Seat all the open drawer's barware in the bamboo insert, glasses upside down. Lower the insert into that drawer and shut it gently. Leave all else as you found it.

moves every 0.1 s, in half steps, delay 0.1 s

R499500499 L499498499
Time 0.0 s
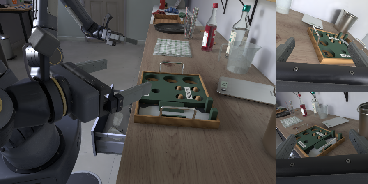C530 R491546336568507573573508432110e403496332 L490571481588507453457467416110e407502478

B499503496
B496511486
B492523471
B488535458
B485546445
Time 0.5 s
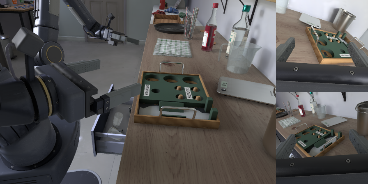C530 R485546336571507570569508428110e399495336 L492570481585507448453467418110e408502481

B483553436
B482560427
B481563422
B481564421
B481564422
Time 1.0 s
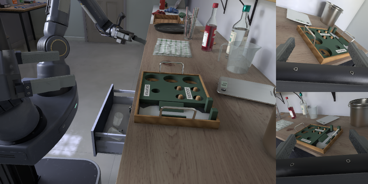C530 R457546345586507550550508414110e374495364 L498570484570507429434467432110e416502503

L500500500 B482561426
B484553435
B486545445
B488536455
B492524470
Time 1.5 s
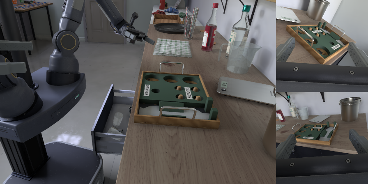C530 R432546360596507527527508404110e354495403 L506571485550507414420467451110e434502525

B496512485
hold
hold
hold
hold
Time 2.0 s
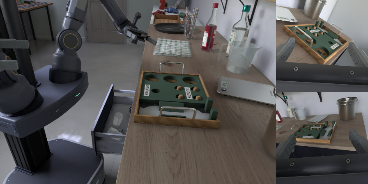C530 R429546361597507525524508403110e353495406 L507570484548507412418467453110e435502527

hold
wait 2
R499502499 L499502499
R499512499e500512500 L499512499e500512500
R500528500e499530501 L500528500e500530500
R499544501e500542500 L499544501e501544501
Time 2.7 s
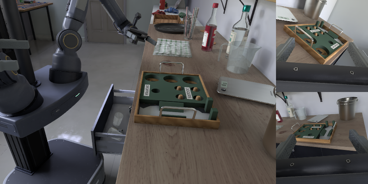C530 R429547361597507525524508403110e353496406 L507572484548507413418467453110e436503527

R499552501e502542493 L499552501e505548503
R499554499e503542492 L499552499e507548502
R499546499e500544497 L499544499e503544500
R499538499e498546504 L499538499e496542498
R497524500e496542514 L499524501e488534495
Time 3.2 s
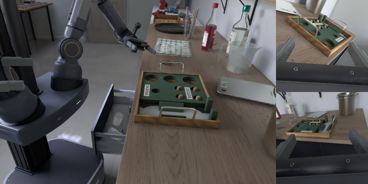C530 R429560362597507525524508403110e354507405 L507584484548507413418467453110e437514527

hold
hold
L499498499
R500502500
hold
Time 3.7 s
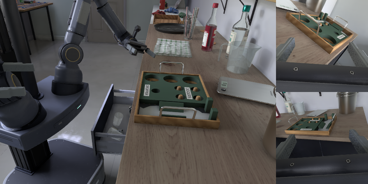C530 R429562362597507525524508403110e353512407 L507587484548507413418467453110e435518527

L496500501501498501460
L488502508504496502460
L478506517508492503460
L469510525514490506500
L457512533518486508500
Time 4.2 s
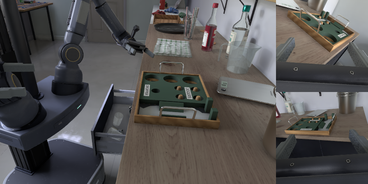C530 R429563362597507525524508403110e353512407 L505588486550510414420467449110e433517526

L448514541521482511460
L441518551523478511460
L434522559526474511460
L430528563529472512467
L431532564526474511500
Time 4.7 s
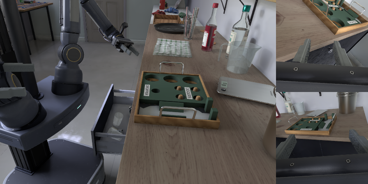C530 R429563362597507525524508403110e353512407 L492592497563530428434472431038e415511517

L430538571528474513500
L432548577529476514500
L436558581529480514500
L444568582523484514500
L452576581519488515500
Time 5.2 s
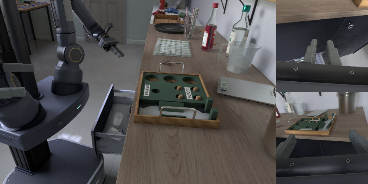C530 R429563362597507525524508403110e353512407 L474603516572552453453486413020e405509506

L457580581515490514500
L463582579511492509500
L469582576507494507500
L470586578504494507500
L469584576504496507500e574568603
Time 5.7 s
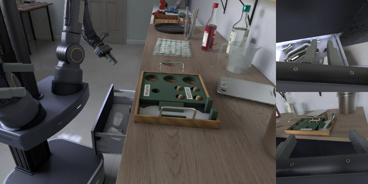C530 R429563362597507525524508403110e353512407 L464623536570563466462492408020e424514524

L469580573505498506500e553572595
L469574571504500504500
L471566564504500504500
L471556555504500504500
L478542541504502504500
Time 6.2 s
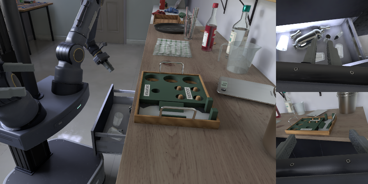C530 R429563362597507525524508403110e353512406 L456643555567567468464493407020e438533547

L483530532
L489518521501502501500
L494508508
L499502501
hold
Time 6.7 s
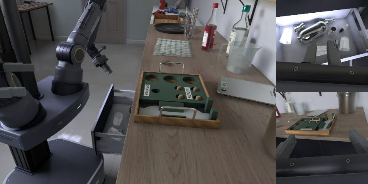C530 R429563362597507525524508403110e353512407 L452650562565569468462493408020e440540554

hold
hold
hold
L500498497
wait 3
L499506496503498503500
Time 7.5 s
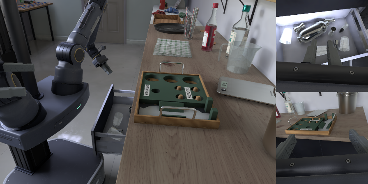C530 R429563362597507525524508403110e353512407 L452650562565569469462493408020e440540554

L498518491505494506500
L495532488508492509500
L494544487511492512500
L493560493515494516500
L494572500517494522500
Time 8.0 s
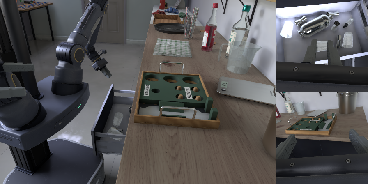C530 R429563362597507525524508403110e353512407 L451657560561576477468497405020e441541554

L494588505517496528500
L495598510520496531500
L496602514518496532500
L498598515517496531500
L499596514513496526500
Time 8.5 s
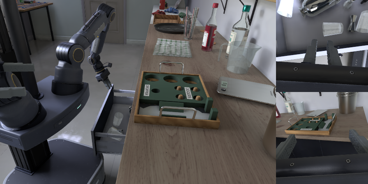C530 R429563362597507525524508403110e353512407 L450681562541591491471504404020e450553558

L500590508509496519500
L500578506
L500564503503498503500
L499548501
L499536499
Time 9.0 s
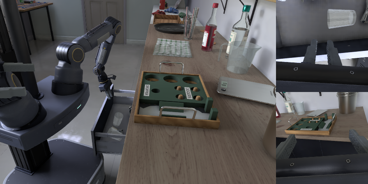C530 R429563362597507525524508403110e353512407 L450703564531595497472506404020e459574561

L496518501
L492504500
L486498502
L484498501
L482498500
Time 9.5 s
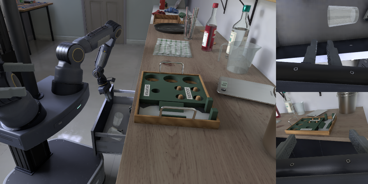C530 R429563362597507525524508403110e353512407 L449705564531595497473506404020e458576562

L479498500
L482498500
L487498501
L496496498
L501494499
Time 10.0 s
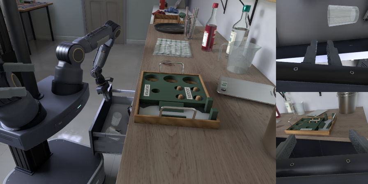C530 R429563362597507525524508403110e353512407 L445705564531595497473506404020e457577564

L504494499
hold
L501498499
hold
L501496499
L500488500
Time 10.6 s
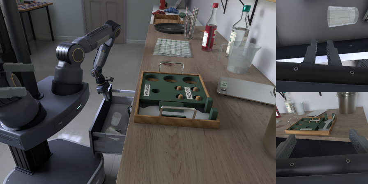C530 R429563362597507525524508403110e353512407 L446705564531595497473506404020e457576563

L499476499
L499460499
L503450500500502500540
L518456502501510499540
L538472504501520499540
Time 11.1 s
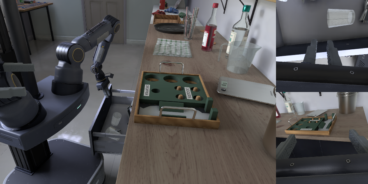C530 R429563362597507525524508403110e353512407 L447695564531595497470507405020e456566561

L556496503503530500540
L571510504503536500540
L572516500501536501540
L574518498501536501538
L574522493500536503500
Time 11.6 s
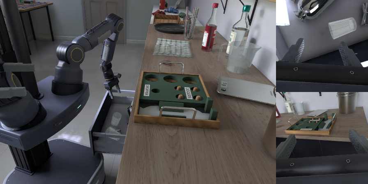C530 R429563362597507525524508403110e353512407 L462697565529595490446508416080e462566556

L576530489500538503500
L577534487497538503500
L570536488496536501500
L557530489496536501500
L547524490494536503500
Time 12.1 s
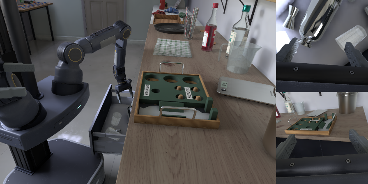C530 R429563362597507525524508403110e353512407 L481705562522595480422505437096e473574549

L537518491493536501500
L529516493493534501500
L523516493492532500500
L522516491492530500500
L518524490494522500500
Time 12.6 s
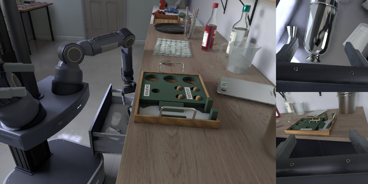C530 R429563362597507525524508403110e353512407 L489710560513594468407500464096e479584544

L515532487497514500500
L506532486499506499500
L503526489e505528493
L500514494e505516493
Le501506499
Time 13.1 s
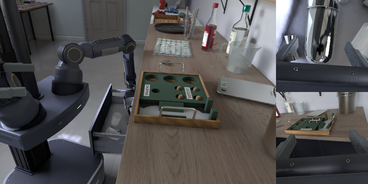C530 R429563362597507525524508403110e353512407 L492718557510593465404500473096e480593543

hold
hold
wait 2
L502508496
L503518495
L505530490
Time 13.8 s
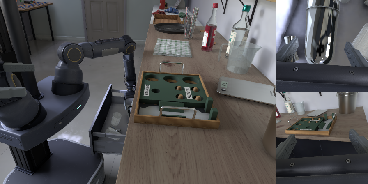C530 R429563362597507525524508403110e353512407 L492719557510593465404500472096e481594543

L505536488500498500500
L505544482
L505548482
L505544482
L505536485
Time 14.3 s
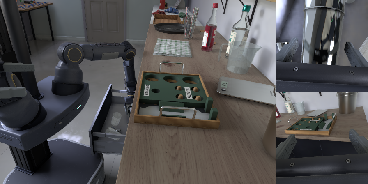C530 R429563362597507525524508403110e353512407 L493730553510593465404500472096e480603542

L503526489
L502518493
L499508496
hold
L500498500
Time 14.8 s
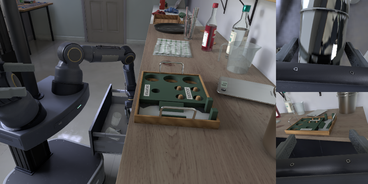C530 R429563362597507525524508403110e353512407 L494735551510593465404500472096e480609541

L500498500500500500460
L500498500500500500460
L500498500500500500460
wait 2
L499498499500500500460
L499498499500500500490
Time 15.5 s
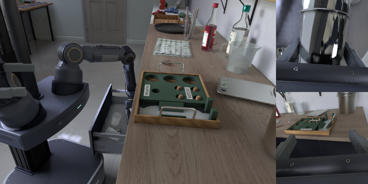C530 R429563362597507525524508403110e353512407 L494735551510593465404500472082e480609541

L500498500500500500490
L500498500500500500490
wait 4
L499488501
L497474503
L497456505501500499500
L496444504
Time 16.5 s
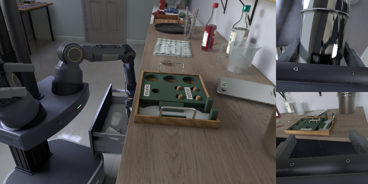C530 R429563362597507525524508403110e353512407 L494732552510593465404500472082e480607541

L491436492506502500500
Re499500499 L486432475510502502500e520418477
L482428459514502504500
L481420452518500502500
L478416445520502504500
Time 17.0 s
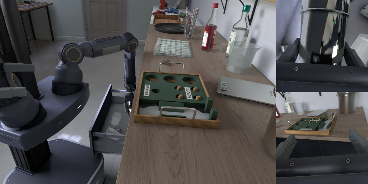C530 R430563362597507525524508403110e353512407 L491716547509596473404501473082e484588538

L475414442520502504500
L475412436520502504500
L474412438521502503500
L474412435520500504500
L472414436518500505500
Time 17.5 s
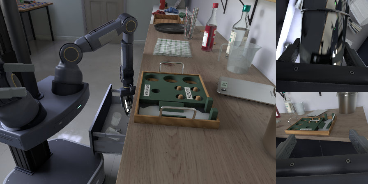C530 R429563362597507525524508403110e353512407 L485694532506599492403504474082e482560529

L473414433517498504500e449416492
L471414432517498504500e444420494
L471414435515496502500e449426476
L474418432513496502500e456430456
L473416431513494502500e447434462
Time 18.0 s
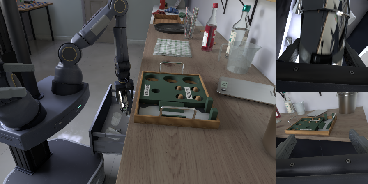C530 R429563362597507525524508403110e353512406 L479672515503600507404505473082e470538523

L473416431510494502500
L471416429508494500500
L473416431507492502500
L471416429507490502500
L473418428506490500500
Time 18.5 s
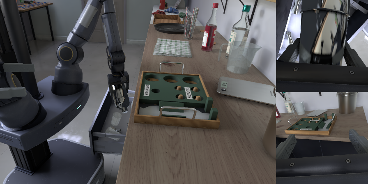C530 R429563362597507525524508403110e353512407 L472651497501599515406506467082e455523516

L473418425504488499500
L474418426503488497500
L476418425501486499500
L477416424501486499500
L481420425500486497500
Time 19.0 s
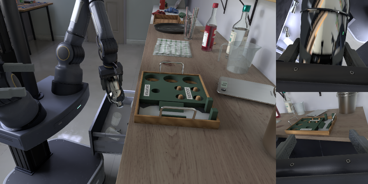C530 R429563362597507525524508403110e353512407 L464630479500598519410509458082e440515514

L483420424499486496500
L486418421499486496500
L489418419497484497500
L495422419496484496500
L500422419495484494500
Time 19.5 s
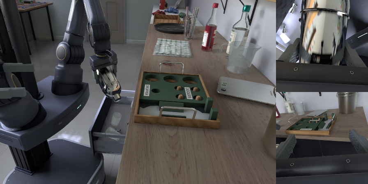C530 R429563361597507525524508403110e353512407 L460610459501598519416511447082e436513512

L507420415493482493500
L513426416491480492500
L520428415488480492500
L530430414484480491500
L543436416482478489500
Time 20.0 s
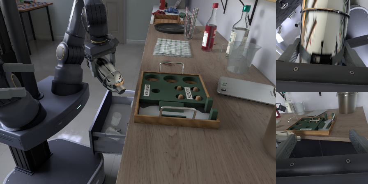C530 R429563361597507525524508403110e353512407 L464590437505599512427512432082e440513504

L551442416482476489500
L561446416479474489500
L568454420479474489500
L578462422479472489500
L585470427482470489500
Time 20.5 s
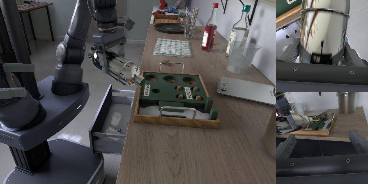C530 R429563361597507525524508403110e353512407 L478577416513599497445505417082e447515493

L590480433482470489500
L596486436482470489500
L601494442482470489500
L604500445482470489500
L602504449484472491500
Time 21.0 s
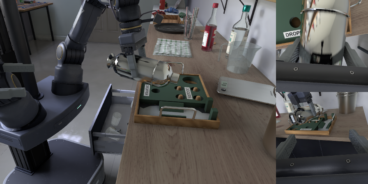C530 R429563361597507525524508403110e353512407 L502574399523597488469495405082e455522478

L600506450484472491500
L595510453485474492500
L584516459485478492500
L555530475489484494500
L526540490
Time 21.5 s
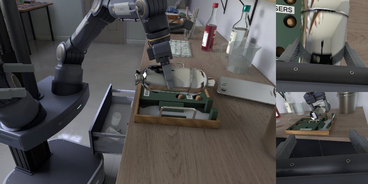C530 R429563361597507525524508403110e353512407 L526577386532593481490484402082e464533463

L507538499e503502500
L503528503
L497514503
L498504504
hold
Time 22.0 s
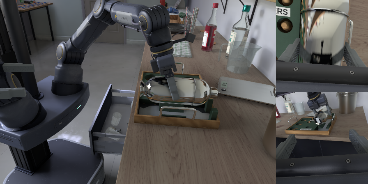C530 R429563361597507525524508403110e353512407 L528585385534592481492483402082e465535462

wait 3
L497496503
hold
L498496504
L498496504
hold
hold
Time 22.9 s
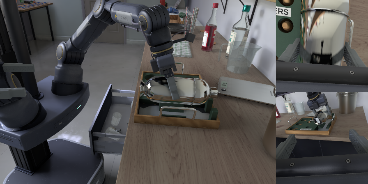C530 R429563361597507525524508403110e353512407 L528585386534592481492483402082e465535463

L497502500
L499506499500498497500
L499512499
L499514499499498496500
L497518500
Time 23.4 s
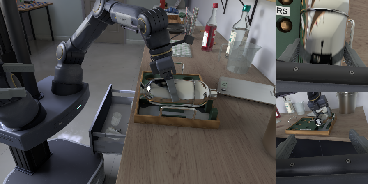C530 R429563361597507525524508403110e353512407 L528587385535592481493483402082e465535462

L499520501
L499522501
L499520501
L497516503
L498514504
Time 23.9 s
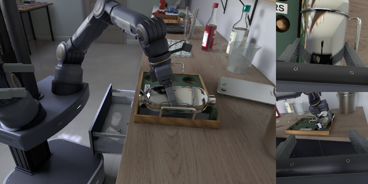C530 R429563361597507525524508403110e353512407 L528593385536591481493483402082e466535463

L500510503
L500506503
L499502501
hold
hold
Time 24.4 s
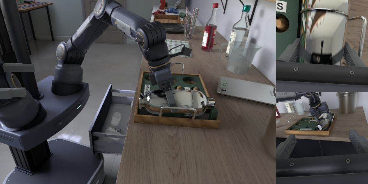C530 R429563361597507525524508403110e353512407 L528596385536591481493483402082e466535463

L499496501500500500510
L499498501500500500508
hold
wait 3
L497496503
L494486505
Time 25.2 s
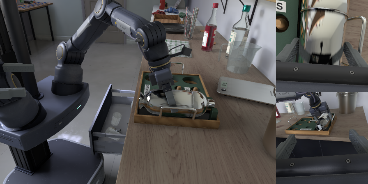C530 R429563361597507525524508403110e353512407 L528596385536592481493483402090e466535463

L490474507
L482458510
L475448514500502500480
L459444529500506506500
L441450545498510513500
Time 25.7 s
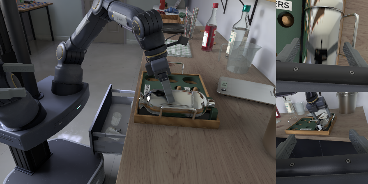C530 R429563361597507525524508403110e353512407 L524587387535592481492483402090e464532466

L426454561495514518500
L418464568495518521500
L414470572496520522500e481472595
L414478575496520522500e483480595
L418492582499522517500e479484597
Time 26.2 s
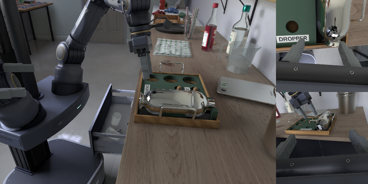C530 R429563361597507525524508403110e353512406 L502577405515595473480476405070e458522490

L424508589505524512500
L433528593511524503500
L442542595516524499500
L451554592519522494500
L461560591522522491500
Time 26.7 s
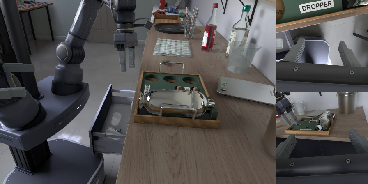C530 R429563361597507525524508403110e353512406 L488583425508597478464483409070e449518506

L468566590523522490500
L474570588525520489500
L477574585526520487500
L477578585528522489500
L477580582526522493500
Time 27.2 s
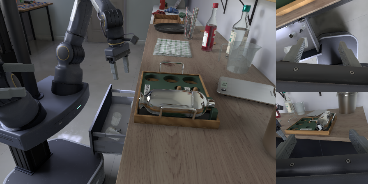C530 R429563361597507525524508403110e353512407 L480601448515599497446506416070e439515514

L480578577523522496500
L482582575521522500500
L482584575520524501500
L482586575518524505500
L483586571518526508500
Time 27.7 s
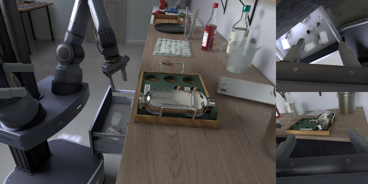C530 R429563362597507525524508403110e353512407 L475622467518597513431522432070e439515515

L485588567515526511500
L484590566512526513500
L485592564511524515500
L487592563510526518500
L487594560507526520500
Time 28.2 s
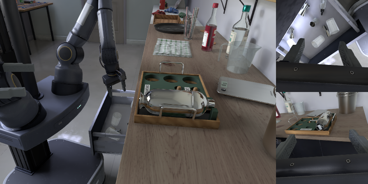C530 R429563362597507525524508403110e353512407 L472645484511597521415520452070e453521514

L487594560505526520500
L487592560505526517500
L487590560506526516500
L485590562505526514500
L484592563504524513500
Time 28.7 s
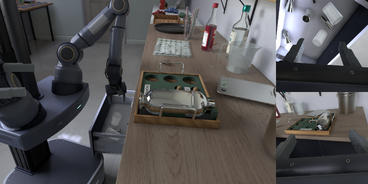C530 R429563362597507525524508403110e353512407 L468670500500597525404507474070e474538514

L484590563504524510500
L482590564505524509500
L481588566505522506500e530602546
L479588567505522503500e518604556
L478584565504520499500
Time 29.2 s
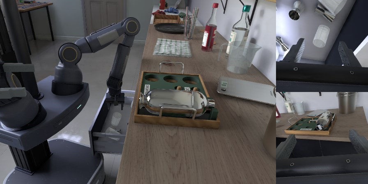C530 R429563362597507525524508403110e353512407 L464693517497596529400499494070e486563521

L479582564506520497500
L481582563506520497500
L483576556506518497500
L486566545503512497500
L492556534501506499500
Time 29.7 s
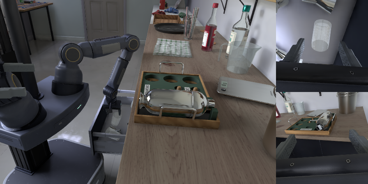C530 R429563362597507525524508403110e353512407 L459714532503594533401500511070e486588534

L497542524
L501530513
L501516504
hold
hold
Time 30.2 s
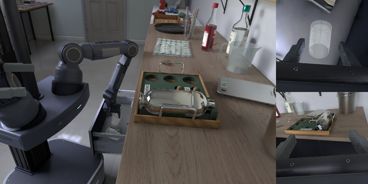C530 R429563362597507525524508403110e353512407 L459723537504594534401500513070e484598537

hold
hold
hold
L500500497
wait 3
L501508504500502500500
L502518509
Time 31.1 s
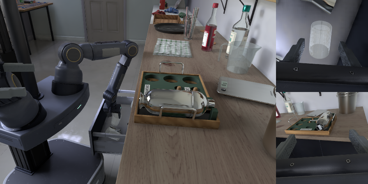C530 R429563362597507525524508403110e353512407 L459723536504594534401500513070e484598537

L504528513
L505536517
L503544519
L503548519
L502544517
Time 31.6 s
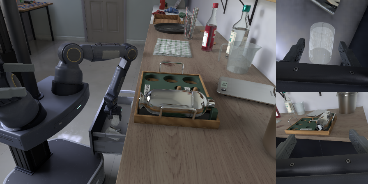C530 R429563362597507525524508403110e353512407 L460731540504594534401500513070e483604538

L502538514501500499500
L500526508
L500518506
L501508504
hold
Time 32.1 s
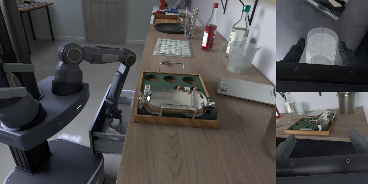C530 R429563362597507525524508403110e353512407 L460740543505594534401500514070e481612538

hold
L499498499500500500460
L499500499500500500460
L500500500500500500460
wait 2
L500498500500500500460
L500498500500500500490
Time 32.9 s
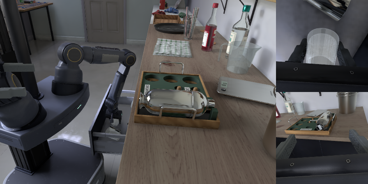C530 R429563362597507525524508403110e353512407 L460741543505594534401500514057e481612538

L500498500500500500490
L499498499500500500490
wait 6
L500488506
L499476511
L500460518
L505448517501498499500
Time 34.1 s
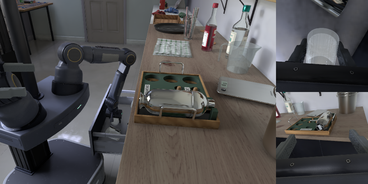C530 R429563362597507525524508403110e353512407 L460738544505594534401500514057e481610539

L512432505505492493500
L521420487508484488500
L527408473509480484500
L530400465511476482500
L532398461511474479500e511426477
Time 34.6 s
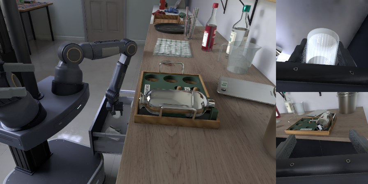C530 R429563362597507525524508403110e353512407 L464721543508592538400507504057e483595540

L532400458511474479500e508426476
L529402458510474478500
L529400455508474476500
L527400455507474475500
L524400455506476473500
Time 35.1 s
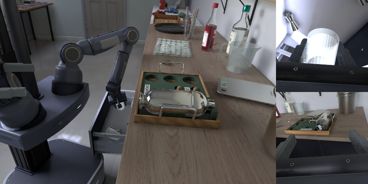C530 R429563362597507525524508403110e353512407 L472695533515586548405526483057e485575533

L520400453502478472500
L517400453500478470500e481428476
L514400453499478472500
L514400453499478472500
L513400451496478469500
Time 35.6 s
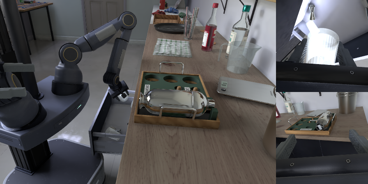C530 R429563362597507525524508403110e353512407 L477670521525581554420548465057e481556526

L510402451493480468500
L508398449493480468500e449422476
L507398451492480470500e442424480
L507402451489480470500e433428482
L507400448488482468500
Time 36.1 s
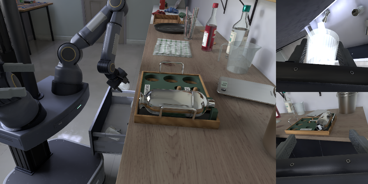C530 R429563362597507525524508403110e353512407 L480644508536575555443564449057e469536519

L509404447488484468500
L513404445485484468500
L516402443483484469500
L519402440482484468500
L522406440480486469500
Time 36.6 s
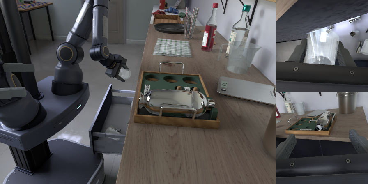C530 R429563362597507525524508403110e353512407 L483619494548571552471569433057e449520516

L526408439479488471500
L529410436479490471500
L532410434477490472500
L535414434476492473500
L539416433475492472500
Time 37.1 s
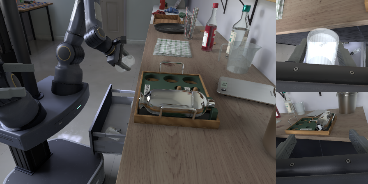C530 R429563362597507525524508403110e353512407 L489596478561566545496559419057e439515516

L543420432475494472500e522504488
L551422428475494472500e532508485
L560428433475492472500
L569438436475492472500
L581448441476492470500
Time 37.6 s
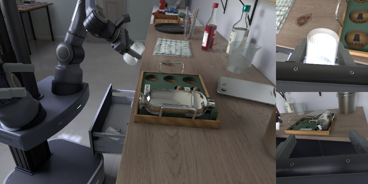C530 R429563362597507525524508403110e353512407 L501576460573559535514538408057e444516512

L589458447479490471500
L600474456482490471500
L602490467486490472500
L606504478490488474500
L609514483494488476500
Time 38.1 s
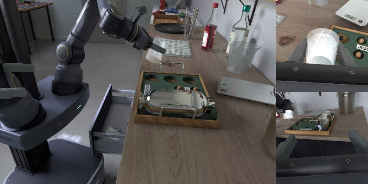C530 R429563361597507525524508403110e353512407 L527567447583544534530514406057e460523499

L608522486496490477500e565548458
L604526490496490477500
L595528493494492478500
L583532493497494481500
L550538496498496489500
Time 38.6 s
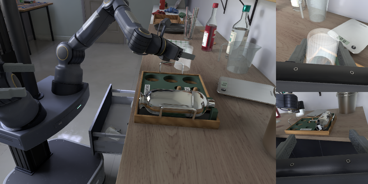C530 R429563361597507525524508403110e353512407 L552573443586531540541504409057e472533490

L523546498
L506540500
L500530503
L497516503
hold
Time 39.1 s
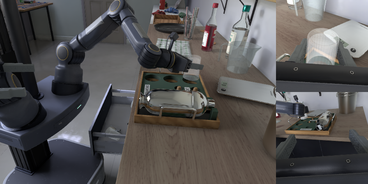C530 R429563361597507525524508403110e353512407 L559583443587527541543501409057e478540486

L499498501499500499500
hold
L499498501
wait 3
L497498503
hold
hold
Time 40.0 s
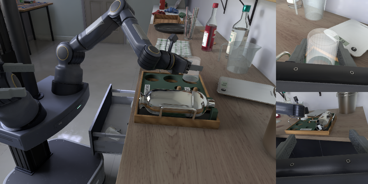C530 R429563361597507525524508403110e353512407 L559583443587527541542500409057e478540486

hold
L499498501500500503500
L501498501498500504500
L503500503495500507500
L504500504495500510500
L505500506494500514500
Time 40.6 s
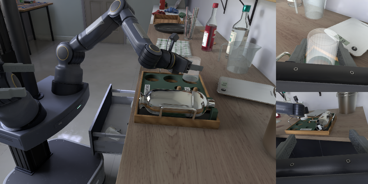C530 R429563361597507525524508403110e353512407 L559584443586530541542500409057e478540486

L507502505492500515500
L507502505494500514500
L507502505495502512500
L504500504495500510500
L503500503495500507500
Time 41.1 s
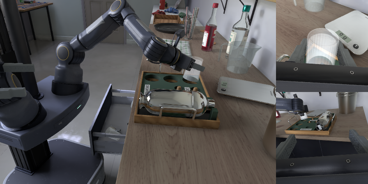C530 R429563361597507525524508403110e353512407 L561585444582542539542501409057e478540489

L500504503
L500510503500500500500
L497512500503500492500
L496512498507500483500
L492508497511500479500
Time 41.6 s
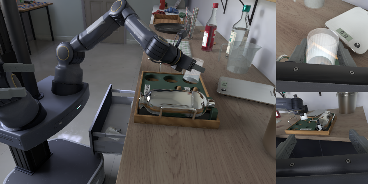C530 R429563361597507525524508403110e353512407 L562587444581544538542500409057e479541489

L489508497511500479500
L489506497507500483500
L490508498505500488500
L494506500
L494506500503500497500
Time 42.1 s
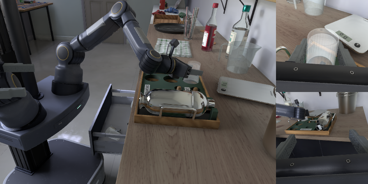C530 R429563361597507525524508403110e353512407 L560589444587528541542500409057e479542486

hold
L499500501
hold
L499498501
L499498501500500500511
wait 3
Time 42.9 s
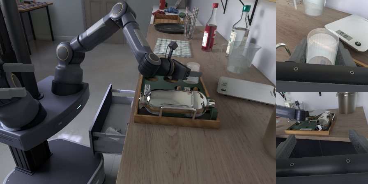C530 R429563361597507525524508403110e353512407 L560590443587526541542501409057e480543485

hold
hold
L496498501
L486496496
L475492490
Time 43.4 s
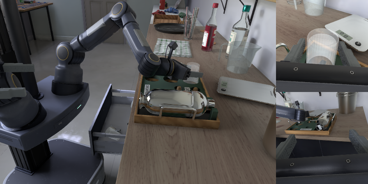C530 R429563361597507525524508403110e353512407 L559590443587526541542501409068e480543485

L461486481
L449484479499500501500
L427488485494500508500
L410492492491498516500
L394496501486498526500
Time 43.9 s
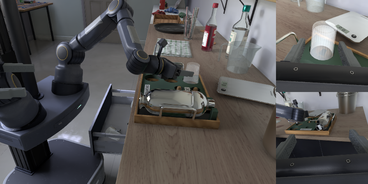C530 R429563361597507525524508403110e353512407 L546588439586531540542500409068e477539484

L388500507483498532500
L386500511483498534500
L383502513482498537500e468470545
L384506515482498537500e469474546
L383508519485496537500e468474545
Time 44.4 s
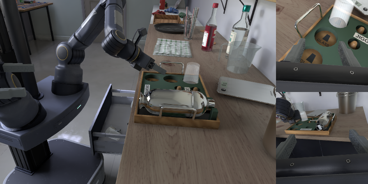C530 R429563361597507525524508403110e353512407 L518588441574558535543499410068e468530493

L382514527489496539500e466474543
L385522536494498541500e466478543
L394534547501500540500e471484542
L402544558508500539500e475490538
L418554568515502535500e484496530
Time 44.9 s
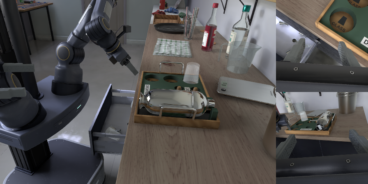C530 R429563361597507525524508403110e353512406 L488595451548581533543511410068e459523506

L434560576521504532500e494502524
L449568578525508531500
L456574580525510531500
L460580576521512529500
L462584572517514531500
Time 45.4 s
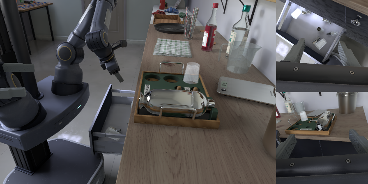C530 R429563361597507525524508403110e353512406 L476610468530584546531536412068e459524510

L467586568511516533500e534534523
L468588563507518534500e538542528
L470590559504518534500e539546529
L471592555501520534500e539550532
L476592551497520532500e538554536
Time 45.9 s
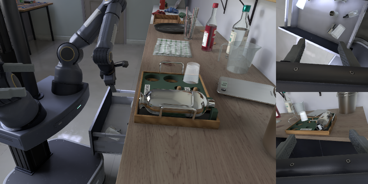C530 R429563362597507525524508403110e353512407 L467633485513586549505549413068e468533516

L475594550492522534500e536562543
L476594545490520531500e533568546
L479598543488520532500e531576550
L482600540487520530500e526580550
L487600536486518529500e519582548
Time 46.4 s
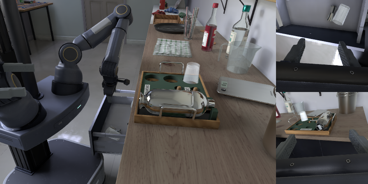C530 R429563362597507525524508403110e353512407 L462658497495591542476540412068e477550527

L491606532484516527500e514588549
L494608527484514527500e512592543
L500608518484512525500e511592533
L508606509485508522500e510590523
L516606499485504519500e509592516
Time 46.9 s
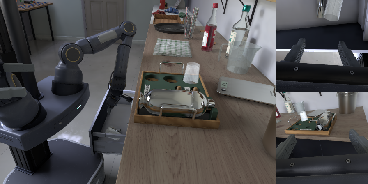C530 R429563362597507525524508403110e353512407 L460685503477592532457520412068e481573538

L520606493485502516500e507596510
L522602491486500515500e507590502
Re501502501 L520590490488498513500e501580499
L515580492490498509500
L509564495494500505500
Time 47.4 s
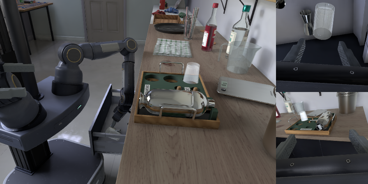C530 R429563362597507525524508403110e353513407 L465711502464591521455502411068e483596539

L503550497
L501534499
L500516500
L500504500
hold
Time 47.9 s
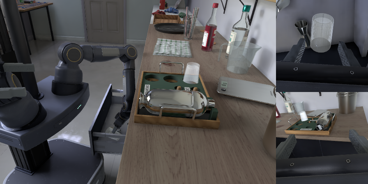C530 R429563362597507525524508403110e353512407 L466721501462591519455500411068e483606537

hold
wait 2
L501508501
L501520501
L501532501
L503540500
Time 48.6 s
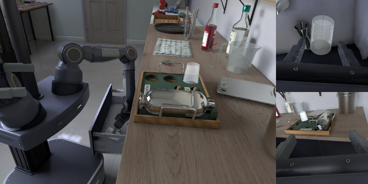C530 R429563362597507525524508403110e353512407 L466724502462591519455500411068e483607537

L501548499
L501552499
L500546500499500499500
L500540500e489536497
L500530500
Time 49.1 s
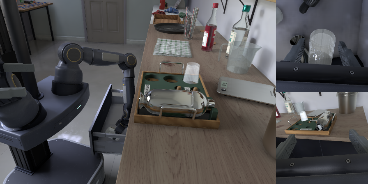C530 R429563362597507525524508403110e353512407 L467736502463591519455500411068e482617534

L500520500
L500508500500500500500
hold
hold
L497500500500500500460
L499500501500500500460
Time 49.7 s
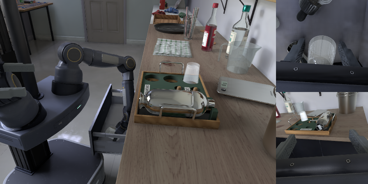C530 R429563362597507525524508403110e353512407 L467740501462591519455500411068e481621533

L500500500500500500460
L500498500
hold
L500498500500500500460
L500498500500500500490
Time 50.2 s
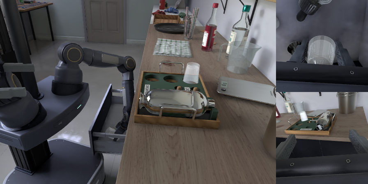C530 R429563362597507525524508403110e353512407 L467740502462591519455500411053e481622533

L499498499500500500490
L499498499500500500490
hold
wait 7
L494488500
L489476499
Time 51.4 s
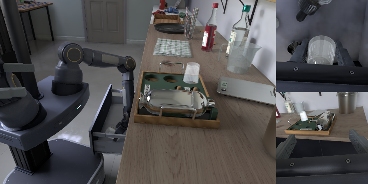C530 R429563362597507525524508403110e353512407 L467740501462591519455500411053e481622533

L483460502
L480444502500500497500
L485426495500500492500
L495412488498500486500e507422520
L505398482498500480500e503412524
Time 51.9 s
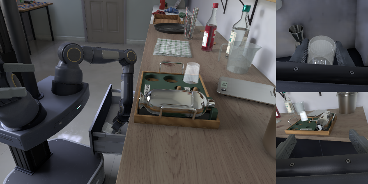C530 R429563362597507525524508403110e353512407 L463726501466592519455502411053e482612536

L508392482497500476500
L511388479497500476500
L513388478496500474500
L514388477499498474500e488410508
L513388475499498474500
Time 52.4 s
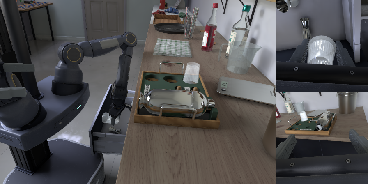C530 R429563362597507525524508403110e353512407 L466699496487598515456508411053e482588540

L514392474499498474500
L516390470499498474500
L516388467500496473500e483412481
L515392465500494473500
L515392463500494473500
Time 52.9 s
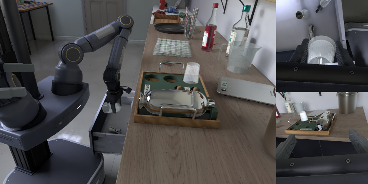C530 R429563362597507525524508403110e353512407 L470670488510598515462517409053e478565539

L515394463500494476500
L516392458500492476500e459410467
L516394458500492476500e455420468
L518394457499492474500e449424467
L518394457499492474500e444424470
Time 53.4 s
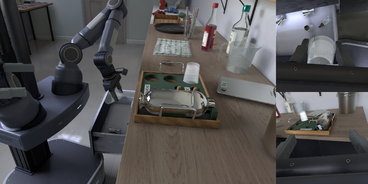C530 R429563362597507525524508403110e353512407 L474643478531594516472524407053e469542530

L519392456496492474500e438432475
L521392457496492474500e434442481
L524390457494492476500e434452486
L525392459494490476500
L526392460494490476500
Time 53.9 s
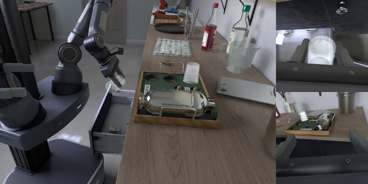C530 R429563362597507525524508403110e353512407 L480616467550585515485526404053e453525525

L529392461493492477500
L533392462490492477500
L536394465490492477500e475488493
L546398464489490475500
L559402464489488472500
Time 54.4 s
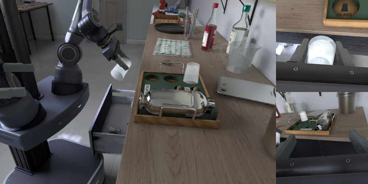C530 R429563362597507525524508403110e353512407 L488588457565575514498520402053e441518522

L576416465490488471500
L588428467490486468500
L599450473492486467500e571526466
L609466475495486467500
L613482479496486469500
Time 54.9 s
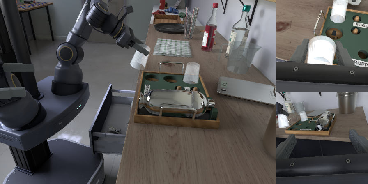C530 R429563361597507525524508403110e353512407 L509571449580557517513510401053e452521516

L614490481496486469500
L604500485495488470500
L593508487496492474500
L563526492497496481500
L529540496499498490500e533530486
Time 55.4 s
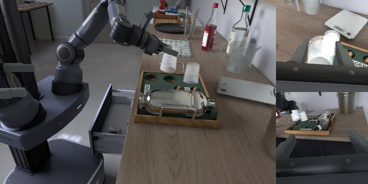C530 R429563361597507525524508403110e353512407 L536570444590537524526502403053e468530505

L507542499
L501532501
L499514501
hold
hold
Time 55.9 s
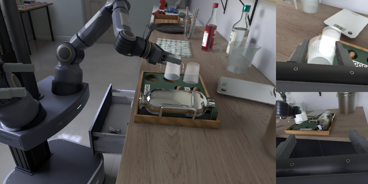C530 R429563361597507525524508403110e353512407 L538578444590535525526501403053e473535503

hold
hold
L497500503
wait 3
L499498501499500501500
L501498501498500504500
L503498503498500507500
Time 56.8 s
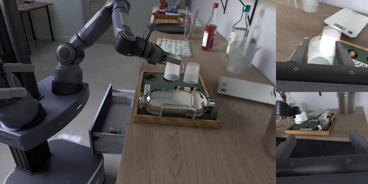C530 R429563361597507525524508403110e353512407 L538578444590536524526501403053e473535503

L505500503498500510500
L507500505495500512500
L508502503495500515500
L507500502495500515500
L506500500496500514500
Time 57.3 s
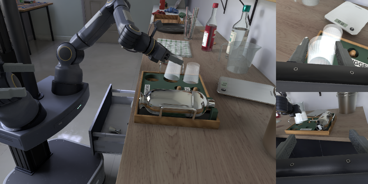C530 R429563361597507525524508403110e353512407 L540579444585546523526501403053e473535505

L503500503497500511500
L503500503
L500502503
L499508501
L499510501502500496500
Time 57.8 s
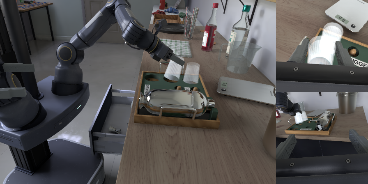C530 R429563361597507525524508403110e353512407 L541580445582552523526501403053e473535506

L497510500503500489500
L490508498504500483500
L487506498505500482500
L487506498504500483500
L487506498505500485500
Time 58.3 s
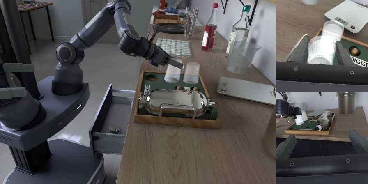C530 R429563361597507525524508403110e353512407 L540583444588542524526501403053e474536504

L487506498502500487500
L490504498502500490500
L494504500
L494504500
L496502501
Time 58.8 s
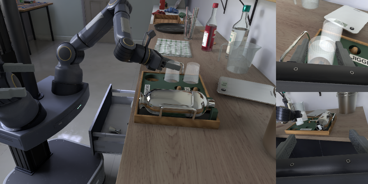C530 R429563361597507525524508403110e353512407 L538585444591534525526500403053e475537502

hold
hold
hold
L499498501500500500511
hold
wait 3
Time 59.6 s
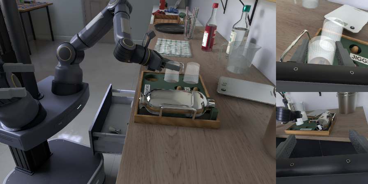C530 R429563361597507525524508403110e353512407 L538585444591534525526501403053e475537502

hold
L493496498
L480492496
L465486491
L451482487
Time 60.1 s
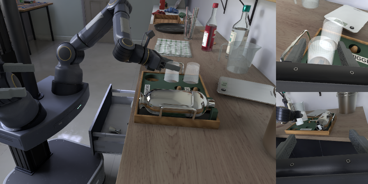C530 R429563361597507525524508403110e353512407 L537584443591534525526501403064e475536501

L434486495497498503473
L417498510491496511500
L402512526485494519500e474478528
L396524537479492524500e471480539
L396532545477488526500e466478543
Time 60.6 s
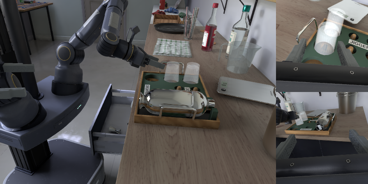C530 R429563361597507525524508403110e353512407 L519583444588542524528497404056e470531503

L394536549476486530500e459476547
L401542551477486531500e456478550
L408550553477484531500e452480554
L416560559477482531500e447484555
L429568561479480530500e447488555
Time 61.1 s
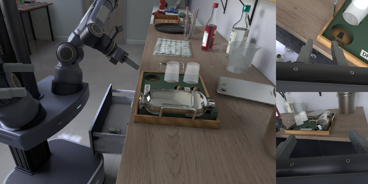C530 R429563361597507525524508403110e353512406 L494593456572566522540486409037e459526515

L443576562479480530500e452492554
L454584565479480530500e456500556
L464590567480478529500
L475592568483478526500
L483592568484478525500e493526549
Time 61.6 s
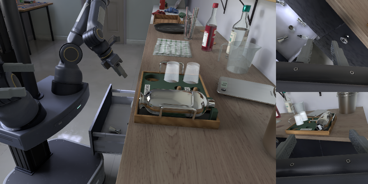C530 R429563362597507525524508403110e353512406 L480613472550585518559483421037e448525529

L488590567485478522500e500534554
L490590570483478520500e498540558
L492586572483478517500e492540560
L494586575482476516500e488546564
L497582575482476513500e481550566
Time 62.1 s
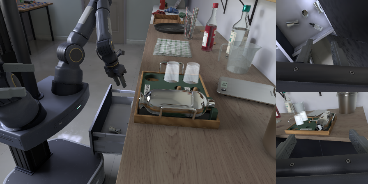C530 R429563362597507525524508403110e353512407 L477636490529595513576485437037e447533543

L499580576482476510500e474554567
L500580578482476510500
L500576578482476510500
L503576581481474509500
L504576580483474508500e460558549
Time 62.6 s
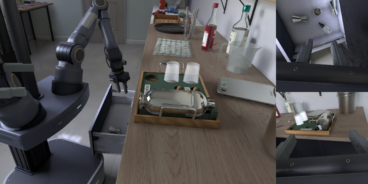C530 R429563362597507525524508403110e353512406 L477657509517599502589486457037e440547559

L505576581483474508500e462562547
L510574580484474506500e465562542
L513572580484474503500
L517572579484474501500
L520572582486474499500
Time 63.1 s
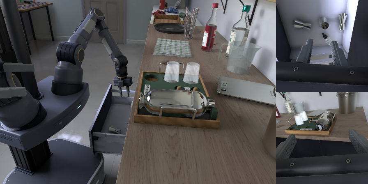C530 R429563362597507525524508403110e353512407 L479677530512599489597486481037e431562570

L525572582486474496500e464584529
L530570578486474494500e459592526
L535568578485474489500
L542566577487476485500
L550564576488476481500
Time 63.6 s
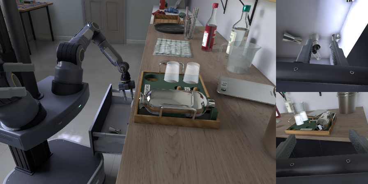C530 R429563362597507525524508403110e353512407 L486696550519596479598482506037e421584577

L554562575488474478500
L553560571487476477500
L550558565488478478500
L544554552491484481500
L535546533495490488500
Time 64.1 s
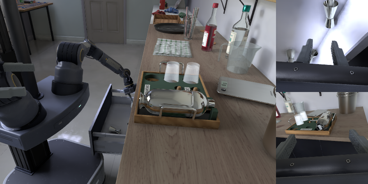C530 R429563362597507525524508403110e353512407 L498712569540588474590468529037e414613576

L527540516497494494500
L521530503
L513522499
L506508497
hold
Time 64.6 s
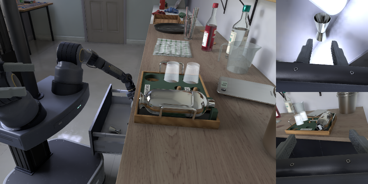C530 R429563362597507525524508403110e353512407 L505723574546585474587464534037e418626571

hold
L500498500
L501502499
L506510495499498499500
L510522491499496499500
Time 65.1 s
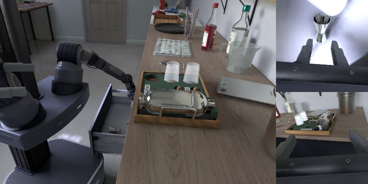C530 R429563362597507525524508403110e353512407 L505724573546585474586464535037e418627570

L515532489501496499500
L518538490501496499500
L520546493
L522546494
L519542494
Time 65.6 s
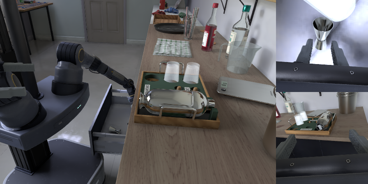C530 R429563362597507525524508403110e353512407 L510734571548584475585463537037e425636565

L514532498
L510522499
L507512499
hold
L500500500501500501463
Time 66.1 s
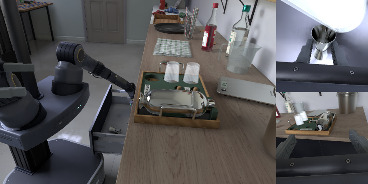C530 R429563362597507525524508403110e353512407 L512739571547584475585463537037e429640561

hold
hold
hold
hold
hold
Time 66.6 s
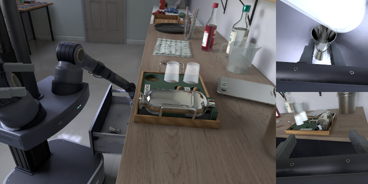C530 R429563362597507525524508403110e353512407 L512739571547585475585463537029e429640561

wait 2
L496492498
L492482500
L486468502
L482460500
L475448493501502501500
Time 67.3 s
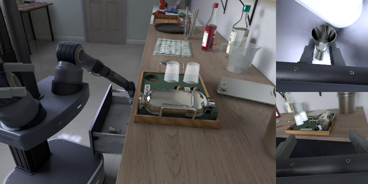C530 R429563362597507525524508403110e353512407 L510735571547585475585463537029e427637564

L470442481503506503500
L463432471504510504500
L457426461505512506500
L453420453505516509500
L450414448507518510500e486392529
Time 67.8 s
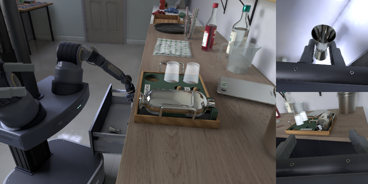C530 R429563362597507525524508403110e353512407 L501719565542587476589465530029e418620573

L451414445507518510500e489392521
L449414443507518510500
L452412441507518510500
L457410440508518509500
L461412438511518509500
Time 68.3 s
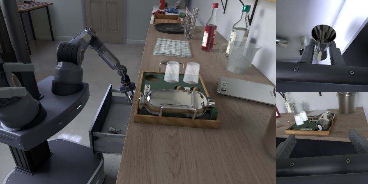C530 R429563362597507525524508403110e353512407 L488695549530593477595473512029e418585578

L467414439512520508500
L471412435515520508500e534388469
L474414435515520508500
L480412432517520507500
L481414434518518505500
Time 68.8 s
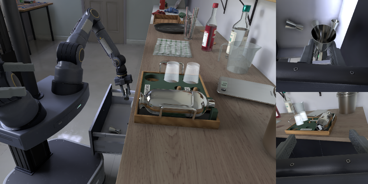C530 R429563362597507525524508403110e353512407 L481675535521597484597478494029e424562571

L485416433521518505500e530410441
L487414431524520506500e528418435
L492414432525520507500e528424432
L495416432524520506500e525430429
L498416429524520506500e521438430
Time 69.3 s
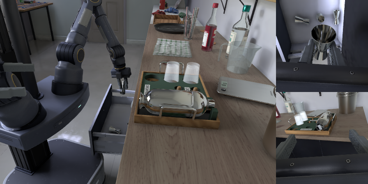C530 R429563362597507525524508403110e353512407 L478653518515599501596486474029e432539556

L500418428522520504500e515450436
L501418426520520504500e512460444
L506418425518522502500e511468452
L508420425516522499500e512478462
L510422424513520499500e516486470
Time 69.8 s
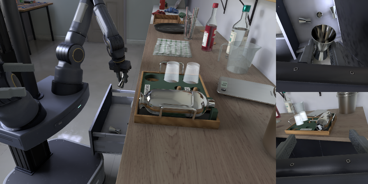C530 R429563362597507525524508403110e353512407 L478632499514597517589495455029e435525540

L511422423510520496500e524492476
L514422420509522495500e531498478
L517426420507524493500e537502478
L519426416505524490500e542506475
L520426415503524489500
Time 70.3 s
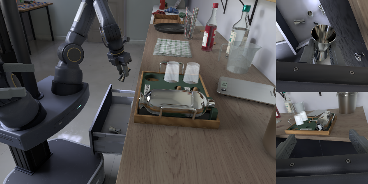C530 R429563362597507525524508403110e353512407 L482613479522595522579496438029e442524533

L525426414502524485500
L529430415501526483500
L532428413501526480500
L542432414501526480500e551512455
L550436415504528478500e554516449
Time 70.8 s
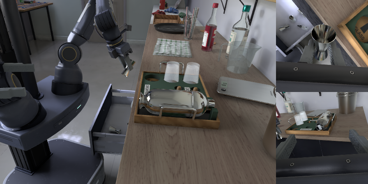C530 R429563362597507525524508403110e353512407 L489594457540590517562488422029e453525524

L561444421506528476500e551516446
L571448423507528475500e544516444
L583454431510526472500e543518446
L591464440512524471500
L601474447513524472500
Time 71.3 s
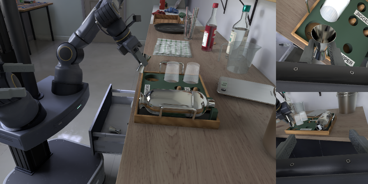C530 R429563361597507525524508403110e353512407 L507581437561579512539483409029e465529510

L606484456514522474500
L609490466516520473500
L612496472516518473500e533532468
L615498472517516474500e536536468
L613502474517514474500e533538465
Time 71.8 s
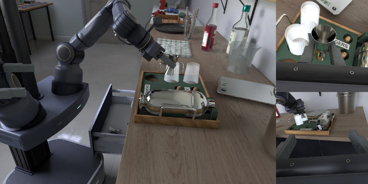C530 R429563361597507525524508403110e353512407 L534578427578562509519490402029e474535499

L602504476517514474500e529534466
L590514481515512478500
L559526488509508486500
L530540495503504492500
L508540500
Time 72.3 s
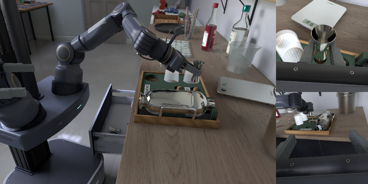C530 R429563361597507525524508403110e353512407 L556582421588547508509500400029e481544491

L501532504
L500516503
hold
L499500501
hold
hold
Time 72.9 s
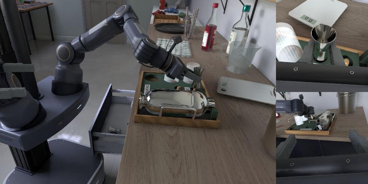C530 R429563361597507525524508403110e353512407 L556588421589546508509499400029e483546490

L500498503500500503500
L501500501500500506500
L501500501500500508500
L501502501499500511500
L504502502499500514500
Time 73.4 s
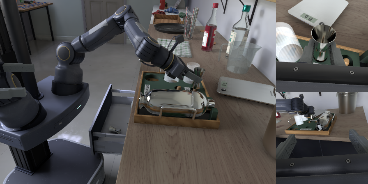C530 R429563361597507525524508403110e353512407 L557588421586550508509500400029e483547490

L504502502499500517500
L504502502498500518500
L504502502498500518500
L504502502499500517500
L501502501499502514500
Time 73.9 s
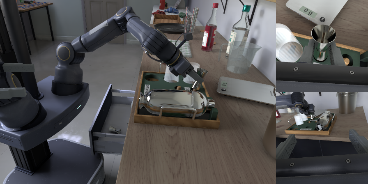C530 R429563361597507525524508403110e353512407 L558589421578563507509500400029e484548490

L500502500499502511500
L501502501498500507500
L500504500
L500508503500500497500
L497510503502500485500
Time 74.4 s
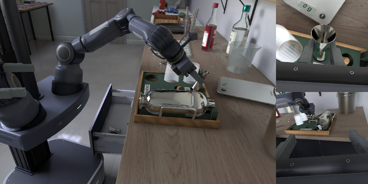C530 R429563361597507525524508403110e353512407 L559590421573568506509500400029e484549489

L496510501503500473500
L490508498503500470500
L489508499503500473500
L489510499501500477500
L493510501499500484500
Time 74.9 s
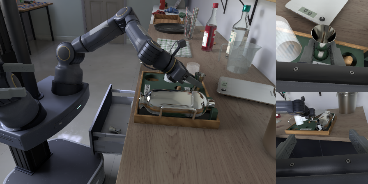C530 R429563361597507525524508403110e353512407 L557593421586551508509500400029e484548490

L494508500500500492500
L497506503
hold
hold
hold
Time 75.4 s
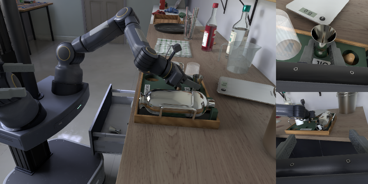C530 R429563361597507525524508403110e353512407 L557595421588546508509500400029e484549490

L499498501500500500511
hold
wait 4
L496498501
L487494501
L475488499
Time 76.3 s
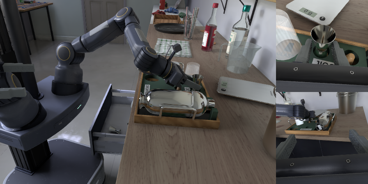C530 R429563361597507525524508403110e353512407 L556595421588546508509500400040e484549490

L460478498
L449472497
L430472503507498502500
L413474511518498505500e477470499
L401476519526498509500e475468496
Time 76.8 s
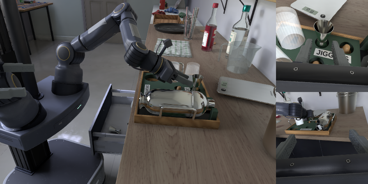C530 R429563361597507525524508403110e353512407 L546590421588546509509502400040e481543490

L394478525532498512500e472464493
L391480528533496513500e471464488
L389482532535496515500e471468486
L392490538534496517500e462462488
L391498544534498520500e445448490
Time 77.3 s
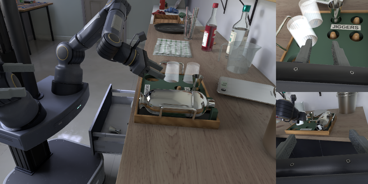C530 R429563361597507525524508403110e353512407 L519585427584550523509528405040e474535489

L398512551530500524500e440448502
L403526560525502528500e444454515
L414544569521504532500e457468530
L424556574515504535500e472478541
L438566577509506535500e484490552
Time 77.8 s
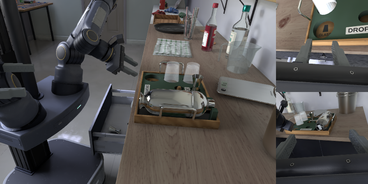C530 R429563361597507525524508403110e353512407 L494590440573559535499552415040e460523491

L446572578507506534500e484492557
L455578578502508536500e482494561
L463578573498510534500e481496563
L470582575497512532500
L473584575495512531500
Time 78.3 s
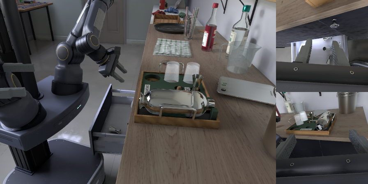C530 R429563361597507525524508403110e353512406 L482608459555576534477553418040e456521505

L480582571493514528500
L485586570491516526500
L489586569489518523500
L493586568487518522500
L499586565485520522500
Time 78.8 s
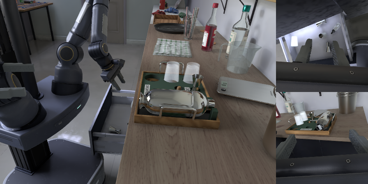C530 R429563362597507525524508403110e353512406 L477630478539589522455540420040e451522519

L504588564483522520500e510532556
L508586560482522516500e515542562
L511586560481522515500e518550565
L514586557480522510500
L515586559477522507500
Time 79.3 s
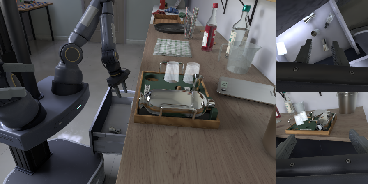C530 R429563362597507525524508403110e353512407 L479655495524597500434517427040e454533537

L512588559474522504500
L511584554474520501500
L508580551473518497500
L509572546473516494500
L506568543472514490500
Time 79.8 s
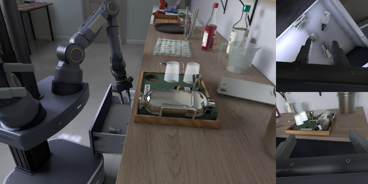C530 R429563362597507525524508403110e353512407 L482677509520595474421500438040e455552554

L503568540472514487500
L501564537470510484500
L501562534470510481500
L498556531469506480500e458592546
L497554530469504477500e452598540
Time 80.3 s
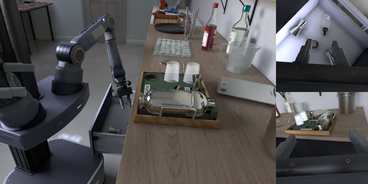C530 R429563362597507525524508403110e353512407 L483692518526583451415496447040e447571567

L497552527469504477500
L496552525469504477500
L497550524470504479500
L496550520474502480500
L500544508481502485500
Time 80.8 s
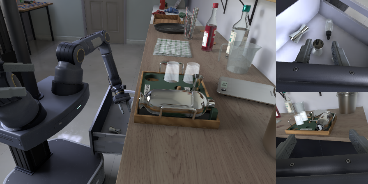C530 R429563362597507525524508403110e353512407 L482706525538560430412498452040e437596574

L503540497489500491500
L508534491496500496500
L509528489499500499500
L506516492
hold
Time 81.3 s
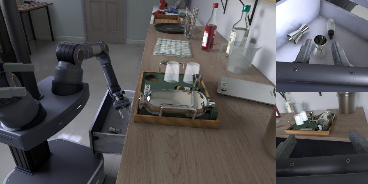C530 R429563362597507525524508403110e353512407 L483716525541550424412500453040e436612572

hold
hold
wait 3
L501498499
hold
hold
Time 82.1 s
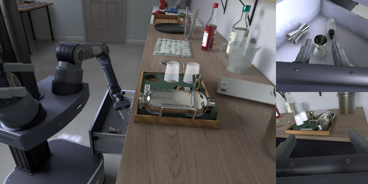C530 R429563362597507525524508403110e353512407 L483717525541550424412500453040e436613572

L499500499
hold
L503500500500498500500
L508500503499496499500
L508510506
L500524508500498497500
L493538504501500499500
L492550497501502501500
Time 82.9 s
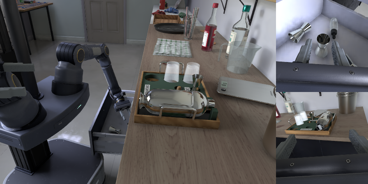C530 R429563362597507525524508403110e353512407 L484719526543549424413501451040e436616571

L502548485
L513540470501502501500
L519530464
L519522464
L514516474
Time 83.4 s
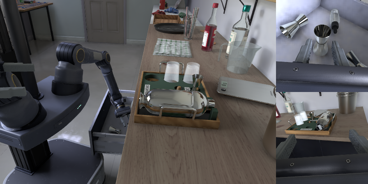C530 R429563362597507525524508403110e353512407 L486730521542550424412500452040e439626566

L511510479
L505506488
hold
L500500500
L500498500500500500460
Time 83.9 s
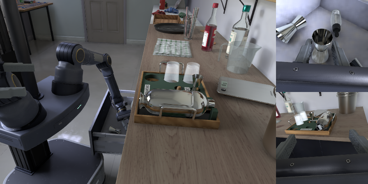C530 R429563362597507525524508403110e353512407 L488733517542550424412500452040e441629564

hold
L500498500
hold
hold
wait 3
L500490500
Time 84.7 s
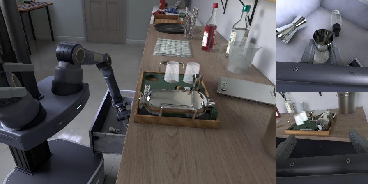C530 R429563362597507525524508403110e353512407 L488733517542550424412500452026e441629564

L500478500
L500462500
L499454499
L501460504503492506500
L502470509505484512500
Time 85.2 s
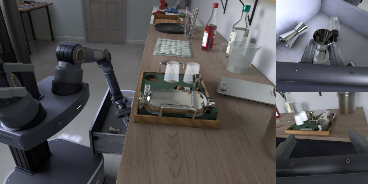C530 R429563362597507525524508403110e353512407 L488726517542550424412500452026e440623567

L505484512509478516500
L505492514510474518500
L503500516510470518500
L505502517509466516500
L503502519509464516500
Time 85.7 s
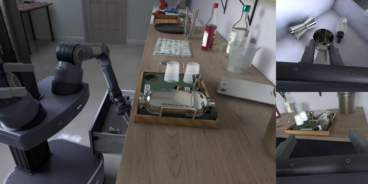C530 R429563362597507525524508403110e353512407 L489723520549562439426493433026e437614571

L505502520508464517500
L504502523506464516500
L503504524506464516500
L501504526505466517500
L501504528503466519500
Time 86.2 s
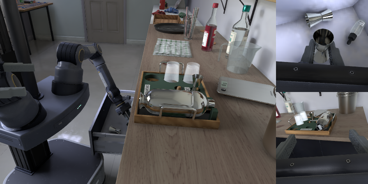C530 R429563362597507525524508403110e353512407 L490724526555573460452488413026e424616574

L501504531502466520500
L499504535502466523500
L498504537502468523500e476514494
L498504540501468526500e493504498
L496504538501470526500e506498500
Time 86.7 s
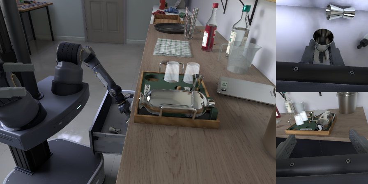C530 R429563362597507525524508403110e353512407 L490726535549584477482484403026e412621573

L494506538499470525500e518492502
L492506539497470527500e525486504
L490508536496472528500e528484504
L490508533496472528500
L487508533496474528500
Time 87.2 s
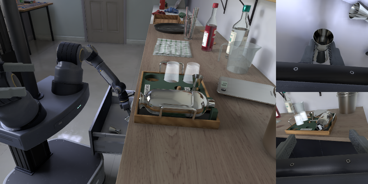C530 R429563362597507525524508403110e353512407 L488728544532593485512481403026e417619574

L485508535494474529500
L484510533493474531500
L483510529491474529500
L484508525491476529500
L483508523490476528500
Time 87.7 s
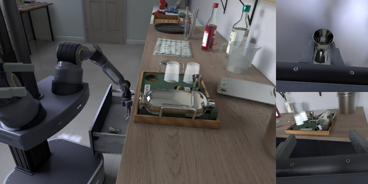C530 R429563362597507525524508403110e353512407 L485730552511598484539481410026e424617573

L486506520488476529500
L485506516488476529500
L487504512488476529500
L487504509486476529500
L487502509486476529500
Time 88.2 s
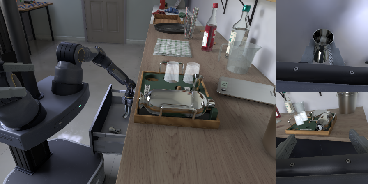C530 R429563362597507525524508403110e353512407 L481732557490596474562486423026e430621571

L488502508486476529500
L488502505488478529500
L488504505488480529500
L490506504489482526500
L493514504493486519500
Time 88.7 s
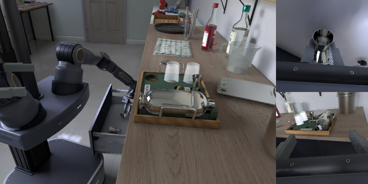C530 R429563362597507525524508403110e353512407 L478733559473587459578495438026e438628566

L494520503496492514500
L497526500
L499524499
L499520499
L500512500
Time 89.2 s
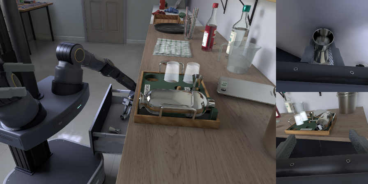C530 R429563362597507525524508403110e353512407 L477739559468583455581500442026e446636557

hold
hold
hold
L500500500500498500511
hold
hold
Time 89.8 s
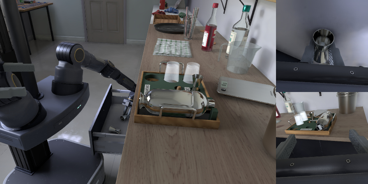C530 R429563362597507525524508403110e353512407 L477740559468583455582500443026e447638555

hold
hold
hold
L500494500
L500486500
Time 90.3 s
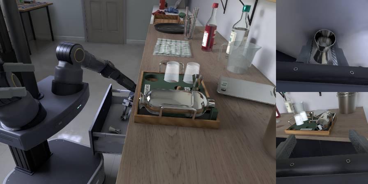C530 R429563362597507525524508403110e353512407 L477740559468583455582500443037e447638555

L499476501
L497466500
L497456500500504497510
L497448500502508496500
L493454501503516492500
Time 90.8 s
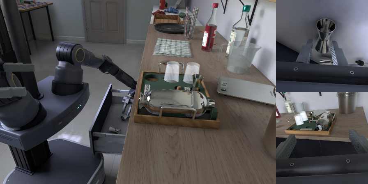C530 R429563362597507525524508403110e353512407 L477733559468584456581499441037e443632561

L486468502508526488500
L483486502508534485500
L486494502509538486500
L486498502508538488500
L486498502508536488500e484482512
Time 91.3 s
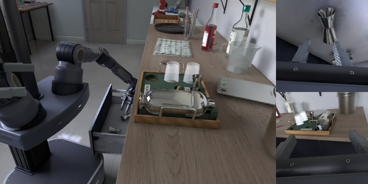C530 R429563362597507525524508403110e353512407 L474727560468590470563496422047e437621569

L484500503509536489500
L486500502510538491500
L486500502509538492500
L486498502507538493500
L489496502509538495500
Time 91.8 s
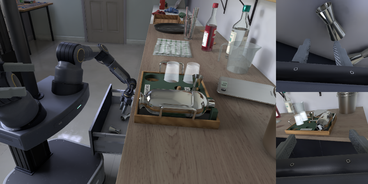C530 R429563362597507525524508403110e353512407 L470728560469594488533499406047e435616571

L489496499510538496500
L490496498510538496500
L492494500509538498500
L493494498509538498500e508486500
L493492498510538499500
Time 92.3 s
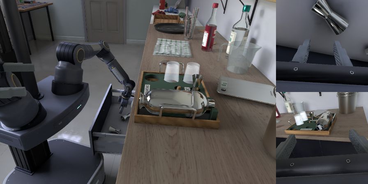C530 R429563362597507525524508403110e353512407 L468727561471595506500506400047e437611572

L493492495508538500500
L495490494510538502500
L495488494510538502500
L495490494510538502500
L497490494508538503500e519492494
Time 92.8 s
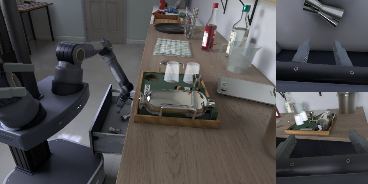C530 R429563362597507525524508403110e353512407 L466725560475594523466514407047e442607571

L499490493508538503500e514494495
L499490493508538503500
L498492491505540503500
L498494491505540503500
L498494491505538503500
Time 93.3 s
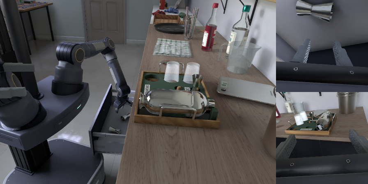C530 R429563362597507525524508403110e353512407 L466723558483592536436518425047e446605570

L499494490508538503500
L499494490508538503500e513502494
L501494489507538505500
L499496490507538505500
L501496489508538503500
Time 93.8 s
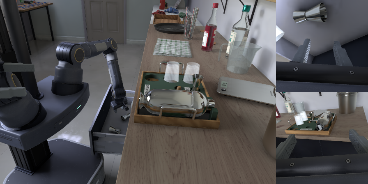C530 R429563362597507525524508403110e353512407 L466722555494589546414519452047e450604568

L499496487508538503500
L501496489507538505500e513506491
L501496489508538506500
L501496489508538506500
L502496487508538506500
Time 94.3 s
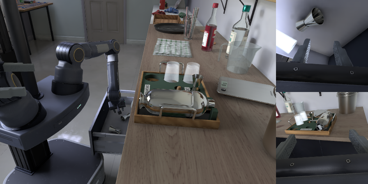C530 R429563362597507525524508403110e353512406 L466721552508585551403518485047e455605565

L502496487508538506500
L501496486509538508500
L501496486509538508500e518508487
L501496486507538507500
L502496487507540507500
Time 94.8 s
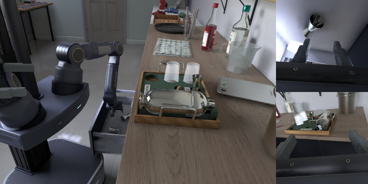C530 R429563362597507525524508403110e353512406 L467720549520582553403511520047e461607561

L502496487509538508500
L502498487509536508500
L503500489508534506500
L506506495507530505500
L508516503507522505500
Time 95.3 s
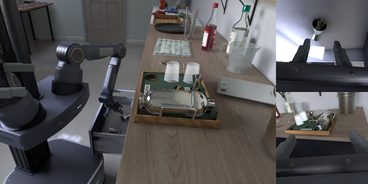C530 R429563362597507525524508403110e353512407 L467720546532580550414503550047e466608557

L511522509505514503500
L511524515
L508518512
L504508507
L501502501
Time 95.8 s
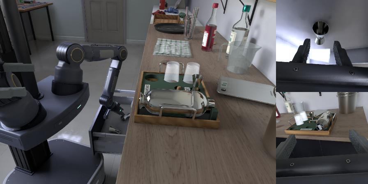C530 R429563362597507525524508403110e353512407 L470725549535579550418500558047e467611555

hold
hold
L504506504
L509514508e493508504
L516522515
L519530518
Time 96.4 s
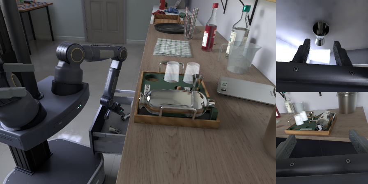C530 R429563362597507525524508403110e353512407 L471727550535579550418500557047e467612555

L521538524500498500500
L520540525
L519536524
L513532521
L511522515
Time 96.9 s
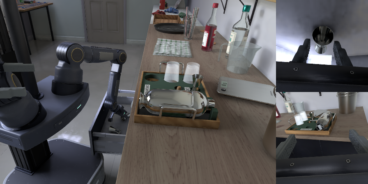C530 R429563362597507525524508403110e353512406 L476736555534580550418500557047e466617554

L507514510
L503506503
hold
L500500500
L500500500499500499460
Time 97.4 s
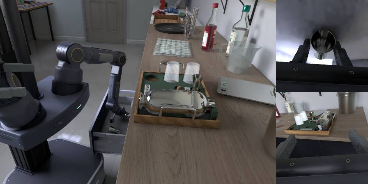C530 R429563362597507525524508403110e353512406 L477740558534580550418500557047e465619553

L500498500499500499460
L500498500500500500460
L500498500
L500498500500500500460
L499498499500500500490
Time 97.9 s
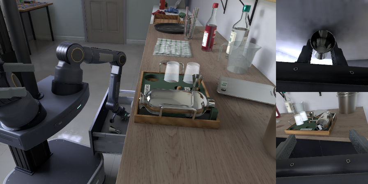C530 R429563362597507525524508403110e353512406 L478740558534580550418500557034e465619553

L499500499500500500490
L499500499500500500490
hold
L500500500
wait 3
L500488500
L500474500
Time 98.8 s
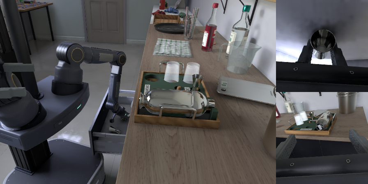C530 R429563362597507525524508403110e353512406 L477740558534580550418500557033e465619553

L500456500501500499490
L500442494500498497490
L501426480497492497490
L502416466495484494500e507438510
L503408452495478491500e505438509
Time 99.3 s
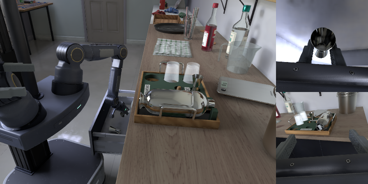C530 R429563362597507525524508403110e353512407 L478726555534580550416502554031e467609555

L503400446495476488500
L503400444495476488500
L503400441494474487500
L505400439494472487500
L503400441494472487500e508444491
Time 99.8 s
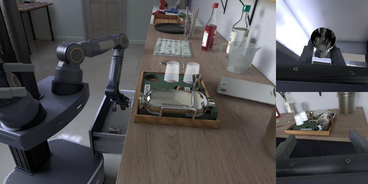C530 R429563362597507525524508403110e353512407 L478701541531580552407513534031e469593556

L503402441494474487500e506444492
L502402439492476485500e505446490
L503402438491476484500
L503402438491476484500
L503400438490476482500
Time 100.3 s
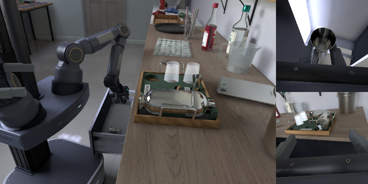C530 R429563362597507525524508403110e353512406 L479676526529580553404527512031e471579552

L503400438490478482500e503438476
L503400438487478482500e496438474
L502404439487480482500e494436473
L502402436485480481500e490430468
L503404438485482481500e485430468
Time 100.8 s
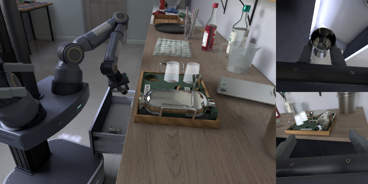C530 R429563362597507525524508403110e353512407 L480651510531581550409541491031e471562546

L504402435483482481500e476430470
L505402434483482481500e473430470
L508406431481484482500e470436470
L511406428481484482500e470442473
L512408430480484483500e473452476
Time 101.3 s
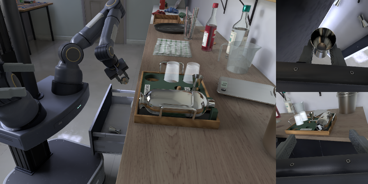C530 R429563362597507525524508403110e353512407 L481627493538582543420552470031e465544538

L515410427478484485500e477458475
L517414426478486485500e484466474
L520416423478488485500e492474473
L523416421477488486500e497480470
L526420421475488487500e503484468
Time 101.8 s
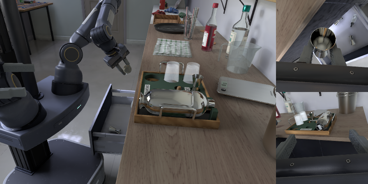C530 R429563362597507525524508403110e353512407 L486603472545584531434554449031e460533530

L533422417474488486500e510488464
L540430416472488487500e519494461
L550436412471488486500e526502458
L558444415471488486500e531506456
L568454417470488484500e534512457
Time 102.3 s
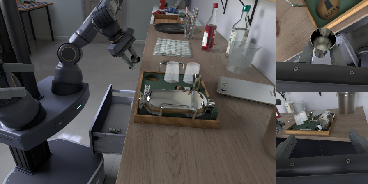C530 R429563362597507525524508403110e353512407 L496587453551584517445547431031e464532522

L577462418470488484500e536516457
L582472421470490484500e538522455
L588478424470490484500e538526455
L595486426470488484500e539530457
L595492429470488484500e536532457
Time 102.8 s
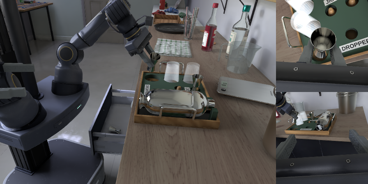C530 R429563361597507525524508403110e353512407 L516579432560580502458533415031e473536510

L594494432470490484500e535534458
L597498435471492486500
L599500433470492487500
L599502433470490487500
L591504437470492487500
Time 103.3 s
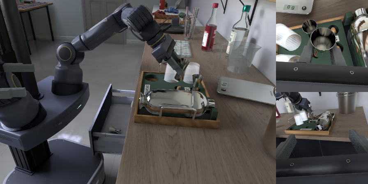C530 R429563361597507525524508403110e353512407 L541578414569571488469514406031e482545498

L579510448474494489500
L553526466482496492500
L528540483
L509540495497500497500
L500530500e510520505
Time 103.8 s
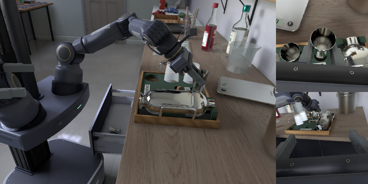C530 R429563361597507525524508403110e353512407 L556584404574564481474501403031e487553489

L497516503
hold
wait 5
L498498504
hold
hold
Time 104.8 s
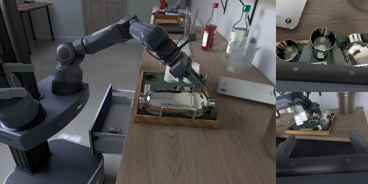C530 R429563361597507525524508403110e353512407 L556587404574564481474501403031e488556490

hold
L500498500500500503500
L500500500501500504500
L499500499502500509500
L499502499502500511500
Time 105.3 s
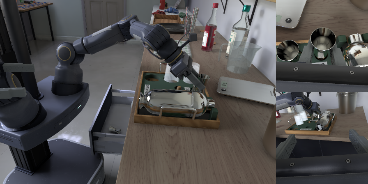C530 R429563361597507525524508403110e353512407 L556588404573566481474501403031e488556490

L501502499502500514500
L503502500503500516500
L503502500505500517500
L501502499505500517500
L501502499505500517500
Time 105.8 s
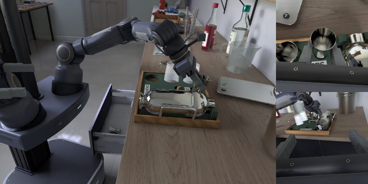C530 R429563361597507525524508403110e353512407 L557589404563576483474500403031e488557485

L503500500504500513500
L500502500504500510500
L500502500501500507500
L500504500
L500508503499500496500
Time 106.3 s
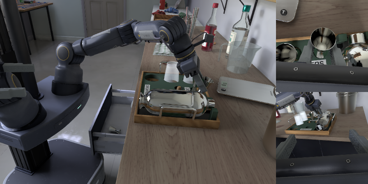C530 R429563361597507525524508403110e353512407 L557590403555582485474500403031e488559479

L498510504497500484500
L496510504493500474500
L491508502493500471500
L489508502493500474500
L490508504494500478500
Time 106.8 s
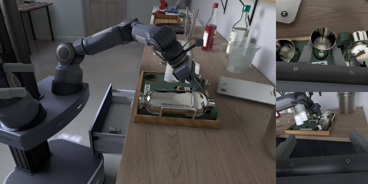C530 R429563361597507525524508403110e353512407 L557592404568571482474501403031e489558486

L493510504495500486500
L494508503498500491500
L496506501
hold
L497500500
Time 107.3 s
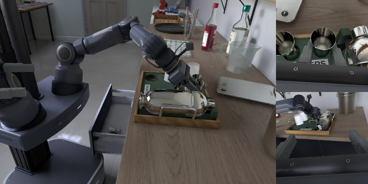C530 R429563361597507525524508403110e353512407 L555595404574564481474500403031e489558491

hold
hold
L499498501500500500513
hold
hold
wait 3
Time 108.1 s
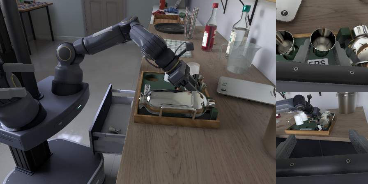C530 R429563361597507525524508403110e353512407 L555595404574564481474500403044e489558490

L497496503
L490490504
L480482507
L465470509
L454464514501502499494
L436466522510508499500
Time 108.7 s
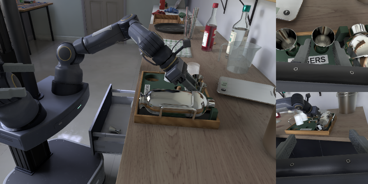C530 R429563361597507525524508403110e353512407 L552592405574564481474500403044e488555492

L425476530518516500500e481466539
L420486534525524501500e481470541
L419490535528526502500
L420494537528528502500
L419496535528528502500
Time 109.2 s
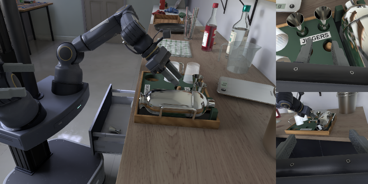C530 R429563361597507525524508403110e353512407 L534586412572567480460515409038e482546501

L423498537530530503500
L423498534528530502500e474476534
L424500535528530502500e474480534
L426502537528530502500e473480532
L430504536527530503500e473480532
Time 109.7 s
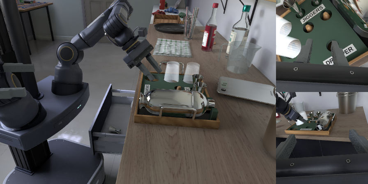C530 R429563361597507525524508403110e353512406 L514586421566572479439535429038e475539511

L434508537525528501500e473484532
L440512538525528501500
L443516538525530501500
L445520541525530501500
L448524541525530501500
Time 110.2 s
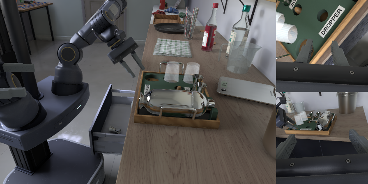C530 R429563361597507525524508403110e353512407 L498588430560577480424548457038e468535520

L454526541527530503500e487502530
L458530543527530503500e493508531
L465536545525530501500
L468542548525530501500
L473548548527532503500
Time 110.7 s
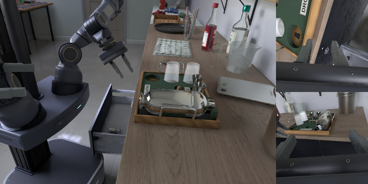C530 R429563362597507525524508403110e353512407 L486597442554583483416554495038e463536529

L478550547525530504500
L483554547525530504500
L483560550525532504500e508532533
L486562550524532506500e509538535
L489566550522532507500e507538534
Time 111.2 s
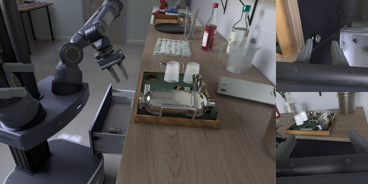C530 R429563362597507525524508403110e353512407 L481609453548587488417549526038e463540536

L492568551522532507500e504538534
L493572552522532507500e504540534
L496574552521532505500e501542534
L499576552519532507500e499544535
L501580552519534510500e498550537
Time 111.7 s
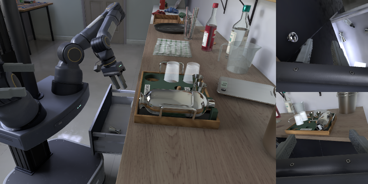C530 R429563362597507525524508403110e353512407 L479627466540591493427537557038e465551545

L501582552519534510500e497550535
L504584553519534510500e495550534
L504586553516534509500e493550531
L504586553515534511500e490550531
L503588554515534511500e490548528
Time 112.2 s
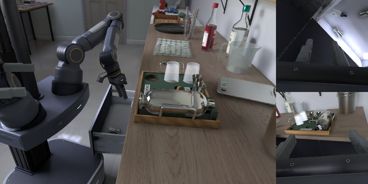C530 R429563362597507525524508403110e353512407 L480649480531595497446520582038e464564554

L499586552515534511500e492544524
L496586552513536512500e490544519
L493586552512536513500e490538519
L489586550511536512500e492536515
L482586551509536513500e492536512
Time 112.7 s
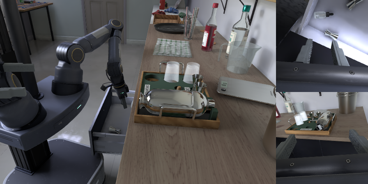C530 R429563362597507525524508403110e353512407 L480672493520598501472505596038e461575560

L476584551508536515500e491534514
L472582549505536514500e492532509
L466584549505538514500e494536508
L462580547502536514500e496534504
L459580547502536514500e498532504
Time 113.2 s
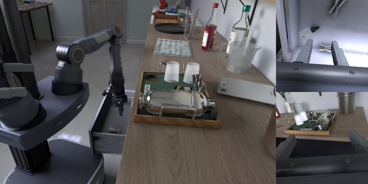C530 R429563362597507525524508403110e353512407 L474694506508600502505497600038e459584563

L459578544501534513500e501534501
Re500498500 L461578540501532513500e504538499
L470568530498524510500e503540497
L479560519498516507500e503540497
L490546509e502538496
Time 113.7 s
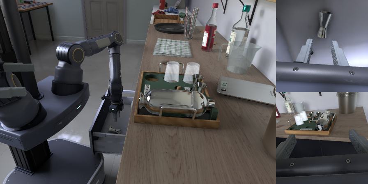C530 R429563362597507525524508403110e353512407 L465714517497600501533499594038e459594564

L497532503501502501500e502532496
L500518500e501516499
hold
hold
hold
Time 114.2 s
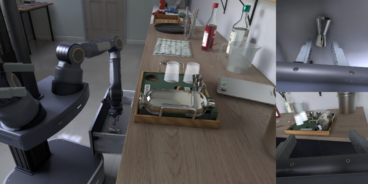C530 R429563362597507525524508403110e353512407 L463722518495600501536500593038e460600563

hold
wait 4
L501510499
L503520497
L503532497500502500500
L501540499
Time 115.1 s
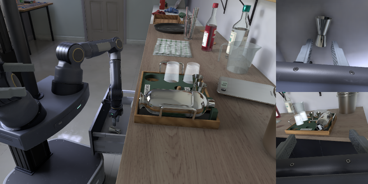C530 R429563362597507525524508403110e353512407 L464724518496600502536500593038e460602562

L500550500e498548491
L500552500e493550493
L497550500e493546493
L499540501e498536491
L497530500
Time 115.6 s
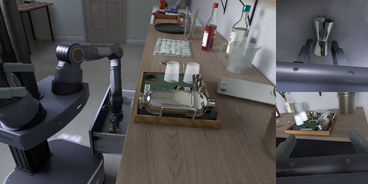C530 R429563362597507525524508403110e353512407 L464736518495600502537500593038e460612560

L500520500
hold
L500502500
hold
L499498499500500500462
hold
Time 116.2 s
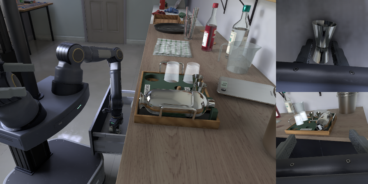C530 R429563362597507525524508403110e353512407 L464741518496600502537500593038e460616559

hold
hold
hold
hold
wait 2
L500490500
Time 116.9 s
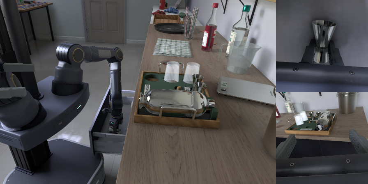C530 R429563362597507525524508403110e353512407 L464741518495600502537500593025e460616559

L500480500
L500466500
L501458501e497468511
L508456503501494499500
L517464504501484499500
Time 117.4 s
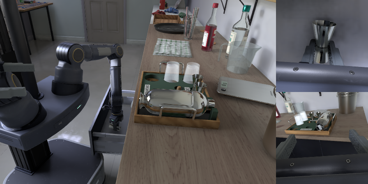C530 R429563362597507525524508403110e353512407 L464734518496600502537500593025e460611560

L529480506500476497500
L538496509500470497500
L546504518500466497500e493504504
L547504522499464496500e491504505
L540508526499462499500e491504505
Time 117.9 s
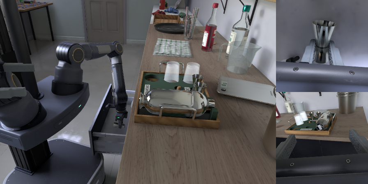C530 R429563362597507525524508403110e353512407 L473731521497600501514499599025e460608562

L531510523499462499500
L526508517499464501500
L522504510499468501500
L521506508500472503500
L515514505500478503500
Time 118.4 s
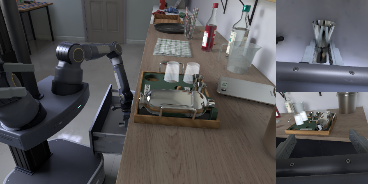C530 R429563362597507525524508403110e353512407 L480733525497600499482500598025e459609562

L510524502500486503500
L503532500e496534493
L500530500e496532493
L500520500
L500508500
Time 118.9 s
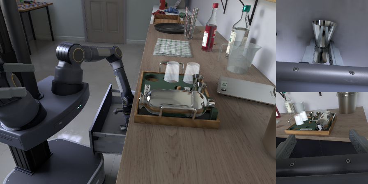C530 R429563362597507525524508403110e353512407 L482740526495600499474500597025e459615560

hold
hold
L500498500500500500511
hold
hold
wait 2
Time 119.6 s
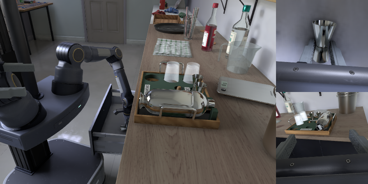C530 R429563362597507525524508403110e353512407 L482740526495600499474500597036e459616560

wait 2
L500488500
L500474500
L501456501
L503444500501500499510
L504440499505500493500e495452515
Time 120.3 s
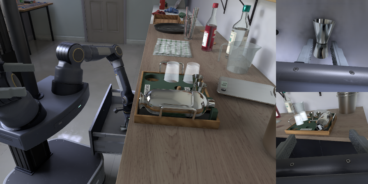C530 R429563362597507525524508403110e353512407 L482736526495600499474500597036e459612561

L504448496506500489500e491464514
L503464497511500485500e488484511
L504474496514500482500e484496512
L503482495512502481500
L500482494513500478500
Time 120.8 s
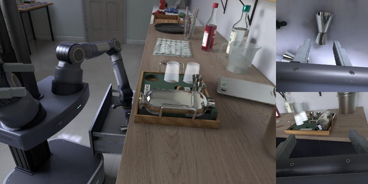C530 R429563362597507525524508403110e353512407 L484724526505600506474495596046e457604564

L497480497510500475500
L493476498509500474500
L492474500504500472500
L492472500503500470500e429524526
L489474502500500473500e421522525
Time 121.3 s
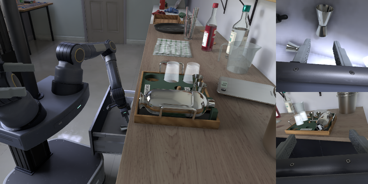C530 R429563362597507525524508403110e353512407 L483719525527595514473494596046e447609569

L484480501499502474500e425518521
L486500499497502481500e443522511
L487522498498502489500e460534501
L493534498e478534496
L497530500
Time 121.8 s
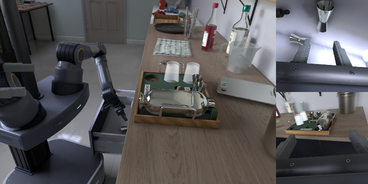C530 R429563362597507525524508403110e353512407 L480717525544589512473500596046e431615573

L500518500
hold
hold
hold
L500508500
L500518503
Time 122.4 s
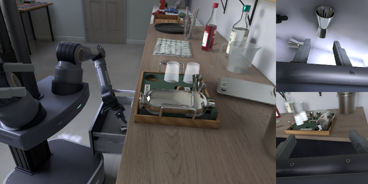C530 R429563362597507525524508403110e353512406 L479722525544589512473500596046e430618572

L500530503501502499500
L500540503
L499548499e494538487
L500550500e492540485
L500546500e495536486
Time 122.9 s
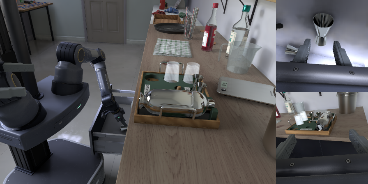C530 R429563362597507525524508403110e353512406 L479730525545589512474500597046e429624570

L500540500e498530486
L499530499e498522489
L500520500e499514493
L500510500e500506497
Le500502500
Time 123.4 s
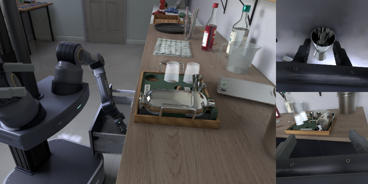C530 R429563362597507525524508403110e353512407 L479740525545589512474500597046e428631567

hold
L499498499500500500460
L500498500500500500460
L500498500500500500460
L500498500500500500460
L500498500500500500490
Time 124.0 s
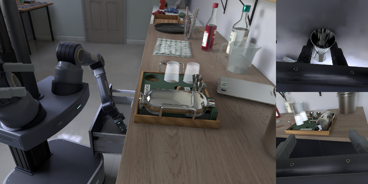C530 R429563362597507525524508403110e353512407 L479740525545589512474500597033e429632567

L500500500500500500490
L500500500500500500490
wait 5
L500488500
L499474499
L500456500
L502442496497498500500e499462517
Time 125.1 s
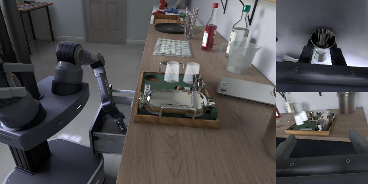C530 R429563362597507525524508403110e353512407 L479738525545589512474500597032e429630567

L505424488492490500500e497452521
L507414478484484501500e499448520
L509404471479478503500e502440520
L510396467476474503500e502436520
L513392464474472504500e503436516
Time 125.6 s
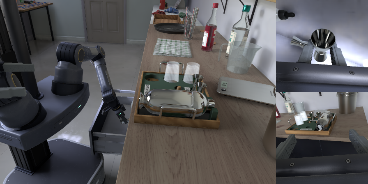C530 R429563362597507525524508403110e353512407 L480719522543590508464509593032e429617572

L512394462474472504500
L512394460474470504500
L509396457474470504500e505440509
L507396451473470506500e505448503
L504398451474472504500e506452500
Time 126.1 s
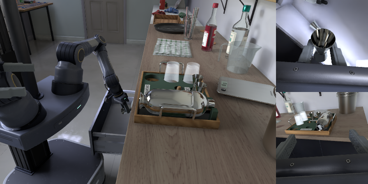C530 R429563362597507525524508403110e353512407 L483691512538592497441527576032e431601575

L503398446474472504500e511450501
Re500498497 L502400445476472506500e516452497
L500400441474472507500e519454494
L499404439475472509500e526458490
L496400436475472509500e529458487
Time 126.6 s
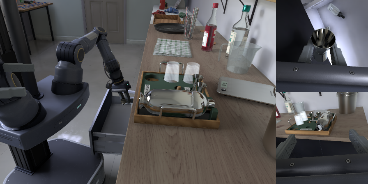C530 R429563362597507525524508403110e353512406 L484666498536592486423537552032e434588575

L495402435477474507500e530460489
L494404433477474507500e535464485
L494404433475472509500
L494406430475472509500
L495406432475474509500
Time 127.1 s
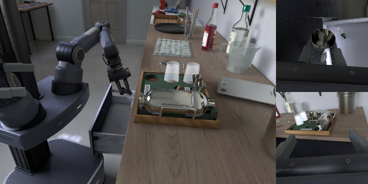C530 R429563362597507525524508403110e353512407 L482638480533591474410539520032e445575569

L497406430475476509500e540464472
L500406431474478510500
L501408429474478510500
L501408429475480509500
L504406427474480507500
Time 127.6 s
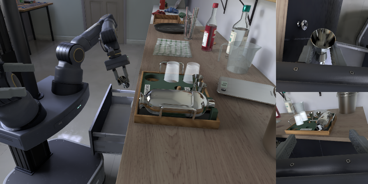C530 R429563362597507525524508403110e353512407 L482617464533587463406533495032e452566563

L508408428473482508500
L514408426473482508500e532466461
L520412426473484506500
L533418422473482503500
L547426420473478503500
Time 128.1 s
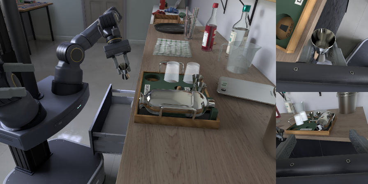C530 R429563362597507525524508403110e353512407 L485594446534580450406523473032e460556552

L564440424476474500500
L576452429477470499500
L587466433479470497500e530470435
L594478437480468496500e538484434
L600488440482468495500e541494431
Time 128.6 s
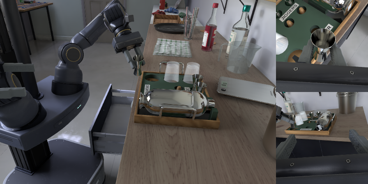C530 R429563362597507525524508403110e353512407 L504579424547568443417513446032e469544533

L601492445482468495500e541502431
L605496446481468493500e545512430
L602500449481470493500e546520432
L593506451481474493500e545526436
L582512459483476493500e538530444
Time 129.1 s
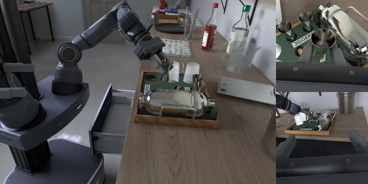C530 R429563361597507525524508403110e353512407 L527577411563557448433505426032e478546519

L555528475488484495500
L528544489495492497500
L509542498
L503534500
L499516501
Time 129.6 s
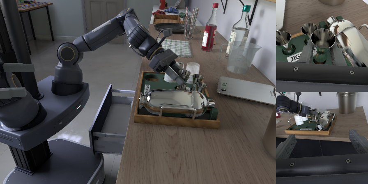C530 R429563362597507525524508403110e353512407 L540585404571551451443500418032e485553510

L497506503500500500500
hold
hold
L499500501
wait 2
L498500504
hold
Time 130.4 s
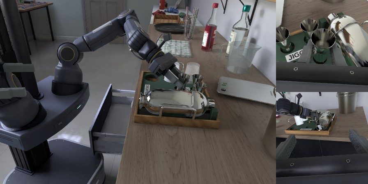C530 R429563361597507525524508403110e353512407 L540587405571551451443500418032e485553510

L499498501
hold
hold
L499500501501500501500
L500500500503500503500
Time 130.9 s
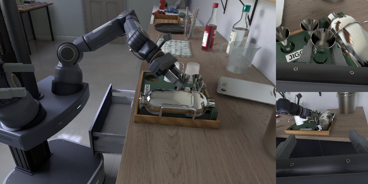C530 R429563361597507525524508403110e353512407 L540587405571551451443500418032e485553511

L501500499504500507500
L501500499507500510500
L503500497508500512500
L502502496509500513500
L503504497511500515500
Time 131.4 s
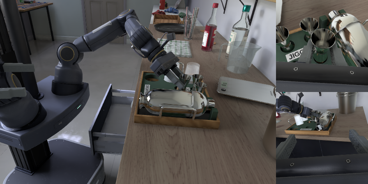C530 R429563361597507525524508403110e353512407 L540587404567558453443500418032e485553508

L503502497511500515500
L503500497509500513500
L500500497508500512500
L500500497507500510500
L499502499504500507500
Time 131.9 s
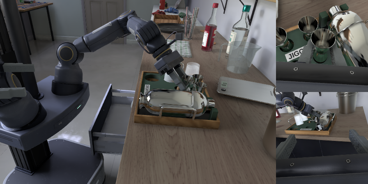C530 R429563361597507525524508403110e353512407 L542588403559569459443500418032e486553503

L500506500501500501500
L501508501499500496500
L500510503491498487500
L496508504484498479500
L490506507483500475500
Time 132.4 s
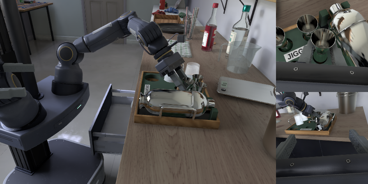C530 R429563361597507525524508403110e353512407 L542591403560569459443500418032e487554503

L490508507484502476500
L490510507487502482500
L493508504491500490500
L494506503495500494500
L497506503499500496500
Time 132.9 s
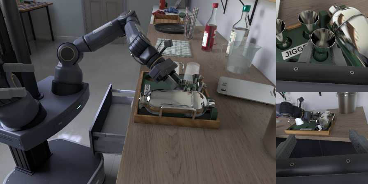C530 R429563362597507525524508403110e353512407 L540593404570552451443499418032e486554510

L497504503
hold
hold
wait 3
L499496501
hold
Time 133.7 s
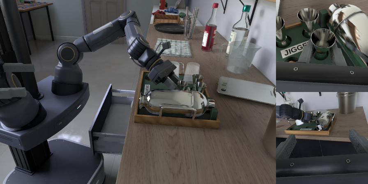C530 R429563361597507525524508403110e353512407 L540594404571551451443500418032e486555510

hold
hold
L499498501499500499511
hold
hold
hold
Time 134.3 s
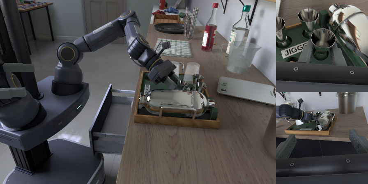C530 R429563361597507525524508403110e353512407 L540594405571550450443500418032e486555510

hold
hold
L494496503
L487490509
L473480518e488486519
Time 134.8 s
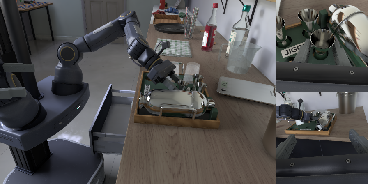C530 R429563361597507525524508403110e353512407 L539593405571550450443500418043e486555510

L462472526e480478529
L448470538501498504522e471468537
L438476553501494510500
L428484567502490514500
L421490576503486519500
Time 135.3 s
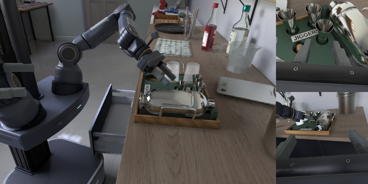C530 R429563361597507525524508403110e353512407 L527588414570553452445498417050e480548518

L416494583506484522500e432452553
L417498585506484524500e428456551
L419504589507482523500e423460552
L423510588509482522500e422464548
L425520594512482522500e424476550
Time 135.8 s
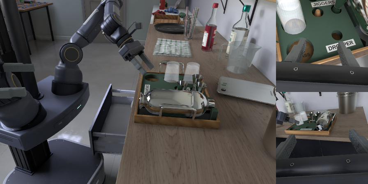C530 R429563362597507525524508403110e353512407 L507587435565567465458493410065e462536532

L432526598514484522500e433490552
L439536600516486521500e449510554
L448544601517488519500
L455554599520488517500
L463558600523490517500
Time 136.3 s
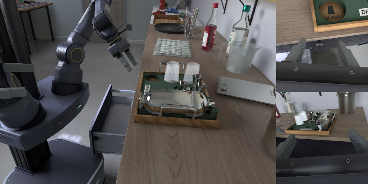C530 R429563362597507525524508403110e353512406 L492595460556581482470499405065e447535545

L469564600522492515500
L478566598519494512500
L482568597516496509500
L489568593515496508500
L492570593514498506500
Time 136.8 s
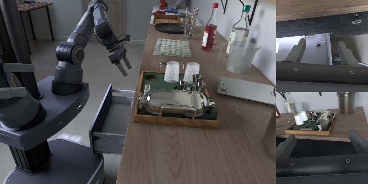C530 R429563362597507525524508403110e353512406 L486612485547588499475512404065e439545558

L498570591511498503500
L501572591510498502500e445556544
L504570588508500500500e443558538
L507570585508502500500e440556535
L508572587507502499500e436554528
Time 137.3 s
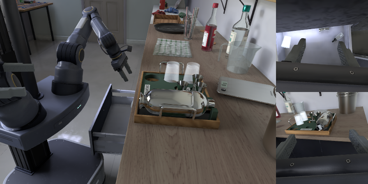C530 R429563362597507525524508403110e353512407 L486631508545589507475520405065e426559570

L511572584506500497500e438552523
L512572586507500496500e441554521
L514572584504502496500e441556515
L512572583504504496500e447554510
L512572583504504496500e454550506
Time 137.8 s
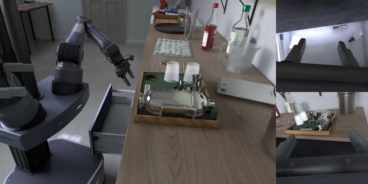C530 R429563362597507525524508403110e353512407 L489650530547588510474525407065e410573576

L512574583504504496500e460550503
L513574580504502496500e466548504
L511576581504504496500e472546501
L508578581504504496500e479542500
L507580580503506497500e484538501
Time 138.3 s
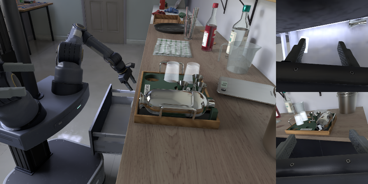C530 R429563362597507525524508403110e353512407 L492669551550586511471529409065e401586577

L504578577503506497500e493536501
L503580575503508497500e497536500
L499580571503508497500
L496584571503508497500
L495586569504510496500
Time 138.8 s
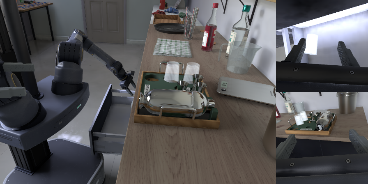C530 R429563362597507525524508403110e353512406 L493690570553584510466532411065e399595577

L494588565503512497500
L492586563503512497500
L495580561503510497500
L500572551503508497500
L509560535501506499500
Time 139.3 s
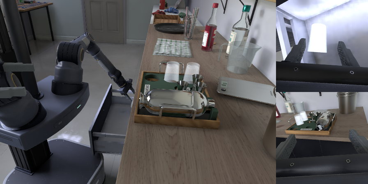C530 R429563362597507525524508403110e353512406 L491713586556583507459535416065e412600578

L515546519
L518534508
L513520502
hold
hold
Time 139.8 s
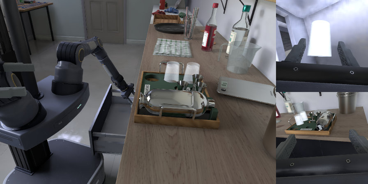C530 R429563362597507525524508403110e353512406 L495723590556583506457535417065e426606576

hold
hold
L500498500
hold
L501498499
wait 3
L509498498
L517496495
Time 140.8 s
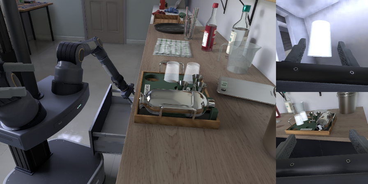C530 R429563362597507525524508403110e353512406 L495723590556583506457535417065e426606576

L527496492500498500500
L533498492500496500500
L533512492501496499500
L530528495503496500500
L521542503
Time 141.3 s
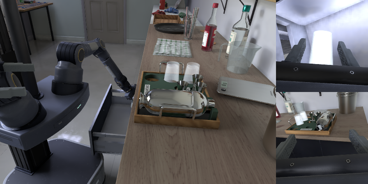C530 R429563362597507525524508403110e353512406 L502724588556582507459536416065e430608575

L515546511
L508542515
L507536510
L504528510
L504522507
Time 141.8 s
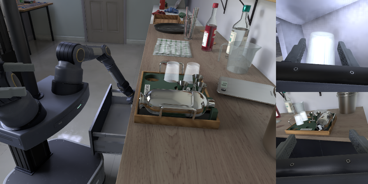C530 R429563362597507525524508403110e353512406 L506735591556583508460536416065e439617570

L503514506
L503508503
hold
hold
L500500500
L500500500500500500460
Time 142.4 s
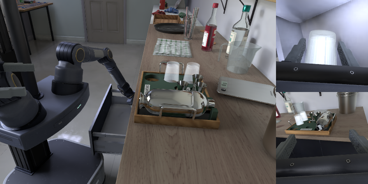C530 R429563362597507525524508403110e353512406 L506738592556583508460536416065e442620567

L500500500500500500460
L500500500500500500460
hold
L500498500501500499460
L500498500501500499490
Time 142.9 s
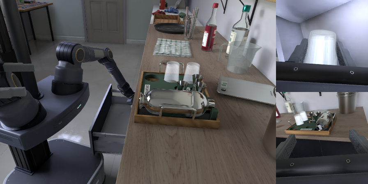C530 R429563362597507525524508403110e353512406 L506738592556583508460536416057e443620567

L500498500500500500490
L500498500500500500490
hold
hold
hold
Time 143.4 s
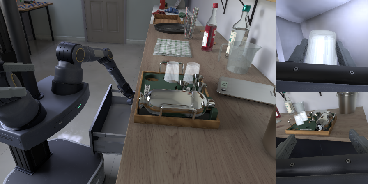C530 R429563362597507525524508403110e353512406 L506738592556582509460536416057e442621567

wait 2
L499492496
L499486493
L498474489
L497466484
L497458479500504500500
L493458474500512500500
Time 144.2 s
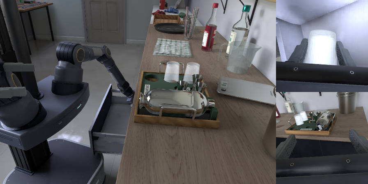C530 R429563362597507525524508403110e353512406 L506734590556582509460536416057e438617570

L490472477503522500500
L484490479503530500500
L478498479504536502500
L474496480504540502500
L470496479501540501500e521484497
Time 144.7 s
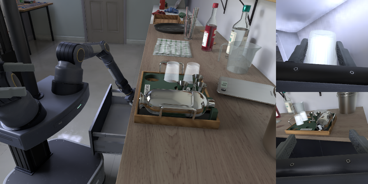C530 R429563362597507525524508403110e353512406 L503729585556583499444537426057e437610572

L467496478501540501500e521488497
L465496475501540501500
L460498474501538501500
L453502472501540501500
L449502473501540501500
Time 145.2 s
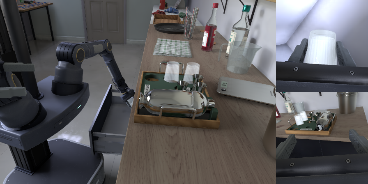C530 R429563362597507525524508403110e353512407 L494729579552583481422537451057e441607572

L448502474500540503500
L446502476497538503500
L449502479496536501500
L451504482496534501500
L458508484497530500500
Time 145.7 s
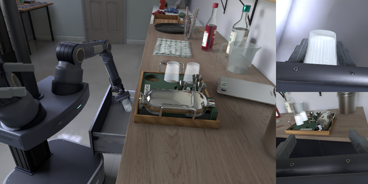C530 R429563362597507525524508403110e353512407 L481730573541584464409536480057e440607572

L465514485496524498500
L476524492497514500500
L489532497
L497530497500502500500
L500520500
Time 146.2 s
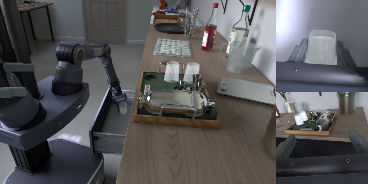C530 R429563362597507525524508403110e353512407 L474736570534583455407536495057e439616570

hold
hold
L500498500
hold
L500498500500500500511
hold
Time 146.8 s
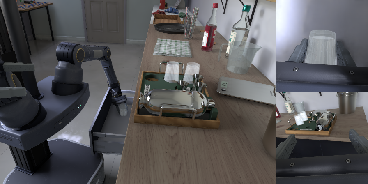C530 R429563362597507525524508403110e353512407 L474738570534583455407536495057e439617570

hold
hold
hold
L496490504
L491478511
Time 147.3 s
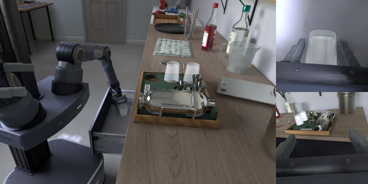C530 R429563362597507525524508403110e353512407 L474738570534583455407536495068e439617570

L486464518
L483456520500500500503
L486454520507498505500
L492458515515494511500
L503468503523492517500
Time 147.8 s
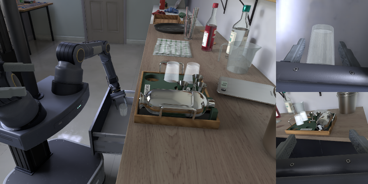C530 R429563362597507525524508403110e353512407 L470728575533585458406534495068e438608572

L509478495527490521500
L512486489530492521500
L512486487531492520500
L509488484533494519500
L509488484533494519500
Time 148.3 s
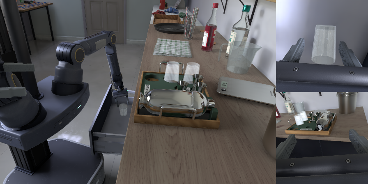C530 R429563362597507525524508403110e353512407 L473724573518597486402517495071e452590568

L508488482534496517500
L507488483533496516500
L505488485533496513500
L505488485536496510500
L501490486536498510500
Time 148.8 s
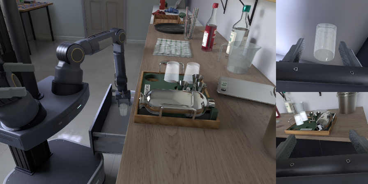C530 R429563362597507525524508403110e353512407 L475721569506599513400507494071e465585559

L502490485538498509500
L501490483538498509500
L500490479536496508500
L496494474535496506500
L495498470532496506500
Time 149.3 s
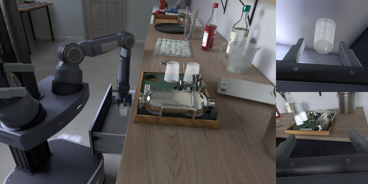C530 R429563362597507525524508403110e353512407 L475719565498590543400502493071e479587545

L493510480524496506500
L494522500515498502500
L495528512
L496524514503500500500
L498512510
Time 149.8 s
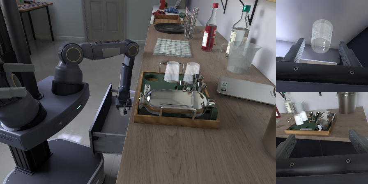C530 R429563362597507525524508403110e353512407 L474723563495582557400500491071e485597536

hold
L500500500
hold
L500500500
L500506506
L498514513
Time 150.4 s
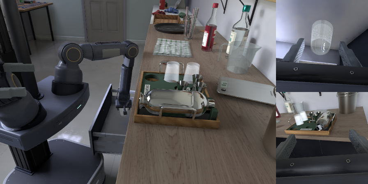C530 R429563362597507525524508403110e353512407 L474725564495582557400500491071e485599536

L497524521
L497532527
L495540531e482538519
L495542531e481540517
L496538528
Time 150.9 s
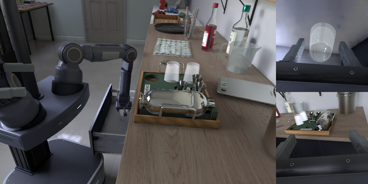C530 R429563362597507525524508403110e353512407 L473733570495582557400500491071e482605539

L497534524
L499524517499500499500
L499516511
hold
L499502501
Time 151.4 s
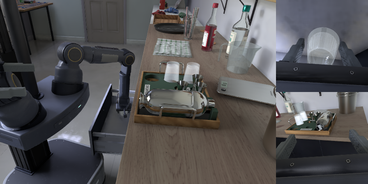C530 R429563362597507525524508403110e353512406 L473740575495582557400500491071e479613541

hold
L500498500500500500460
L500498500500500500460
L500498500500500500460
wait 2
L500498500501500499460
L500498500501500499490
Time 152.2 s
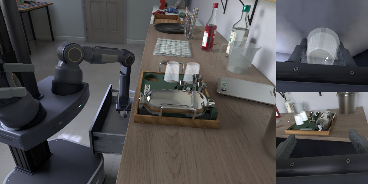C530 R429563362597507525524508403110e353512406 L473740575495582556400500491057e479613541

L499498499500500500490
L499500499500500500490
hold
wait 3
L500488500
L500474500
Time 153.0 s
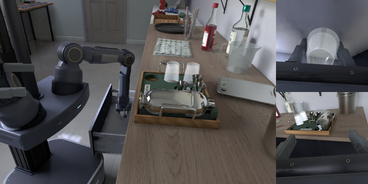C530 R429563362597507525524508403110e353512406 L473740575495582557400500491057e479613541

L500456500
L499442496501498499500
L504428483500492492500
L509418468502484485500
L514408455504480478500
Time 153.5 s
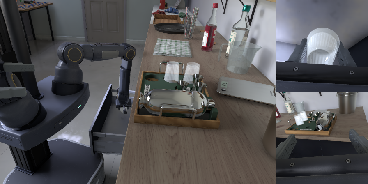C530 R429563362597507525524508403110e353512407 L473728573496582557401503489057e481602542

L514404447504478475500
L514400444503476473500
L514402444503474473500
L514402444504474472500e491422492
L513404443504476472500e488426492
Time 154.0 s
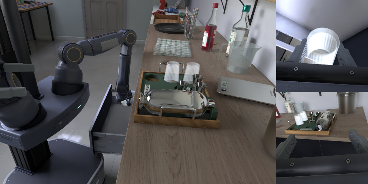C530 R429563362597507525524508403110e353512407 L477704560502581559408524470057e481580541

L510404442503476470500
L508402440502478469500
L505404439502478469500
L503404438502478469500
L502406439503480468500
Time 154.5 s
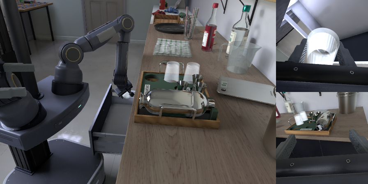C530 R429563362597507525524508403110e353512406 L479680545511578561426547453057e477561538

L501406438502480466500
L498406438502482466500
L496404436501482465500e479442465
L494406436501482465500e478448463
L492406434501482465500
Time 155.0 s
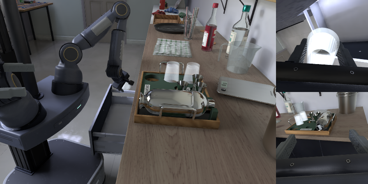C530 R429563362597507525524508403110e353512406 L479653528524572565455568442057e471542527

L495406435499486466500
L498406435496486466500
L499406433495488464500
L502408434492488464500
L508408434489490467500
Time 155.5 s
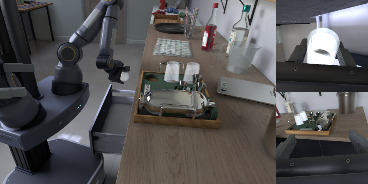C530 R429563362597507525524508403110e353512407 L478632512536565567482575436057e463530518

L512406433486492467500e437456489
L516408434485494468500
L522410435482494468500
L528408432479496468500
L532412434478498469500
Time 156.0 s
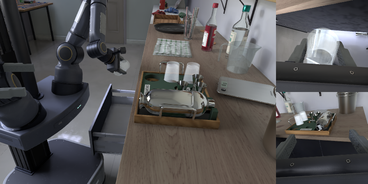C530 R429563362597507525524508403110e353512407 L482608495549561562508568427057e447519515

L539412430476500470500
L544418429475502472500
L550426423472502472500
L554436422472502472500
L561446418470504473500
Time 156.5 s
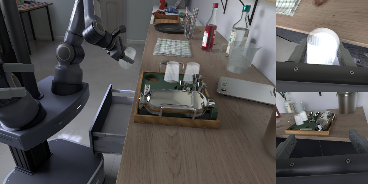C530 R429563362597507525524508403110e353512407 L492587477564559549524546414057e439515515

L564456419472504474500e542514481
L570464416469504474500e552518477
L574476415469506477500
L574484418470506479500
L565496429474506480500
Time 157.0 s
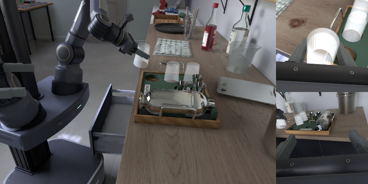C530 R429563361597507525524508403110e353512407 L509577456578554532528516405057e450519510

L541518453482504486500
L518538478491504492500
L503540495
L500530500
L499516501
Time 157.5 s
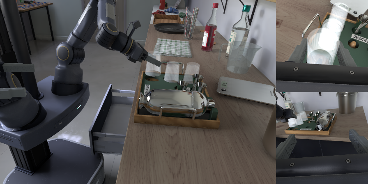C530 R429563361597507525524508403110e353512407 L518582445584549522526500403057e459523504

hold
hold
hold
hold
L499498501500500503500
L500500503500500506500
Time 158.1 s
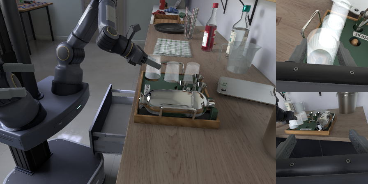C530 R429563361597507525524508403110e353512407 L518584445584550522526500403057e460524503

L503500503497500508500
L503502503497500511500
L503502503496500514500
L504502504496500517500
L504500504495500515500
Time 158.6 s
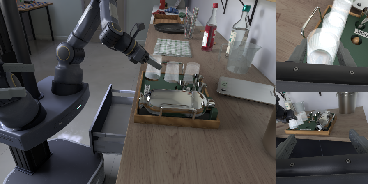C530 R429563361597507525524508403110e353512407 L519585445579558521526500403057e460524505

L503500503496500514500
L501500504498500510500
L500500503498500507500
L500504503
L500510500500500500500
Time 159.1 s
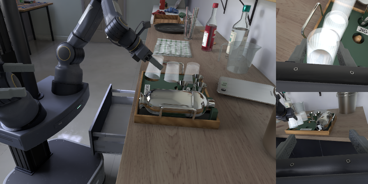C530 R429563361597507525524508403110e353512407 L520586446572566519526500403057e459524507

L499514501503500492500
L496512501504500483500
L492508500505500479500
L489506497505500479500
L489508497505500482500
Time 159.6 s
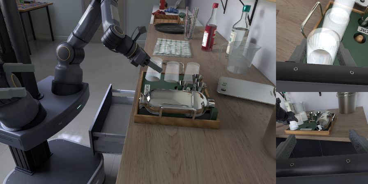C530 R429563361597507525524508403110e353512407 L520589446579557521526500403057e461524505

L490508498504500486500
L493508501
L496506501500500497500
L499504501
L499500501e508506500
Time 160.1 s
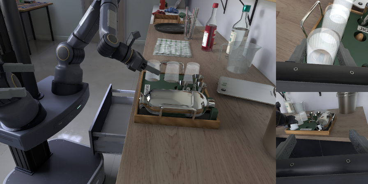C530 R429563361597507525524508403110e353512407 L518591446584550522526500403057e462525501

Le507504502
hold
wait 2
L496498501
hold
hold
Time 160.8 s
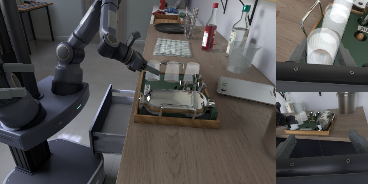C530 R429563361597507525524508403110e353512406 L518591446584550522526500403057e464526502

hold
L499498501501500499511
hold
hold
hold
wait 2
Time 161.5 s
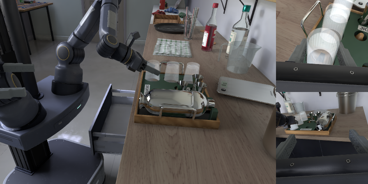C530 R429563361597507525524508403110e353512406 L518591446584550523526501403057e464526501

hold
hold
L497498500
L487494498
L476486494
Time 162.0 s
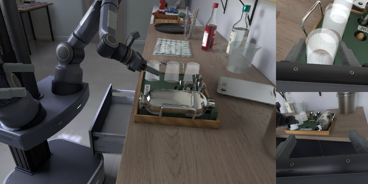C530 R429563361597507525524508403110e353512406 L518591446584550523526501403068e463526501

L461476492
L451472490501500501519
L441480494508506506500
L439494501516512512500
L441506510523518517500
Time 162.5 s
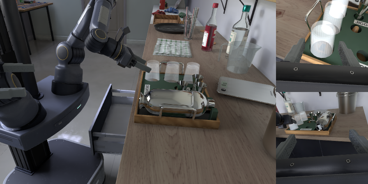C530 R429563361597507525524508403110e353512406 L506586444583551522523505403068e459523501

L448514514527520519500
L452516516527522519500
L455520516527524519500
L459524518526522520500
L462526518527522519500
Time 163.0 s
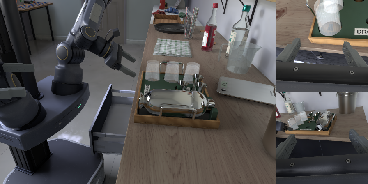C530 R429563361597507525524508403110e353512406 L494590447579559519501530405087e454519504

L466528519529522517500e501504507
L469532520529520517500
L472536520530520519500
L475536520529520517500
L476538521529520517500
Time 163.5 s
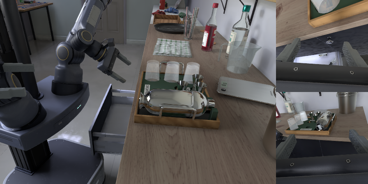C530 R429563361597507525524508403110e353512407 L486598452573565521478551417087e454520505

L477538523529520517500
L479540522530520519500
L480542523530518519500
L483542523530518519500
L483542523529520517500
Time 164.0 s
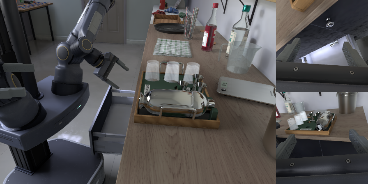C530 R429563361597507525524508403110e353512407 L481609457566570527456565438087e458522503

L486546523527522519500
L487548525526522520500e532524493
L490550528524522521500e533526500
L493550528523524523500e530526503
L494550527520526522500e528522507
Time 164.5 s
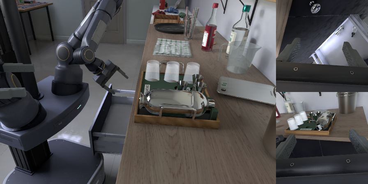C530 R429563361597507525524508403110e353512407 L478621463560574532435568465087e465527500

L496552528517528522500
L497554530517528522500
L498556531517528522500
L500554530513530521500
L501554531510530523500
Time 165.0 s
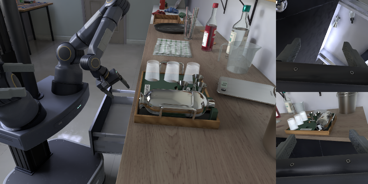C530 R429563361597507525524508403110e353512407 L477635471552580531417556494087e472534503

L503556530509532522500e518530541
L505556530507532520500e519534542
L505556530506532519500e516532545
L507556532505534520500
L508560533505536520500
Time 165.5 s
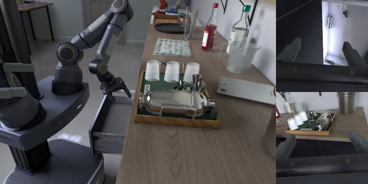C530 R429563362597507525524508403110e353512407 L479650478544587523411540522087e477542512

L508560533503536519500
L510560532503536516500
L511558530502536511500
L512560532504538510500
L512562535504538507500e506544543
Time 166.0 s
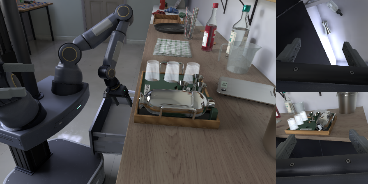C530 R429563362597507525524508403110e353512407 L481666487537592513418526552087e478550523

L512562535505538506500e506548540
L512564535505538503500
L515564532506538500500
L517564533507538499500
L518566535509538495500
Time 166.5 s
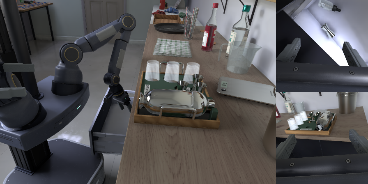C530 R429563362597507525524508403110e353512407 L485682495537593505440520577087e480562532

L518564532512538492500
L518564532513536488500
L520560531514534485500
L518560532514532485500e500568521
L520562531516532485500e499572517
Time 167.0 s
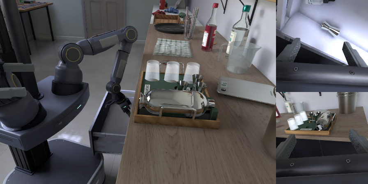C530 R429563362597507525524508403110e353512407 L491700504547588501472513595087e483581539

Re499500501 L520564531518532484500e499572511
L521562529517532483500
L520562531518530484500
L521556527516526485500
L523552520513518488500
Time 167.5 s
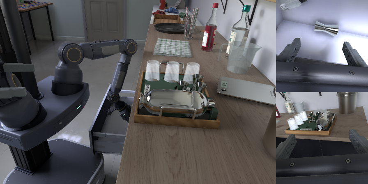C530 R429563362597507525524508403110e353512407 L495715511558582500498502600087e482596540

L525546516510512491500
L522536507
L518526502501502499500
L513514499
hold
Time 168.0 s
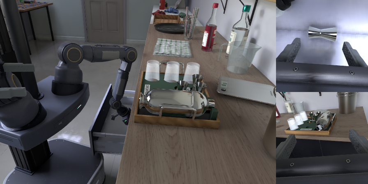C530 R429563362597507525524508403110e353512407 L501725514562578500506496600087e482607538

hold
hold
L506504500
L514510501501498501500
L524518500501496501500
L528524502500494500500
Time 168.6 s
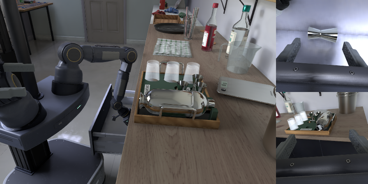C530 R429563362597507525524508403110e353512407 L503727514562579500505496600087e483608537

L531532502
L530536500
L527532500
L524528500
L517520501
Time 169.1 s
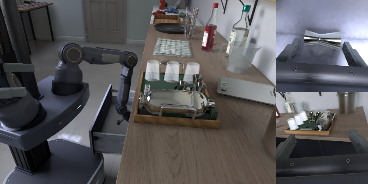C530 R429563362597507525524508403110e353512407 L510735514561579502503496600087e483614534

L511514501
L506506500
hold
hold
L499498501501500499460
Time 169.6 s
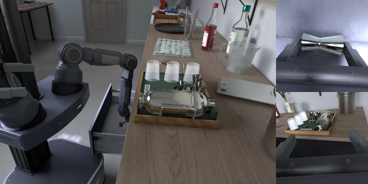C530 R429563362597507525524508403110e353512407 L513738514561579502503496600087e483616532

L499498501501500499460
L499500499500500500460
L499498499500500500460
L499498499500500500490
L500498500500500500490
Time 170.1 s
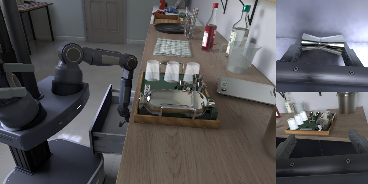C530 R429563362597507525524508403110e353512407 L513738514562579502503495600076e483617532

L500498500500500500490
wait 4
L493494501
L483486502
L473476503
L466470504
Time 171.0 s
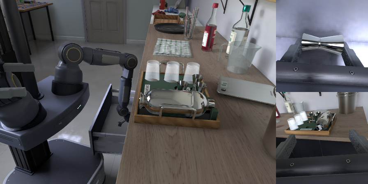C530 R429563362597507525524508403110e353512407 L511737514562579502503495600076e483616533

L460472509497492500500
L458476513496482501500
L464484519494474500500
L466492522493468498500e479510527
L469496522493464498500e477512528
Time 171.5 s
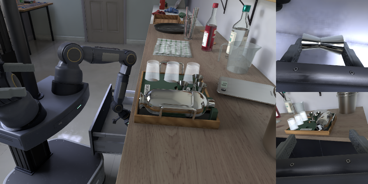C530 R429563362597507525524508403110e353512407 L501731518561579508489498599076e482612537

L471498521494462500500
L473498518494462500500
L476500516497462500500
L481498512499462501500
L482500510499460501500
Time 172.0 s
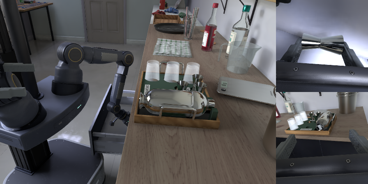C530 R429563362597507525524508403110e353512407 L495731523556580524457503590076e477615542

L485500508501462501500
L485500508501462501500
L487498506501462501500
L488498508501462501500
L490498507503460503500e494514500
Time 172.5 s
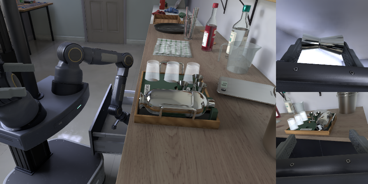C530 R429563362597507525524508403110e353512407 L491731525543580542429502570076e477618541

L490498507501460504500
L488500505501460504500
L491498502501462501500
L492498500503462503500
L492498500503462503500
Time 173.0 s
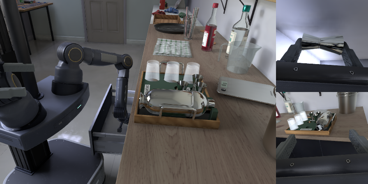C530 R429563362597507525524508403110e353512407 L489731526524580555409498542076e476621541

L492500500503466503500
L493500498503468503500
L495502497501470501500e495518497
L495508497503476500500
L494522500503486500500
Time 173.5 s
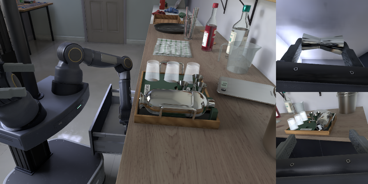C530 R429563362597507525524508403110e353512407 L487732525505580560401496513076e476624539

L500532500503494500500
L499530499500498500500
L500520500
L500508500
hold
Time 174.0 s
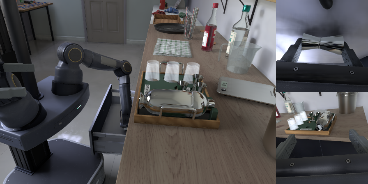C530 R429563362597507525524508403110e353512407 L487738525502579561400495509076e475630536

hold
hold
L499500501500500500511
hold
hold
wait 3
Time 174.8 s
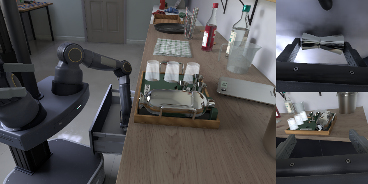C530 R429563362597507525524508403110e353512407 L487738526502579561401495509087e475630536

L500492500
L500480500
L501462499
L503446500e506464519
L503444500500506500460e504458523
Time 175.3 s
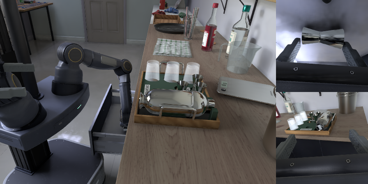C530 R429563362597507525524508403110e353512407 L487735525502579561401495509087e475627537

L501452507497518500460e502458523
L501468510497530500460e500462521
L501482513496538498500
L500492508496540498465
L500494508497538500500
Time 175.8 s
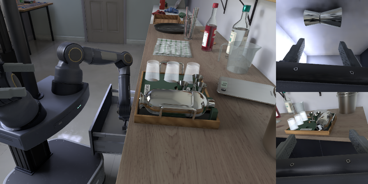C530 R429563362597507525524508403110e353512406 L487724527513580558404496527063e476617543

L498494507499540501500
L497492505499540501500
L496488504499540501500e495478515
L496486504499540501500
L494488503499540501500
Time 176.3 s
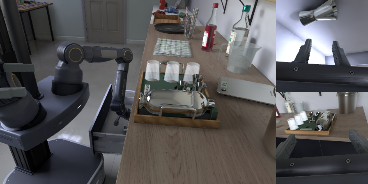C530 R429563362597507525524508403110e353512407 L487723529532582548419496559042e476611546

L494488500499540501500
L493488498499540501500
L490490498496540501500
L489492497496538501500
L490492495497538503500
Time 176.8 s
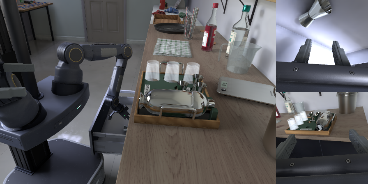C530 R429563362597507525524508403110e353512407 L485720529545583533445497584042e475605548

L492492494499540501500
L489490494497540500500e488482516
L489490494497540500500e483482520
L489488494499540501500
L489488494499538501500
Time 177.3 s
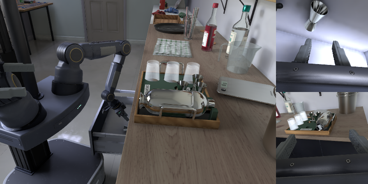C530 R429563362597507525524508403110e353512407 L483718527552584514477499597042e472601552

L491490492499536501500
L495500494497532500500
L502514496497524500500
L506526497500514500500
L507530496
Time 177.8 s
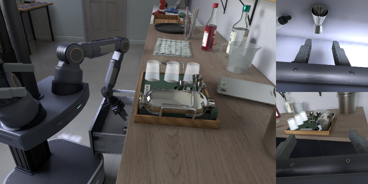C530 R429563362597507525524508403110e353512407 L481718526553584496506500600042e471597554

L506524497
hold
hold
L500498500
hold
hold
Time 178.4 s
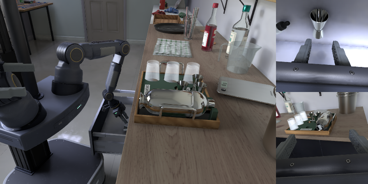C530 R429563362597507525524508403110e353512407 L482722525553584496509500600042e471601553

hold
L503500500
hold
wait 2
L502506496
L503516492
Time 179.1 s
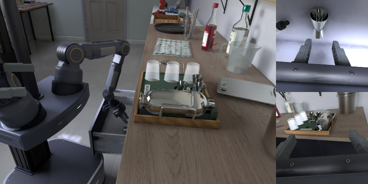C530 R429563362597507525524508403110e353512407 L483723525553584496509500600042e471601553

L508528488
L509538486
L513546488
L515550492499500501500
L513546496
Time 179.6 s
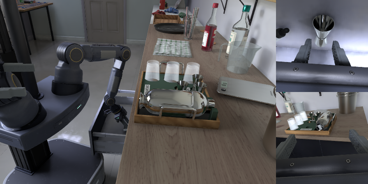C530 R429563362597507525524508403110e353512407 L486732523553584496509500600042e473609550

L511538501
L507528499
L506520500
L501510499
hold
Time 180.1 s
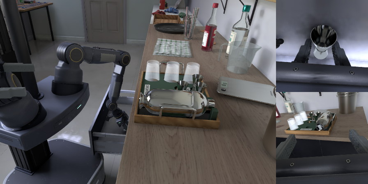C530 R429563362597507525524508403110e353512407 L488740522553585495509500600042e472617548

hold
L500498500500500500460
L500498500500500500460
L500498500500500500460
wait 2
L500500500500500497470
hold
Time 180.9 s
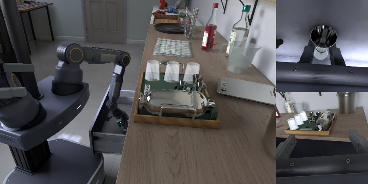C530 R429563362597507525524508403110e353512407 L488740522553585495509500600029e472617548

L499500499500500500500
hold
hold
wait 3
L500488500
L500476500
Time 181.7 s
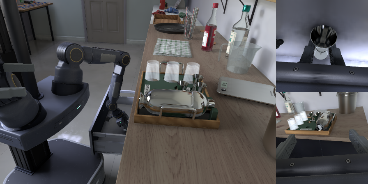C530 R429563362597507525524508403110e353512407 L488740522553584495509500600028e472617548

L501458501
L499442499501504501500
L497428494504514504500
L495418488507524507500
L491414487507530510500
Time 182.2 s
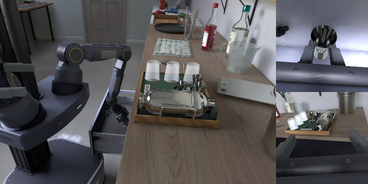C530 R429563362597507525524508403110e353512407 L488727522551586493515499599028e476601548

L491412484506534513500
L491412484506536513500
L491414484507538510500
L490414482505538509500
L491416481502538509500
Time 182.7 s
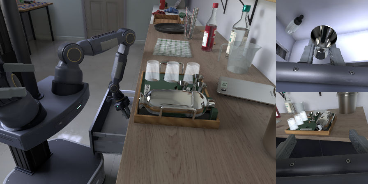C530 R429563362597507525524508403110e353512407 L485707518540591486542496591028e479579543

L490414480504538507500
L490414477505538506500
L490414471505538506500
L492410467508538506500
L492410464508538503500
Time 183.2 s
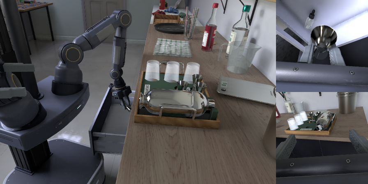C530 R429563362597507525524508403110e353512407 L483683512526594478572496569028e470548536

L491412460510538502500
L493412456511538501500
L493414450514538501500
L493414447516536499500
L490416444516534499500
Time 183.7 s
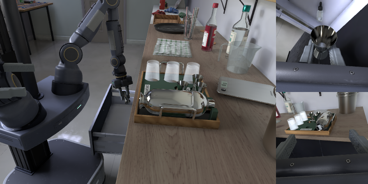C530 R429563362597507525524508403110e353512407 L481662502518596480589492544028e457530528

L492416440518534500500
L494418436520534498500
L497418433520534498500
L498420435520532498500
L499418433519532497500
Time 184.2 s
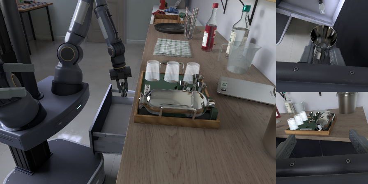C530 R429563362597507525524508403110e353512407 L480641487515598492598486513028e440517520

L501416429520534495500
L504418429519532494500
L508418428517532492500
L510420427517532492500
L511420426519532491500
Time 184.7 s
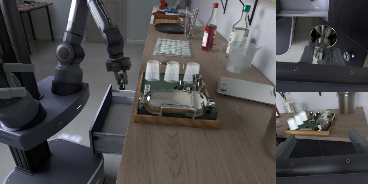C530 R429563362597507525524508403110e353512407 L480620469520598504597481482028e433514517

L517420426518530487500
L520420426516530485500
L522422426518530484500
L527422425519530483500
L535430431519528483500
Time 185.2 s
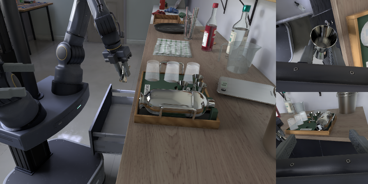C530 R429563362597507525524508403110e353512407 L485599450532594512585477453028e440514510

L545436436521526484500
L556446442522526483500
L564452448524526481500
L575460455527524482500
L583470463527522482500
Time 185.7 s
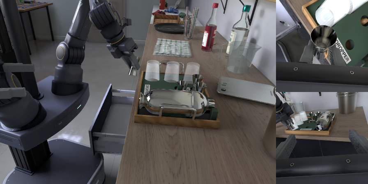C530 R429563361597507525524508403110e353512407 L497584433549585520568477430028e450517496

L595482471528522483500
L606490478529520482500
L610496485529518482500
L610502488528516483500
L605506489528516483500
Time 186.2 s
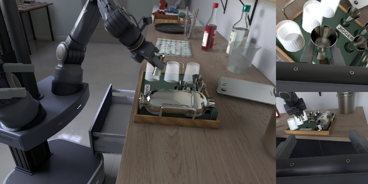C530 R429563361597507525524508403110e353512407 L521579426565570529551488415028e459523481

L591514491525512486500
L560528495516508491500
L528542499507504496500
L507540502
L501532501
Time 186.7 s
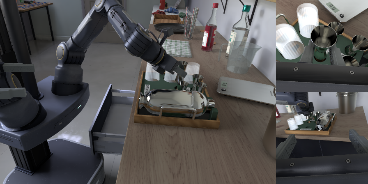C530 R429563361597507525524508403110e353512407 L541585423574558535543500410028e466531472

L500516503
hold
hold
hold
hold
hold
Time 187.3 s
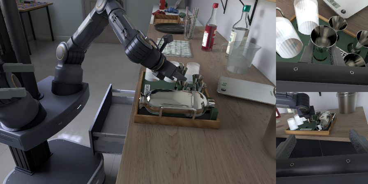C530 R429563361597507525524508403110e353512407 L541589423574558535543500410028e467532471

hold
L497498503
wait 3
L499500501499500501500
L499500501498500504500e508504509
L501500501495500507500
L503502503495500510500
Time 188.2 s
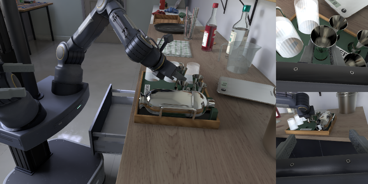C530 R429563361597507525524508403110e353512407 L541589423573560534543500410028e467532472

L503502503494502514500
L503502503492502515500
L503502503491500516500
L503504503492500515500
L503502503492500515500
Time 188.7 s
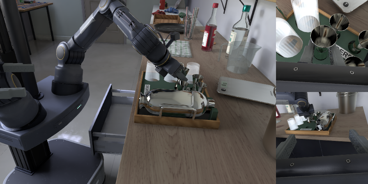C530 R429563361597507525524508403110e353512407 L542590424565570530542499409028e469533475

L503502503494500514500
L503500503495500510500
L501502501497500505500
L500506503
L500510503501500499500
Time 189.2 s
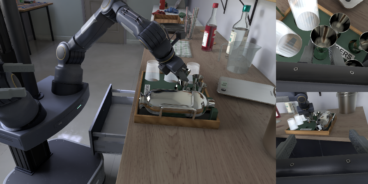C530 R429563361597507525524508403110e353512407 L543591424558577526542499409028e471535476

L499512501506500486500
L496508498511500477500
L492508497513500472500
L490508498511500474500
L492510500508500479500
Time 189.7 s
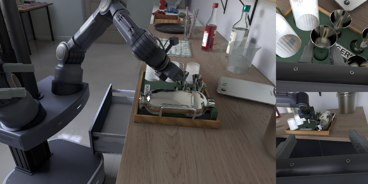C530 R429563361597507525524508403110e353512407 L542594424569565532542499409028e470534474

L494508500506500486500
L497508500505500493500
L497506500
L497502503501500499500
hold
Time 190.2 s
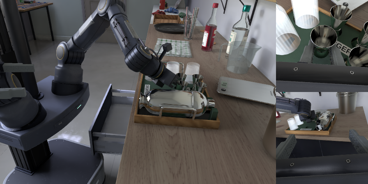C530 R429563361597507525524508403110e353512407 L541597423575557534542499409028e469534470

hold
L499498501
L499498501499500499511
hold
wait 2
L499498501
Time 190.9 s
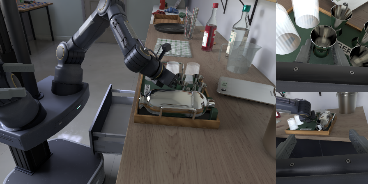C530 R429563361597507525524508403110e353512407 L541597423575557534542499409039e469534470

L493490498
L485478495
L472464490
L461456487499498501504
L440460492491494502500
L421466501483492505500
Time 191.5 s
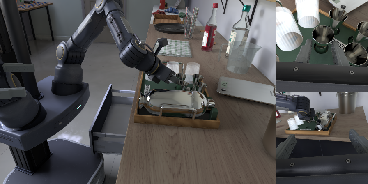C530 R429563361597507525524508403110e353512407 L536591421575557534542499409039e466531470

L403478512474488507500e471464542
L393486515470484511500
L391494519468480512500
L390498524468480512500
L398506533469480514500
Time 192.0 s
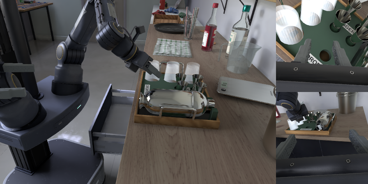C530 R429563361597507525524508403110e353512406 L512585423567569528553483417043e457522480

L407516540471478515500
L416530551471476518500
L426540558472476520500
L437550570476476521500
L446558575477476523500
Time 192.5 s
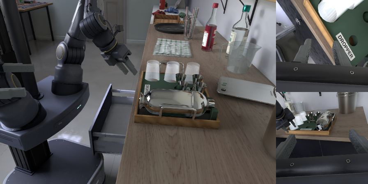C530 R429563361597507525524508403110e353512406 L490591434552583520570472435043e448516495

L456566580480476523500
L464572583480476523500
L472578579480478523500
L478580571480478520500
L481588568480476520500
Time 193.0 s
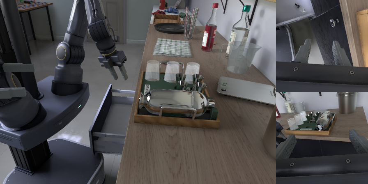C530 R429563362597507525524508403110e353512406 L479608453532594512586477456043e439514510

L487588563479474519500
L490594560478474520500
L494594554478474517500
L497598551476474516500
L502598547478474514500
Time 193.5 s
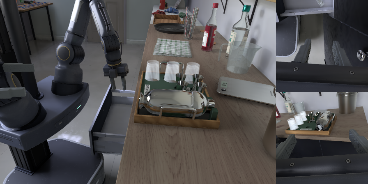C530 R429563362597507525524508403110e353512406 L476631469514599499597486480043e440516515

L505598544478474514500
L505600541479474513500
L508600541480474510500
L508600539483476508500
L511600539483476505500
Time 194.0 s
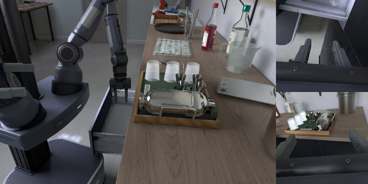C530 R429563362597507525524508403110e353512407 L477657480504598482600497504043e460528518

L511600539483478502500
L512600537484478501500
L514600536485478498500
L515602535485478495500
L515598535488478492500e530608540
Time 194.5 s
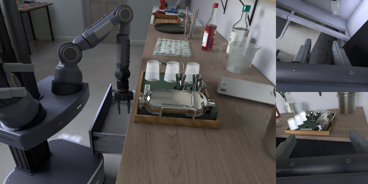C530 R429563362597507525524508403110e353512406 L480683490506595468597502525043e477552529

L515602535488478492500e519614545
L515600532486480491500e501614555
L515596529485482492500e484612563
L516588524488484492500e474608555
L515574514492488494500e481586536
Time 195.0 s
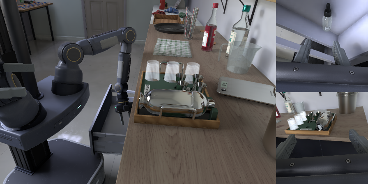C530 R429563362597507525524508403110e353512406 L484709498519589459591500541043e480582543

L513560502495492497500
L512546492
L509528489
L505514490
hold
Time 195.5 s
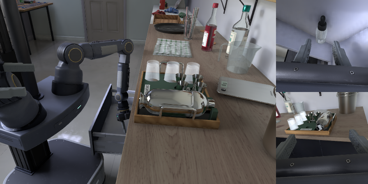C530 R429563362597507525524508403110e353513407 L487724498523587456588500547043e477598547

hold
hold
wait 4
L503508495
L503516489
L507526483
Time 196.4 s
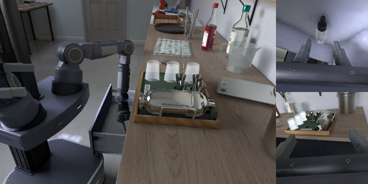C530 R429563362597507525524508403110e353513407 L488725498523587456588500547043e478600546

L507534481500498500500
L510542478
L511544477
L513542478
L509534484
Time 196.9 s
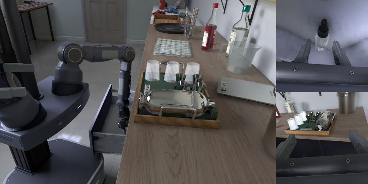C530 R429563362597507525524508403110e353513407 L490735493524587456588500548043e480609541

L505524488
L503516492
L503508495
hold
hold
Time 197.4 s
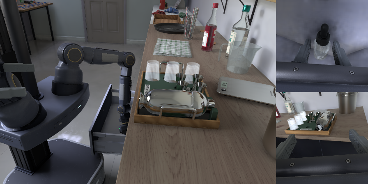C530 R429563362597507525524508403110e353513407 L492741490524587456588500548043e480615539

L497500500500500500460
L497500500500500500460
L500498500500500500460
L500498500
hold
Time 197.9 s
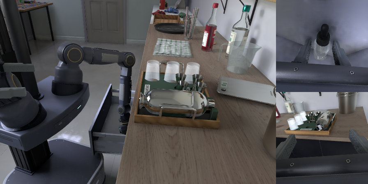C530 R429563362597507525524508403110e353513407 L492741490524587456588500548035e480615539

L499500499499500499469
hold
L500500500
hold
hold
hold
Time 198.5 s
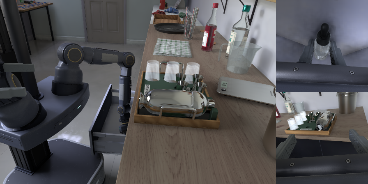C530 R429563362597507525524508403110e353513407 L492741489524586456588500548031e479616539

hold
L500490506
L499478511
L500460518501502499500
L499446520503504500500
L492428518508510500500
L484416509513516499500
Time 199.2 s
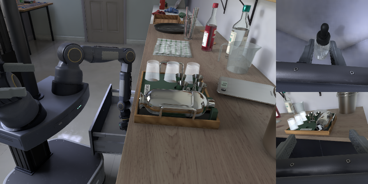C530 R429563362597507525524508403110e353513407 L492734493524587456588499547031e480608541

L477404502517522501500
L472394498520528501500
L469390498521530503500
L469392495521532503500
L469392493521532503500
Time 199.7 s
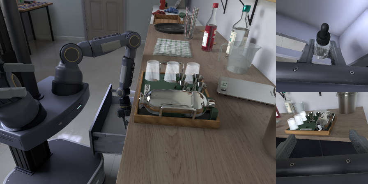C530 R429563362597507525524508403110e353513407 L486710494516593466596494528031e488579528

L472392487518532502500
L476394482517532501500
L477392477517532498500
L482396471516532497500
L486396467516532494500
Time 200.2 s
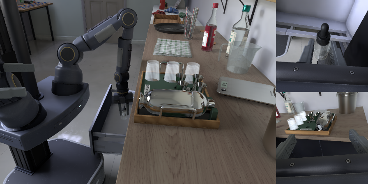C530 R429563362597507525524508403110e353513407 L480682491507598479600492499031e481547510

L488398463515532492500
L490398456513532491500
L494400452513532491500
L497402446515532489500
L500402443515530487500
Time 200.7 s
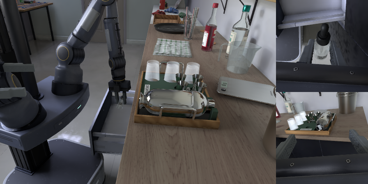C530 R429563362597507525524508403110e353513407 L477656480510599490595488470031e458522502

L502406445514528485500
L505404442515528484500
L506406444518528484500
L510406442518526481500
L512406441518524478500
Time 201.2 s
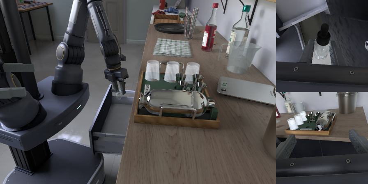C530 R429563362597507525524508403110e353513407 L478631466521598500581482445031e437513507

L516404440520522477500
L517406441521518476500
L522410443521516473500
L523414442520516471500
L529420442520516471500
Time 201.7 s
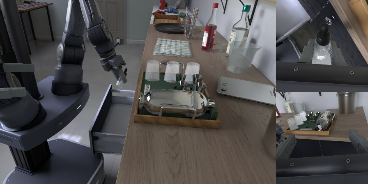C530 R429563362597507525524508403110e353513407 L482607451542590511565478427031e432512505

L534426442523516472500
L543430443524518473500
L550440445524518473500e511500437
L561448442525518474500
L568458441525518477500
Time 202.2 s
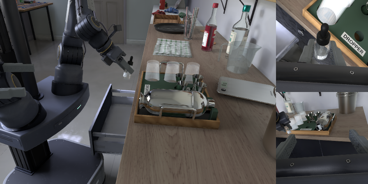C530 R429563361597507525524508403110e353512407 L491588436564574519548481414031e435511493

L580468442527520479500
L584476444527520479500
L582486448525518480500
L573496453524516481500
L550518472516510488500
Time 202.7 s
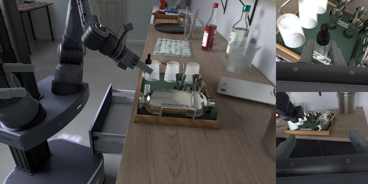C530 R429563361597507525524508403110e353512407 L511581421580556523531495405031e441515475

L525538489507506493500
L507540499
L499530501
L497516503
hold
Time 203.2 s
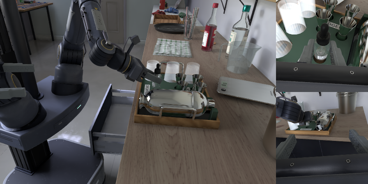C530 R429563361597507525524508403110e353512407 L518588416584549523526500403031e445519466

hold
hold
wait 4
L500500503500500503500
L500502503500500506500
L501502504497500508500
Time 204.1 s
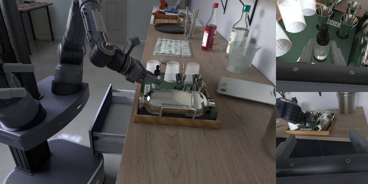C530 R429563361597507525524508403110e353512407 L518589417583550523526501403031e445520466

L503502503495500510500
L503502503497500511500
L501504501498500513500
L500504503498500510500
L500504503498500507500
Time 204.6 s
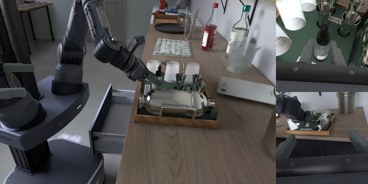C530 R429563361597507525524508403110e353512407 L519590417578559521526501403031e446519469

L501504501
L503506503500500497500
L500510503502500490500
L496512501504500486500
L494512500505500485500
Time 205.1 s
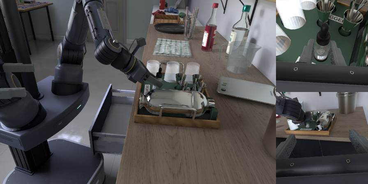C530 R429563361597507525524508403110e353512407 L519592417579557521526500403031e447520468

L496512501504500486500
L496510501502500490500
L496510501
L497508500500500497500
L499506501
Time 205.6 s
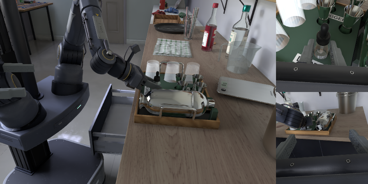C530 R429563361597507525524508403110e353512407 L518595417584550523526501403031e446521463

hold
hold
L497502503500500500511
hold
hold
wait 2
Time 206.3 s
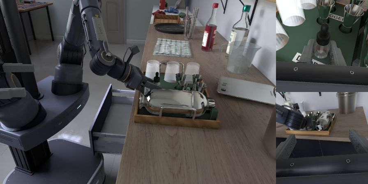C530 R429563361597507525524508403110e353512407 L518596417584548523526500403031e446521463

hold
L496496501
L487490498
L476482494
L466474492
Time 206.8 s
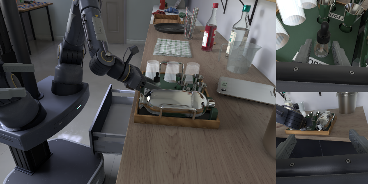C530 R429563361597507525524508403110e353512407 L517596416584549523526500403042e446521463

L459464491
L455454492
L458448492
L468446494
L478452496
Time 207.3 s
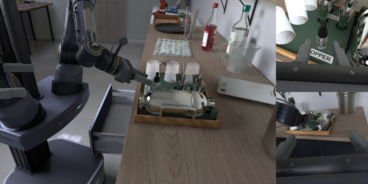C530 R429563361597507525524508403110e353512407 L507586414584549523526500403042e440518466

L486462499
L492474500
hold
hold
L500498503
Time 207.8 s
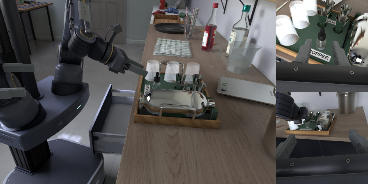C530 R429563361597507525524508403110e353512407 L504578413584549523526501403042e438516468

hold
R499494501 L500494503
R499482501e503484500 L499484501e500484500
R500466503e503466500 L499466501e501466499
R500452503e501454501 L499452501e500454500
R500444503e497458508 L500444503e498454504
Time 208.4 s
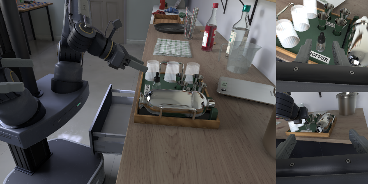C530 R429558361597507525524508403110e353509407 L504573413584549523526500403042e438513469

R499446501e497458505 L500446503e500454503
R497454503e499456501 L500454503e500456500
R499456501e500454497 L499458501e500456497
R500454503e501454499 L499456501e499454499
R500460503e503454495 L499462501e500456497
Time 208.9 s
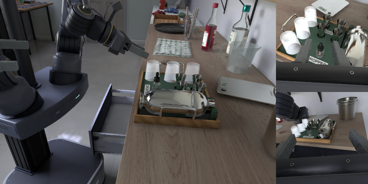C530 R429545361597507525524508403110e353498408 L504561413584549523526500403042e437501469

R500474503e505460490 L500474503e503464495
hold
hold
L499498501
hold
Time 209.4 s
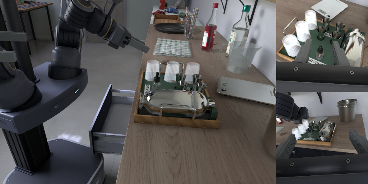C530 R429541361597507525524508403110e353490406 L504557413584549523526501403042e438494468

hold
B499500504
B495502517
B488504535
B483506551
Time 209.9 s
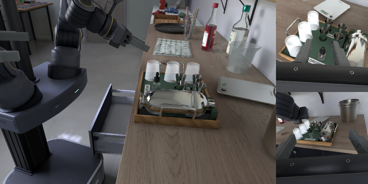C530 R431541363596507528527508404110e354491407 L504557417583549526529501404042e437494470

B480506560
B479506562
B482505555
B487504539
B494502521
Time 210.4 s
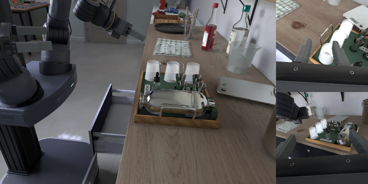C530 R439541381588507546546508411110e355491408 L500556448577549541547500412042e424494486

hold
hold
hold
hold
R507498499500504503460 L503500500500502503482
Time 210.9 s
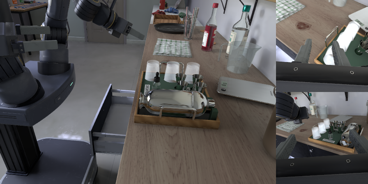C530 R440541383587507548548508412110e355491408 L499557451576549543549500413042e421494488

R516498494498508504460 L510502496498504507500
R530496489498514507460 L519506497498506513500
R540496485497518508500 L524510494496508517500
R555498480497524511460 L536512492496510522500
R565502474495526510460 L543514491494512527500
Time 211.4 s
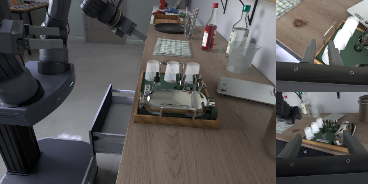C530 R447541380591513539538509408077e354491409 L504558450573557539545504411024e424495489

R577506469494528508460 L554516494494512529500
R588512467493528507461 L562518498493512531500
R595522468490524507500 L565522504494514529500
R602532470488520508500 L560524508495516531500
R602538470491516508500 L552526510497520530500
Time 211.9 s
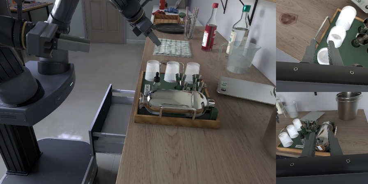C530 R469545372596521517516505401024e358490402 L519563449559576528533510406024e435501491

R604542472494514511500 L543528512496522528500
R601544472497512511500 L533526513496524528500
R598546474497512511500 L527522516498522528500
R598548477498512515500 L522516518501522528500
R599550481497512521500 L519514521503522530500
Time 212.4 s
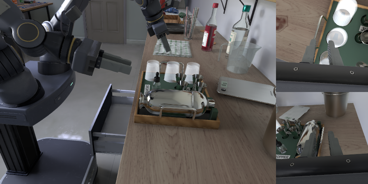C530 R495556364595531505504501400024e376491380 L529570451541590517511514402024e446509495

R590546487494512527500 L514510522504522529500
R577544496494512532500 L512510522504518526500
R558534505494510535500 L509520519503514519500
R542526508494508535500e558516493 L509530516502508511500
R530518513494508535500e552514499 L508532512
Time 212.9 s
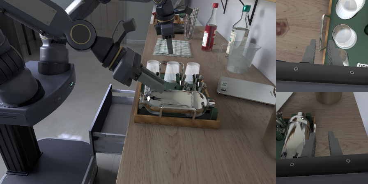C530 R515567362584555495495498400024e396497367 L533575456523596515492517402024e455518494

R522514521494506535500e550512501 L507526507
R515510519492506534500 L501514504
R510510520494506535500
R509510522494506535500
R507510523494506535500
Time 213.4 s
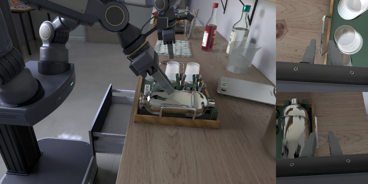C530 R520571366563577487492491401024e408500368 L534579457522596515492517402024e457521494

R509510522492504536500
R509512519494504535500
R509520513496504528500
R509528508496504520500
R510530499
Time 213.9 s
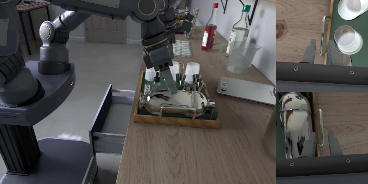C530 R523575371538591482492484402024e423507371 L534579457522596515492517402024e457521494

R509526498
R504516496 L497500503
R500506500500500500500
R499498501
L499498501
hold
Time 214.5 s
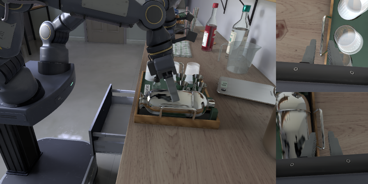C530 R525580370536591481491483402024e428510371 L534579457522596515492517402024e457520495

hold
hold
hold
R497496503
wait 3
R500506500 L500508506
R504516499 L501518507
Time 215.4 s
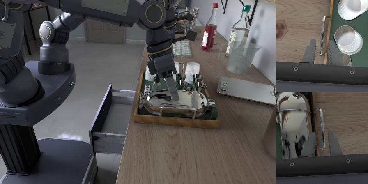C530 R525580370536591481492483402024e428510371 L534579457522596515492517402024e457521494

R509528495 L505530509
R513534494 L507536507
R513534494 L507538507
R512532495 L507534507
R507524496 L504526507
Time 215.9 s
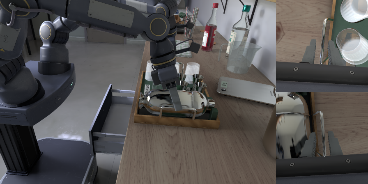C530 R528588369535591481492483402024e431513370 L536588459522596515492517402024e459523495

R506518497 L503518506
L500508503
hold
hold
R497498503500500500476 L499498501500502500476
hold
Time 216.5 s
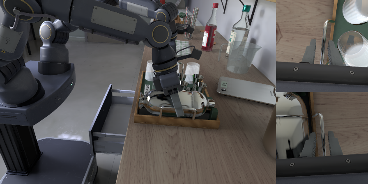C530 R529591368536591481491483402024e433515370 L537591460522596515492517402024e460524496

R499498501 L499498501500500500500
hold
hold
R497498503 L497498503
hold
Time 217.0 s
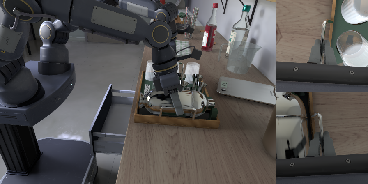C530 R529591368536591481492483402006e433515370 L537591459522596515491517402006e460524496

hold
R497492503 L497492503
R497486503 L497486503
R497476503 L496476504
R494468503 L494468503
R493468501 L493468501
R491470502 L493468501
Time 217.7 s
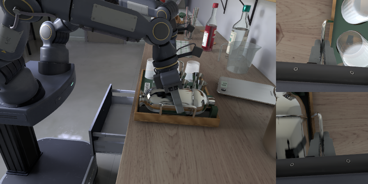C530 R529589368535592481492483402006e433514370 L537589460522596515491517402006e459523496

R494480503 L493478501
L496486501
hold
hold
R494486503 L493486501
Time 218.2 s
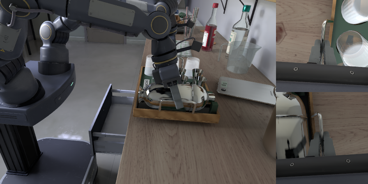C530 R528586368535592481492483402006e431513370 L536586460522596515491518402006e458522496

R491478502 L490480501
R484472503 L484472503
R480470505 L480470505
R475474509 L474472507
R471476510 L470476511
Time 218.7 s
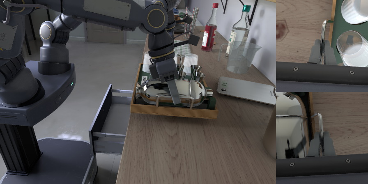C530 R526581368535592481492483402006e429511370 L533582460522596515491517402006e457519497

R465482515 L465480515
R462482518 L462482518
R456484520 L456484520
R451484523 L451484523
R443486527 L443484527
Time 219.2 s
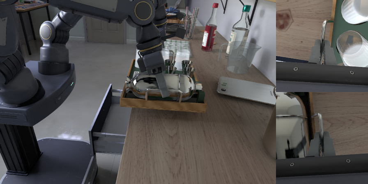C530 R517578372535592481492483402006e422506370 L524579464522596515491517402006e451512503

R439486531 L439486531
R436488533 L436488533
R434490535 L434490535
R433490539 L433490539
R431492543 L431490543
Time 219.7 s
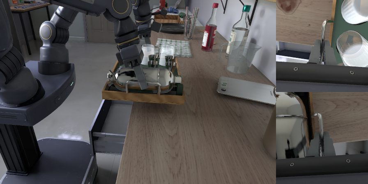C530 R502577380536591481492483402006e410499372 L509577472523596515491517402006e440503513

R429494550 L428492548
R428494554 L426494553
R426496558 L426496558
R429496561 L429496561
R430500566 L430500566
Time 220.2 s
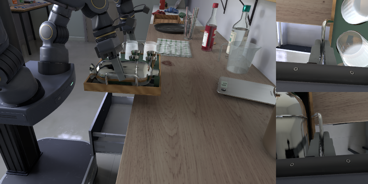C530 R484577393535592481492483402006e397494375 L491577485523596515491517402006e424495524

R433500563 L431500564
R436504560500500497500 L436502560
R437504556 L437502556
R445504549 L445504549
R448504544500500500500 L448504544
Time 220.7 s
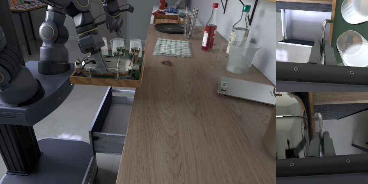C530 R468579409536591481491483402006e390492377 L475579500523596515491517402006e405492533

R455506537 L454504539
R459506532 L459504532
R466504525 L465504526
R471502521 L471502521
R476500516 L476500516
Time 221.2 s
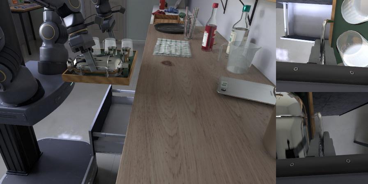C530 R458581418536591481492483402006e389491378 L465582509523596515491517402006e392491535

R482500510 L482498510
R490498504
R496496501 L496494501
hold
hold
hold
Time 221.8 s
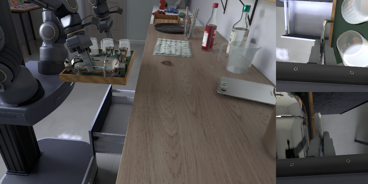C530 R455582420536591481492483402006e389491378 L463583511522596515491517402006e388492536

hold
hold
R497496497
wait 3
B500503500
B500510500
B500522500
B500534500
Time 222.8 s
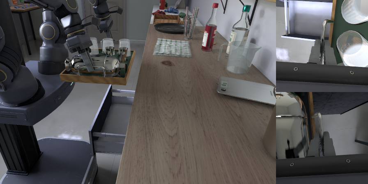C530 R455582420536591481492483402006e389491380 L463583512522596515491517402006e388492537

B500545500
B500554500
B500562500
B500567500
B499570500
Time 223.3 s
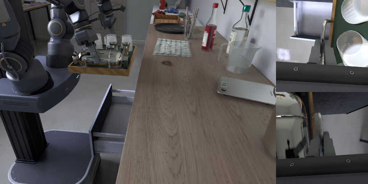C530 R457582444536591481492483402006e391491403 L465583535522596515491517402006e390492560

B499571500
B500569500
B500565500
R499494499 B500558500
B500551500
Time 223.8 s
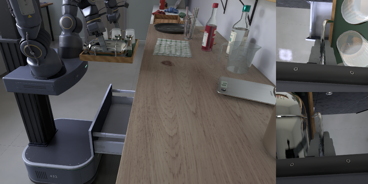C530 R460582480536591481492483402006e394491438 L468583571522596515491517402006e393492596

B500542500
B500532500
B500520500
hold
hold
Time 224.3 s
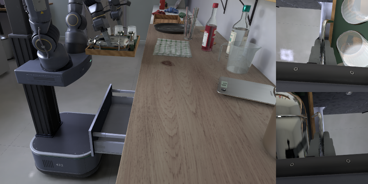C530 R462582499536591481492483402006e396491458 L470583591522596514491517402006e395492615

hold
hold
hold
L497494500
R497502500e497508500 L496500498e497508500
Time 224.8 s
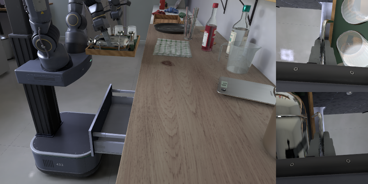C530 R462582499536591481492483402006e396491458 L470583591522596515491517402006e395492616

R496514498e497520500 L497512497e497520500
R497528500e497534500 L497526500e497534500
R497538500e500542500 L499538499e499542501
R497550500e504546502 L497548500e503546500
R497550500e503546500 L497548500e503546500
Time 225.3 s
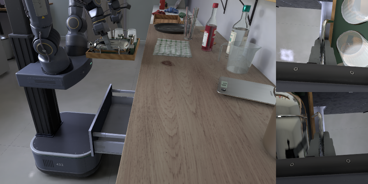C530 R462588499536591481491483402006e396497458 L470589590522596515491517402006e395497615

R499544501e503544500 L497542500e500544500
R497542500e500546500 L497542500e499546501
R497538500e497544500 L497538500e497544500
R497536500e497542500 L497536500e497544500
R497538500e497544500 L497536500e497544500
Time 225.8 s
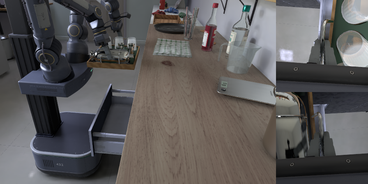C530 R462602499536591481492483402006e397509458 L470602590522596515491517402006e396509615

R497540500e496546498 L499538499e497546500
R497540500e496546498 L499538499e497546500
R497540500e497546500 L497538500e496546501
R497536500e494544500 L497536500e496544501
R497536500e494544500 L497534500e496544501
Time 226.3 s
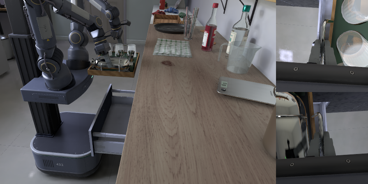C530 R462614499536591481491483402006e397523458 L470615591522596515491517402006e396523615

R499536499e494544500 L497534500e496546501
R499528499e490542498 L499526499e491544502
R497516500e490532498 L497516500e491534502
hold
hold
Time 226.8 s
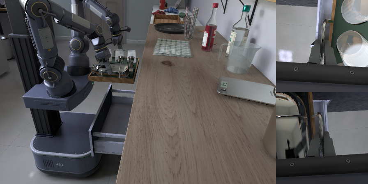C530 R462622499536591481492483402006e396532458 L470623590522596515491517402006e395532616

L499494499
hold
hold
R504496499 L501496499
R509500498 L509498498
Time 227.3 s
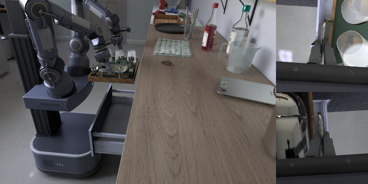C530 R462622499536591481491483402006e396531458 L470623590522596515491517402006e395532616

R514504498 L514502495
R516508497 L517506495
R516512497 L517512495
R516518497 L516518497
R514526498 L513524496
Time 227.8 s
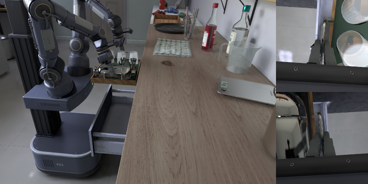C530 R466625498536591481491483402006e402532459 L474626590522596515491517402006e402531615

R511532498 L513530496
R509540498 L512538495
R507542499 L509540498
R506546500 L506544497
R504550499 L504548496
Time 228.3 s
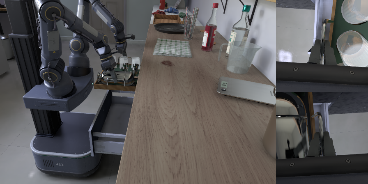C530 R469635498536591481491483402006e410533460 L477636589522596515491517402006e411532613

R501550499 L503550497
R500550500 L500548497
R499552501 L499548499
R497552500 L499550499
R496552501 L499550499
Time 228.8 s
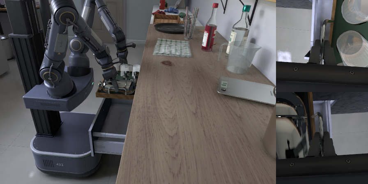C530 R471649497536591481491483402006e423537463 L479650589522596515491517402006e424535611

R496552501 L499550499
R497550500 L499548499
R497550500 L497550497
R497548500 L496548498
R496548501 L496544498e549528486
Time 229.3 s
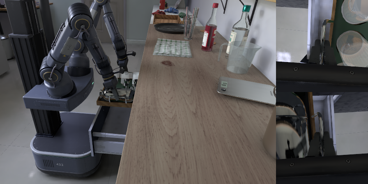C530 R471665497536591481491483402006e440546469 L479666589522596515491517402006e441541606

R496544501 L496540498
R496540501 L497538497
R499538501 L497538497
R499538501 L499538499
R499538501 L497538497
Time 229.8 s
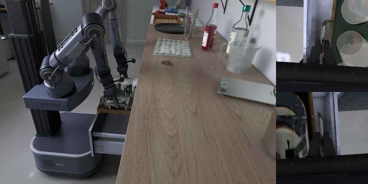C530 R471676497536591481491483402006e449554471 L479677589522596515491517402006e450547603

R496542501 L497540497
R496546501 L497544497
R497548503 L499546499
R497550503 L499550499
R497550503 L499548499
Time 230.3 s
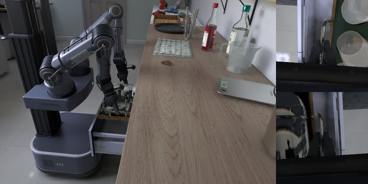C530 R471689497536591480491483402006e459566474 L479689589522596515491517402006e461558602

R497552503 L497550497
R499550501 L497548497
R499550501 L499548496
R497550503 L499550499
R497548503 L499548499
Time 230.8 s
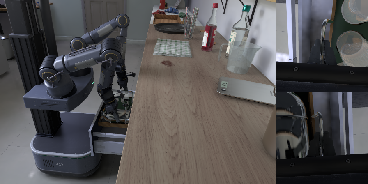C530 R471703497536591480491483402006e467582475 L479704588522596515491517402006e471573605

R499548501 L497548497
R499546501 L499544496
R499542501 L500540497
R497536503 L500534497
R497532503 L499530499
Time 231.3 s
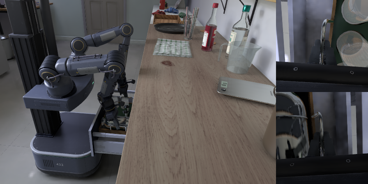C530 R471717497536591480491483402006e471596476 L479718588522596515490517402006e476588607

R497526503 L500526497
R499522501 L500520497
R499518501 L500514497
R499514501 L499512499
R499508501500500500500 L500508497
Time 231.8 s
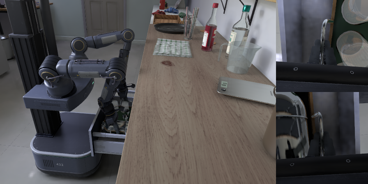C530 R470726497536591481491483402006e472605476 L479726588522596515490517402006e478597607

R500504503 L500502497
R500498503 L500496497
hold
hold
R500498503500498500515 L500500497499500499515
hold
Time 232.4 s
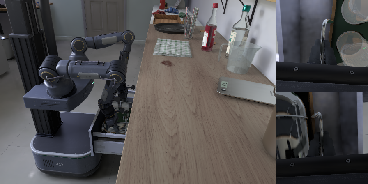C530 R470728497536591480491483402006e472607476 L479728588522596515490517402006e478599607

hold
hold
R500498500500500500500 L500498503
hold
R497492500 L497492500
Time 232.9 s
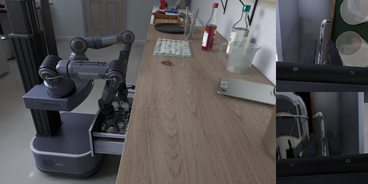C530 R470728498536591481491483402021e472607476 L479729588522596514490517402021e478600607

R493482501 L495482497
R488470505 L492466497
R483458508 L489454494
R481444506 L480446502496500501500
R483428502 L467442517488502505500
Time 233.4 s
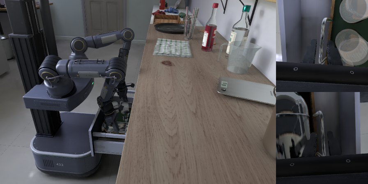C530 R468723499536591481491483402021e472603476 L478723587522596514491517402021e477595607

R489416494 L453444534481502509478
R494404484 L441446548472504511500e427440616
R498402477 L436444549467506511500e399444636
R500398473 L435432547464506508500e375436631
R498402477 L434426540467506505500e368430602
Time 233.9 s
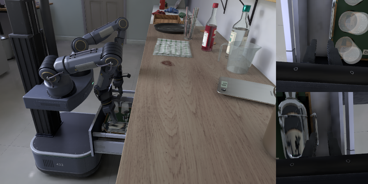C530 R466701496536591481491483402021e466581472 L466709596516599496487498401021e463580629

R495410483 L430430536469504504500e374432570
R494424484500500500540 L426444534471504504500e390442542
R494436487500500500540 L422458535474502504500e408456526
R495448488500500500540 L429478531480498502500e424478526
R498462491500500500540 L443498527486496496500e430506539
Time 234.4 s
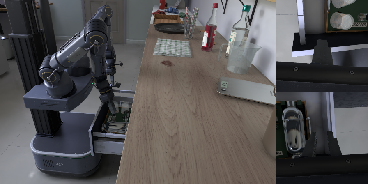C530 R465680492536591481491483402021e451557467 L448693606511594469484471406000e432564647

R498476491500500500540 L455516522489494494500
R499488496500500500540 L464528519493494493500
R499498499500500500540 L474538516496494493500
R500500500500500500540 L485548508
R499500499500500500533 L493550504
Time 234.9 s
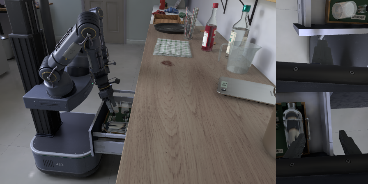C530 R465674490536592481492483402077e445551465 L437698611517591462487463408000e414571659

L497542500
L500524500
L509510498
L513502499
L514498498
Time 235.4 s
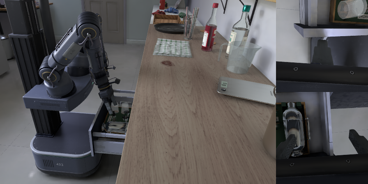C530 R465674490535592481492483402110e445551465 L437707612518590461487463408000e412583664

L514498498
L517498498
L524498497500498497500
L530498497
L537498496500498494500
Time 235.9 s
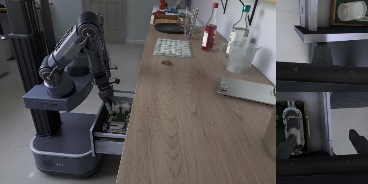C530 R465675490535592481492483402110e445551465 L441707611518591462488463408000e416582664

L543498497500500492500
L547498496502498487500
L553496496504498486500
L557496495504496483500
L566498492503496479500
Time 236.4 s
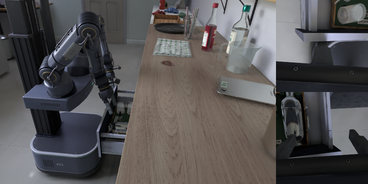C530 R465675490535592481492483402110e445551465 L452707610525589463487465407000e416586665

L571498493503494473500
L574498493504494472500e439588525
L577498493505494469500e434608519
L578496492505494469500e436620509
L577496493505494469500e438626499
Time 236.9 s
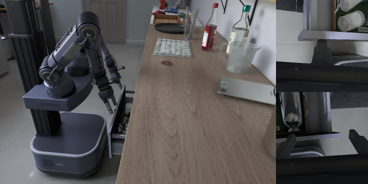C530 R465675490535592481492483402110e444552465 L469707609545583467484472405000e404605670

L574496493504494472500e448626487
L573498494503494476500e466616480
L570498494503496479500e490594477
L564498494504496483500e510568481
L557498495502498487500e525544486
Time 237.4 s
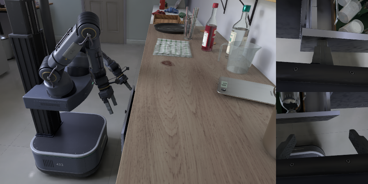C530 R465675490535592481492483402110e445551465 L490707607566570473483479404000e395637666

L553498493500498492500e532530490
L548498494e537518494
L540496494
L534496496
L529498496
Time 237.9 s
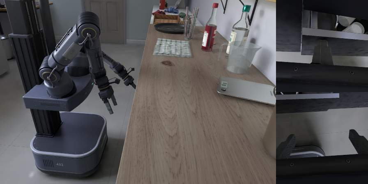C530 R465674490535592481492483402110e445551465 L502707606570567474483480403000e402641665

L524498497
L517498498
L514498498
L511498498
L510498499
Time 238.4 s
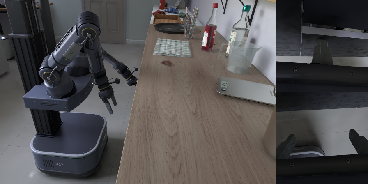C530 R465675490535592481492483402110e445551465 L508706605570567474483480403000e408641664

L510498499
L510498499
L511498498
L511498498
L511498498
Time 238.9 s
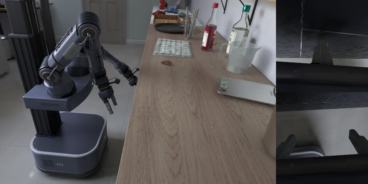C530 R465674490535592481492483402110e445551465 L511706605570567474483480403000e411640664

L510498499
L507498499
hold
hold
hold
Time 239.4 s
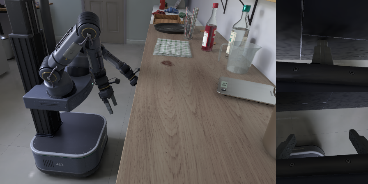C530 R465675490535592481492483402110e445551465 L513706605570567474483480403000e414640664

hold
L499498499
L499498496
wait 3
L500498500
L503498500
L504498499
L507498499
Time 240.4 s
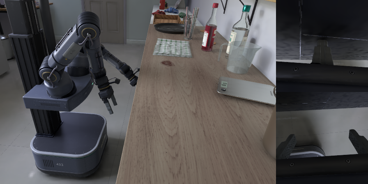C530 R465674490536592481492483402110e445551465 L513706605569567474483480403000e414640664

hold
hold
L493496501
L479492503
L457486503
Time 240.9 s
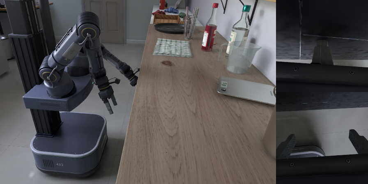C530 R465675490535592481492483402110e445551465 L513706605569567474483480403000e414640664

L445480504501500499540e440500508
L430470506501500499540
L422462506500500500540
L422456506500500500540
L423454504500500500540
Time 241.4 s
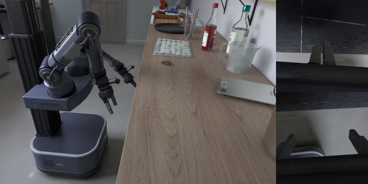C530 R465674490535592481492483402110e445551465 L499700606570567475483481403012e399637666

L435454505500500500540
L449460503500500500540
L463470501500500500540
L472478501500500500540
L486488499499500499526e483492499
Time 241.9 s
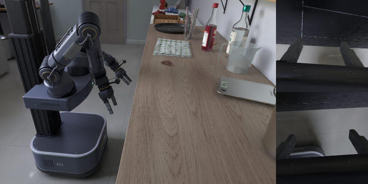C530 R465675490535592481492483402110e445551465 L484690607570567475483481403084e384627668

Le492500500
hold
hold
hold
hold
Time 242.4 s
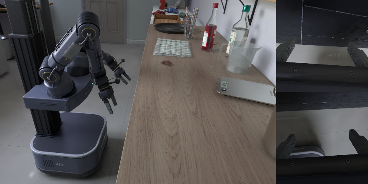C530 R465674490535592481492483402110e445551465 L482689607570566474483481403110e382626668

hold
hold
hold
hold
hold
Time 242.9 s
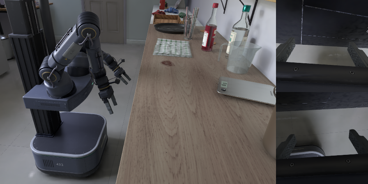C530 R465675490535592481492483402110e445551465 L482689607570566474483481403110e382626668

done
